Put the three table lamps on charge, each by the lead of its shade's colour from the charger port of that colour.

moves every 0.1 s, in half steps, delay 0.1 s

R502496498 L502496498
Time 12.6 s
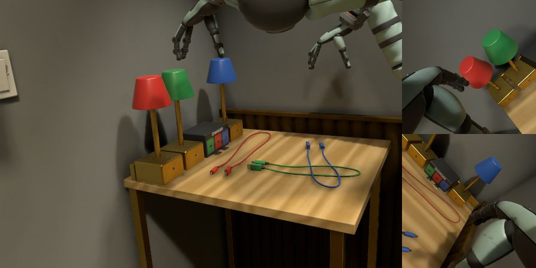C516 R587536521500600500416500554080t513490603i518589604m503590605e641552488 L498515459500600500585500447081t513510603i518411604m503411605e523492374

Rm500499500
Ri498500500m500484499
Ri496500500m500463488
Ri496500500m501452468
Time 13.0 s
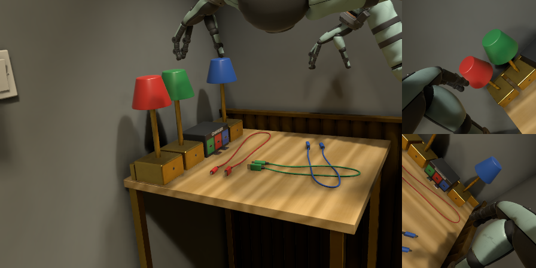C516 R587536521500600500416500554080t513490603i517589604m503581605e641552488 L498515459500600500585500447081t513510603i518411604m503411605e523492374

Ri497500500m502463463
Rm502483472
hold
Rm500498494
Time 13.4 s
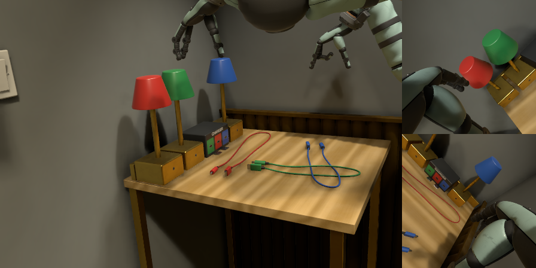C516 R587536521500600500416500554061t513490603i513589604m505537568e641552488 L498515459500600500585500447081t513510603i518411604m503411605e523492374

Rm500499495
B498503506
B492510521
B485517539
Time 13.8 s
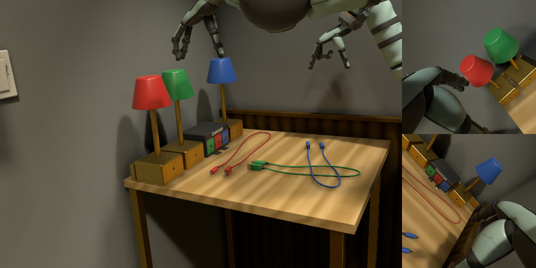C516 R585536520500600499415500552060t513489603i513589604m505536562e640552488 L498515457500600499585500448081t513510603i518411604m503411605e523492373

R503492486 L503496484 B479523551
B478525554
B481522548
B487515534
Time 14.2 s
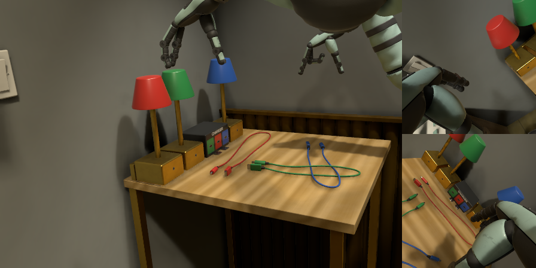C516 R573535497500600500408500539060t513489603i513589604m505536562e633552475 L496515420500600500592500461081t513510603i518411604m503411605e532492345

B494507516
B499504511
B501506521
B500512537
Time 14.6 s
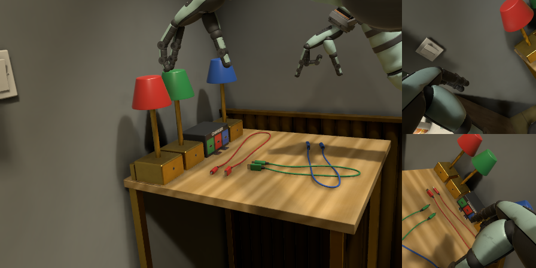C516 R568536490500600499406500533060t513489603i513589604m505536562e629552470 L496515410500600500594500467081t513510603i518411604m503411605e538492334

B499517551
B499521561
B499524567
B499524569
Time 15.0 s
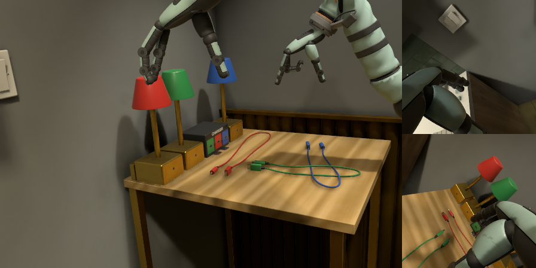C516 R551536469500600500402500518060t513489603i513589604m505536562e616552461 L493515377500600500599500483081t513510603i518411604m503411605e546492312

B499522566
B499520559
B499516549
B499512536
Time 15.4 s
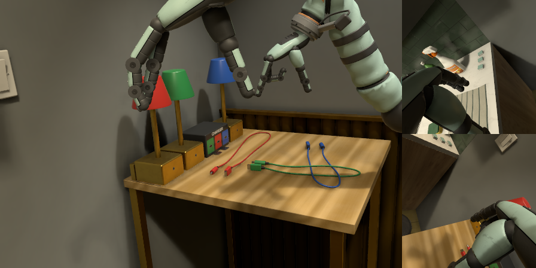C516 R537536442500600500400500499060t513489603i513589604m505536562e602552446 L497516341500600500600500502081t513510603i518411604m503411605e562492286

B500507521
hold
hold
hold
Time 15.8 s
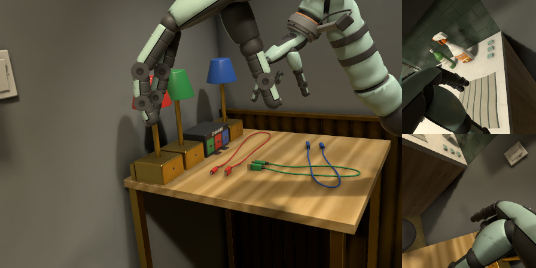C516 R534535433500600500400500493060t513489603i513589604m505536562e597552440 L500515330500600500600500507081t513510603i518411604m503411605e569492278

hold
hold
L504496496
hold
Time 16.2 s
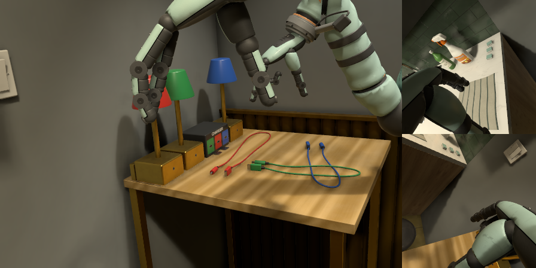C516 R534536435500600500400500493060t513489603i513589604m505536562e597552440 L500515332500600500600500507081t513510603i518411604m503411605e569492278

hold
hold
hold
R509504515504500502500t500505501i500496501e512502533
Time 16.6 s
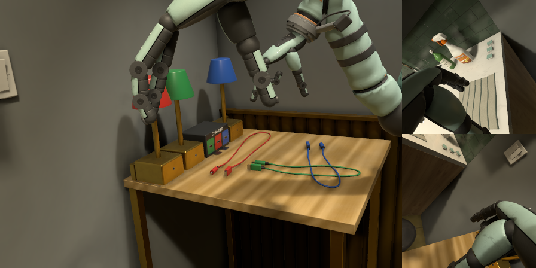C516 R534536434500600500400500493060t513489603i513589604m505536562e597552440 L500515332500600500600500507081t513510603i518411604m503411605e569492278

R518512531508502501500t500510501i500490501e529504570
R527522548512502503500t500512501i500488501e549500597
R534530564516502503500t500513500i500487500e566500596
R539538580520504505500t500512500i500487500e586498581
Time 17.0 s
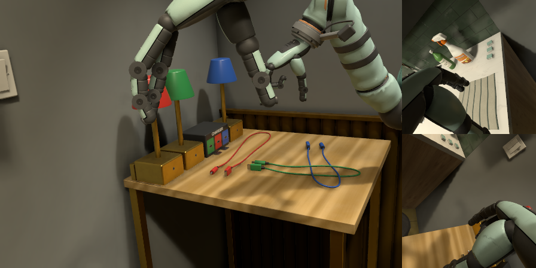C516 R538540442499600508400499494044t513500605i513578605m505536562e604552453 L500515331500600500600500507081t513510603i518411604m503411605e569492278

R544542587524504504500t500512500i500487500
R546544589526504504500t500513500i500488500
R544544589526504504500t500512500i500488500
R544544589524506506500t500509500i500495500
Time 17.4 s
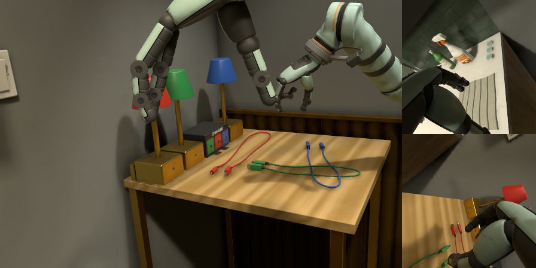C516 R547550462496597526400497497022t513514605i513563605m505536562e625551469 L500515332500600500600500507081t513510603i518411604m503411605e569492278

R546546591524506506500t500504500i500495500
R546546591526504506500t500503500
R544546589526504506500t500503499i500495499
R542544585524504504500t501516495i502484495m500500498
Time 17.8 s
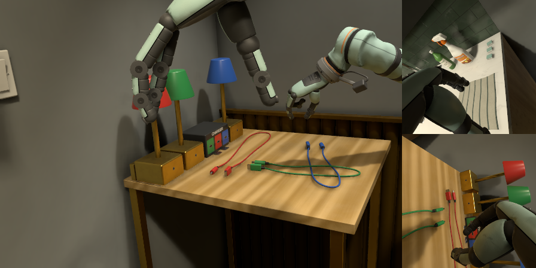C516 R556560483493589544400493500013t513521605i513557605m505536562e649543477 L500515332500600500600500507081t513510603i518411604m503411605e569492278

R539540578522504505500t500503499i500497499m500501500
R532532564520504505500t501511497i501491497m500500499
R525524548514502503500t499493503i498509503m500500501
R516512527508500501500t499494502m500500501
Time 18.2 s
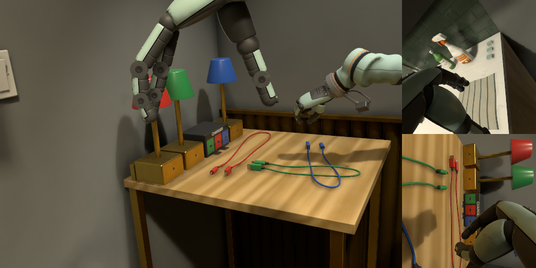C516 R564568500492581558401490501000t514530602i514547603m505536561e663537478 L500515332500600500600500507081t513510603i518411604m503411605e569492278

hold
hold
Ri500501500
hold
hold
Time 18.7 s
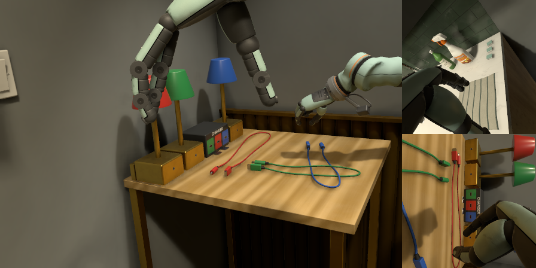C516 R565570502492580560401490501010t512523604i513556605m505537562e665535478 L500515332500600500600500507081t513510603i518411604m503411605e569492278

R502494498
R502492498
hold
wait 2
R509504509502502502500
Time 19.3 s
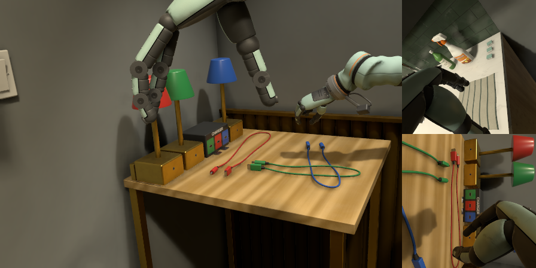C516 R565569502492580560401490501010t512523604i513556605m505537562e665535478 L500515332500600500600500507081t513510603i518411604m503411605e569492278

R515510521506502504500
R520514533510502503500
R523518539512502503500
R518518533510502503500
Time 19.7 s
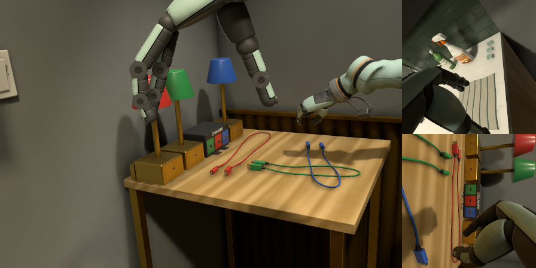C516 R567571507492577563401488501011t512523604i513556605m505537562e667535477 L500515332500600500600500507081t513510603i518411604m503411605e569492278

R514512523506502502500
R509504511504500500500
R504498504502500500500
hold
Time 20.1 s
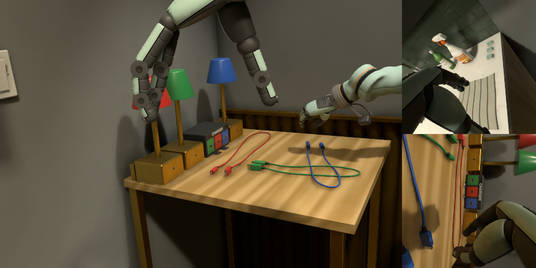C516 R570575512491573567401487502011t512523604i513556605m505537562e669534475 L500515332500600500600500507081t513510603i518411604m503411605e569492278

hold
R502516498500498500500
R502538500
R502548500502498500500e491512491
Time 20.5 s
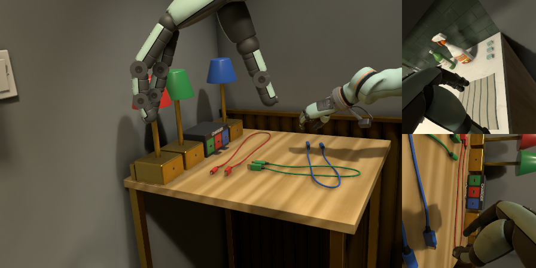C516 R570577512491573567401487501011t512523604i513556605m505537562e669535475 L500515332500600500600500507081t513510603i518411604m503411605e569492278

R502550500e491512489
R502544498500498500500e491514487
R502530498e493512488
R502514498e496508494
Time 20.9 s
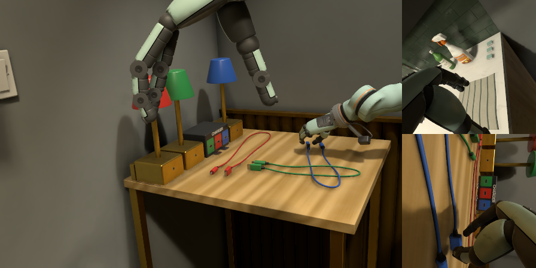C516 R570588513490573568401487499011t512523604i513556605m505537562e667538472 L500515332500600500600500507081t513510603i518411604m503411605e569492278

Re498502498
hold
R502496500t500503500i500497500
Rt500505500i500495500
R502498500i500494500
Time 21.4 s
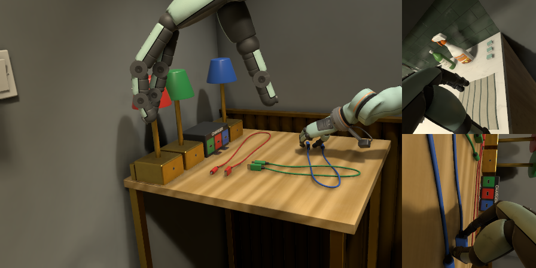C516 R570589512490573568401487500010t512523604i513555605m505537562e667539471 L500515332500600500600500507081t513510603i518411604m503411605e569492278

Rt500505500i500494500
Rt500504500i501494500
Rt500504500i501494500
Ri500497500
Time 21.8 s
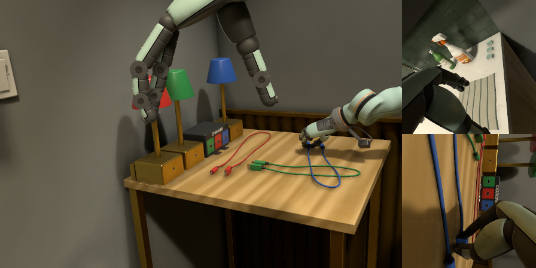C516 R570590513490573568401487500001t512529605i513549606m505537562e667539471 L500515332500600500600500507081t513510603i518411604m503411605e569492278

Rt501504499i501494498
Rt501509497i502490496m500500498
Rt501512495i502487494m500500497
Ri502488495
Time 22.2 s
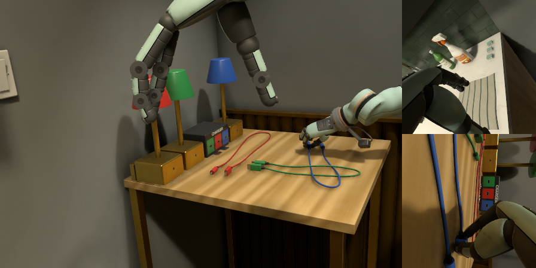C516 R570590513490573568401487500000t513529605i514547606m505537562e667539471 L500515332500600500600500507081t513510603i518411604m503411605e569492278

Rt501513495i502487495m500500497
Rm500500497
Rt502513496
hold
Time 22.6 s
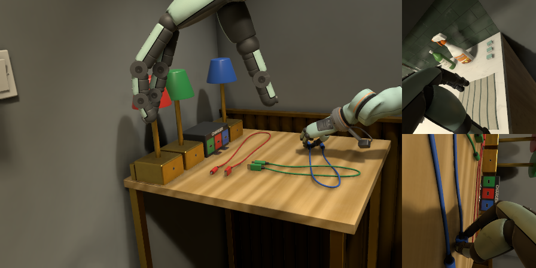C516 R570590513490573568401487500000t512530604i514546605m505537558e667539471 L500515332500600500600500507081t513510603i518411604m503411605e569492278

R502492500t502512496i502488495m500500497
R500476500500498498500
R498462500502496494500i502489496
R488458501509492483500t502511497m500500498
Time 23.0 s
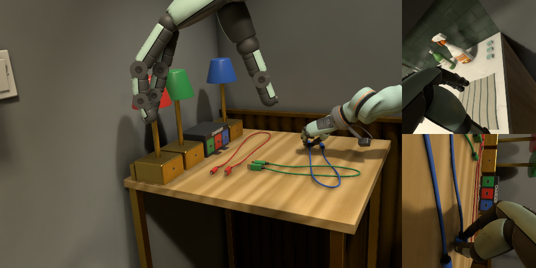C516 R570588513490573568401487499000t513530604i514546605m505537555e667538473 L500515332500600500600500507081t513510603i518411604m503411605e569492278

R474462504516484471500i502490497m500501498
R464472506519478461500
R460482509523474452500
R458486509525472450500t501510497
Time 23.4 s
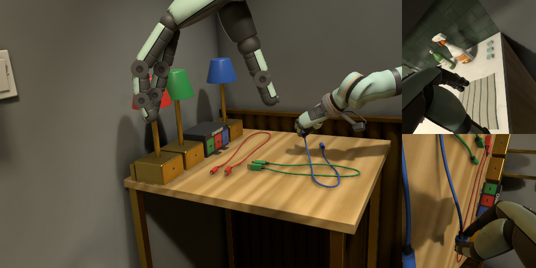C516 R565580514496567574401508488000t513530604i514547606m506538553e661532485 L500515332500600500600500507081t513510603i518411604m503411605e569492278

R458486509525472450500i501489496
R460486509525472450500
R460486509523474448500
R460486509523474450500
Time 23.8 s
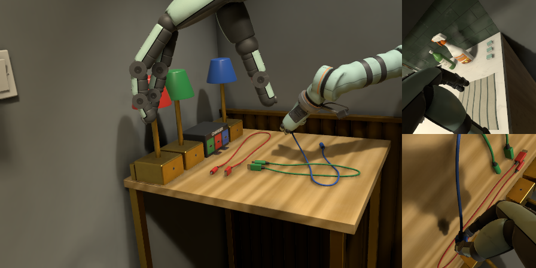C516 R556578516502551586416548473000t513530605i514547606m506538553e643525498 L499515332500600500600500507081t513510603i518411604m503411605e569492278

R460488509525472450500
R456492509525472450500
R453498511523474450500
R447506512523474450500
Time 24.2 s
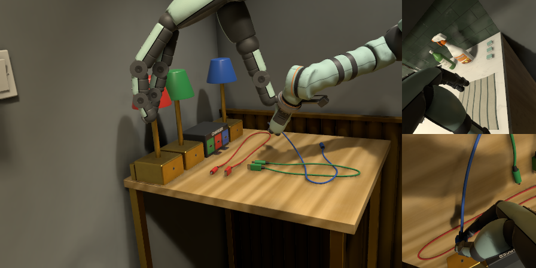C516 R546576519500534594448580471000t513530605i513546606m506538553e625522501 L500515332500600500600500507081t513510603i518411604m503411605e569492278

R443514514523472452500
R443520514521474457500
R445520516520478463500
R451518515514484473500
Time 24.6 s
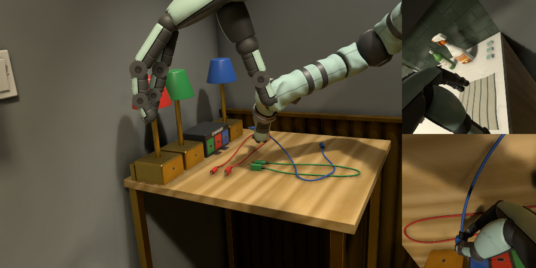C516 R533579523490518598486597480000t513530605i513546606m506538553e606524496 L499515332500600500600500507081t513510603i518411604m503411605e569492278

R457516517509490481500
R465514514503494492500
R475510512
R488506507
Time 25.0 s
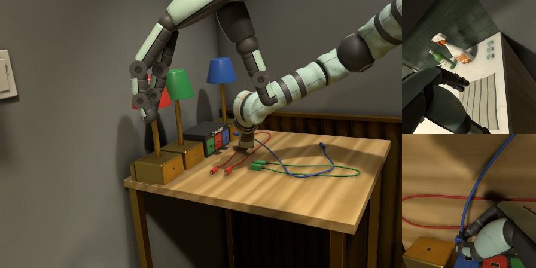C516 R523583527484513598503599488000t513530605i513546606m506538553e593525489 L499515332500600500600500507081t513510603i518411604m503411605e569492278

R500500502500500500500
hold
hold
R496498498496496494500t501512496i502488495
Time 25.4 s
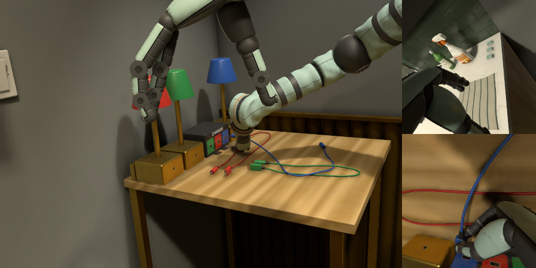C516 R521584528484513598503599488000t513530605i513546606m506538553e591525488 L500515332500600500600500507081t513510603i518411604m503411605e569492278

R490498499493494488500t502515495i503485494
R490498501495496490500t502516494
R490498503498498494500
R492498505i500485493
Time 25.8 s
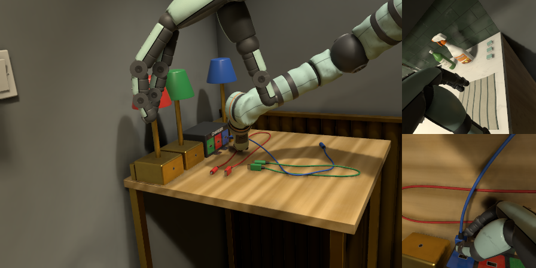C516 R519585528482517597509598485000t513530604i516546606m506538553e588524486 L500515332500600500600500507081t513510603i518411604m503411605e569492278

R494496504
R496494502
hold
hold
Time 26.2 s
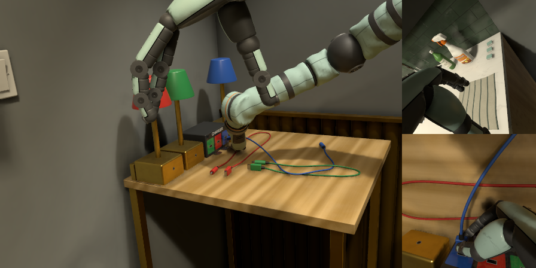C516 R518585529482518597511598484000t512530604i514546605m506538553e586524485 L500515332500600500600500507081t513510603i518411604m503411605e569492278

Rt505515494
hold
Rt504515495i502487495
R502496500t504514496i502488496
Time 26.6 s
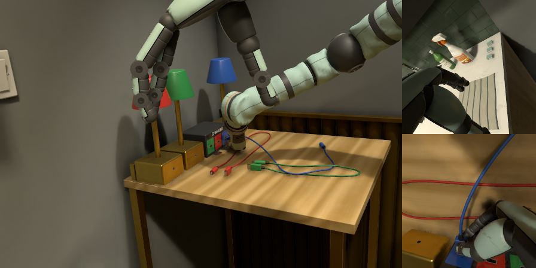C516 R517585529482518597511598484000t512530604i514546605m506538553e585524485 L500515332500600500600500507081t513510603i518411604m503411605e569492278

R504496498t504513496i502489496
R506496498i501489496
R510496495t504511496
R512496495t503511496i501489496
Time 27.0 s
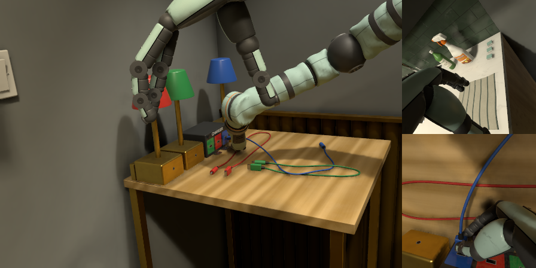C516 R518585529482518597511598484000t513530605i515546606m506538553e586524485 L500515332500600500600500507081t513510603i518411604m503411605e569492278

R510496495t501511496i502490496
R508496495
hold
hold
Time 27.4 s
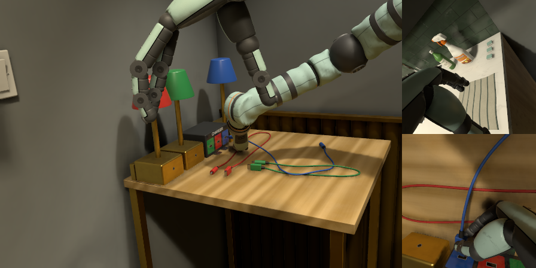C516 R519585528482518597510598484000t515530604i514547606m506538553e588524486 L500515332500600500600500507081t513510603i518411604m503411605e569492278

hold
R496496498502498496500
R490494501501496492500
R490494503
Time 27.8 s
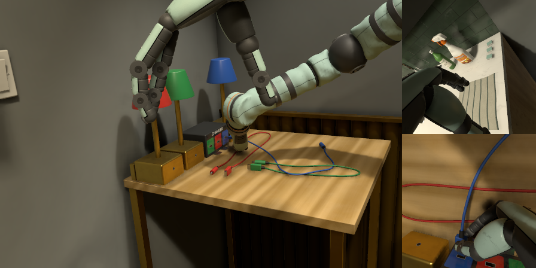C516 R518585528481517597513598485000t515530604i514547606m506538553e587524486 L500515332500600500600500507081t513510603i518411604m503411605e569492278

R492494505500500498500t500510497
R496496502
hold
hold
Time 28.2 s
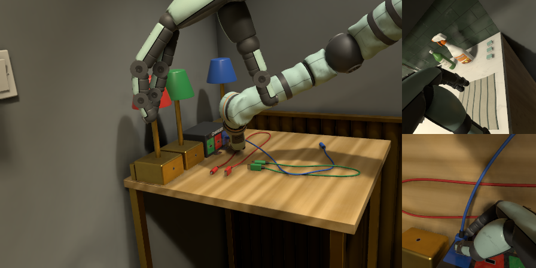C516 R517585529481518597515598485000t515530604i514547606m506538553e584524484 L500515332500600500600500507081t513510603i518411604m503411605e569492278

hold
R500494502t500513495i502486495
Rt501524489i504476488m500500501
R496494504t503534480i507466478
R494496506i507465477
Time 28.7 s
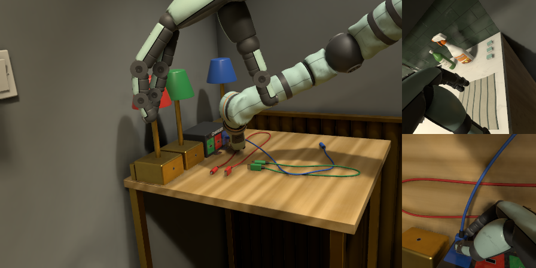C516 R517585529481518597515598485000t515531604i514547606m506538553e584524484 L500515332500600500600500507081t513510603i518411604m503411605e569492278

R492496507
R491494509t503532481m500500499
R493494509
hold
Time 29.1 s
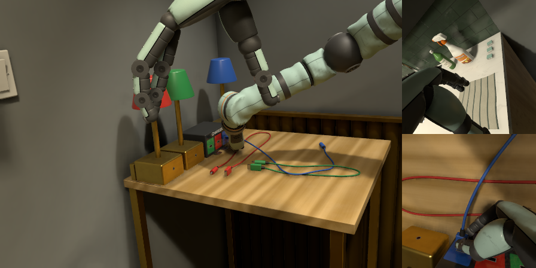C516 R516585530481518597515598485000t515533603i514547606m506538554e582523482 L500515331500600500600500507081t513510603i518411604m503411605e569492278

hold
hold
R498494506504490506500
R499496508507484510500
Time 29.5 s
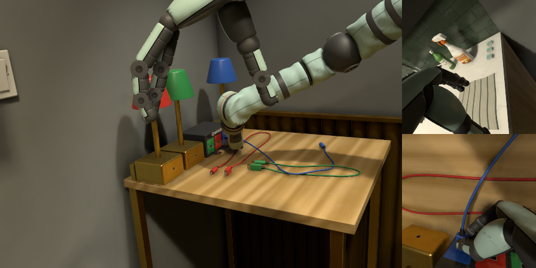C516 R515585530481518597515598485000t515533603i514547606m506538553e582523482 L500515332500600500600500507081t513510603i518411604m503411605e569492278

R497496508505486508500t502531482i508464476
R495496508504490506500
hold
hold
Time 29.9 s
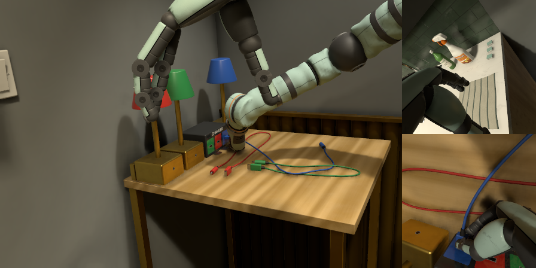C516 R515585531471514595512599489000t515533603i514547606m506538553e587524486 L500515332500600500600500507081t513510603i518411604m503411605e569492278

R498492504t503535478i510460470
R502490502t502529483i507466478
R502492502t500511496i502487495
R504492500t500499500i500501500
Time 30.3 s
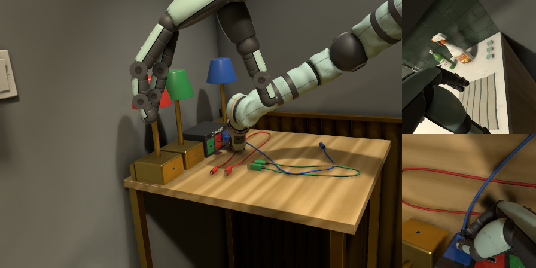C516 R516585531471513595511599489000t514533603i514547606m506538553e588524487 L499515332500600500600500507081t513510603i518411604m503411605e569492278

Rt501499500i500501500
Rt501498500i500501500
Rt501497500i500501499
R504494498t500494500i500504499m500500501
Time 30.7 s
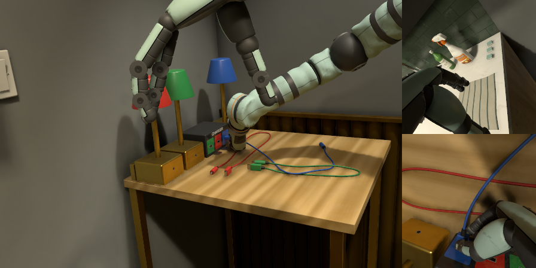C516 R516585531471513595511599490000t515532603i513551607m506538553e588524487 L500515332500600500600500507081t513510603i518411604m503411605e569492278

R507492487t499493501i500506499m500500503
R510488475t498494501i499505499m500499506
R512476469i499502500m500499503
R512468471m500499505
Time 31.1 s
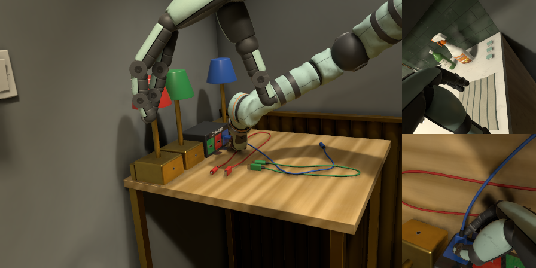C516 R517584528471513595511599490009t514525604i513556605m506537556e590524488 L500515332500600500600500507081t513510603i518411604m503411605e569492278

R509464477i500498500m500500504
R507466484m500500504
R503478490
R502490496m500500502
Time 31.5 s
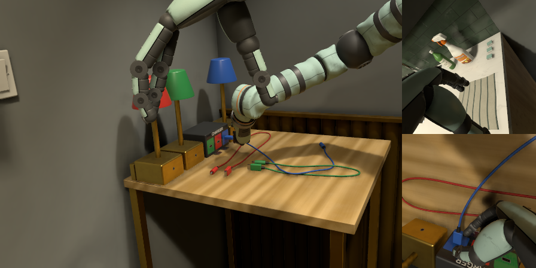C516 R518577523470513595511599490010t513523605i512556606m506537561e593523491 L500515332500600500600500507081t513510603i518411604m503411605e569492278

hold
hold
R505492490490500505500t499499500
R509488477479500509500
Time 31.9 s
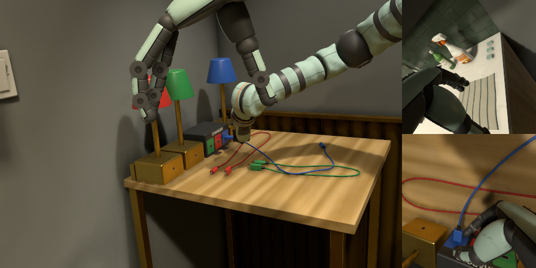C516 R518576523471514595511599489010t513523605i513556605m506536562e594522491 L500515332500600500600500507081t513510603i518411604m503411605e569492278

R512484467467500516500t500499500
R513482457457500519500
R515480453451500521500
R515480451449500523500
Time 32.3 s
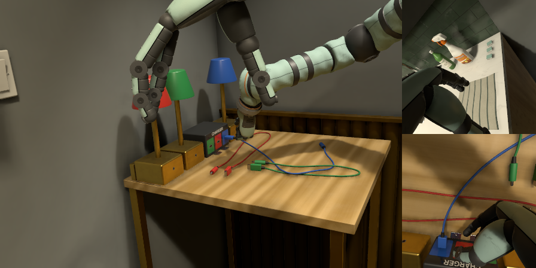C516 R520574515468535588499593463011t513522605i513556605m506536562e600520497 L500515332500600500600500507081t513510603i518411604m503411605e569492278

R517484451447500524500
R517488451445500524500
R515490451447500524500
R515494451447500524500
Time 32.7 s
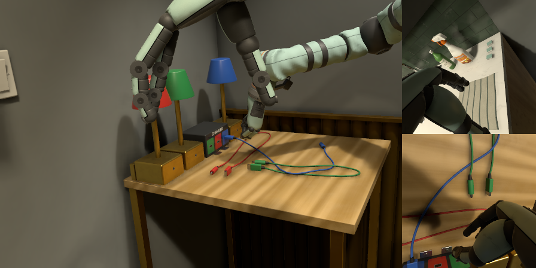C516 R523573504459560569484570430011t513522605i513556605m506536562e611516502 L500515332500600500600500507081t513510603i518411604m503411605e569492278

R517498451445500524500
R517500453445500524500e554524494
R517502453448500526500
R517504453448500526500
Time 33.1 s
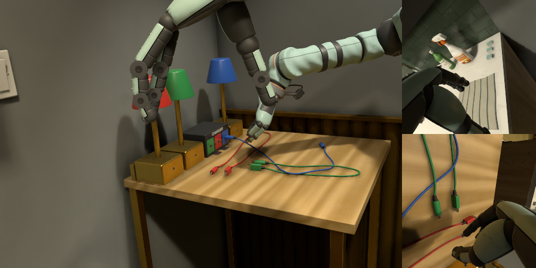C516 R526573492448574542475533409011t513522605i513556605m506536562e622518503 L500515332500600500600500507081t513510603i518411604m503411605e569492278

R515504455451500523500
R513504461455500521500
R512502469465500516500
R509500477477500512500
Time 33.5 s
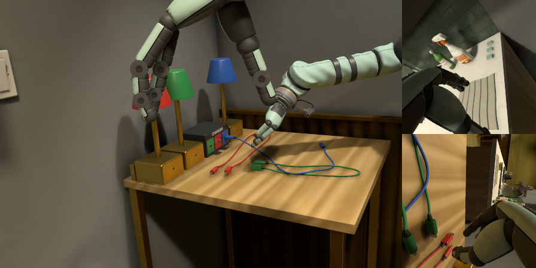C516 R529575483435575515472495404011t513522605i513556605m506536562e632527498 L500515332500600500600500507081t513510603i518411604m503411605e569492278

R505498488
hold
R502498498500500500500
hold
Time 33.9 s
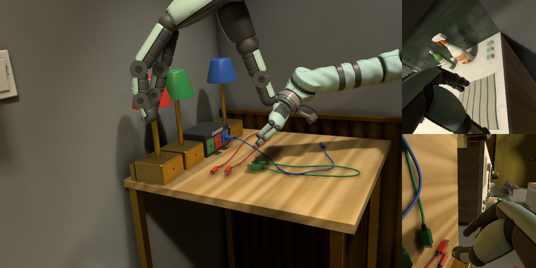C516 R529575481433573510472487405011t513522605i513556605m506536562e634531495 L500515332500600500600500507081t513510603i518411604m503411605e569492278

hold
hold
R504516498
R504536500
R504548500
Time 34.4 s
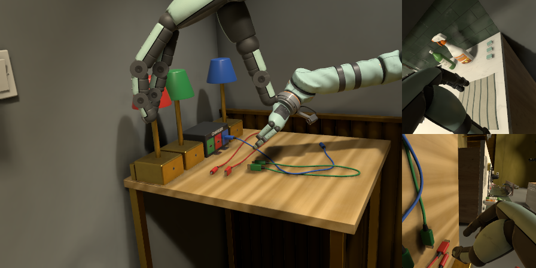C516 R529577480433573510472487405011t513522605i513556605m506536562e634532494 L500515332500600500600500507081t513510603i518411604m503411605e569492278

R504550500
R504542500
R502530498500500500500
R502514498
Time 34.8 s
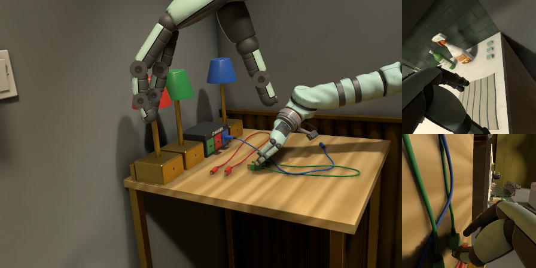C516 R530588481433573510472487405011t513522605i513556605m506536562e633538488 L500515332500600500600500507081t513510603i518411604m503411605e569492278

hold
hold
Rt500503500i500497500
Rt500505500i500494500
R502498498
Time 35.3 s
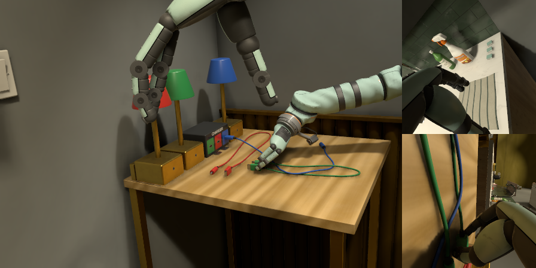C516 R530590481433573510472487405010t512523604i513555605m506536562e632539487 L500515332500600500600500507081t513510603i518411604m503411605e569492278

Rt501505500i501494500
Rt501505500i501494500
Ri501494500
hold
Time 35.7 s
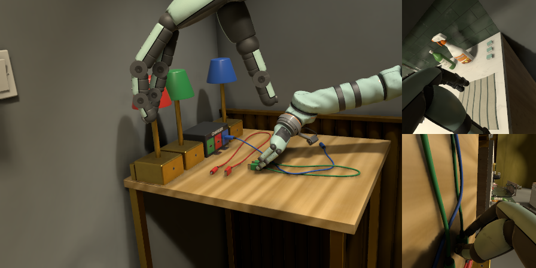C516 R530590481433573510472487405001t512528605i513549606m506536563e632539487 L500515332500600500600500507081t513510603i518411604m503411605e569492278

Rt501504499i501494498m500500499
Rt501509497i501490496m500500497
Rt501513495i502487494
Ri502489495m500500497
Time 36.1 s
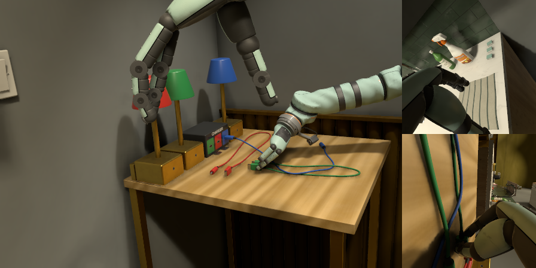C516 R530590481433573510472487405000t512529605i514547606m506537562e632539487 L500515332500600500600500507081t513510603i518411604m503411605e569492278

Rt501514495i502487495m500500497
Rt501510497i501491497
Rt501506499i501494499m500500497
hold
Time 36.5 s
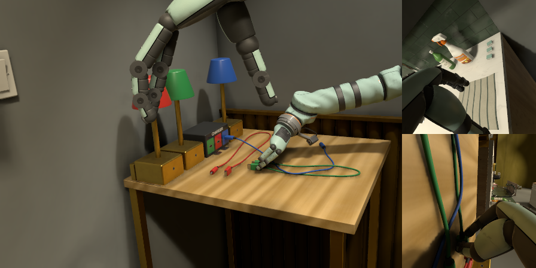C516 R530590481433573509472487405000t512530604i513547606m506537558e632539487 L500515332500600500600500507081t513510603i518411604m503411605e569492278

R502494500i501493498m500500498
R502478500502500500500
R500462500506500498500i501494498
R494458506517502491500
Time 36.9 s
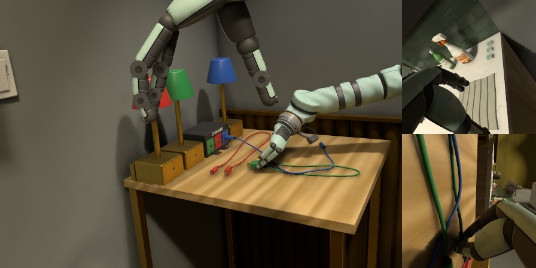C516 R530588481433573510472487405000t512529605i513547606m506537556e633538488 L500515332500600500600500507081t513510603i518411604m503411605e569492278

R491460511531504484500m500500501
R487470513543504479500t502506498e465444546
R483482517550504475500e450458529
R481486519554504472500t501507498i501493498e441472516
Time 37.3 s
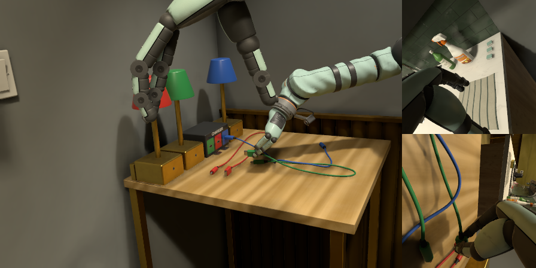C516 R528581484441576528470511405000t512529605i514547606m506537556e629528498 L500515332500600500600500507081t513510603i518411604m503411605e569492278

R483486521554506472500t501508497i501492497m500500499e434484504
R483488521554506472500t501509497i502491497m500501498
R483488521554506472500t501510497i502490496
R481490523554508472500t501511497i502489496m500500498
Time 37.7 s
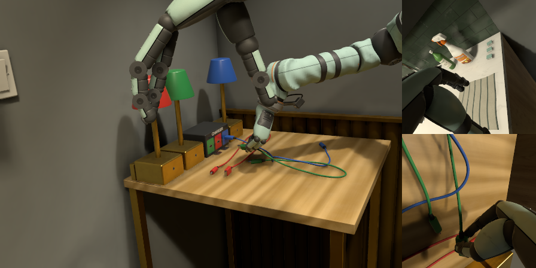C516 R524579489458569559474554420000t513530604i514547606m506537555e615523499 L499515332500600500600500507081t513510603i518411604m503411605e569492278

R481494523554506472500m500500498
R480502525554506472500i501490496
R478508530554506472500
R476516532550506473500
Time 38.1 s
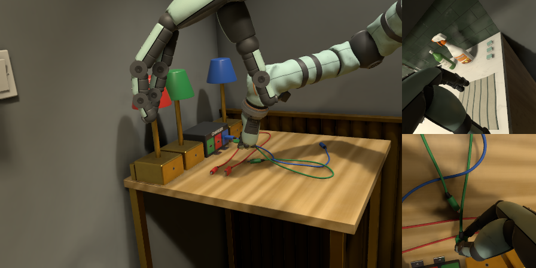C516 R520578496473545585485586450000t513530605i514546606m506537553e600524493 L500515332500600500600500507081t513510603i518411604m503411605e569492278

R474520534545504477500
R472522532533504482500
R470522528523502486500
R473518520512500493500
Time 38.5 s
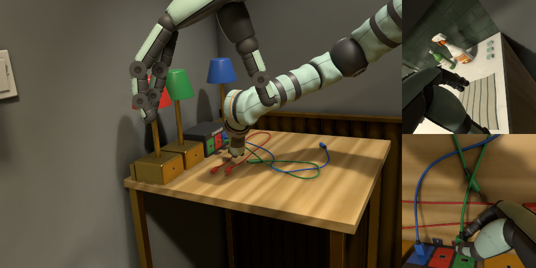C516 R513581505483518597500598482000t513530605i513547606m506538553e585526482 L499515332500600500600500507081t513510603i518411604m503411605e569492278

R479514513
R490508507
hold
Rt501507498i501493498
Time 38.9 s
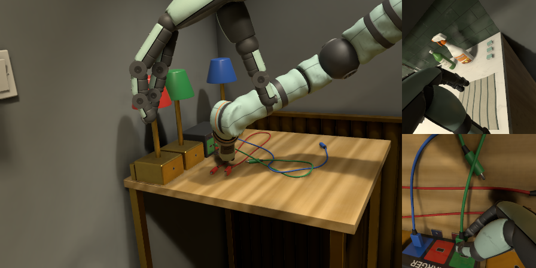C516 R508584508483513598503599487000t513530605i514546606m506538553e578526476 L499515332500600500600500507081t513510603i518411604m503411605e569492278

R504496500500500500500t501505499i501495499m500500501
R502498500500500498500t501507498i501494498m500500502
R498500500500498494500i502492497
R494500502497498490500i501492497
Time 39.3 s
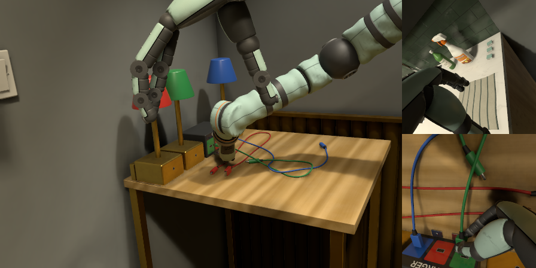C516 R508584509483513598503599487000t513530605i514547606m506537554e578526475 L500515332500600500600500507081t513510603i518411604m503411605e569492278

R492498505497498490500t501508497
R494498504498498494500
R494496504
R494496504
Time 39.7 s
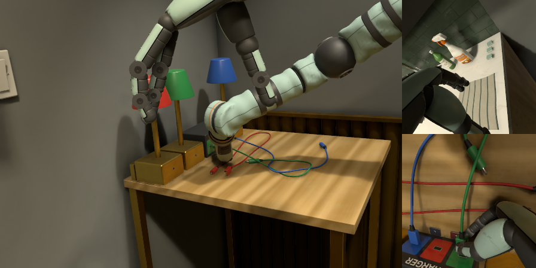C516 R506585510483516597510598486000t513530605i513547606m506538555e575524472 L499515332500600500600500507081t513510603i518411604m503411605e569492278

hold
R500496500500500500500i501492497m500500499
R500496500t501510497i502490497
Rt500512496i502489496m500500498
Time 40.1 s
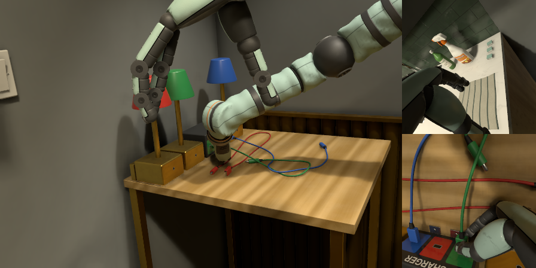C516 R505585510483516597510598485000t513530604i513547606m506538555e573524471 L500515332500600500600500507081t513510603i518411604m503411605e569492278

Rt500513496i502487495
Rt501518493i503483492
Rt503528487i505473485m500500501
R500496502t505535480i508467478m500500501
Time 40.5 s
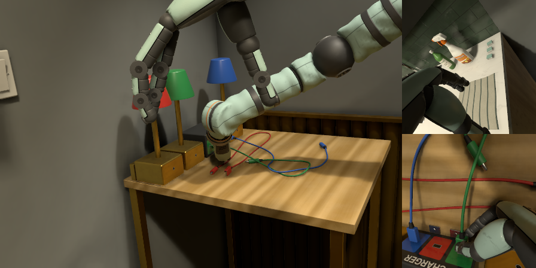C516 R505585510483516597510598485000t513530604i514546605m506538553e573524471 L500515332500600500600500507081t513510603i518411604m503411605e569492278

R498496504
R496496506m500500499
R492496507
R491496509
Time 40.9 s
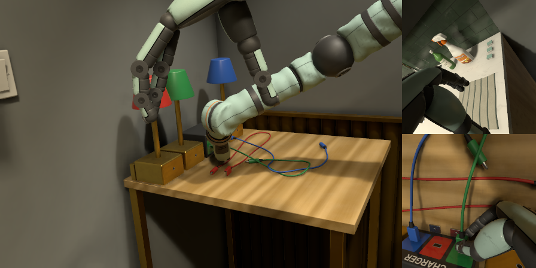C516 R505585511483516597510598485000t513531604i514546605m506538554e572523470 L500515332500600500600500507081t513510603i518411604m503411605e569492278

hold
hold
R497496508
hold
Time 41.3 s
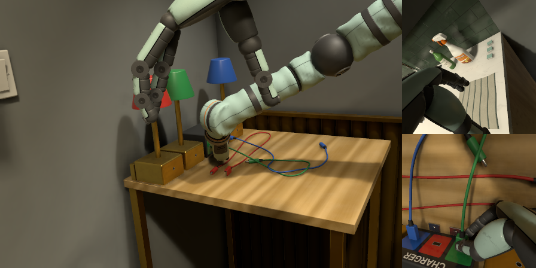C516 R504585511483516597510598485000t514531604i514546605m506538553e571523469 L500515331500600500600500507081t513510603i518411604m503411605e569492278

hold
R499498508504496504500
R503498508507492510500
R504498506507490512500
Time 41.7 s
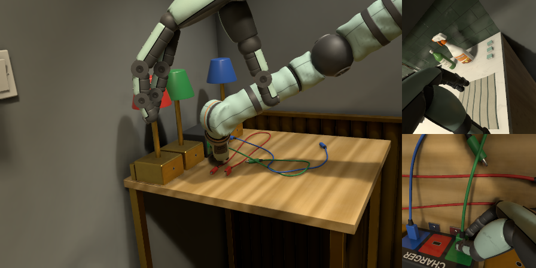C516 R504585511482515597510599486000t514531604i514546605m506538553e572523469 L500515331500600500600500507081t513510603i518411604m503411605e569492278

R504498506507490510500
R504496504
Ri508466477
R500496502500498502500
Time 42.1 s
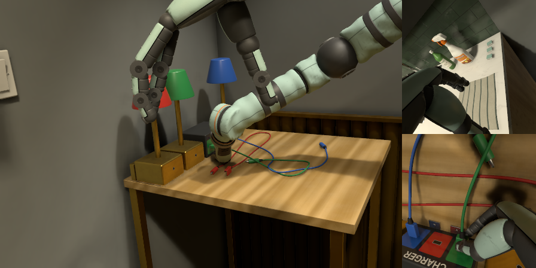C516 R505585511475510596504599490000t513531604i514546605m506538553e576525474 L500515332500600500600500507081t513510603i518411604m503411605e569492278

hold
hold
hold
hold
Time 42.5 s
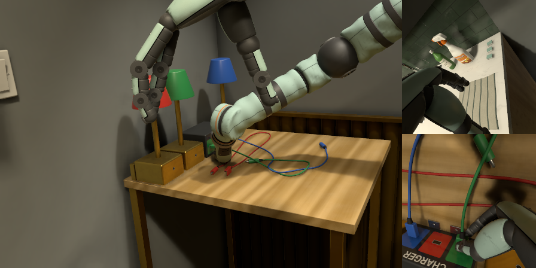C516 R505585511475510596504599490000t513531604i514546605m506538553e577525475 L500515332500600500600500507081t513510603i518411604m503411605e569492278

R498494502500500498500
R496492504498500496500
R492492507498500496500
R491494509
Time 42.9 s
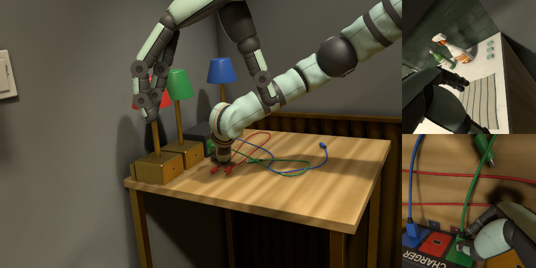C516 R504585511475512596506599489000t513531604i514546605m506538553e576525474 L500515332500600500600500507081t513510603i518411604m503411605e569492278

hold
hold
hold
R494496506504502506500
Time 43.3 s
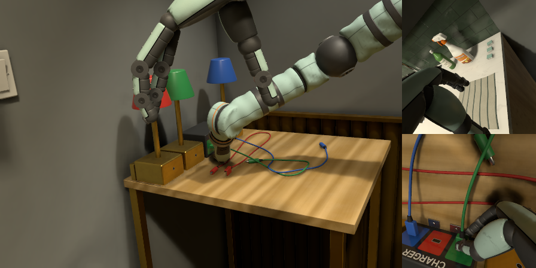C516 R504585512475512596506599489000t514531604i514546605m506538553e575524473 L500515331500600500600500507081t513510603i518411604m503411605e569492278

R492498507507504512500
R491496509507504512500
R491494511505502508500
hold
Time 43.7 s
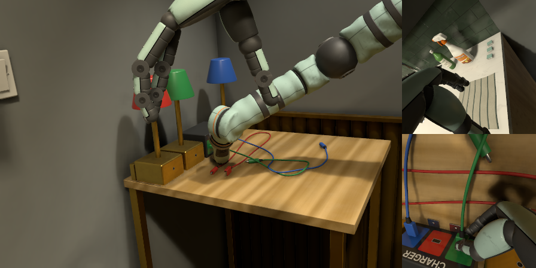C516 R503586512477507597500600493000t514532604i514546605m506538553e574525471 L500515331500600500600500507081t513510603i518411604m503411605e569492278

hold
R498494506t505538476i509462472
R504492502t505539474i509460469
R504492502t503530483i506469480m500500502
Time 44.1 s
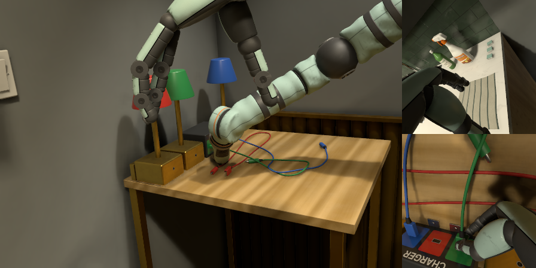C516 R504585512477507597499600493000t514532604i514546606m506538553e574525471 L500515331500600500600500507081t513510603i518411604m503411605e569492278

R504492502t501509496i502490495m500499503
R506492500t499493500i499507499m499499507
Rt499490501i498509500m499501506
Rt499489501i498509500m500501504
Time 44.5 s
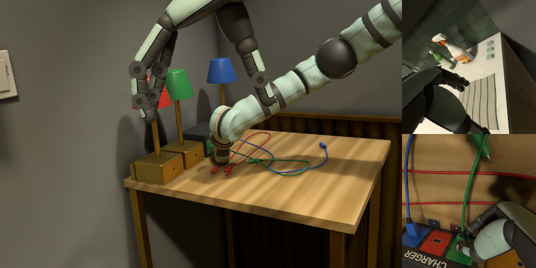C516 R504585512477507597499600493001t513530603i514550605m505536558e576525473 L499515332500600500600500507081t513510603i518411604m503411605e569492278

R504494496t500493501m500500502
R507494486t500498500m500500502
R508490475t500501500i500502500
R508480471m500500501
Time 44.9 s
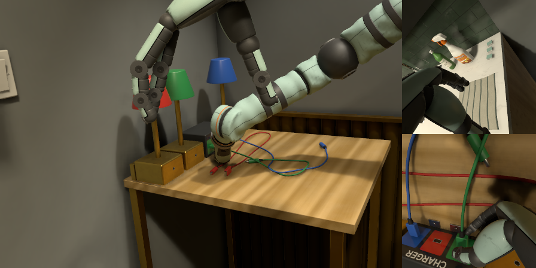C516 R505584510477507597499600493012t513522604i512557605m505537561e577525474 L500515332500600500600500507081t513510603i518411604m503411605e569492278

R508468471t500501500i500499500m500499501
R509462477
R509466483
R505478490
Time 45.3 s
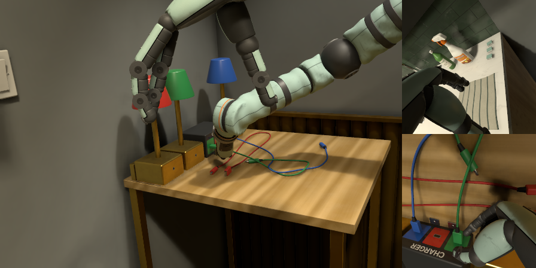C516 R506578505477507597499600493011t513523604i513556605m505537562e580526477 L500515332500600500600500507081t513510603i518411604m503411605e569492278

R502490496
hold
hold
R504496496508494497500
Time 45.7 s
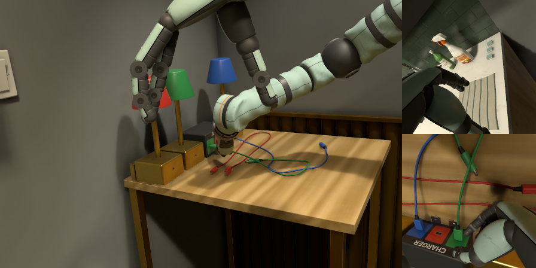C516 R506577504477507597499600493010t513523604i513556605m505536562e580526478 L500515332500600500600500507081t513510603i518411604m503411605e569492278

R505496492518484493500
R507496489525474488500
R511496487533468484500
R511494487537462482500
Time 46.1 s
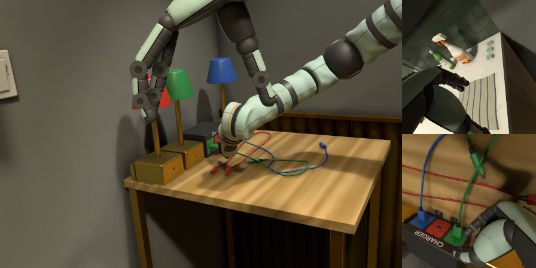C516 R506576502463495593506600508010t513523604i513556605m505536562e582527478 L500515332500600500600500507081t513510603i518411604m503411605e569492278

R509494487539460481500
R509496487539460481500
R509494489539462481500
R509492487539460481500
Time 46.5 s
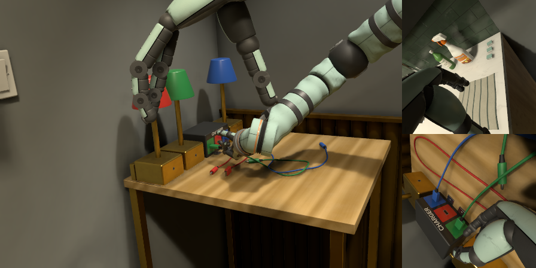C516 R507575499436477573513591539010t513523604i513556605m505536562e586527482 L500515332500600500600500507081t513510603i518411604m503411605e569492278

R509492489539460483500
R509494489539460483500
R509496489539460481500
R509496489539460481500
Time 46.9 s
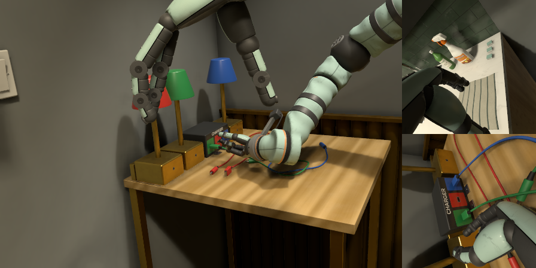C516 R508574495414470542508574567010t513523604i513556605m505536562e589524487 L500515332500600500600500507081t513510603i518411604m503411605e569492278

R507494491539462481500
R505494490539462481500
R505494490539460481500
R505496490539460481500e491466517
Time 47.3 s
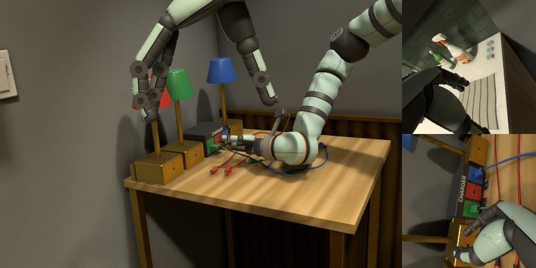C516 R509574492403476506493550586010t513523604i513556605m505536562e590519491 L500515332500600500600500507081t513510603i518411604m503411605e569492278

R505496490539460481500
R503494490539460483500
R503494490539460481500
R503494488539460481500
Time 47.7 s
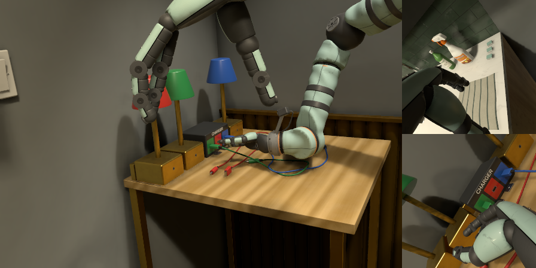C516 R509575489404493472471526592010t513523604i513556605m505536562e589512495 L500515332500600500600500507081t513510603i518411604m503411605e569492278

R503494488539460481500
R503492488539460481500
R501492486539460481500
R501492486539460481500
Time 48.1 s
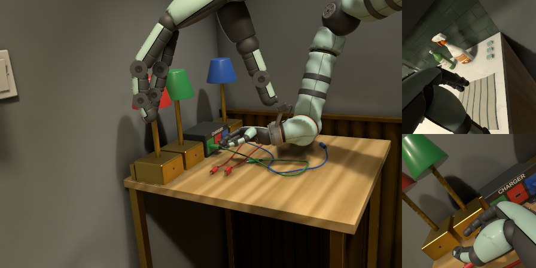C516 R510575485418519446446505584010t513523604i513556605m505536562e587503498 L500515332500600500600500507081t513510603i518411604m503411605e569492278

R501492486537460482500
R501494486535462482500
R499494486533466484500
R499494488527474488500
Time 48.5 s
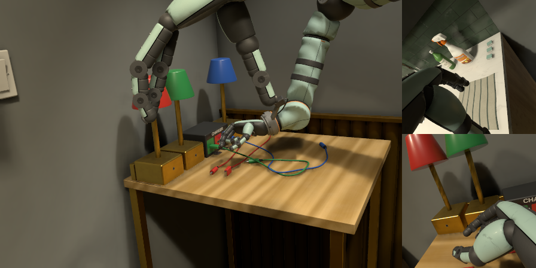C516 R510575482440546434424493565010t513523604i513556605m505536562e584494499 L500515332500600500600500507081t513510603i518411604m503411605e569492278

R501494492519482491500
R502494494510490495500
hold
hold
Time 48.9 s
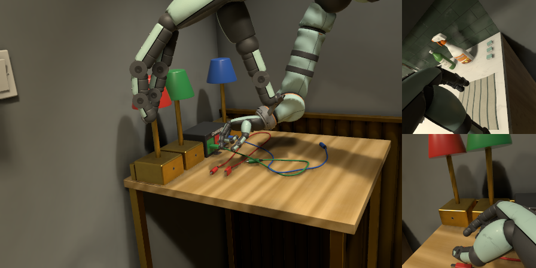C516 R510575481450557434417490554010t513523604i513556605m505536562e582489498 L500515332500600500600500507081t513510603i518411604m503411605e569492278

hold
R504516496
R504536496500502500500
R502548496
R502550496
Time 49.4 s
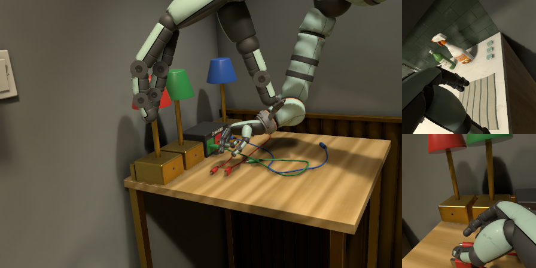C516 R511580481450556434417490555010t513523604i513556605m505536562e581493497 L500515332500600500600500507081t513510603i518411604m503411605e569492278

R502542496
R502528498
R504512498
R504502498
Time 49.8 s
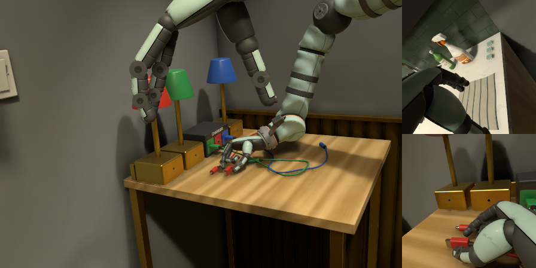C516 R510589480450556434417490555010t513523604i513556605m505536562e580502493 L499515332500600500600500507081t513510603i518411604m503411605e569492278

Rt500499500
Rt499502500i500497500
Rt499504500i500495500
hold
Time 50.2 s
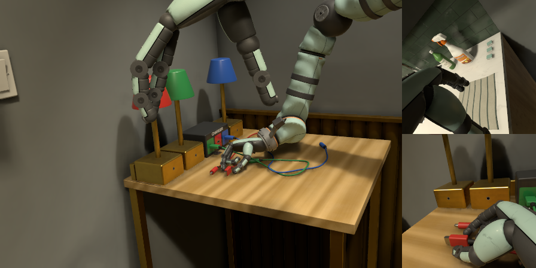C516 R511590480450556434417490555010t513524604i513556605m505536562e580503493 L500515332500600500600500507081t513510603i518411604m503411605e569492278

Rt499504500i500495500
Rt500504500i501495500
R502498498t500504500i501495500
Rt500504500i501494500
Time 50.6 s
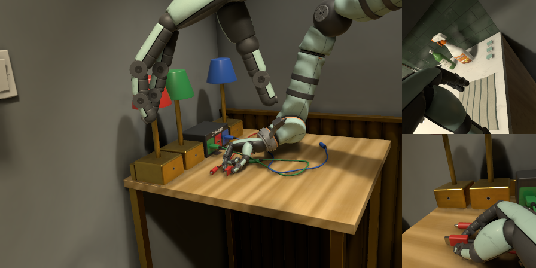C516 R511590480450556434417490555002t513528605i513550606m505536562e580503493 L500515332500600500600500507081t513510603i518411604m503411605e569492278

Rt499501499i500498499
Rt499505498i501494497m500500499
Rt500508497i502491496m500500497
Rt500505498i501495498
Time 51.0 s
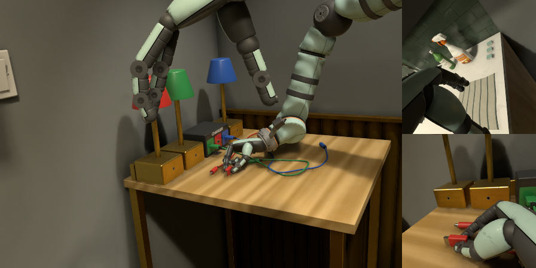C516 R511590480450556434417490555000t514529604i514548605m505536562e580503493 L500515332500600500600500507081t513510603i518411604m503411605e569492278

Rm500500497
Rt499505499m500500497
hold
hold
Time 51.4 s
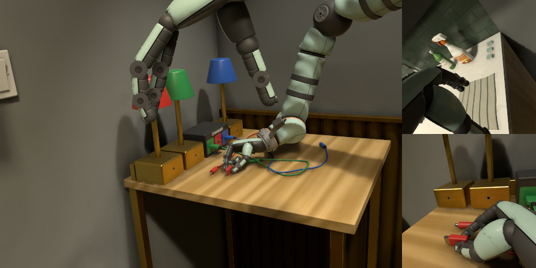C516 R511590480450556434417490555000t514529604i514547605m505537559e580503493 L500515332500600500600500507081t513510603i518411604m503411605e569492278

R502476500498502500500m500500498
R502458502494504498500i500496499
R507456508484512495500
R509464515471522492500t501504499
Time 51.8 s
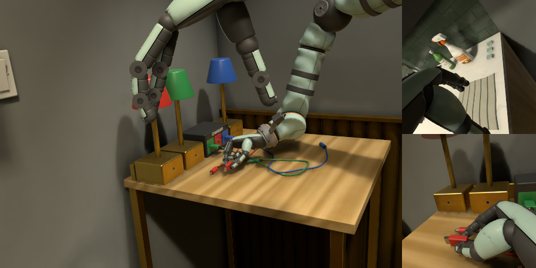C516 R511586481449555434418492557000t513529604i514547605m505537556e581499495 L499515332500600500600500507081t513510603i518411604m503411605e569492278

R512476523461530489500
R514486525455534487500
R514490527451536487500
R512490527451536487500t501506498i501494498
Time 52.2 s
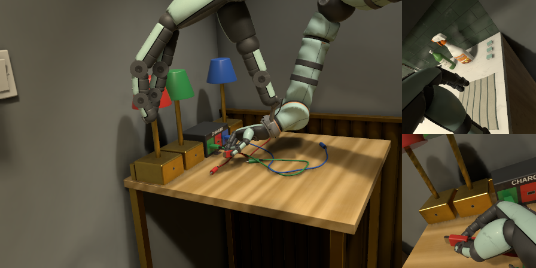C516 R512581485439542433432516571000t513529604i513547605m505537556e585494499 L500515332500600500600500507081t513510603i518411604m503411605e569492278

R514490525453536487500t501505498i501495498
R514490525453536487500t501506498
R512490525453536485500t500504499i500497499
R514490525453538485500i500496499
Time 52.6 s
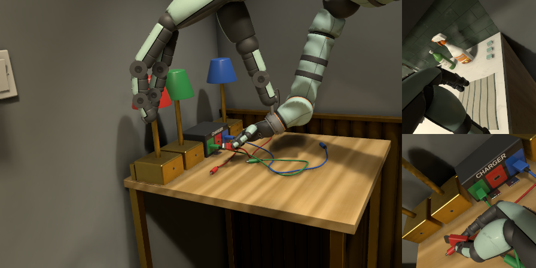C516 R514579492424524439456550575000t513529604i514547605m505537556e589492502 L500515332500600500600500507081t513510603i518411604m503411605e569492278

R514490525453538485500t501505499i501495499
R512490525453536487500t501504499i501496499
R514492527453536487500e513482507
R514496531451536485500e508486505
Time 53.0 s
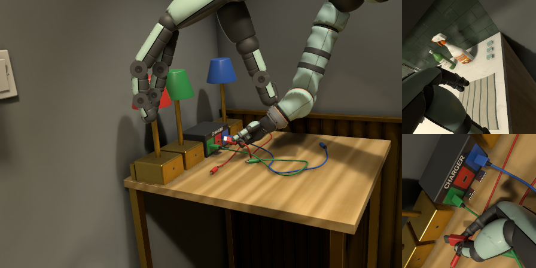C516 R516577498411514456483578560000t513529604i514547605m505537556e593489504 L500515332500600500600500507081t513510603i518411604m503411605e569492278

R514502535451536485500t500505498i500495498e514494507
R516506537453536487500t501506498i501494498
R517508541455536487500t501507498i501493498m500501499
R513510541457532487500t501508497i501492497m500501498
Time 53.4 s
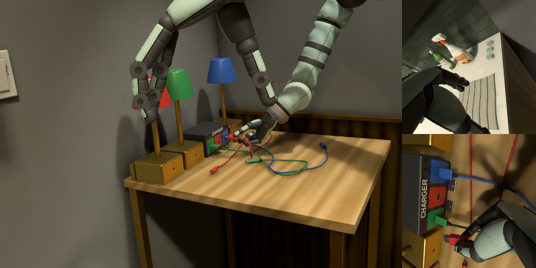C516 R519578507403512477505596529000t513530604i513547605m505537556e596487506 L500515332500600500600500507081t513510603i518411604m503411605e569492278

R501514540465526490500t501509497
R488516537475520492500m500500498
R480514527486512495500
R479510517m500500499
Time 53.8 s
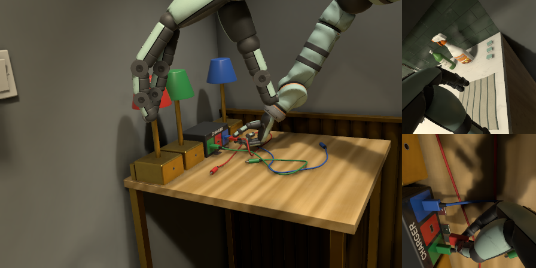C516 R519582517402516493516599501000t514530604i514547605m505538554e598491506 L500515332500600500600500507081t513510603i518411604m503411605e569492278

R486504507
hold
Rt500505499i501494498
Rt500503499i501496499m500500501
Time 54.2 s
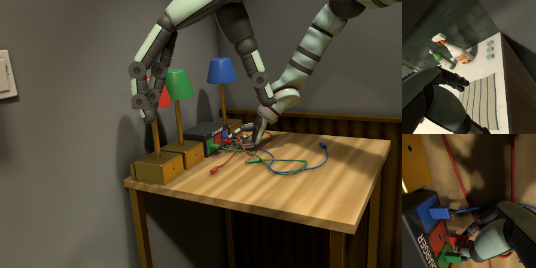C516 R515584519402517495517599498000t514530604i514547605m505538553e594493504 L499515332500600500600500507081t513510603i518411604m503411605e569492278

Rm500500502
Rm500499503
R500498500498498500500
R498500504494490500500
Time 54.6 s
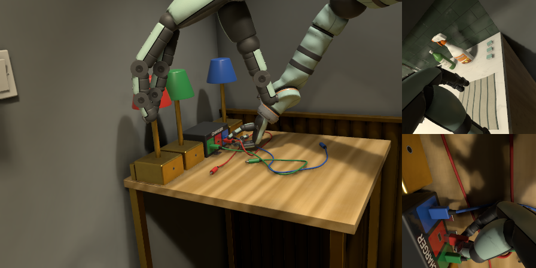C516 R515584519402517495517599498001t513529604i514547605m505537555e594493504 L500515332500600500600500507081t513510603i518411604m503411605e569492278

R496498504494484500500
R496498504494484498500m500500501
R500498500496488498500
R502496500t500505499
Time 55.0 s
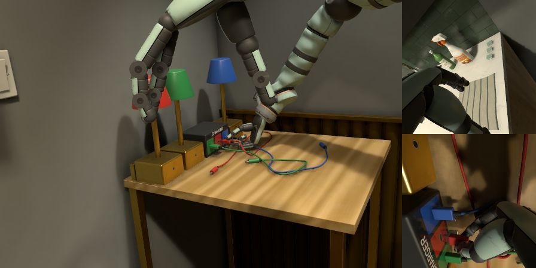C516 R514585520403517485518598495000t513529604i514547605m505537556e589495502 L500515332500600500600500507081t513510603i518411604m503411605e569492278

Rt499504499
Rt500504499
R502496498
hold
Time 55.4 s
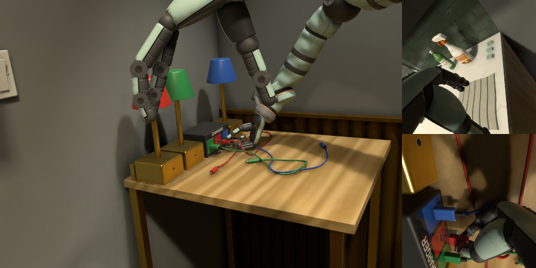C516 R514585520403517482518598495000t513529604i514547605m505537557e589495501 L500515332500600500600500507081t513510603i518411604m503411605e569492278

R500496500500500502500t500506499i500494498m500500499
R496496502500500504500
R492496505500502504500t500506498i501493498m500501498
R492496505t500507498
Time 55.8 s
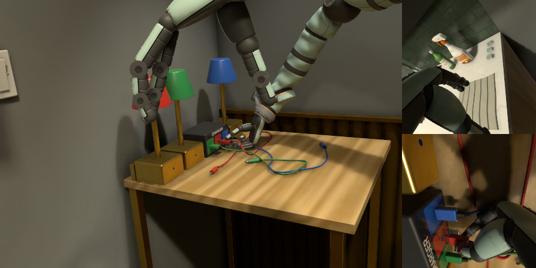C516 R514585521403516482517598495000t513529604i513547605m505537556e589496501 L500515332500600500600500507081t513510603i518411604m503411605e569492278

R494496502
Rt501507498i501492497m500500499
Rt502509497i502490496m500500499
Rt502510497i502489496m500500498
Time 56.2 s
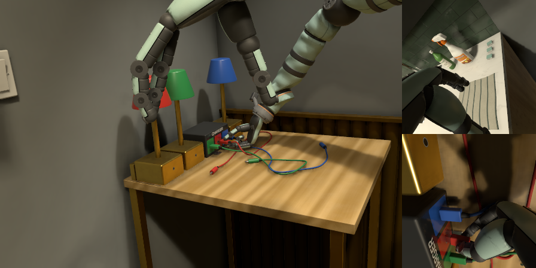C516 R513585521403515483516599495000t512530604i513547606m505538555e588497500 L500515332500600500600500507081t513510603i518411604m503411605e569492278

Rt502512496i502488495
Rt504520492i504479490m500500499
R500494500t505531484i506469482m500500501
R498492502t506533481i507467478m500500501
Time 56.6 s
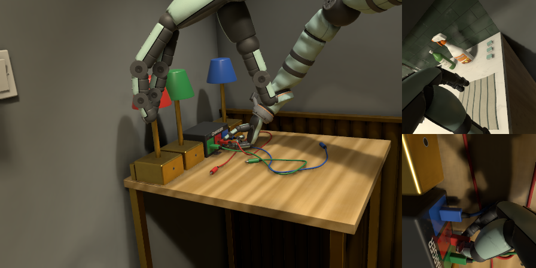C516 R512585521403515483516599495000t511531604i514547605m506538553e588497500 L500515332500600500600500507081t513510603i518411604m503411605e569492278

R494492504t506533481m500500499
R492492505m500500499
R490492507500500502500t507532481i507466477
R488492507
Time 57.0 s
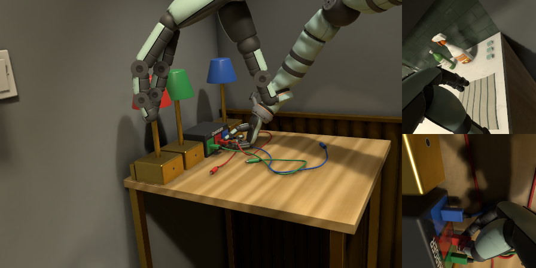C516 R512585522403515483516599495000t510533603i514547605m506538553e587498500 L500515332500600500600500507081t513510603i518411604m503411605e569492278

hold
hold
hold
hold
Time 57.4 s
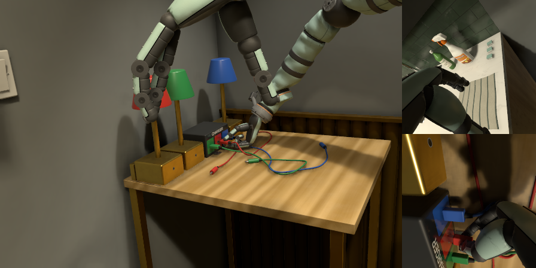C516 R512585522403515483516599494000t508534603i514548606m506538553e587498499 L500515332500600500600500507081t513510603i518411604m503411605e569492278

R492492505500500502500t508529485i507467480
R492492505498500502500t508527486i506468482
R494494504494496506500t508526487i506469483
R496494502491494509500t508524488
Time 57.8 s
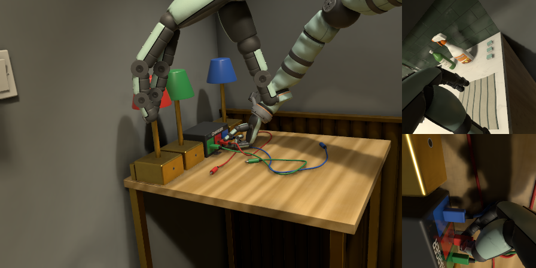C516 R512585522403515482516598494000t508535602i513548606m506538553e587499499 L500515332500600500600500507081t513510603i518411604m503411605e569492278

R498494502492496507500
R500494502494496506500i506469483
Rt508524489i506470484
Rt508523489
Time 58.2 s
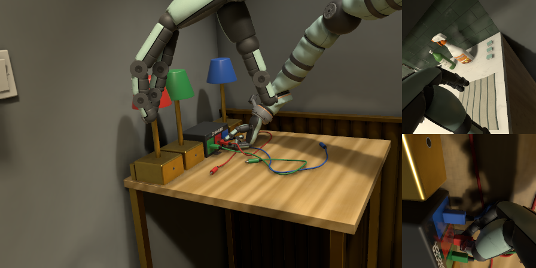C516 R512585522403510478512599488000t508535603i514548606m506538553e588503499 L500515332500600500600500507081t513510603i518411604m503411605e569492278

hold
hold
Rt507520491i505474487
R498492498t507518493i505476490
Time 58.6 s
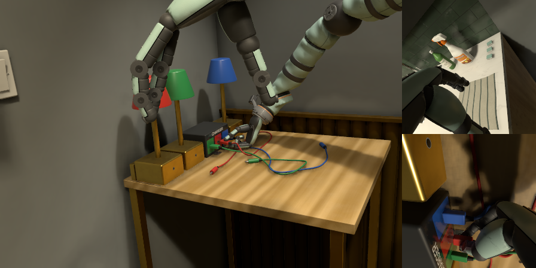C516 R512585522403509477512599488000t508534603i513548606m506538553e588503498 L500515332500600500600500507081t513510603i518411604m503411605e569492278

R500492496t507516494i504478491
R502494496t506515495i504480492
R502494496t505515494
R504494496t505515495i503482493
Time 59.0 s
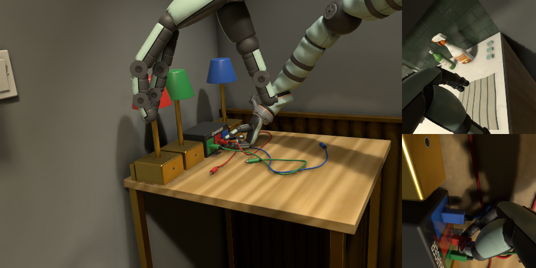C516 R512585522403509478512599488000t509532604i513547606m506538553e588502499 L500515332500600500600500507081t513510603i518411604m503411605e569492278

Rt505515495i503483493
Rt504512496i502485494
Rt503513496i499484494
hold
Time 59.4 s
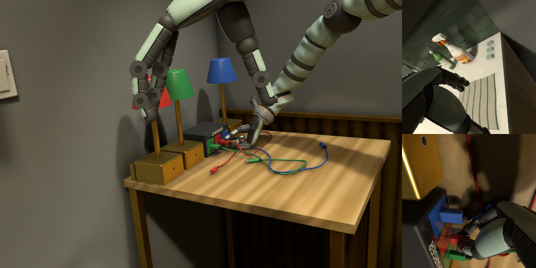C516 R513585522403509478512599488000t510532604i517547606m506538553e588502499 L500515332500600500600500507081t513510603i518411604m503411605e569492278

Rt504510497i502488496
Rt504508498i502491497
R506496496496498498500m500500501
R510496493492494495500m500500502
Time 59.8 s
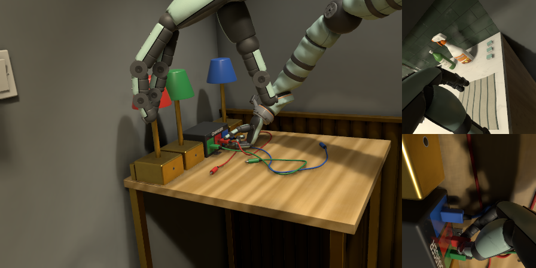C516 R513585522403508478511599488000t509530605i513546606m506538553e588502499 L500515332500600500600500507081t513510603i518411604m503411605e569492278

R508496495486492493500
R506496498483490491500
R506498498487492493500
R504496498492494497500
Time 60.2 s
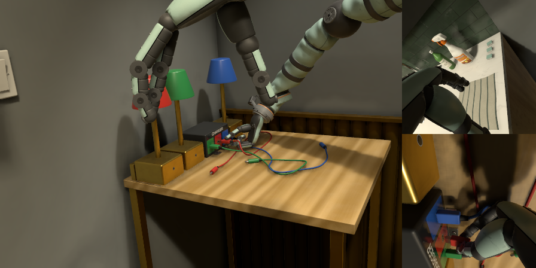C516 R514585521405511471518596479000t510530605i514546606m506538555e587505497 L500515332500600500600500507081t513510603i518411604m503411605e569492278

R504496498496496498500
hold
hold
hold
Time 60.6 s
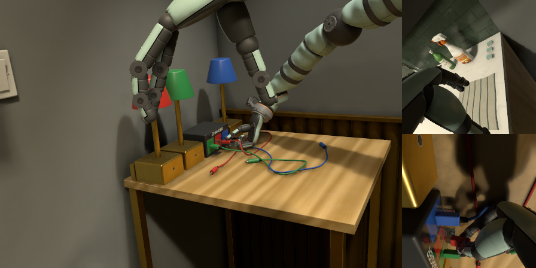C516 R514585521406512468520595476000t510530605i514546606m506538555e587509496 L500515332500600500600500507081t513510603i518411604m503411605e569492278

hold
R504494498
hold
R504494496
hold
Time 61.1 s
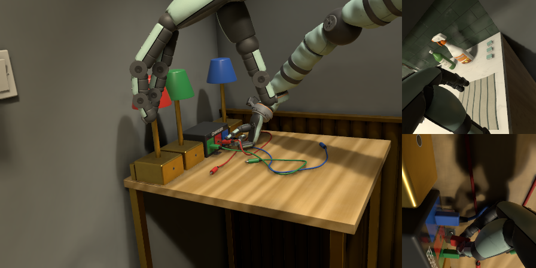C516 R514585521406512468520595476000t510530605i514546606m506538555e587508496 L500515332500600500600500507081t513510603i518411604m503411605e569492278

hold
hold
L502500498
Re498496504 L502506498e498502498
R502494498e499488512 L504514498e498506496
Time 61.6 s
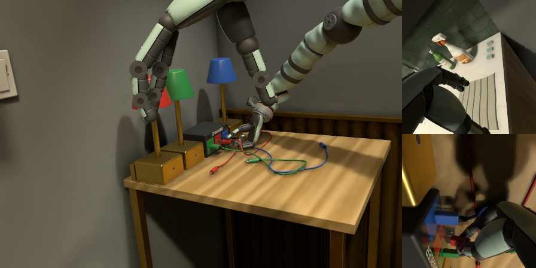C516 R514585521406512468520595476000t510530605i514546606m506538555e587508496 L499515332500600500600500507081t513510603i518411604m503411605e569492278

Re499486516 L504522498e498514496
R502492498e501486516 L502526498e496520496
Re501488516 L502532498e496524496
Re503490516 L502534498e496528496
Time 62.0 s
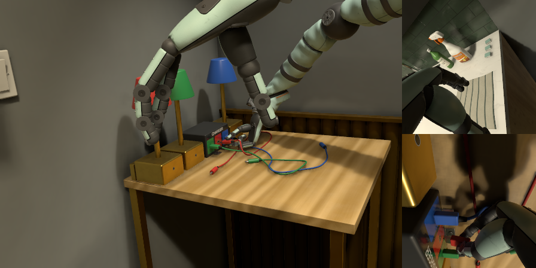C516 R514585521406512468520595476000t510530605i514546606m506538555e587505499 L500521332500600500600500507081t513510603i518411604m503411605e569495277

Re503494514 L502532498e494530496
Rt503510497i501490496e503496512 L504530498e494526496
R502494498t503511497i501489496e505500510 L504526498e496522496
R502496498500500500500t503510497i501490497e502502506 L504518498e496516496
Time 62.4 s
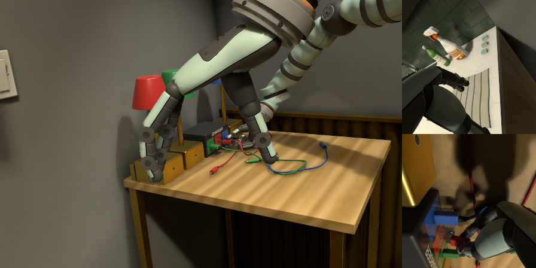C516 R514585521406512468520595476000t510530605i514546606m506538555e588503503 L499529332500600500600500507081t513510603i518411604m503411605e568501275

Rt503509498i501491498e500502504 L504512498e496508498
L504506498e498500498
hold
hold
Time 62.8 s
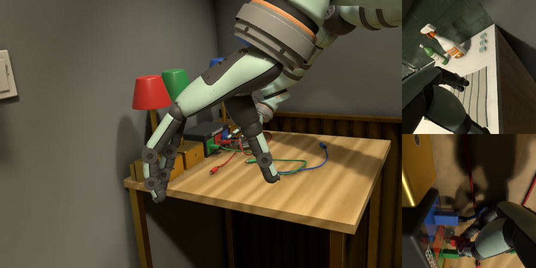C516 R514585521406512468520595476000t510530605i514546606m506538555e589503504 L500533332500600500600500507081t513510603i518411604m503411605e567503274

hold
hold
R500498500500498502500t504511497i501491497
R500500500500498504500t504512497
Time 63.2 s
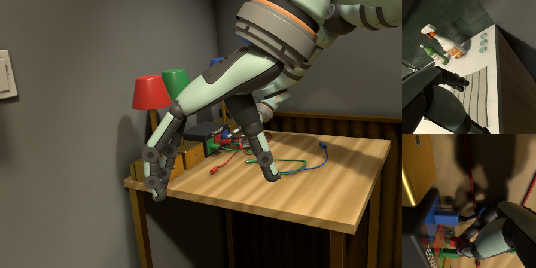C516 R514585521406512468520595476000t510529605i514545606m506538555e589503504 L500533332500600500600500507081t513510603i518411604m503411605e567503274

R500500500500498506500
R498500502t504513496i502490496m500500499
R500498500500500502500
R502496498500500502500
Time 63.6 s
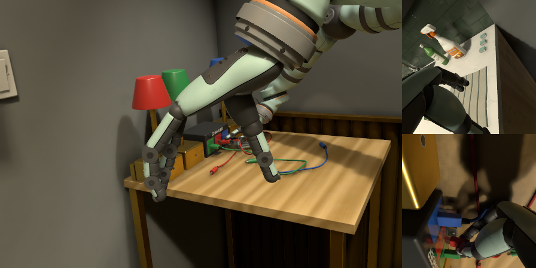C516 R514586522406509467518596476000t510528606i514544606m506538554e588505503 L500533332500600500600500507081t513510603i518411604m503411605e567503274

hold
hold
R513490489
R523482478504496502500
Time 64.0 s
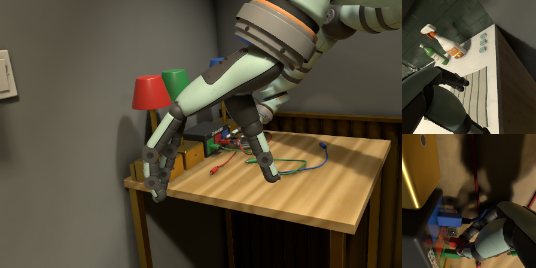C516 R514585521406509467517596476000t510528606i515543605m506538554e589506504 L500533332500600500600500507081t513510603i518411604m503411605e567503274

R518478473514490507500t504515496i501490497
R512482473525482512500t504517495i501489496m500500499
R502486476535476516500t504519495i501487495
R494488476539472517500t504520494i502484494
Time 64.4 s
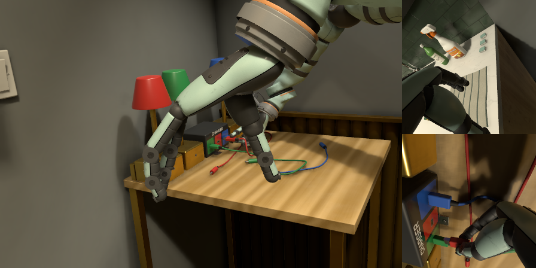C516 R517582516409508459512599491000t509529605i514544606m506538553e593499506 L500533332500600500600500507081t513510603i518411604m503411605e567503274

R490490477541470517500t505521493i503483493
R491490479541470519500t505519494i503484494
R493490478541472519500t505514496i502490496
R495492478541472519500i501491497
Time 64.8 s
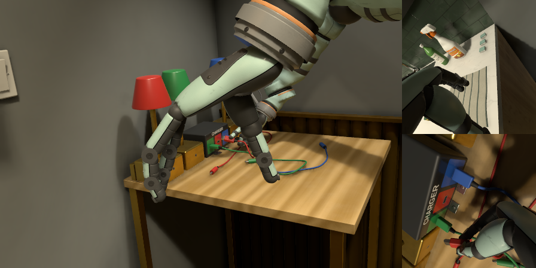C516 R515581511419511443496597523000t508529606i514543606m506538553e594497506 L500533332500600500600500507081t513510603i518411604m503411605e567503274

R494492476541472519500
R494494474541472519500
R496496476543470519500
R498498476543470519500
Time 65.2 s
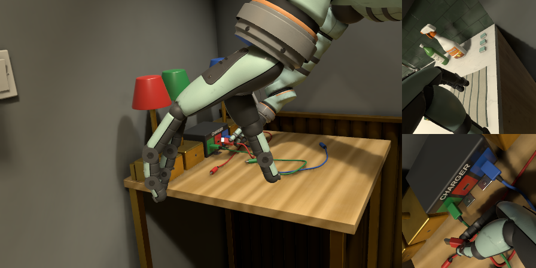C516 R513580505430520431475583549000t509529606i514544606m506538553e596496507 L500533332500600500600500507081t513510603i518411604m503411605e567503274

R498500474541472519500
R500502474541472519500
R500502474543470519500
R500502472543470519500
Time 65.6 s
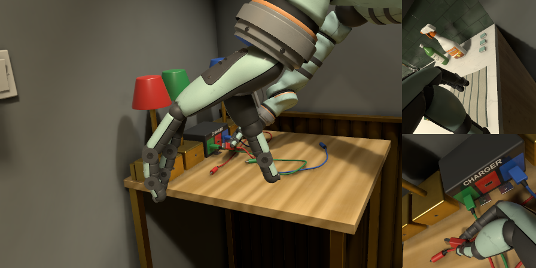C516 R513582500442534426453560565000t509529606i514544606m506538553e599499508 L500533332500600500600500507081t513510603i518411604m503411605e567503274

R500502472541470519500
R500502472541470519500
R500502472543472519500
R502504472541472519500
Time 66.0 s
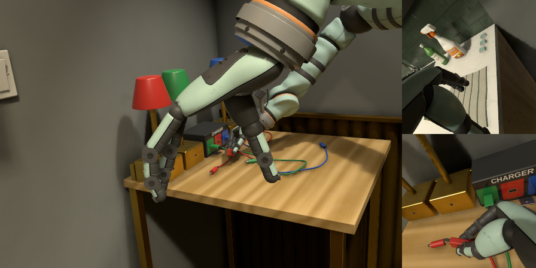C516 R513583495452550428431530566000t509529606i514544606m506538553e602503509 L500533332500600500600500507081t513510603i518411604m503411605e567503274

R502512472537474518500
R502518474531478514500
R503518480523484511500
R501516484514490507500
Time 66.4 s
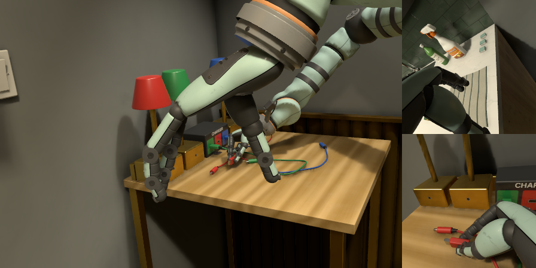C516 R513587490458563434418506558000t509529606i514544606m506538553e605510509 L500533332500600500600500507081t513510603i518411604m503411605e567503274

R501510490508494503500
hold
Ri502489496
Rt504516495i502487495
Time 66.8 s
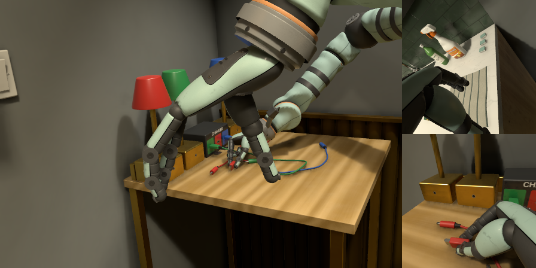C516 R513589488459565436416501555000t509529606i514544606m506538553e605513509 L500533332500600500600500507081t513510603i518411604m503411605e567503274

Rt503513496i501490496
Rt501504499i500496499
Rt500499500i501500500
Rt500498500i500501500
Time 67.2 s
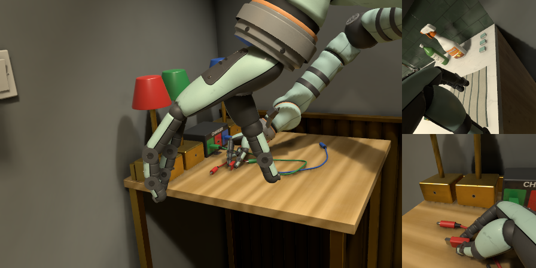C516 R513589488459565436416501555000t509529605i513546606m506538553e605513509 L500533332500600500600500507081t513510603i518411604m503411605e567503274

Rt500497500
Rt500497500i500502500
Rt500495500i499507500m500500501
Rt502492499i498516499m500499505
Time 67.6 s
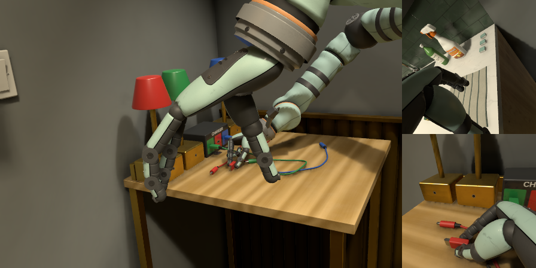C516 R513589488459565436416501555003t510525606i514545606m506538553e605513509 L500533332500600500600500507081t513510603i518411604m503411605e567503274

Rt503492498i498518498m500500505
Rt503496499i500508498m500500505
Rt501501499i500501499m500501503
Rt500503500m500500502
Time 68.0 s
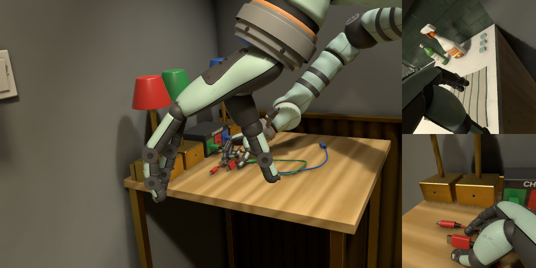C516 R513590488459565436416501555017t512519604i513559605m506537558e605513509 L500533332500600500600500507081t513510603i518411604m503411605e567503274

Rt500503500m500500502
hold
Ri500499500m500500502
Rt500501500
hold
Rm500499501
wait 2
R504498498499504510500e506510500
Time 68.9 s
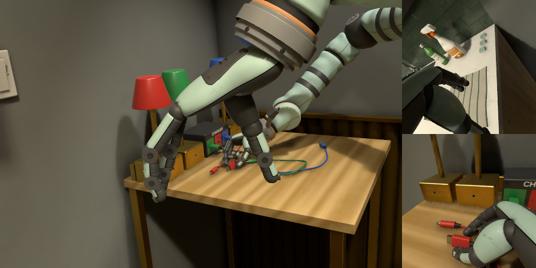C516 R513590488459565436416501555011t513522604i513556605m506536562e605513509 L500533332500600500600500507081t513510603i518411604m503411605e567503274

R506500498497506518500
R508500499497508520500
R506500500497506518500
R504500500499504510500
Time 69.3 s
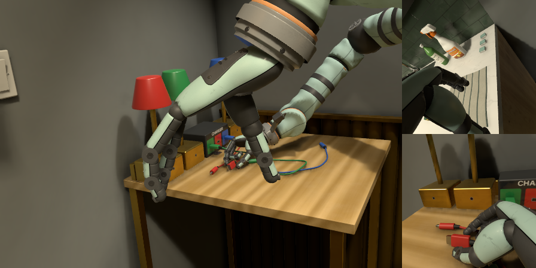C516 R513590489449558437419492559011t513522604i513556605m506536562e607516509 L500533332500600500600500507081t513510603i518411604m503411605e567503274

R504498498500502504500
hold
Rt499501500i500498500
Rt499504500i500496500
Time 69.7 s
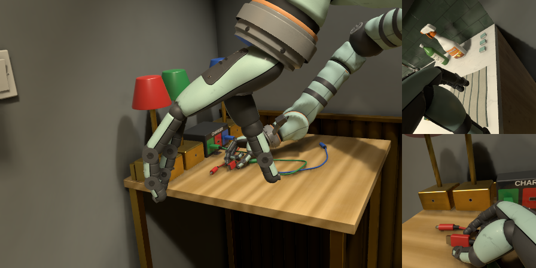C516 R514590489446556437420490559010t513523604i513556605m506536562e608519508 L500533332500600500600500507081t513510603i518411604m503411605e567503274

hold
Ri500496500
Rt499503500i500496500
Rt499503500i500496500
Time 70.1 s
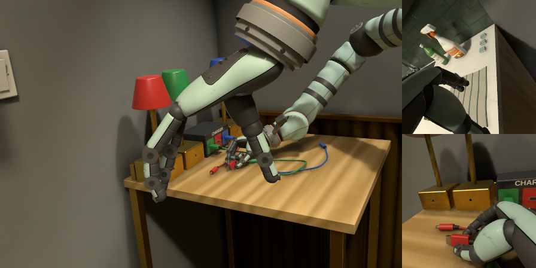C516 R514590489446556437420490559005t513526604i513552605m506536562e608519508 L500533332500600500600500507081t513510603i518411604m503411605e567503274

Rt500503500i501496500
Rt500504500i501495500
Rt500501500
Rt500504499i501496499
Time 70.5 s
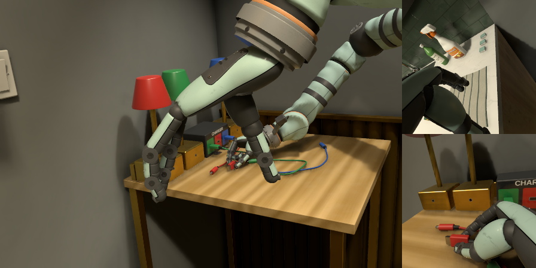C516 R514590489446556437420490559001t513528605i514548606m506536562e608519508 L500533332500600500600500507081t513510603i518411604m503411605e567503274

Rt500509498i501492497m500500498
Rt500510497i501491496m500500497
Rt500507498i500494498
Rm500500497
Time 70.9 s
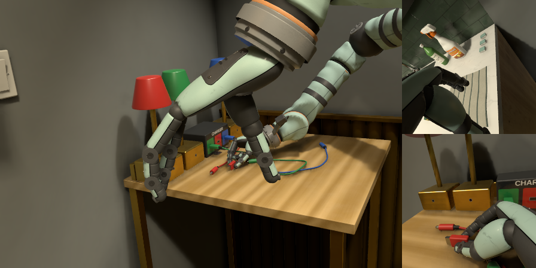C516 R514590488446556437420490559000t513529605i514546605m506536560e608519508 L500533332500600500600500507081t513510603i518411604m503411605e567503274

Rm500500497
hold
hold
R502478498498500500500t500506498i501495498m500501498
R502460500496504498500
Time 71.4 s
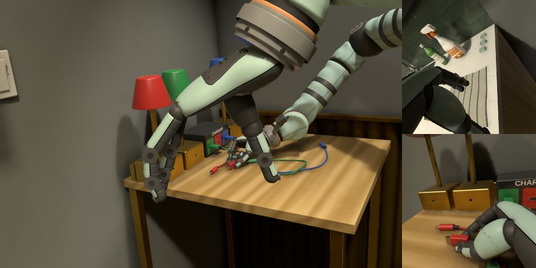C516 R514590489446556437420490559000t513529605i513547605m506536557e608519508 L500533332500600500600500507081t513510603i518411604m503411605e567503274

R504458506486512495500t501505499m500500499
R509464511471520492500
R509474517461528489500m500500501
R509486519455532487500
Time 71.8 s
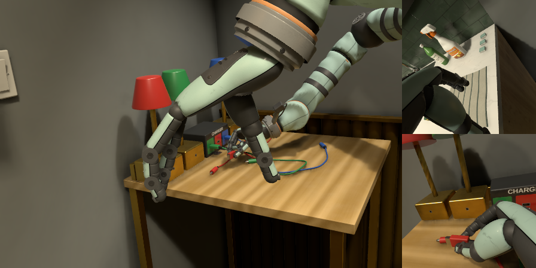C516 R514582490443551436426500567000t512529605i514547605m506537556e610512510 L500533332500600500600500507081t513510603i518411604m503411605e567503274

R509492519453534487500t502507498
R511494519453536485500t502508497i501494498m500500499
R511492519453536485500t502507498i501495499
R511490519455536485500t501506498i500496499
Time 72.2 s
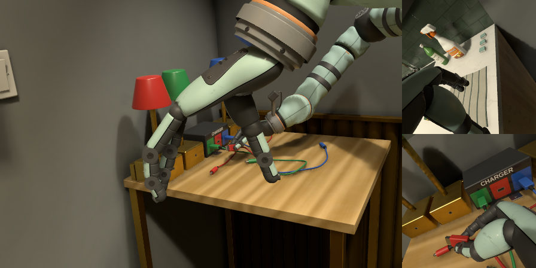C516 R515580495431535437446533578000t513529605i514547605m506537556e612509511 L500533332500600500600500507081t513510603i518411604m503411605e567503274

R511490519455534485500t501505499
R509490519453534485500m500500501
R509490519453536485500
R511492519453536485500
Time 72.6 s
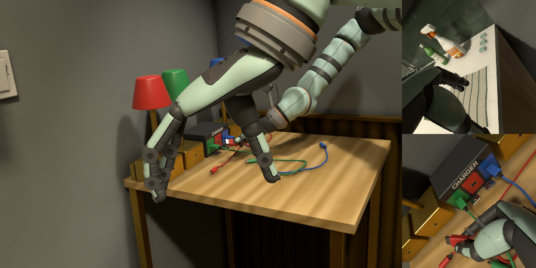C516 R517579500418523447472565571000t513529605i513547605m506537556e612504511 L500533332500600500600500507081t513510603i518411604m503411605e567503274

R511494521453534485500
R512496523455534485500
R514500527455536485500
R514502529453536485500t501506498i501494498
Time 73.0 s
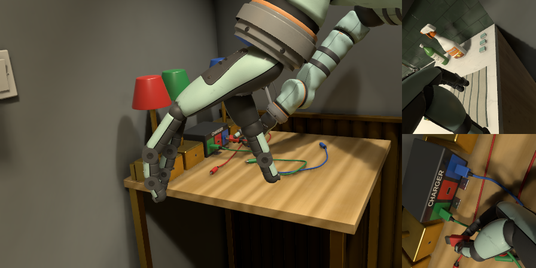C516 R518578505408517464498588547000t513529605i513547605m506537556e612499511 L500533332500600500600500507081t513510603i518411604m503411605e567503274

R512506531455532487500t501507498i501493498m500500499
R508508534459530487500t501508497i501492497m500500498
R498514532467524488500t502509497i502491497
R486514531480518493500t502510497i502490497m500500498
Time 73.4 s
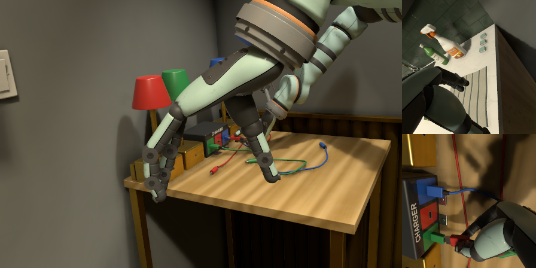C516 R520580513403517482515598512000t512530604i513547605m506537556e610497511 L500533332500600500600500507081t513510603i518411604m503411605e567503274

R480514523490508497500
R479510515m500501498
R488504507t502508498i501492497
Ri500493497
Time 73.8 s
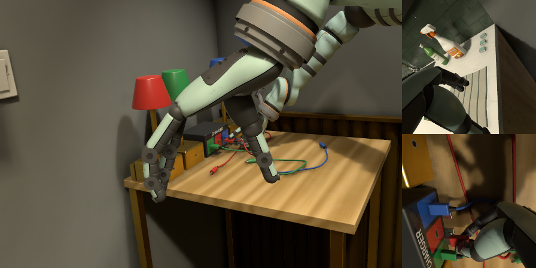C516 R515584519403519487519598500000t513530604i514547606m506537554e605500510 L500533332500600500600500507081t513510603i518411604m503411605e567503274

R504494498500502500500t502505499i500496499m500499501
Ri500497499m500499502
R502496498m500499503
R500498500t501506498i501494498
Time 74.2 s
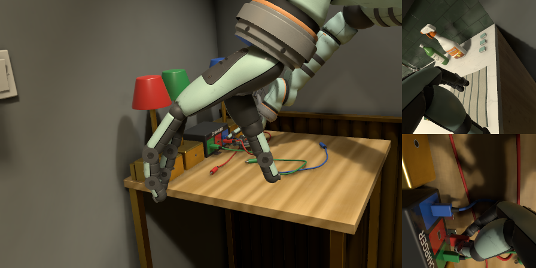C516 R515584519403519488520598500000t513529605i513548606m506537554e604500510 L500533332500600500600500507081t513510603i518411604m503411605e567503274

R496502504498502500500t501507498i501493497
R493504509496504500500t501508498i501492497
R494500506498504500500m500500499
hold
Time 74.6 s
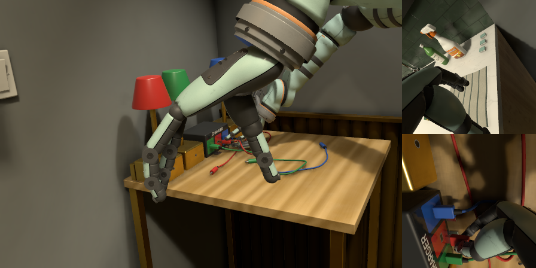C516 R514585520402519489520598498000t513530605i513547605m506537556e603502509 L500533332500600500600500507081t513510603i518411604m503411605e567503274

hold
hold
R502498500498494502500
R502498502498488506500
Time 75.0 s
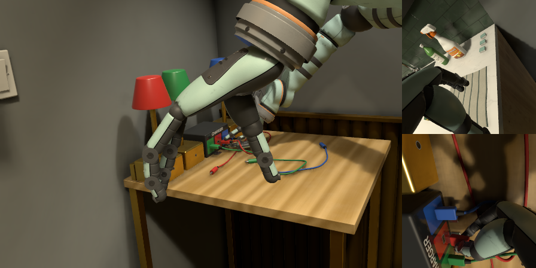C516 R513585521402519489519598498000t513530605i513547605m506537555e603502509 L500533332500600500600500507081t513510603i518411604m503411605e567503274

R502498502
R500498500
R496496500
R496496502
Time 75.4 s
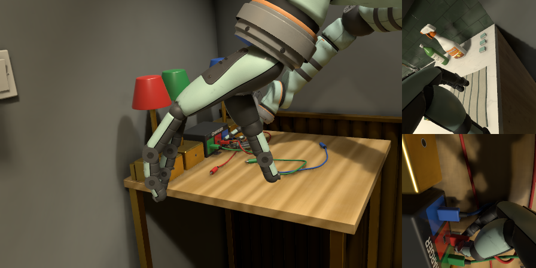C516 R513585521403517485517598498000t513530605i513547605m506537555e603505509 L500533332500600500600500507081t513510603i518411604m503411605e567503274

R496496502
R496496502
Rt503510497i502491497m500501499
Rt503511496i502490496
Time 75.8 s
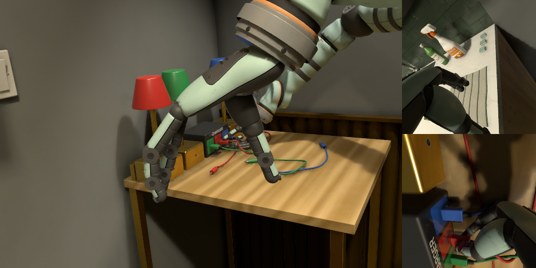C516 R512585522403517485517598498000t512530605i513547605m506537555e603505509 L500533332500600500600500507081t513510603i518411604m503411605e567503274

Rt502512496i502488496m500501498
Rt502513495i502486495
Rt503518493i503482492
R498494500t504527487i505473485m500499500
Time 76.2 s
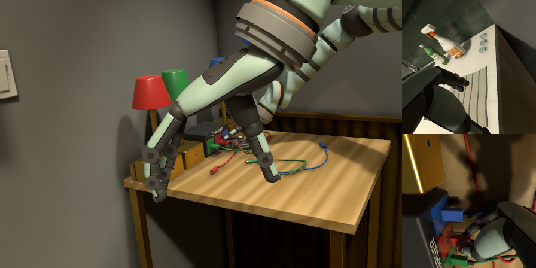C516 R512585522403517485517598498000t512531604i514547606m506538553e602506509 L500533332500600500600500507081t513510603i518411604m503411605e567503274

Rt505530484i506470482
R496494500
R494494500i506470482
R494492502
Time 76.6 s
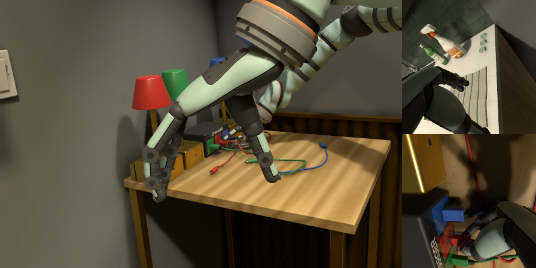C516 R512585522403517485518598498000t511532604i514547605m506537553e602505509 L500533332500600500600500507081t513510603i518411604m503411605e567503274

R490492505
R488492505
R488492505
R488494505
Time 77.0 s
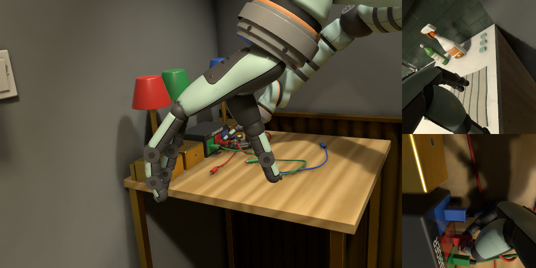C516 R511585522403517485518598498000t510533603i513548606m506537553e601506509 L500533332500600500600500507081t513510603i518411604m503411605e567503275

hold
hold
hold
Rt508530483i508465478m500501499
R490492503500500500500t508531482i508464477
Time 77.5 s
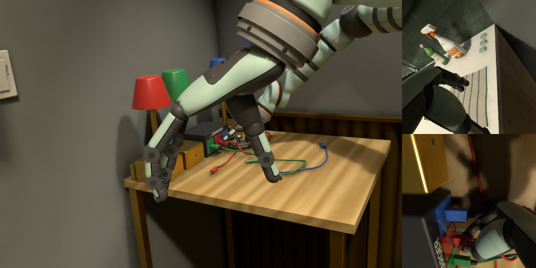C516 R511585523403517485518598498000t509534603i513548606m506537553e601506508 L500533332500600500600500507081t513510603i518411604m503411605e567503275

R488490505496500494500
R486488505491500491500
R484488505493500492500
R484490505496500496500
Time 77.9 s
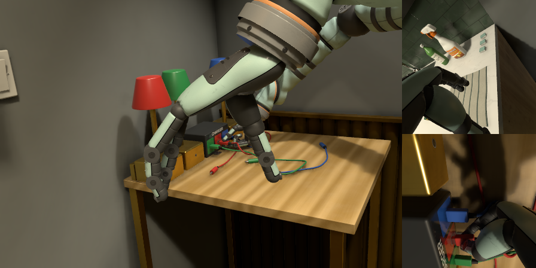C516 R511585523404522483523597493000t507536602i513549606m506538552e599505508 L500533332500600500600500507081t513510603i518411604m503411605e567503275

hold
hold
hold
R488492503500500500500
R488492503496502500500t510526485i508463477
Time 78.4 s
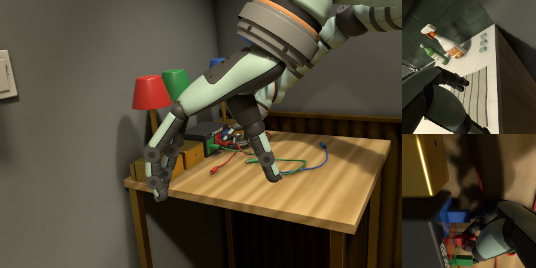C516 R510585523404523483525596491000t506537601i513550606m506538552e598505508 L500533332500600500600500507081t513510603i518411604m503411605e567503275

R488490503490502499500
R490490503484504497500
R492492501478504495500t510525486i507464478
R494492500478504493500
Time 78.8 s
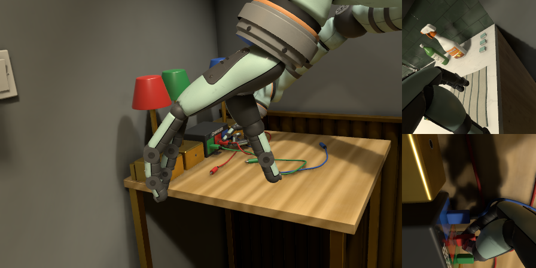C516 R510585523405524483527594480000t506537601i513550606m506538552e597506507 L500533332500600500600500507081t513510603i518411604m503411605e567503275

R494492500486504497500
hold
hold
R494490500
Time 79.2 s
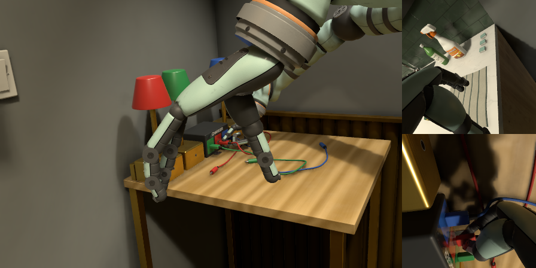C516 R510585523405525482530591471000t506538601i514549606m506538552e596507507 L500533332500600500600500507081t513510603i518411604m503411605e567503275

R492488501
R492488501
R490488503
R488488503
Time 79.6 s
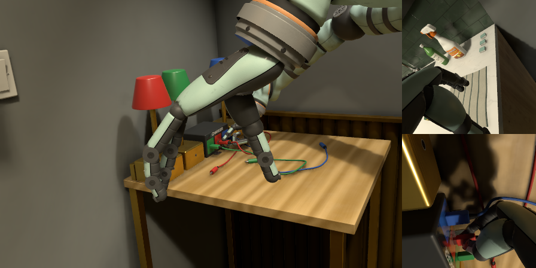C516 R510585523405525482530591471000t506538601i514550606m506538552e596507507 L500533332500600500600500507081t513510603i518411604m503411605e567503274

R486488503
R486490503
R486490505
hold
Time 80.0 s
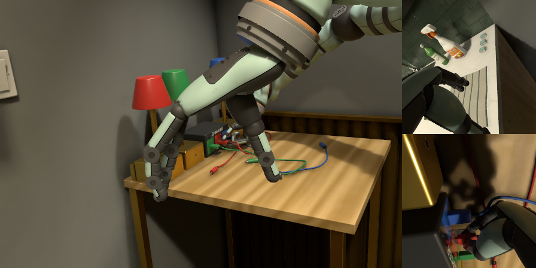C516 R510584524405526482530591471000t505539601i514551607m506538552e595507506 L500533332500600500600500507081t513510603i518411604m503411605e567503274

hold
R492492501504500506500t511520490i506466481
R496494500507500510500t510515494i505470486
R498496498509500511500t510512495i504474488
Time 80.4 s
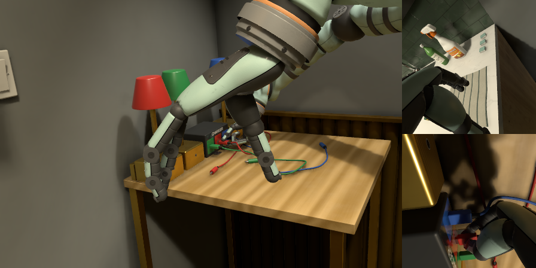C516 R510584524405524482528592472000t505539601i514551607m506538552e595507506 L500533332500600500600500507081t513510603i518411604m503411605e567503275

R500496498509500513500t509510496i503476490
R500496498509500513500t509509497i504478491
R500496500509500511500t508509497i503479492
R500496500507500510500t507508498i502481493
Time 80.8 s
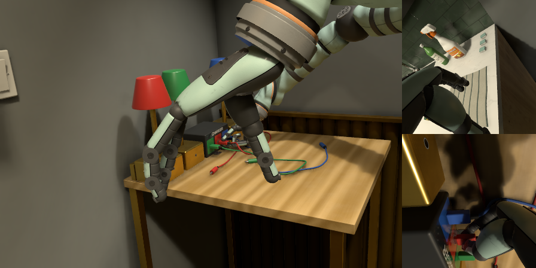C516 R510585523403517483521595478000t506536602i513550606m506538552e598508507 L500533332500600500600500507081t513510603i518411604m503411605e567503274

hold
R498494498502500504500t508509498i503483494
Rt508509498
hold
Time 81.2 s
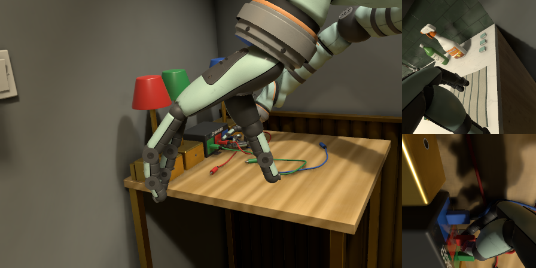C516 R510585523402514483518596480000t507535603i513550607m506538552e600509508 L500533332500600500600500507081t513510603i518411604m503411605e567503274

Rt507509497
Rt507512495i503480492m500499501
R498494500507500508500t508523489i506469485m500499502
R498494500511500511500t510532481i508461475
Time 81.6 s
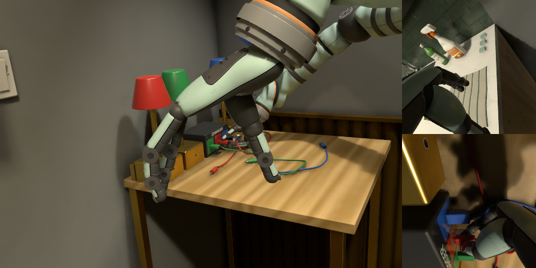C516 R510585523402514483517597481000t508535603i515549607m506538553e600509508 L500533332500600500600500507081t513510603i518411604m503411605e567503274

R498492502509500511500t510532481i506460474m499500500
R496492502507500510500
R492490503t510532480
R488488503i509459473
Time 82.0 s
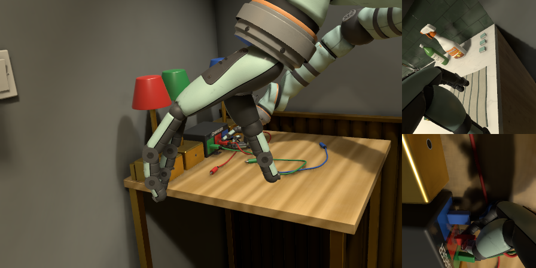C516 R510585524402508484511598486000t507537603i514550607m505538553e603510508 L500533332500600500600500507081t513510603i518411604m503411605e567503274

R484488503502500504500
R482488505
hold
hold
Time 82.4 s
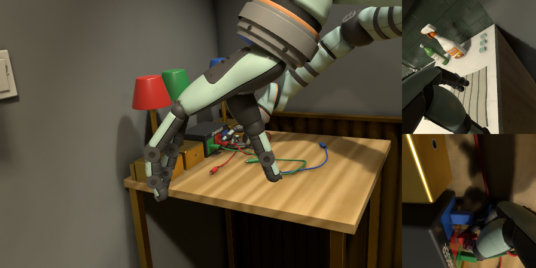C516 R509585524402508484510599486000t505539601i513552607m505538553e602511508 L500533332500600500600500507081t513510603i518411604m503411605e567503275

hold
hold
hold
hold
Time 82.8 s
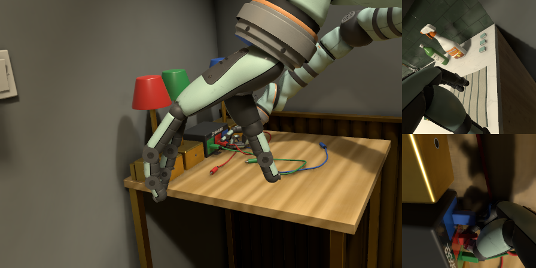C516 R509585524402508484510599486000t505540601i513551607m505538553e601511508 L500533332500600500600500507081t513510603i518411604m503411605e567503275

R490486501t512527484i509458474
R490484501t512526485i509459475
R488484501t512525485i509460476
R486484501
Rt511524486i508460477
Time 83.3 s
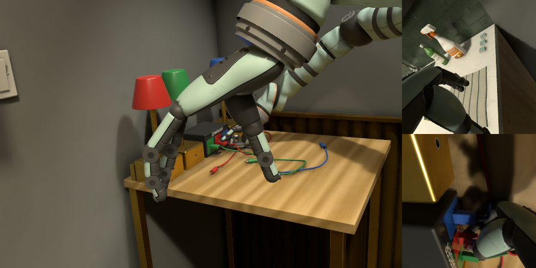C516 R509585524402508484510599486000t505540601i513552607m505538553e601511508 L500533332500600500600500507081t513510603i518411604m503411605e567503274

Rt511524487i508460478
Rt511523487
Ri508460478
R488486501502502502500t512527483i509456473
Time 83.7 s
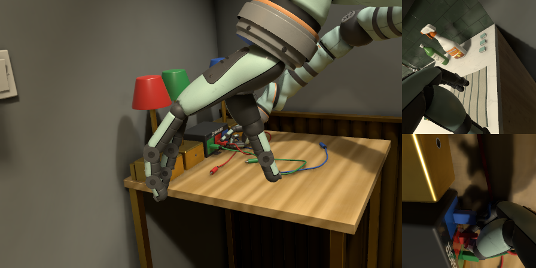C516 R509584524402508484510598486000t505540601i513553607m505538553e601511508 L500533332500600500600500507081t513510603i518411604m503411605e567503274

R492490499500502498500t514533476i512451464
R498494496500500496500i511452466
R500496494500500496500t511523486i508460476m500500502
R500496494t508502498i502483492m500498504
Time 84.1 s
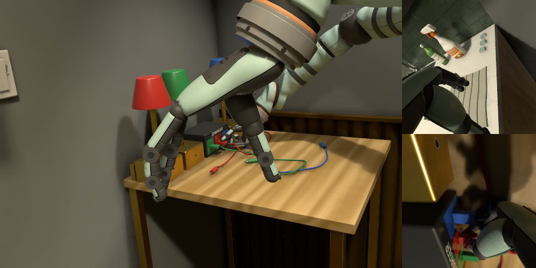C516 R509584524402511484513598486000t505540601i513552607m505538553e601510508 L500533332500600500600500507081t513510603i518411604m503411605e567503274

Rt507486503i500502498m500499508
R500494496502500500500t507484503i499506499
Rt507486502i499507499
R506494496m500500502
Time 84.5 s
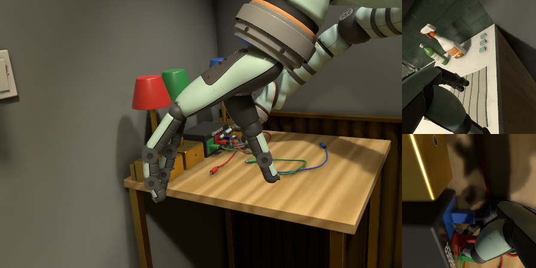C516 R509585524402512485514598486001t511530603i513552605m505536560e600509508 L500533332500600500600500507081t513510603i518411604m503411605e567503274

R516492499500500500500t504491501i500502500
R528488502i500500501m500500501
R534476502t500500501
R534462500t499503500i500499500
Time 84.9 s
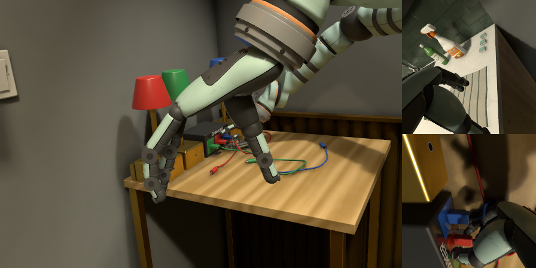C516 R512584524402512485514598486014t514520604i513557605m505536562e603507509 L500533332500600500600500507081t513510603i518411604m503411605e567503274

R534454494t498504500
R535452488
R541454477
R546456467
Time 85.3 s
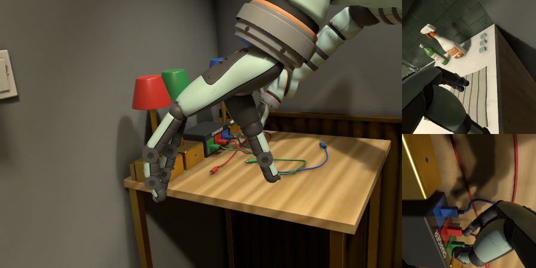C516 R519576523402512485514598486011t513522605i513556605m505536562e610497511 L500533332500600500600500507081t513510603i518411604m503411605e567503274

R542462469
R532470476
R519482485
hold
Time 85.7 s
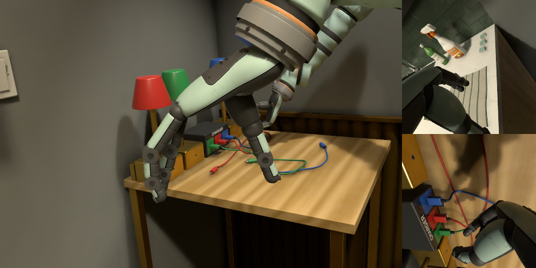C516 R527568517402512485514598486011t513523605i513556605m505536562e615485510 L500533332500600500600500507081t513510603i518411604m503411605e567503274

hold
hold
R504496498
Rt500497501i500504501
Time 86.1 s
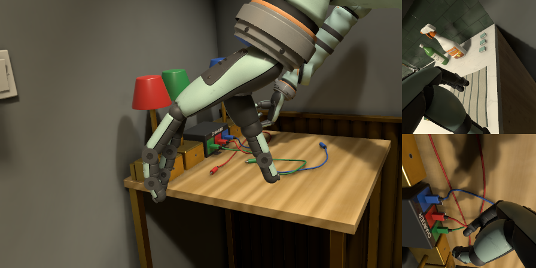C516 R528568517402512485514598486010t513523605i513556605m505536562e615484510 L500533332500600500600500507081t513510603i518411604m503411605e567503274

Rt500487502i499515502
Rt500475500i500526500
Rt500471498i500528497
Rt501477497
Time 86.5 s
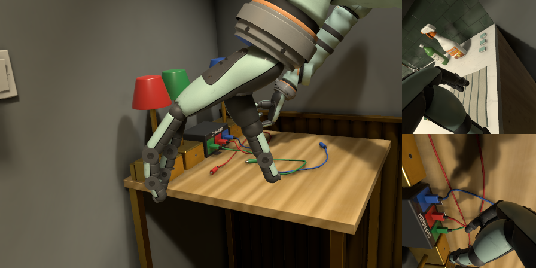C516 R528568517402512485514598486028t512512606i512570607m505536562e615484510 L500533332500600500600500507081t513510603i518411604m503411605e567503274

hold
hold
Rt500498500
hold
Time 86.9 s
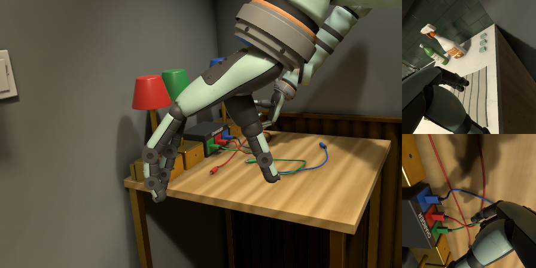C516 R528568517402512485514598486060t513490603i513588604m505536562e615484510 L500533332500600500600500507081t513510603i518411604m503411605e567503274

hold
hold
R502496496
R497502486496500500500
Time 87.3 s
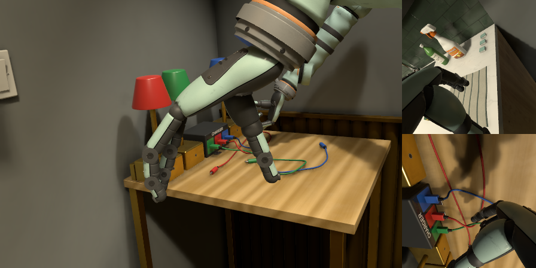C516 R528568517402512485514598486061t513489603i513589604m505536562e615484510 L500533332500600500600500507081t513510603i518411604m503411605e567503274

R488514467488504501500
R478526443480508501500
R469532418472514502500
R463532396464518502500
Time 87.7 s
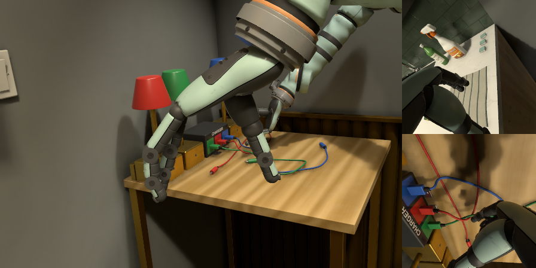C516 R523572508401510488513596474061t513489603i513589604m505536562e614490511 L500533332500600500600500507081t513510603i518411604m503411605e567503274

R460526384456524501500
R462512382448532501500
R467496390442538502500e525624486
R476478409436546500500
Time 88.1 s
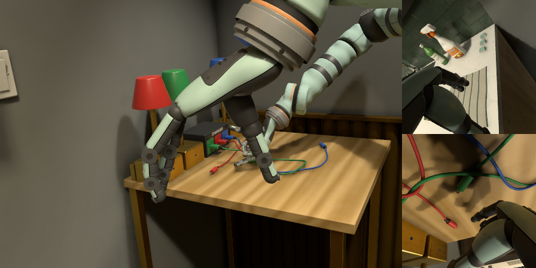C516 R514577484400508506503580440061t513489603i513589604m505536562e615510511 L500533332500600500600500507081t513510603i518411604m503411605e567503274

R486462439432552499500
R502456476430558499500e555626446
R523456515430566497500e565624430
R548462553431570495500e573614415
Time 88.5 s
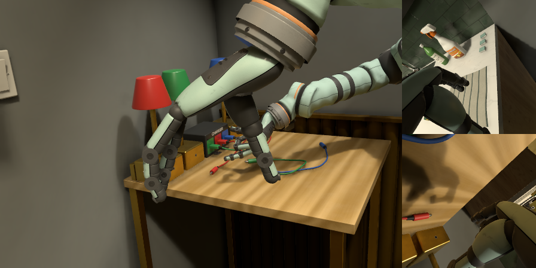C516 R513570475411522539472541413061t513489603i513589604m505536562e624537503 L500533332500600500600500507081t513510603i518411604m503411605e567503274

R576476581435574492500e576600405
R603494595439576492500e575584397
R625508600445578490500e573568393
R640520593451576489500e565552391
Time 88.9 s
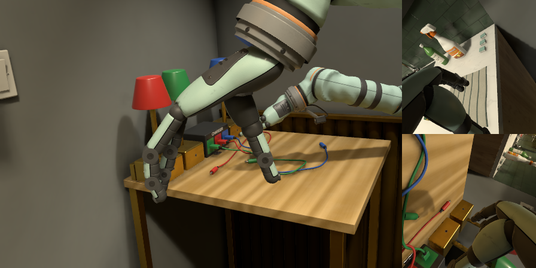C516 R532568494443553563428504431061t513489603i513589604m505536562e641558484 L500533332500600500600500507081t513510603i518411604m503411605e567503274

R649528576459570489500e557538396
R646528558465562488500e546526407
R631524541473554488500e535518422
R608520527479544489500e526510438
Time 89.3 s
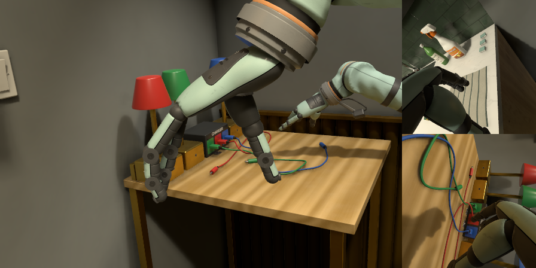C516 R565575510481576562403496474061t513489603i513589604m505536562e654566462 L500533332500600500600500507081t513510603i518411604m503411605e567503275

R579514515486530493500e517506455
R544506505494518494500
R516502501
hold
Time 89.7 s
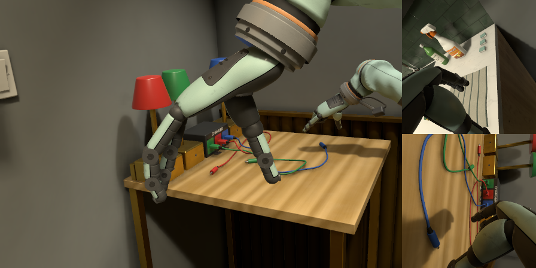C516 R580578513497582557400500495061t513489603i513589604m505536562e659567452 L500533332500600500600500507081t513510603i518411604m503411605e567503275

hold
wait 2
R502496500
hold
hold
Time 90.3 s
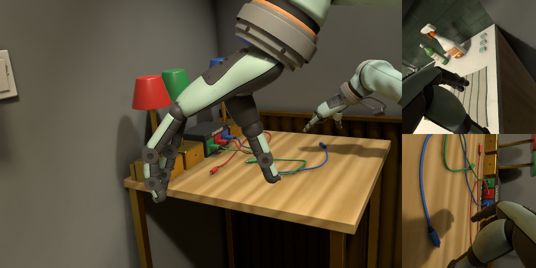C516 R580578513497582557400500494061t513489603i513589604m505536562e659567452 L500533332500600500600500507081t513510603i518411604m503411605e567503275

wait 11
Rt499502501i500498501
R502500500t499508501i500490498
R502504500t500511498i500483490e511492507
R502506500t500512492i500485488e517488511
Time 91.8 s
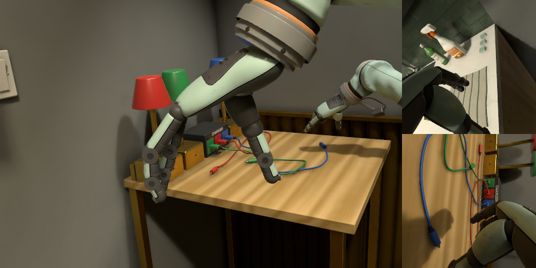C516 R580578513497582557400500494052t512494604i512582604m505536562e659567452 L500533332500600500600500507081t513510603i518411604m503411605e567503275

R502506500t500511488i500489489e515490509
R502506500t500509489i501490495e513492509
R502506500t501510492i502490498e513490509
R502506500t501512496i501493499e513490509
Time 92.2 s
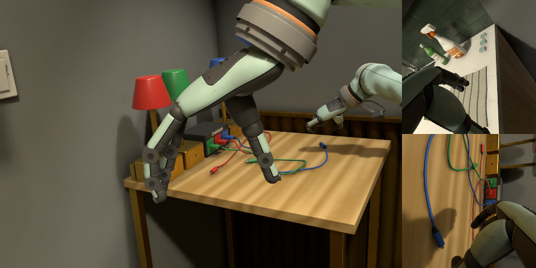C516 R580581513497582557400500494030t513508593i513565592m505536562e662565454 L500533332500600500600500507081t513510603i518411604m503411605e567503275

R504504500i501495500e513490509
R504504500i500496500e513490511
R502506500t500501500e513490511
R502506500e511490509
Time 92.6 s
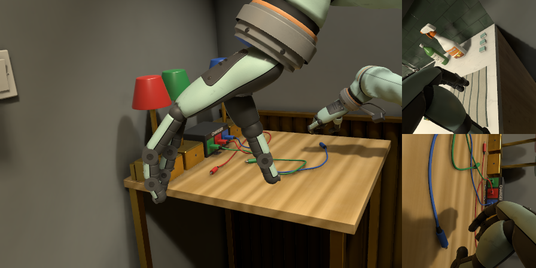C516 R580582513497582558400500494016t513519590i514558591m505536562e665563456 L500533332500600500600500507081t513510603i518411604m503411605e567503275

R504504500t501502500e511490509
R502504500t501504500e506494504
R502506500t501504499i501495499m500500499e502500500
R502506500t500501500i500499500m500501500e500502496
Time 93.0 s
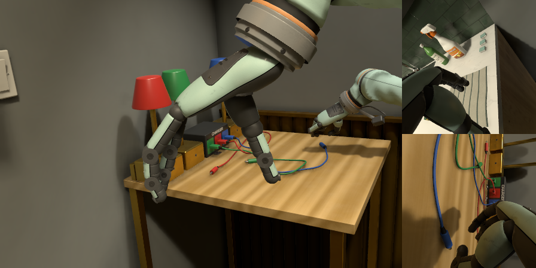C516 R580584513497582557400500494013t514521591i514557591m505536562e667561458 L500533332500600500600500507081t513510603i518411604m503411605e567503275

R502504500t500503499i500496499m500500499e500502496
R502500500t500500501i500502500m500500501e500500498
hold
hold
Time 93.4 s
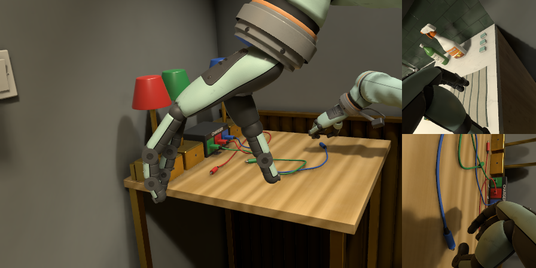C516 R580585513497582557400500494011t514522591i515556591m505536562e667561457 L500533332500600500600500507081t513510603i518411604m503411605e567503275

hold
hold
Rt500500499
R502498500
hold
R502498500
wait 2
R502514500e506494506
R502530500e513490509
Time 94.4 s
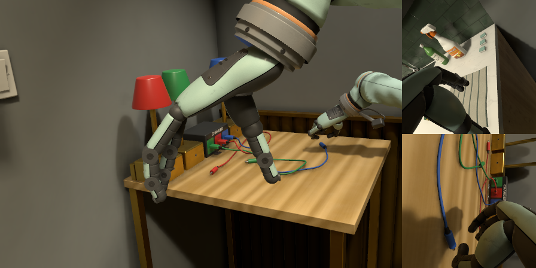C516 R580586513497582557400500494012t514522590i515557591m505537563e667561457 L500533332500600500600500507081t513510603i518411604m503411605e567503275

R502532500
R502526500
hold
R502500498
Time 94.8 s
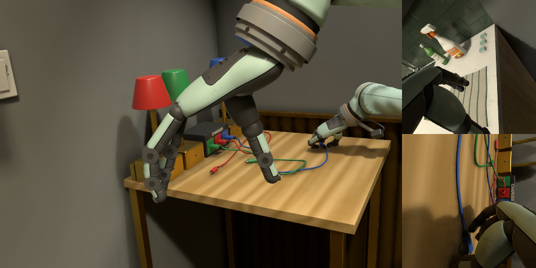C516 R580593514497582558400500494012t514522590i515557591m505537563e668561458 L500533332500600500600500507081t513510603i518411604m503411605e567503275

Rt500502501i500498501
R502500500t500504501i500496501
hold
Rt501504500i501495500
Ri501495500
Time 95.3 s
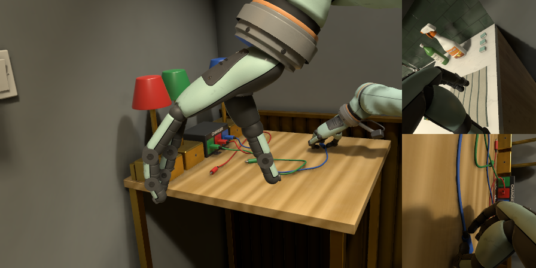C516 R580593513497582558400500494008t514525591i514555592m505537563e668561457 L500533332500600500600500507081t513510603i518411604m503411605e567503275

Ri501495500
Rt500497500i500495500
Ri500495500
Ri500495500
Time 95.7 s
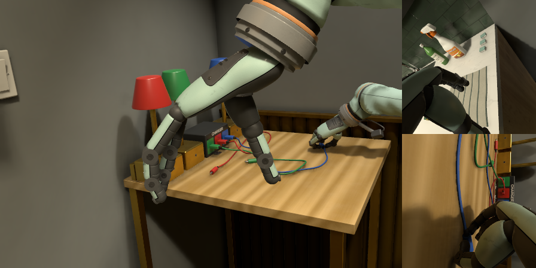C516 R580593513497582557400500494004t514527590i515551591m505537563e668561458 L500533332500600500600500507081t513510603i518411604m503411605e567503275

hold
Ri500496500
Ri500496500
Ri500496500
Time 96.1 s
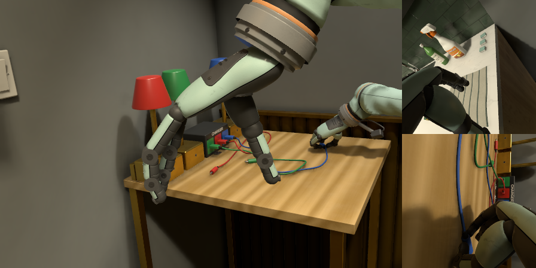C516 R580593513497582557400500494005t514524591i515547591m505537563e668561458 L500533332500600500600500507081t513510603i518411604m503411605e567503275

Rt501502500i500499500
Rt501504499i500498499m500500498
Rt501505498i501497498m500500497
hold
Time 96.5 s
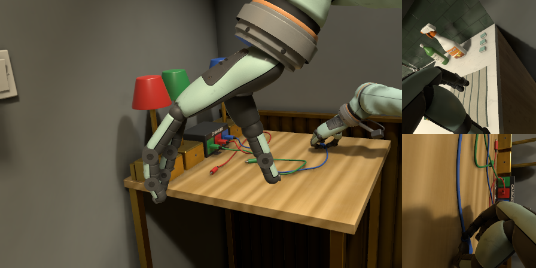C516 R580593513497582557400500494004t514525591i516546591m505537562e668561457 L500533332500600500600500507081t513510603i518411604m503411605e567503275

Rt501504498i501495498m500500497
Rm500500497
hold
hold
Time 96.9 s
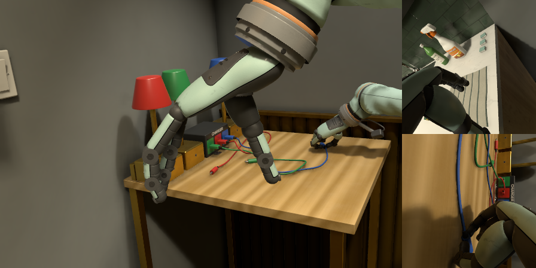C516 R580593513497582557400500494003t514526590i516546591m505537559e668561458 L500533332500600500600500507081t513510603i518411604m503411605e567503275

R500482502500498500500t501506497i501493497m500500497
R496462504500494498500t501508497i502492496
R481454513504484494500t500506497i501492496
R464456524507472489500t500504499i500495498m500500498
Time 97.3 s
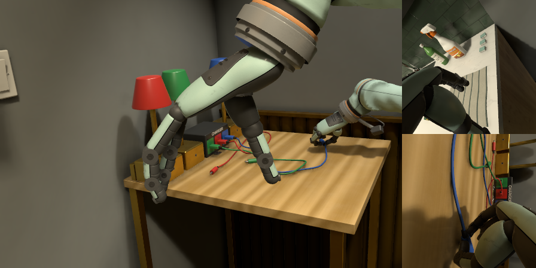C516 R579589514496582557400501492002t515526590i516546591m505537555e668559461 L500533332500600500600500507081t513510603i518411604m503411605e567503275

R446462538511458483500t500503499i499496498m500501498e465454611
R431470549513448479500m500501499e448440622
R421478553513444477500e430432617
R417482556515444477500t501504498i501495497e415434602
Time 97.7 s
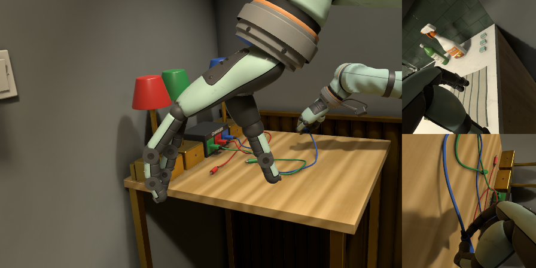C516 R567582522488578561408514464003t514526591i516546592m505537553e661550483 L500533332500600500600500507081t513510603i518411604m503411605e567503275

R416490558515446477500t501505497i501494496e401446581
R414498558513448479500t501506497i501493496m500500499e390460559
R422510559511456483500t500507497i501492495e390476535
R431516553509466487500t501508497e397488517
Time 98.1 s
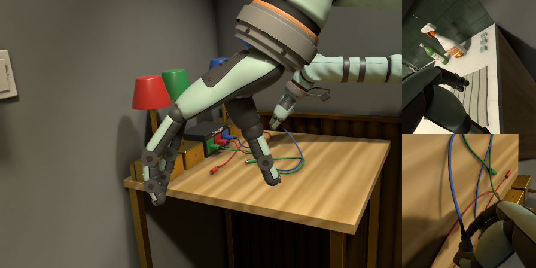C516 R548580534476575561434534433003t515526590i516546592m505538553e640538501 L500533331500600500600500507081t513510603i518411604m503411605e567503274

R450512535505476492500e418496505
R469506516504484494500
R486500503t500508496
R498498498t500507497
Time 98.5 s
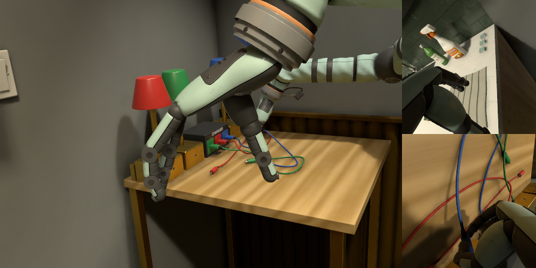C516 R535584544470575559451541423003t515526591i516546592m505538553e622536504 L500533332500600500600500507081t513510603i518411604m503411605e567503274

Rt500504498i501495497
Rt500503499i501496498
Rm500500501
hold
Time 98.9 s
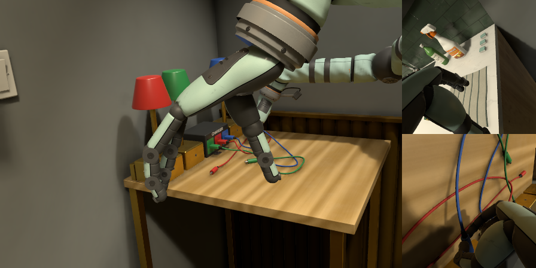C516 R535584544470575559452542423003t515526591i516546592m505538553e621536503 L500533332500600500600500507081t513510603i518411604m503411605e567503274

R496500500
R482508507500502498500
R475510512500502496500
R477508512i501495497
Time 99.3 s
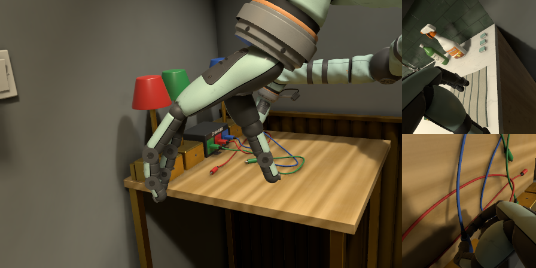C516 R533585544471575559452542423003t515526591i516546592m505538553e618536503 L500533332500600500600500507081t513510603i518411604m503411605e567503274

R482504507
R486500507500502500500
R490496507
R490494505
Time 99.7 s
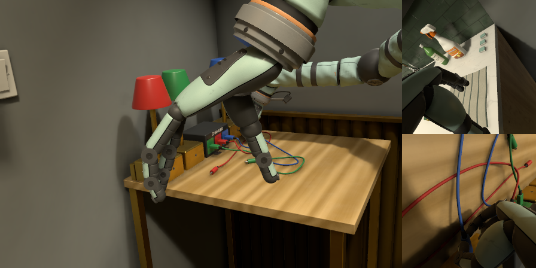C516 R528587547472576559452542423003t515526591i516546592m505538553e611536502 L500533332500600500600500507081t513510603i518411604m503411605e567503274

R492494503
hold
Rt499505498
Ri500494497
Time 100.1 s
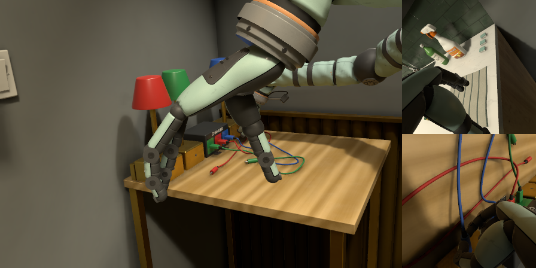C516 R527587548473576559451542424003t515526591i516546591m505538553e608536501 L500533332500600500600500507081t513510603i518411604m503411605e567503274

Rt499506497i500493496m500500499
Rt500512494i502489492m500500501
R500496502t501519490i504483487
R498496504t501520488i504482485m500500501
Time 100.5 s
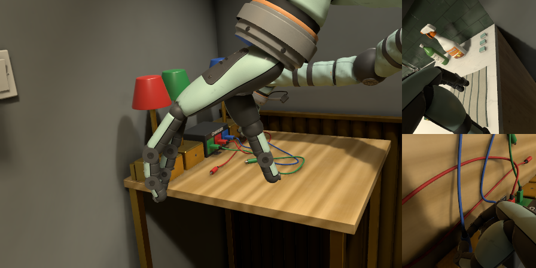C516 R527587548473576559451542424003t515526591i516546591m505538553e608536501 L500533332500600500600500507081t513510603i518411604m503411605e567503275

R496496504t501521488i504481485m500500499
R494496504
R490494507
hold
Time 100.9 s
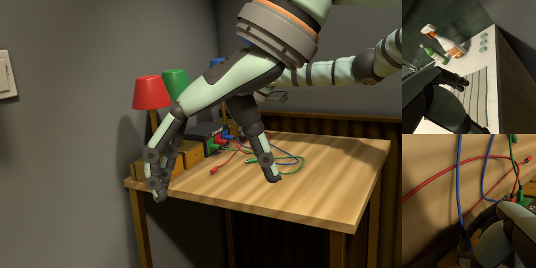C516 R526587548473576559451542424003t516526591i516546591m505538553e607536501 L500533332500600500600500507081t513510603i518411604m503411605e567503275

R494496504
hold
hold
R492494505500498500500
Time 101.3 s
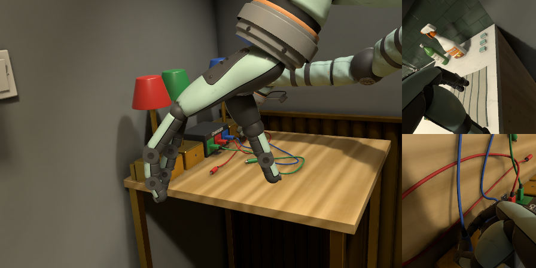C516 R526587549473576559451542424002t516527590i516546591m505537553e606535501 L500533332500600500600500507081t513510603i518411604m503411605e567503275

R490494507
R490494507
R492494505
hold
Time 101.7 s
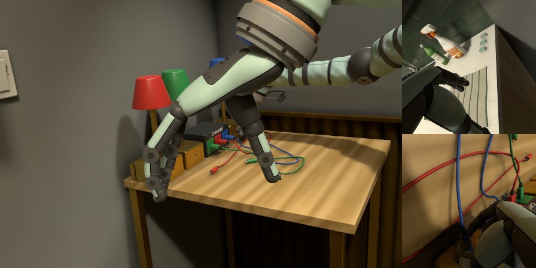C516 R525587549473576559452542423002t516527590i516546591m505537553e604535501 L500533332500600500600500507081t513510603i518411604m503411605e567503275

Rt502521488i504481486
R492494505500500500500
hold
hold
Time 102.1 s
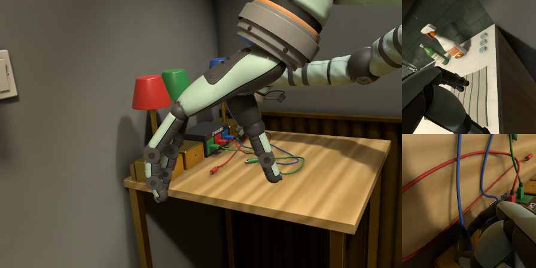C516 R525587550473576559453543423002t517527590i516546592m505537553e603535501 L500533332500600500600500507081t513510603i518411604m503411605e567503275

R498494500t501523485i505478482
R502494498t501520488i504481486
R504494496t500507497i501493496
Rt500499500i500501500
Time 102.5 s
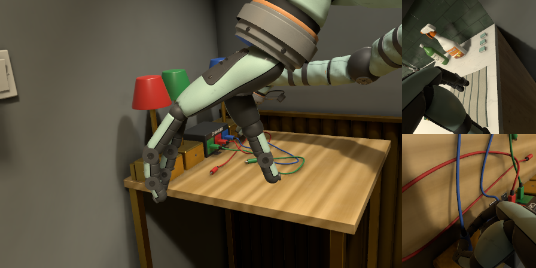C516 R525587549473576559453543423002t517527590i516546592m505537553e604535501 L500533332500600500600500507081t513510603i518411604m503411605e567503275

R504494496
Rt500498500i500502500
Rt500497499i500503499
R504494498t499494500i499508499m500500501
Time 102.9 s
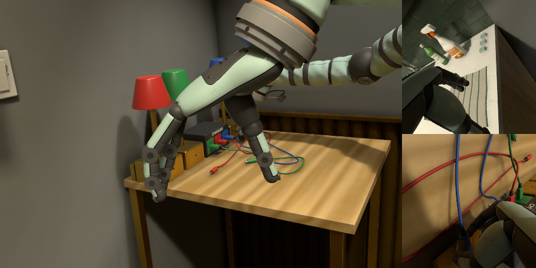C516 R525587549472576559453543423005t517525591i516547592m505537553e605535501 L500533332500600500600500507081t513510603i518411604m503411605e567503274

R506486496t498492500i499510500m500499505
R508474495t498496500i499508500m500498506
R508466495t498501500m500499506
R508466495m500500505
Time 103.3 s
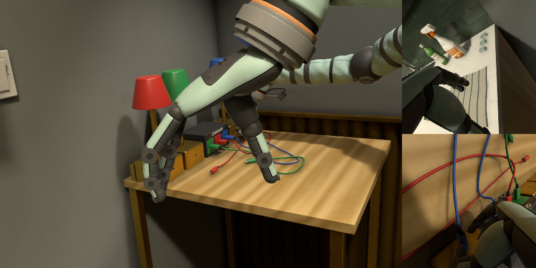C516 R526584549473576559452543423016t515518590i515557592m505536557e607534502 L500533332500600500600500507081t513510603i518411604m503411605e567503274

R504478496
hold
R502496498
hold
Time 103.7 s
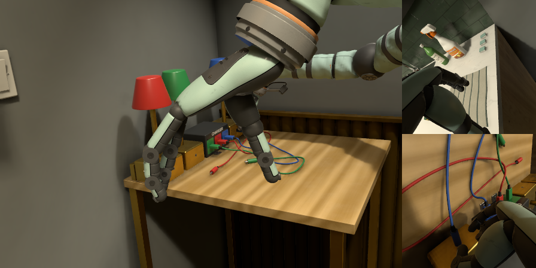C516 R526580548472576559452543423014t514521591i514558592m505536562e608533503 L500533332500600500600500507081t513510603i518411604m503411605e567503274

Rm500500501
hold
hold
R504494496
hold
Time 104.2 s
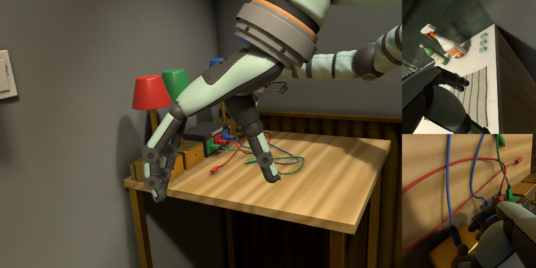C516 R526580548472576559452543423013t514521590i514558592m505536563e608533503 L500533332500600500600500507081t513510603i518411604m503411605e567503274

hold
hold
R497492490492506501500t500502499i500498499
R493488478484516501500t500505499i500496499m500500498
R486484465476526500500t500502500i500498500m500501500
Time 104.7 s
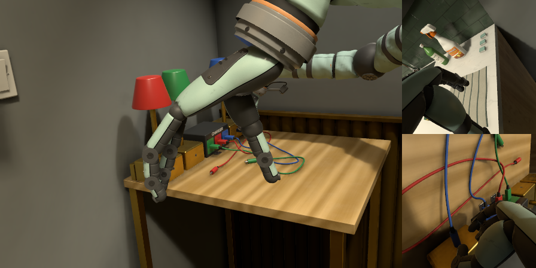C516 R526580548473577558451541423013t514521590i514558591m505536563e608532503 L500533332500600500600500507081t513510603i518411604m503411605e567503274

R481480455468534500500t500500501i500500501
R481478449462538501500t500498501m500500501
R480480447460540501500i500501500
R479482449460540501500
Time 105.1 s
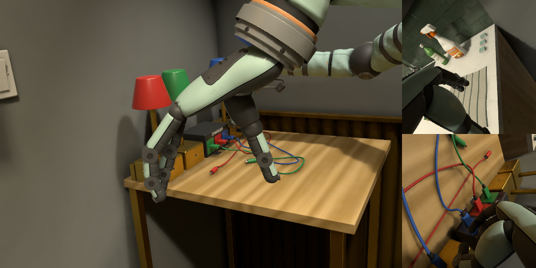C516 R522577538486589544433524430011t514523591i514556592m505537562e606532503 L500533332500600500600500507081t513510603i518411604m503411605e567503274

R479484449460540501500
R481488449458542501500
R481490449458542501500
R481494449460540501500
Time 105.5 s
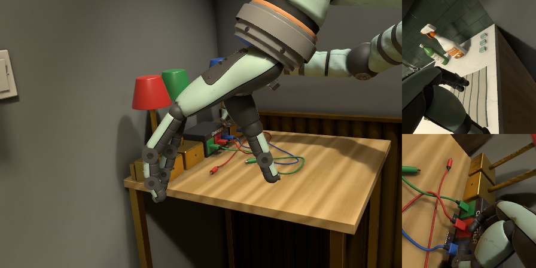C516 R518575526496598517414505450012t514522591i514557591m505536563e604532502 L500533332500600500600500507081t513510603i518411604m503411605e567503274

R481498449460540503500
R483502449460540503500
R483504449460540501500
R483504449460542501500
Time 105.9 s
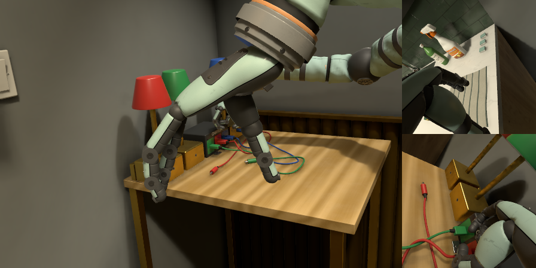C516 R513575515496599488402493479012t514522591i514557591m505536562e605536501 L500533332500600500600500507081t513510603i518411604m503411605e567503274

R482504447460542501500
R484506447460540501500
R485508449460540501500
R485506451462538503500
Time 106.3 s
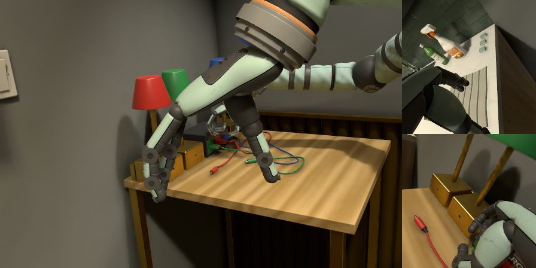C516 R508577503488591461401492513012t514522591i514557591m505536562e607541498 L500533332500600500600500507081t513510603i518411604m503411605e567503274

R487504455466534502500
R490502465474526500500
R494500476482518501500
R499500486490510501500
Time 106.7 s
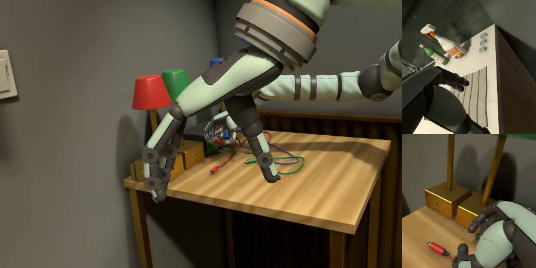C516 R505578493476579444408498538012t514522591i514557591m505536562e609545495 L500533332500600500600500507081t513510603i518411604m503411605e567503274

hold
R502496498
hold
R502496496
R495504484e493514486
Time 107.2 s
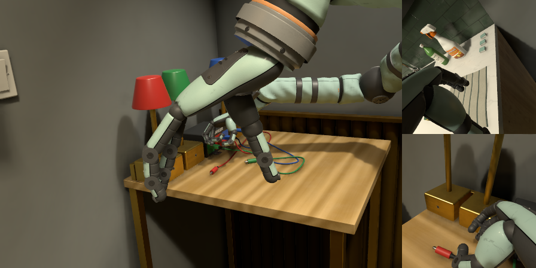C516 R504579491473577442409500542012t514522591i514557591m505536562e610547495 L500533332500600500600500507081t513510603i518411604m503411605e567503274

R490514473500502502500e489520481
R486524465
R486530465500502500500
R492538476
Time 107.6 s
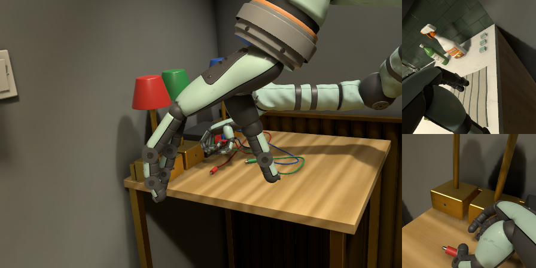C516 R501583486472577442410500543012t514522591i514557591m505536562e608550491 L500533332500600500600500507081t513510603i518411604m503411605e567503274

R499544488
R502536496
R502526500
R502512500
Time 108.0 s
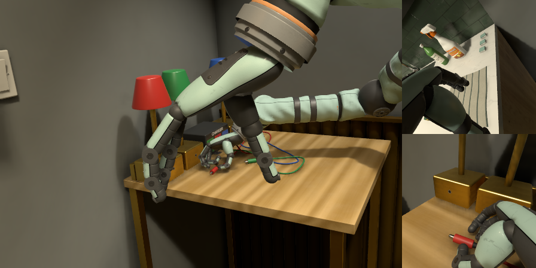C516 R500592483472577442410500544012t514522591i514557591m505536562e607553487 L500533332500600500600500507081t513510603i518411604m503411605e567503274

hold
hold
Rt500505500i500495500
hold
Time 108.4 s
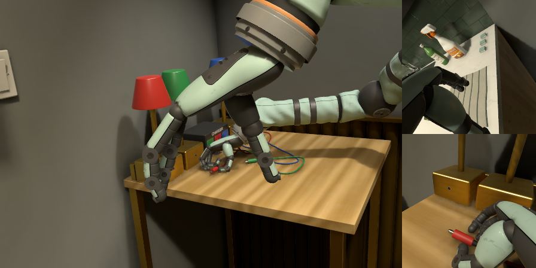C516 R500593484472577442410500544011t514522591i514556591m505536562e606554487 L500533332500600500600500507081t513510603i518411604m503411605e567503274

hold
Ri501495500
Rt500497500i501495500
hold
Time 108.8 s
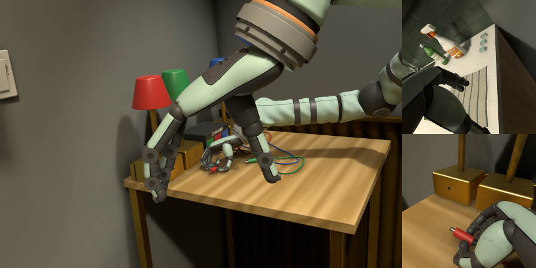C516 R500593483472577442410500544004t515526591i515551592m505536562e606554487 L500533332500600500600500507081t513510603i518411604m503411605e567503274

Ri500495500
Rt499498500i500495500
Ri500495500
Rt499502499i500499499
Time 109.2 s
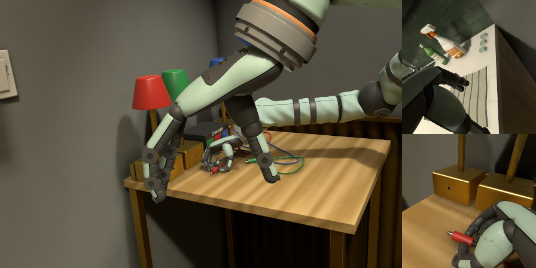C516 R500593483472577442410500544005t515523591i516546592m505536562e606554487 L500533332500600500600500507081t513510603i518411604m503411605e567503274

Rt500505499i500498498m500500498
Rt500505498m500500497
Rt500502499i500499499
Rm500500497
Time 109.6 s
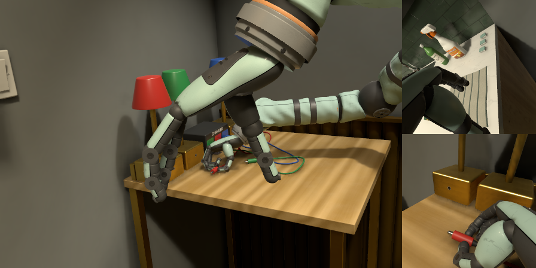C516 R500593483472577442410500544003t515525590i516546592m505537560e606554487 L500533332500600500600500507081t513510603i518411604m503411605e567503274

Rm500500497
Rt500501499i501497498
Ri500498499
R502488498i500497498m500500499
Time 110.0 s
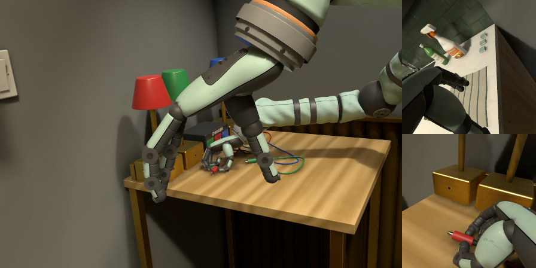C516 R500593483472577442410500544003t515525590i516546591m505537557e606554487 L500533332500600500600500507081t513510603i518411604m503411605e567503274

R502470498500502500500t500502499m500501498
R500460496500510500500t500503499i501496498
R499458492498524500500
R497466486496538498500m500500499e511524477
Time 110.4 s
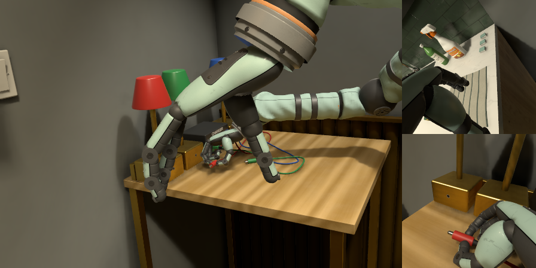C516 R500588483469577444413500549003t515526590i516546591m505537555e607553488 L500533332500600500600500507081t513510603i518411604m503411605e567503274

R495478482494550498500i501495498m500500499
R493486480494556498500t501504498i501494497m500500498
R491488481494558500500
R491490481494558500500t501505498i501493496
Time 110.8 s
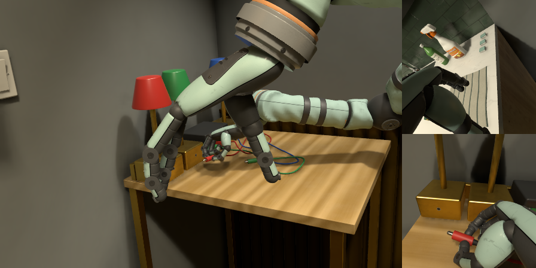C516 R498584480451575456437504577003t515526590i516546592m505538554e609560480 L500533332500600500600500507081t513510603i518411604m503411605e567503274

R493490478494558498500t500506498i501492496
R492492476494560498500t500507497i501491495
R490494477494560496500i502492495e449514403
R488496475494558496500t501507497e445498429
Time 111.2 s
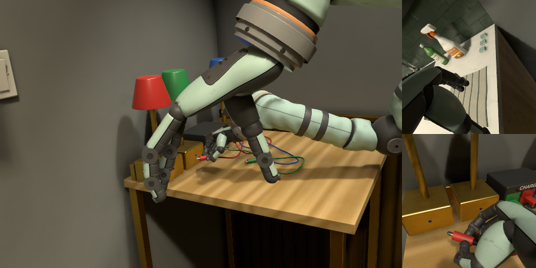C516 R495582477436573477476509597002t515526590i517545592m506537553e602569459 L500533332500600500600500507081t513510603i518411604m503411605e567503274

R486498473494558496500e444490442
R484498473494558498500e438482434
R482500473494558498500e433474426
R482504473496554496500t504507496i496493495
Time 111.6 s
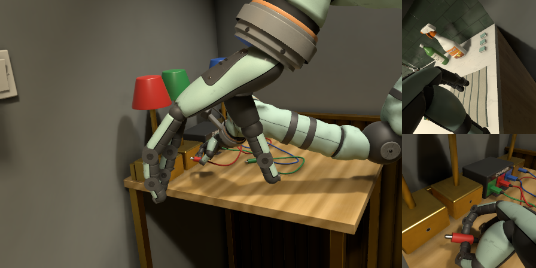C516 R492582473433574503519515597001t513526590i522544591m506537553e590568445 L500533332500600500600500507081t513510603i518411604m503411605e567503274

R484506475496546496500
R489502479496536498500
R493500484498524498500
R497500492498514498500t504505498i496494497m500500499
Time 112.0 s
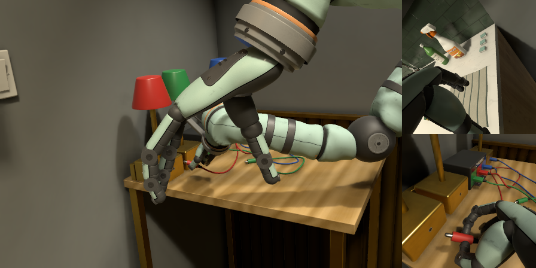C516 R489584469438575521549517586002t514526590i521544591m506537553e578561432 L500533332500600500600500507081t513510603i518411604m503411605e567503274

Rt503502499i496497498
Rm500501500
R502498500i499496498m500500501
hold
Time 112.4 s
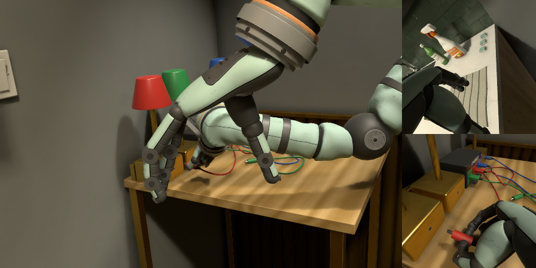C516 R488584468439576523553517583003t516526591i517546592m506538553e576559430 L500533332500600500600500507081t513510603i518411604m503411605e567503274

hold
hold
R502498502
hold
hold
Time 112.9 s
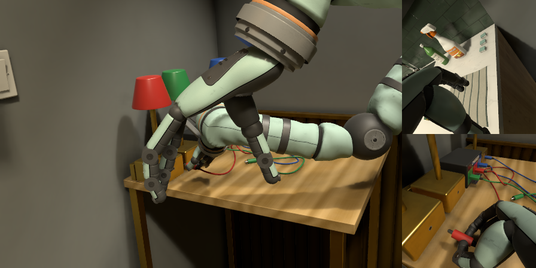C516 R488584468439576523552517583003t517526591i516546592m506537553e576559430 L500533332500600500600500507081t513510603i518411604m503411605e567503274

hold
R489504511498496496500
R477510520495492492500
R477510522493492492500t500503498
R481508517496494494500t500504498i501495497
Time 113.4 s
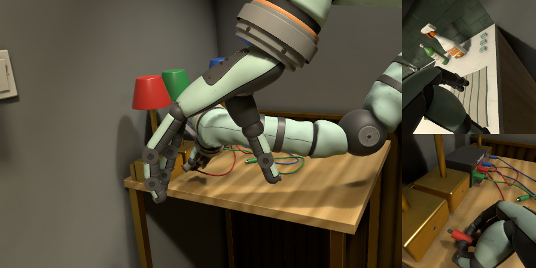C516 R486586470441578520551517585003t517526591i516546592m506537553e573557433 L500533332500600500600500507081t513510603i518411604m503411605e567503274

R485502513498496496500i501496498
R489496509t499503499
R490496507
R492496507
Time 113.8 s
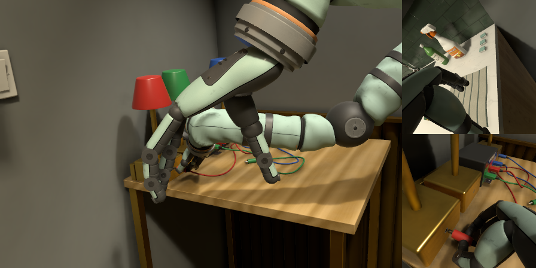C516 R482587473443580516549517586003t516526590i516546592m506538553e569553436 L500533332500600500600500507081t513510603i518411604m503411605e567503274

R496496506
Rt501504498
Ri501495497
Rt502505497i501494496
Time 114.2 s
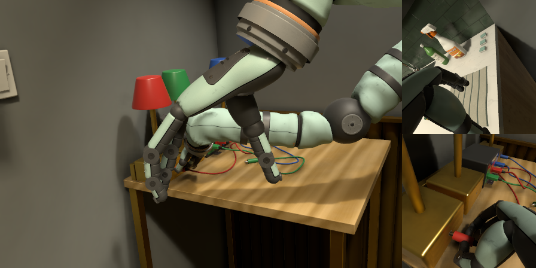C516 R481587474443580517549517586003t515526590i516546592m506538554e568552437 L500533331500600500600500507081t513510603i518411604m503411605e567503274

Rt502508497i502491495
R500496500t502514493i503486491
R498496500500502500500t502519490i504482487
R496496500500508500500
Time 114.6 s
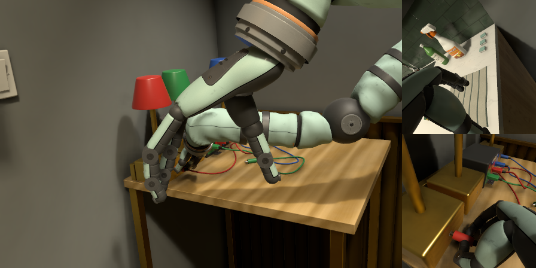C516 R480587474443580516549517586002t515527590i516546591m506538554e568552437 L500533332500600500600500507081t513510603i518411604m503411605e567503274

R492496501500512502500t503519489i505481486m500500499
R490496503500510502500t503519489
R490496505500508500500
R492496505i505480485
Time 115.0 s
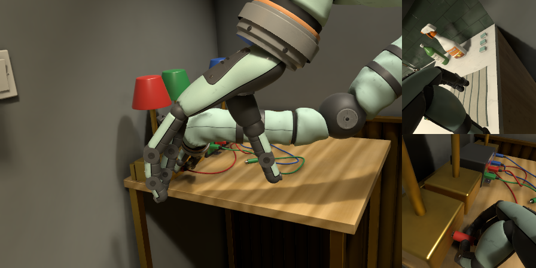C516 R479587474443580520554517582001t515528590i516546592m506538553e565549437 L500533331500600500600500507081t513510603i518411604m503411605e567503274

hold
hold
hold
R496496504
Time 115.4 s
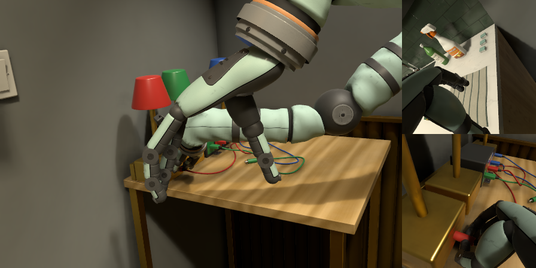C516 R479587475444580521556517581001t514528590i515546592m506537553e563547437 L500533332500600500600500507081t513510603i518411604m503411605e567503274

R494496506
hold
hold
hold
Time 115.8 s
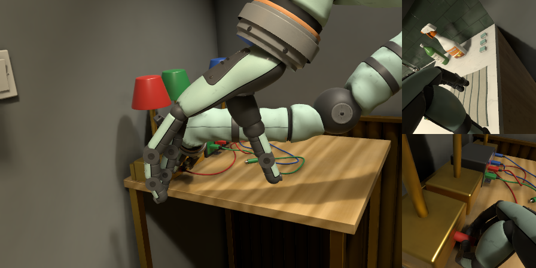C516 R478587475444580521556517581001t514528590i515546592m506537553e563546437 L500533331500600500600500507081t513510603i518411604m503411605e567503274

hold
hold
hold
R500496504t506523485i506477479
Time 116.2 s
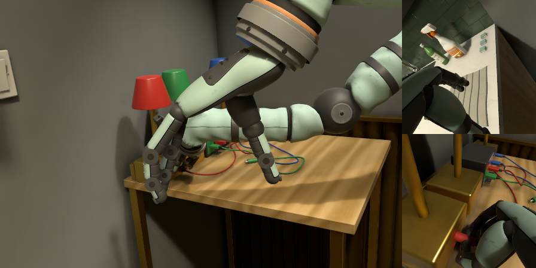C516 R478587475444580521556517581001t513528590i515546592m506537553e563546437 L500533331500600500600500507081t513510603i518411604m503411605e567503274

R504496502t505519489i505481485
R504496502t502507497i502492496
R504496502t499500500i500501500
Rt499499500
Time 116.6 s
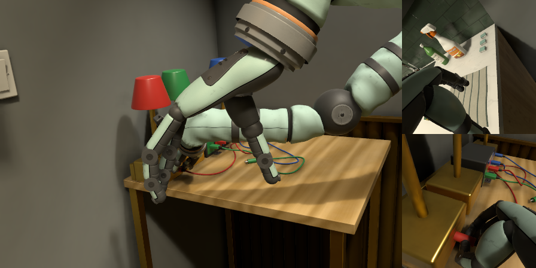C516 R478587475444580521556517581001t514527590i516546592m506537553e563547437 L500533332500600500600500507081t513510603i518411604m503411605e567503274

Rt499498500i498502500
Rt500497499i499502499
Rt500494500i499507499m500500502
Rt500491500i499511499m500499505
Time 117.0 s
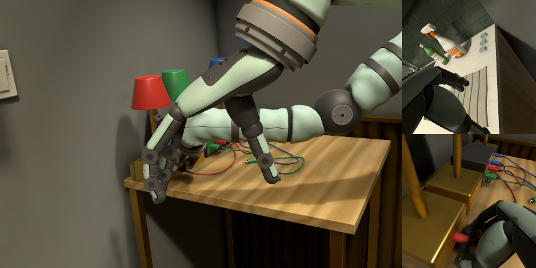C516 R478587475444580521556517581005t513525590i515548593m506537553e563547437 L500533332500600500600500507081t513510603i518411604m503411605e567503274

Rt501495500i499509499m500500505
Rt501500500m500500505
Rt501503500i500501500m500500505
hold
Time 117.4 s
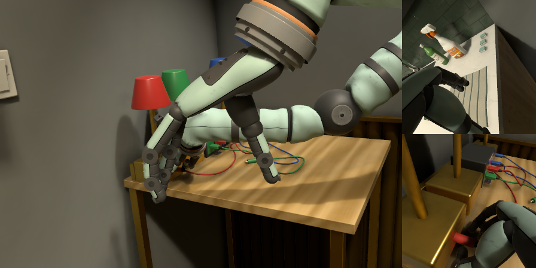C516 R478587475444580521556517581016t514518590i514558591m506537558e564547437 L500533332500600500600500507081t513510603i518411604m503411605e567503274

Rm500500503
hold
R504494500
R506484498
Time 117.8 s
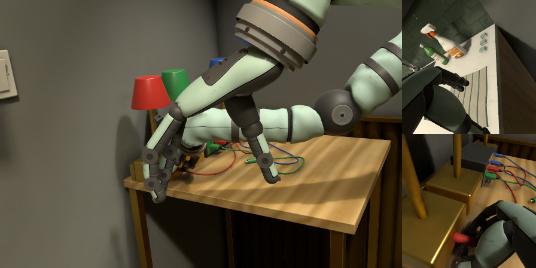C516 R478587475444580521556517581014t514521590i514558592m506537562e564547437 L500533332500600500600500507081t513510603i518411604m503411605e567503274

R508474495
R508468497
R506468498
R504478498
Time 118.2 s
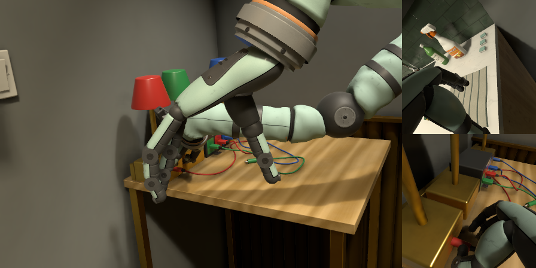C516 R479582475444580521556517581014t514521590i514558592m506537562e564548435 L500533332500600500600500507081t513510603i518411604m503411605e567503274

hold
hold
hold
R510494501502490496500
R518490501503480492500
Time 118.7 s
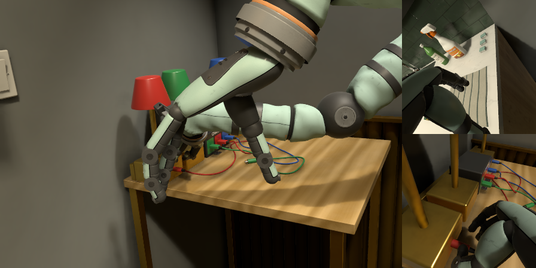C516 R479581474444580521556517581014t514521590i514558592m506537562e564548435 L500533332500600500600500507081t513510603i518411604m503411605e567503274

R526486500507468487500e533534516
R532484500509458483500
R536482502509452481500
R536482502509448479500
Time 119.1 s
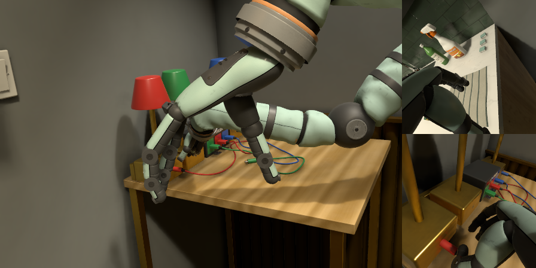C516 R484579474448584513537509593014t514521590i514558592m506537562e571555437 L500533332500600500600500507081t513510603i518411604m503411605e567503274

R534482502511448479500t500503499i500497499e541528543
R534482502511448479500t500501500i500499500e540522557
R536482502511448479500t500503499i500496499e535516552
R536482502511448479500t500500501i500500501e533512544
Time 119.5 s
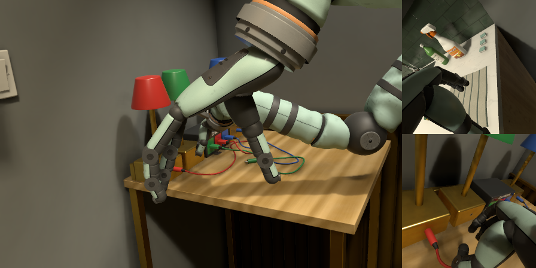C516 R492575474459591501499498600012t514522590i514556591m506537562e581562446 L500533332500600500600500507081t513510603i518411604m503411605e567503274

R536482500509450479500i500501500e529508540
R536482500509450479500
R536482500511448479500i500501500
R534482502511448479500
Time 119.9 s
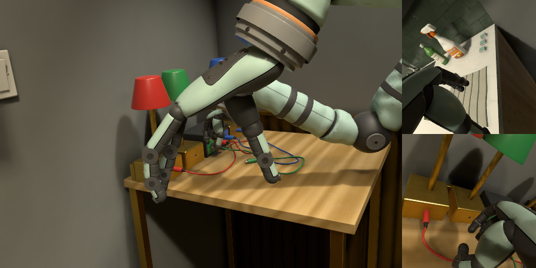C516 R500572474475597495460494592011t514522591i514557591m506537562e588564455 L500533332500600500600500507081t513510603i518411604m503411605e567503274

R532484502511448481500
R532488502511446485500e528492552
R530490504511446489500
R529492508511446491500
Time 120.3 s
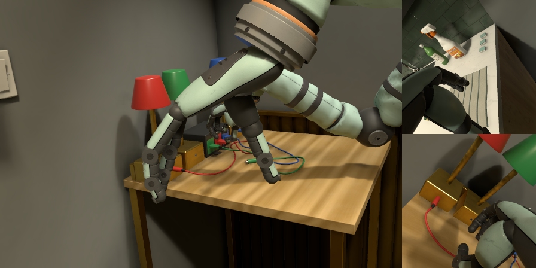C516 R508569474490599497427494568012t514522591i514557592m506537562e594564464 L500533332500600500600500507081t513510603i518411604m503411605e567503274

R527496508512446493500
R525498508512446497500
R523500511512446501500
R521502513512444503500
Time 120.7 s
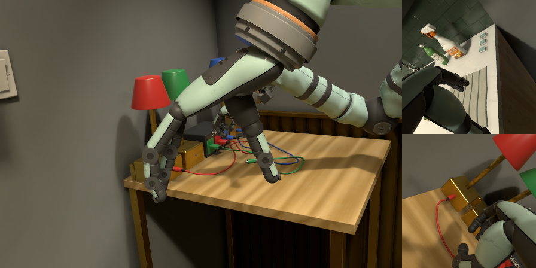C516 R513569476494600504405493532012t514522591i514557592m506537562e603561476 L500533332500600500600500507081t513510603i518411604m503411605e567503274

R519506515512444505500
R517506517512446505500
R517506517511446507500
R519506517511444507500e530482524
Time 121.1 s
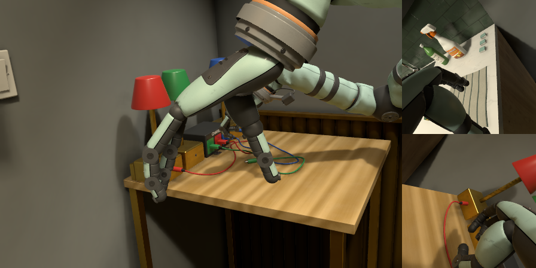C516 R517571479488599510401489489012t514522591i514557592m506537562e613556486 L500533332500600500600500507081t513510603i518411604m503411605e567503274

R519506519511446507500e523484520
R517508517511446507500e515484519
R517508517513444507500e509484517
R517506515513444507500e503484514
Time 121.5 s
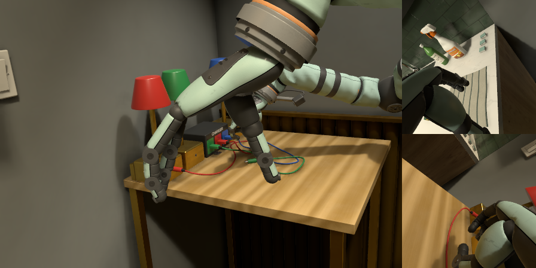C516 R520573483478597511415486450012t514522591i514557592m506537562e619552492 L500533332500600500600500507081t513510603i518411604m503411605e567503274

R519506517513444507500e497484512
R519506517511444507500e491486511
R517506517511444507500
R517506517513446507500
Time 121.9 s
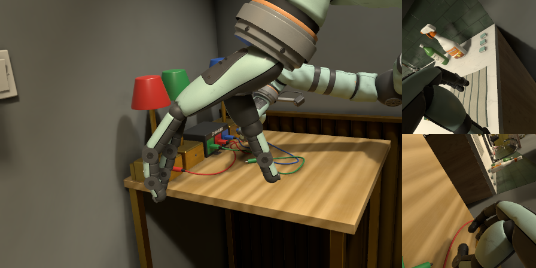C516 R524575487468595508444488418012t514522591i514557592m506537562e619549494 L500533332500600500600500507081t513510603i518411604m503411605e567503274

R517506517513446507500
R517506515513446507500
R515506515511448507500
R515504515510452505500
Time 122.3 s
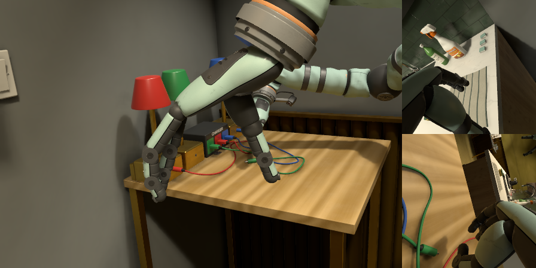C516 R527577491461592501483494402012t514522591i514557592m506537562e615545497 L500533332500600500600500507081t513510603i518411604m503411605e567503274

R513504511508464503500
R508500505506476504500
R504498502
hold
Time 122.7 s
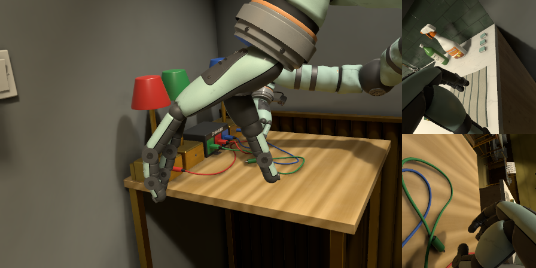C516 R529579494458591495511499401012t514522591i514557592m506537562e611542498 L500533332500600500600500507081t513510603i518411604m503411605e567503274

hold
hold
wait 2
R504496496
hold
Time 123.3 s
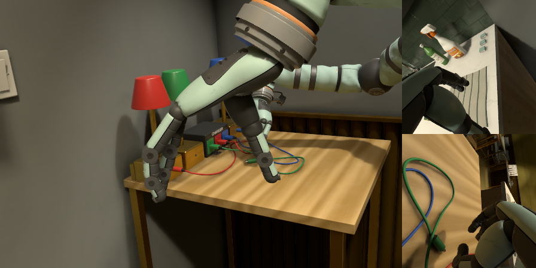C516 R529579494458591495512500401012t514522591i514557592m506537562e610542498 L500533332500600500600500507081t513510603i518411604m503411605e567503274

hold
hold
R496516500500490500500
R492536503500482500500
R494546502500484500500
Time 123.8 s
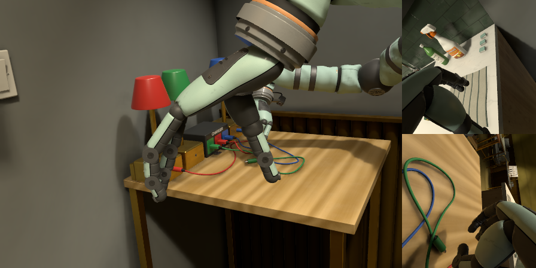C516 R529580494458591494515500401012t514522591i514557592m506537562e609542498 L500533332500600500600500507081t513510603i518411604m503411605e567503274

R498548500500490500500
R500542498
R502530498
R504514500
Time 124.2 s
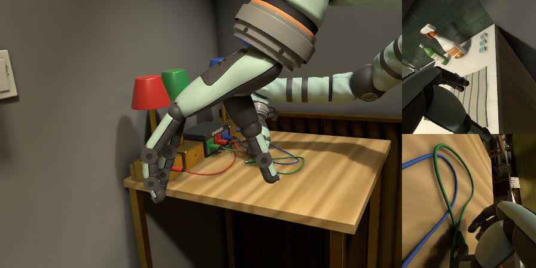C516 R527591494459591489524499403012t514522591i514557592m506537562e604545494 L499533332500600500600500507081t513510603i518411604m503411605e567503274

hold
hold
R502498498t501503500i500497500
Rt501505500i500495500
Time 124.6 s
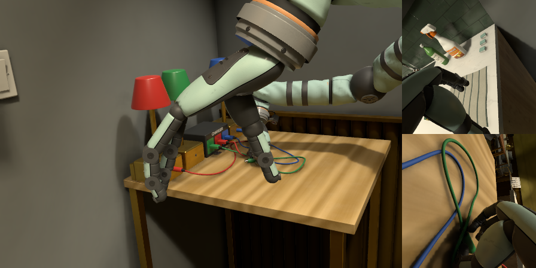C516 R527593494459591490524500403012t514522591i514557591m506537562e603546493 L500533332500600500600500507081t513510603i518411604m503411605e567503274

hold
Ri501495501
Ri501495501
hold
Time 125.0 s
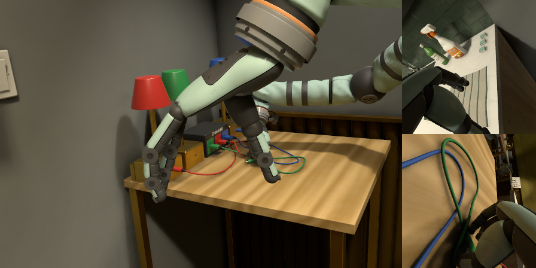C516 R527593494459591490523500403006t514526591i515552591m506537562e603546493 L500533332500600500600500507081t513510603i518411604m503411605e567503274

R502500500t501502500i501495500
Rt500498500i500495500
Rt501500499i500498499
Rt501504498i501496498m500500498
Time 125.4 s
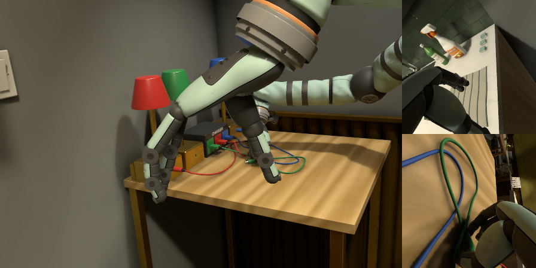C516 R527593494459591490523500403003t514527591i516548592m506537562e603546493 L500533332500600500600500507081t513510603i518411604m503411605e567503274

Rt501506498i501495498m500500497
hold
Rm500500497
Rm500500497
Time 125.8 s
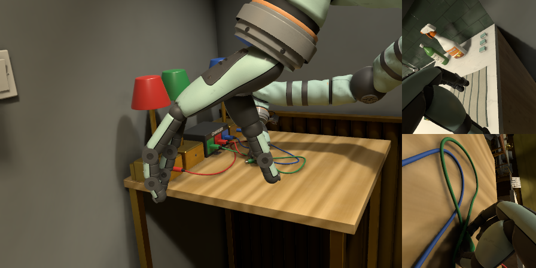C516 R527593494459591490523500403002t514527590i516547591m506537560e603546493 L500533332500600500600500507081t513510603i518411604m503411605e567503274

hold
R502496500t501506497i501494497m500500497
R502482498t501509496i501492496
R498466498500504500500m500500498
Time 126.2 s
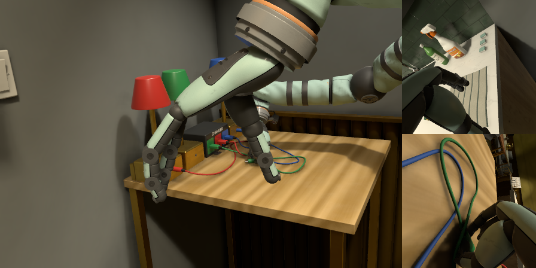C516 R527593494459591490523500403002t515527590i516547592m506537556e603546493 L500533332500600500600500507081t513510603i518411604m503411605e567503274

R488456497500516500500t500507497i501494497m500500498
R475454492500528500500t501504498i501496498
R463462488500542500500e499510492
R451474487500552500500t501505498i501495498
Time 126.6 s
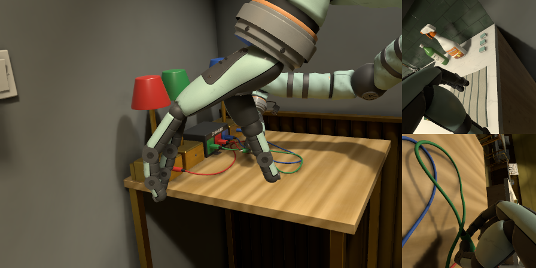C516 R523584494458591497508500400002t515527590i515547592m506537554e605544495 L500533332500600500600500507081t513510603i518411604m503411605e567503274

R443482486500556502500t500506498i501494497
R439490484500556502500t500507498m500501499
R441498486500552502500t500508497i501493496
R445504488500544502500t501509496i501492495
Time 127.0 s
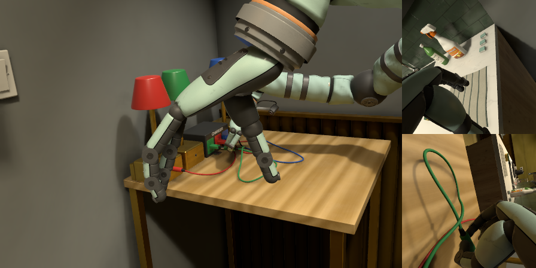C516 R510582491461591514467500406002t514527591i515547592m506538553e603548492 L500533332500600500600500507081t513510603i518411604m503411605e567503274

R455504489500532502500i502491495
R469504490502520500500
R486502495502510500500
Rt501507497i500494496
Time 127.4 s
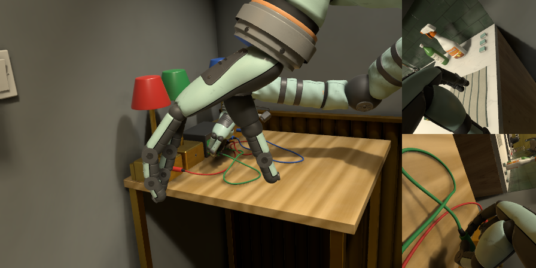C516 R501584490465591522448500415002t514527590i517547592m506538553e598549488 L500533332500600500600500507081t513510603i518411604m503411605e567503274

Rt501504498i499496498
hold
Rm500500501
R500498500
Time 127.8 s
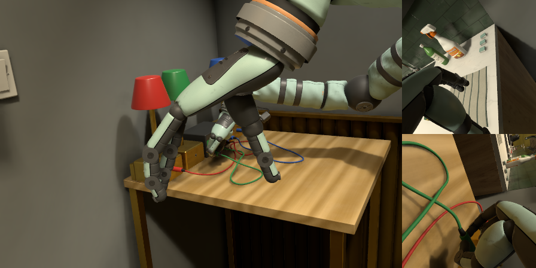C516 R501584490464591522447500415003t515527590i515547592m506538553e598550487 L500533332500600500600500507081t513510603i518411604m503411605e567503274

R488504507496502494500
R477510514491502489500
R473508516493500488500t501505498
R477506512495500492500t501506498i501494497
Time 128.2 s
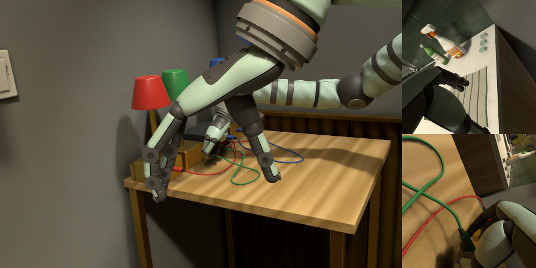C516 R498586492470593519447499415003t515527590i515547592m506538554e592547486 L500533332500600500600500507081t513510603i518411604m503411605e567503274

R485500509498500496500t501507497
R490496507t501506498m500500499
R490494507t501504498i501496497
R492496505m500499500
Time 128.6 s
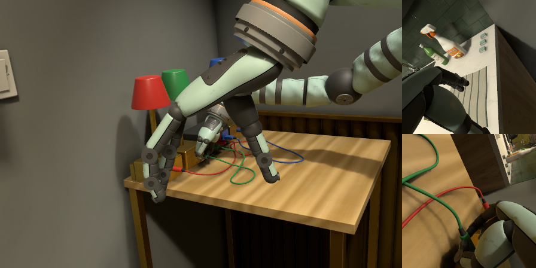C516 R494587494472595517447499415002t515527591i515547592m506538553e585544485 L500533332500600500600500507081t513510603i518411604m503411605e567503274

R494496502i501496498
R498496500t500505498i501495498
Rt499506498
Rt499507497i501494497m500501500
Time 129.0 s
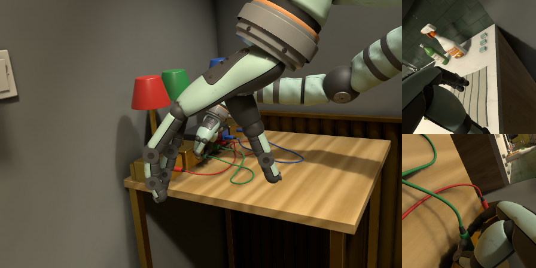C516 R493587495472595517447500415002t516527590i516547592m506537553e583543484 L500533332500600500600500507081t513510603i518411604m503411605e567503274

Rt499509497i501492496
Rt500513494i502488493
R500498500502498502500t500514493i503487492
R500498500504492506500t500515493
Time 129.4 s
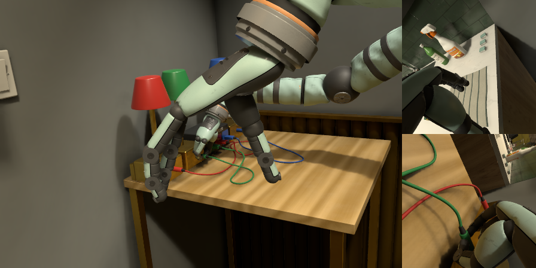C516 R493587495472594517447500415002t516527590i516547592m506538553e583543484 L500533332500600500600500507081t513510603i518411604m503411605e567503274

R498496502505486510500m500500499
R498496502505486508500
R498498500504490506500
hold
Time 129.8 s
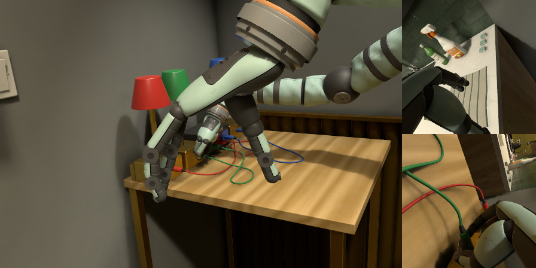C516 R492587495466592518455500411002t517528591i515547592m506538553e583543484 L500533332500600500600500507081t513510603i518411604m503411605e567503274

hold
hold
Rt499519488i504482487
R498494502500498500500t500520487i505481486
R496494504500494500500t500521486
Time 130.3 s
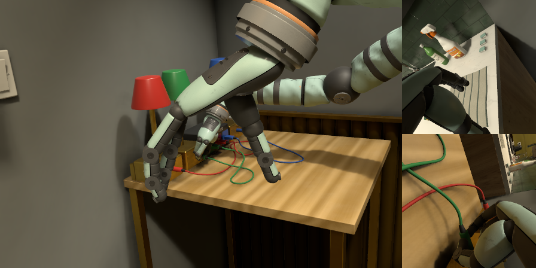C516 R492587495465592518456500410001t517528591i516547592m506538552e583543484 L500533332500600500600500507081t513510603i518411604m503411605e567503274

R494494504500490500500
R490494507500492500500
R491494509500494502500
R492494507
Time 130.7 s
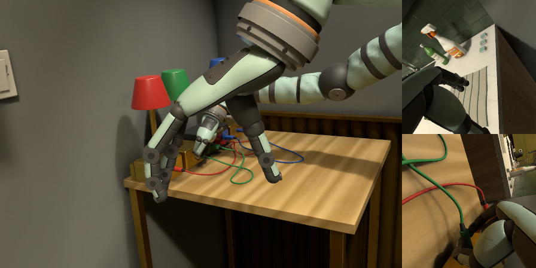C516 R491587496464592516461500408001t519529590i516547591m506538552e580540483 L500533332500600500600500507081t513510603i518411604m503411605e567503274

hold
R496494502500500500500
Rt497520487
hold
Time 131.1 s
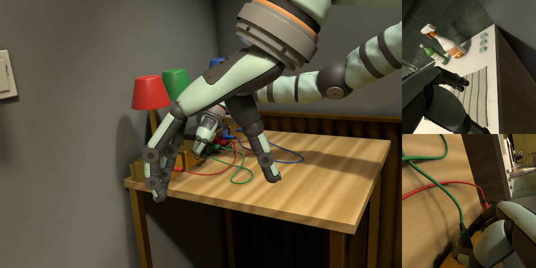C516 R491587496464592515462500407001t519529590i516546591m506538552e579539483 L500533332500600500600500507081t513510603i518411604m503411605e567503275

Rt499520487
hold
hold
hold
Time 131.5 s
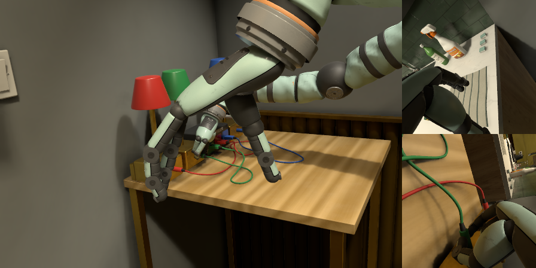C516 R491587496463592515462500407001t520529591i516546592m506538552e578539483 L500533332500600500600500507081t513510603i518411604m503411605e567503275

hold
hold
hold
hold
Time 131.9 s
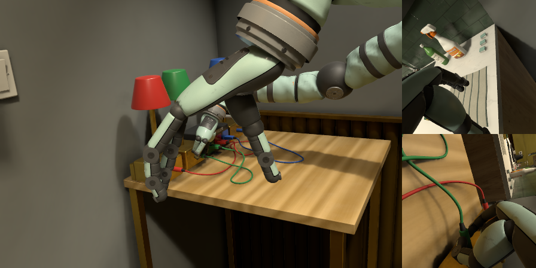C516 R491587496464592515462500407001t520529591i516546591m506538552e579539483 L500533332500600500600500507081t513510603i518411604m503411605e567503275

hold
hold
hold
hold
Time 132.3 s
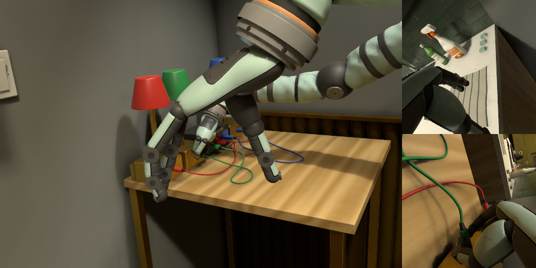C516 R491587496463592515462500407001t520529591i516546591m506538552e579539483 L500533332500600500600500507081t513510603i518411604m503411605e567503275

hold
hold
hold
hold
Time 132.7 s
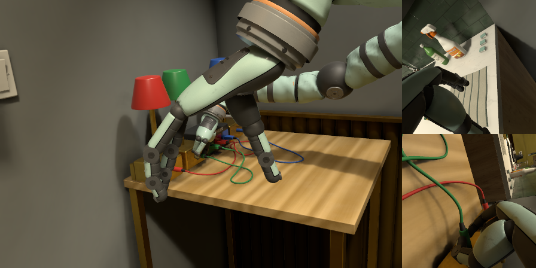C516 R491587496463592515462500407001t520529591i516546591m506538552e578539483 L500533332500600500600500507081t513510603i518411604m503411605e567503275

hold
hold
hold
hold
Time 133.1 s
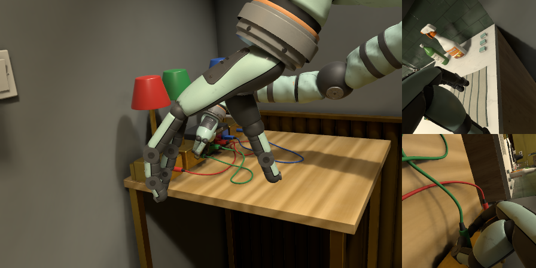C516 R491587496464592515462500407001t520529591i516546591m506538552e579539483 L500533332500600500600500507081t513510603i518411604m503411605e567503275

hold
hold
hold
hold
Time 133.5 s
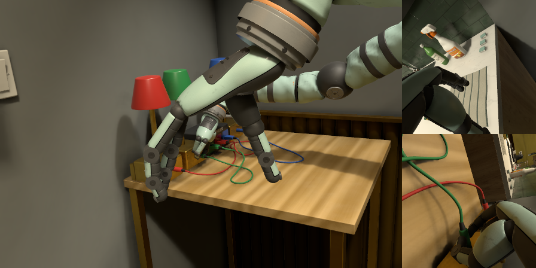C516 R491587496463592515462500407001t521529590i516546591m506538552e579539483 L500533332500600500600500507081t513510603i518411604m503411605e567503275

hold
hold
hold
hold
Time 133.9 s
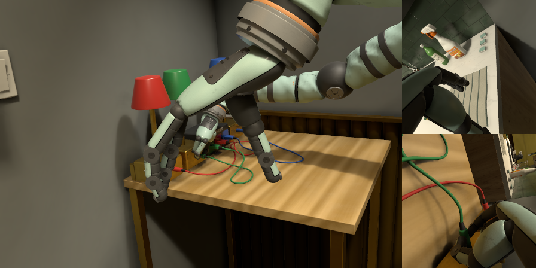C516 R491587496463592515462500407001t521529590i516546591m506538552e579539483 L500533332500600500600500507081t513510603i518411604m503411605e567503275

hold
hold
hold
Rt496520486
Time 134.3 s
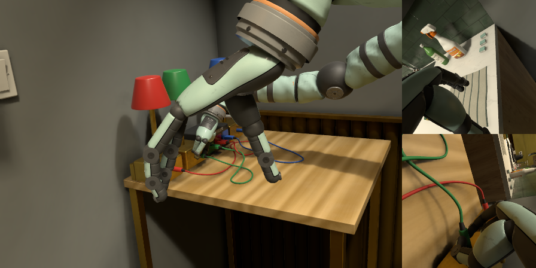C516 R491587496463592515462500407001t521529590i516546591m506538552e578539483 L500533332500600500600500507081t513510603i518411604m503411605e567503275

hold
hold
hold
R494496500
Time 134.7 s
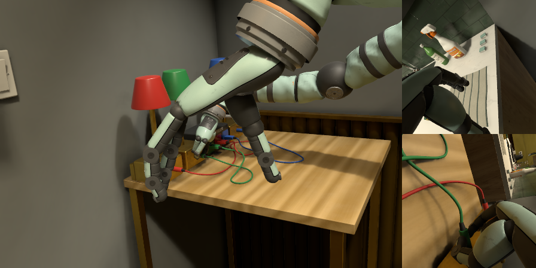C516 R491587496463592515462500407001t520529590i516546591m506538552e578539483 L500533332500600500600500507081t513510603i518411604m503411605e567503275

R492494503
R492494503
hold
hold
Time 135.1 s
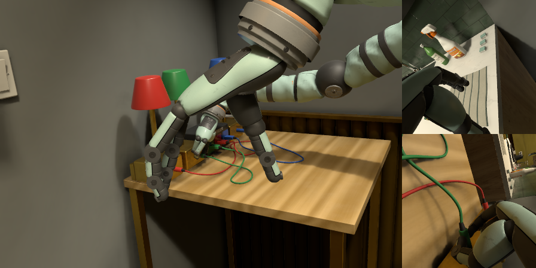C516 R491587497464592515462500407001t520529590i516546591m506538552e578539483 L500533332500600500600500507081t513510603i518411604m503411605e567503275

hold
R498494498t498524483i505478482
R502494498t499520488i504482487
R502496498t499507496i501493496
R504496498t500499500i500500499
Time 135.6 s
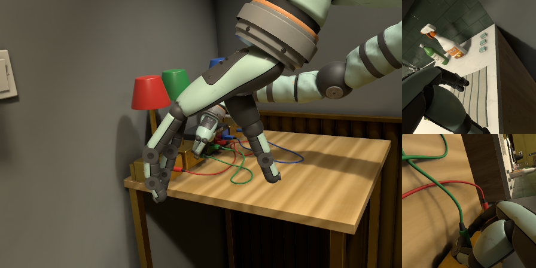C516 R491587496463592515462500407001t520529591i516546592m506538552e578539483 L500533332500600500600500507081t513510603i518411604m503411605e567503275

Rt500498500i500501500
Rt500498500i500502500
Rt500498500i500502500
R504492498t499495500i499507500m500500502
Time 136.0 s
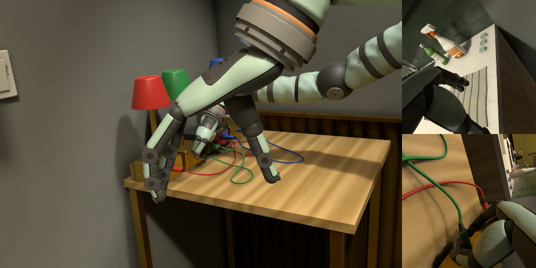C516 R491587496463592515462500407004t521526591i515548592m506538552e579540483 L500533332500600500600500507081t513510603i518411604m503411605e567503274

R508476495t496491501i499510500m500499505
R514462493500504500500t495494501
R531456488500514500500t495499500m500500505
R549454481500526500500m500500505
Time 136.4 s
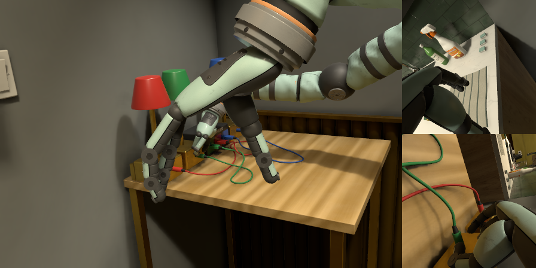C516 R492583496464592516461500408015t518519591i515557592m506537556e582541485 L500533332500600500600500507081t513510603i518411604m503411605e567503274

R566456474500536500500t498502499
R580458469500544500500m500499503e598528528
R584460466498548500500e594522520
R582460467498550500500e583512515
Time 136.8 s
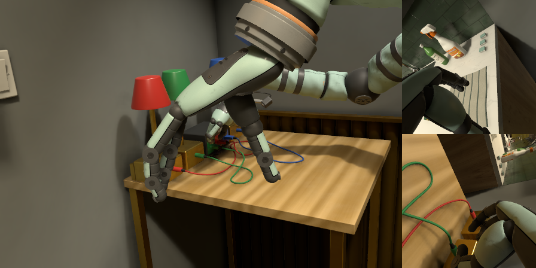C516 R505574491469592525438501421014t514521591i514558592m506537561e602547492 L500533332500600500600500507081t513510603i518411604m503411605e567503274

R582458469498548500500e571506511
R578460471498546500500e559506506
R567468476500540500500
R551474481500532500500
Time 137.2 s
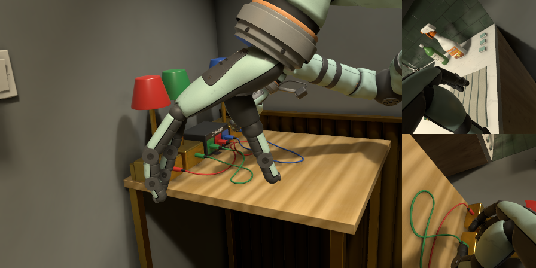C516 R523565485479592534414500448013t514521591i514558592m506536562e618549494 L500533332500600500600500507081t513510603i518411604m503411605e567503274

R529484490500518500500
hold
hold
hold
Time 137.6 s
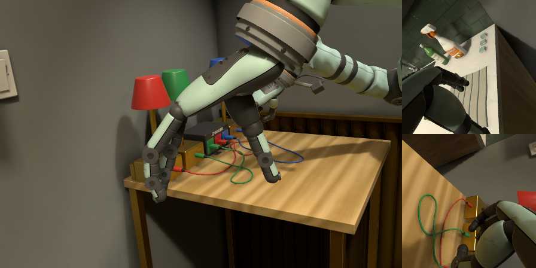C516 R530562483484592537408500462013t514521591i514558592m506536562e622549495 L500533332500600500600500507081t513510603i518411604m503411605e567503275

hold
hold
hold
hold
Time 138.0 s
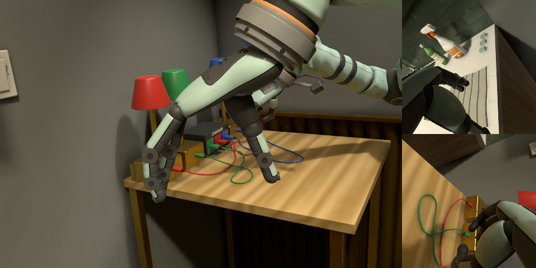C516 R530562483484592537408500461013t514521591i514558592m506536562e622549495 L500533332500600500600500507081t513510603i518411604m503411605e567503274

hold
hold
hold
hold
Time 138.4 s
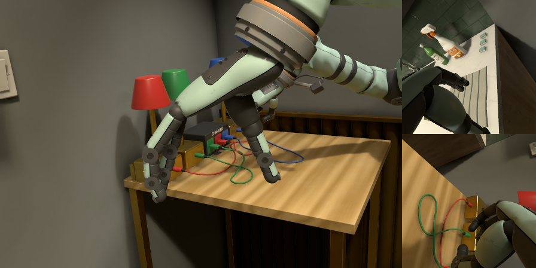C516 R530562483484592537408500461013t514521591i514558592m506536562e622549495 L500533332500600500600500507081t513510603i518411604m503411605e567503274

done
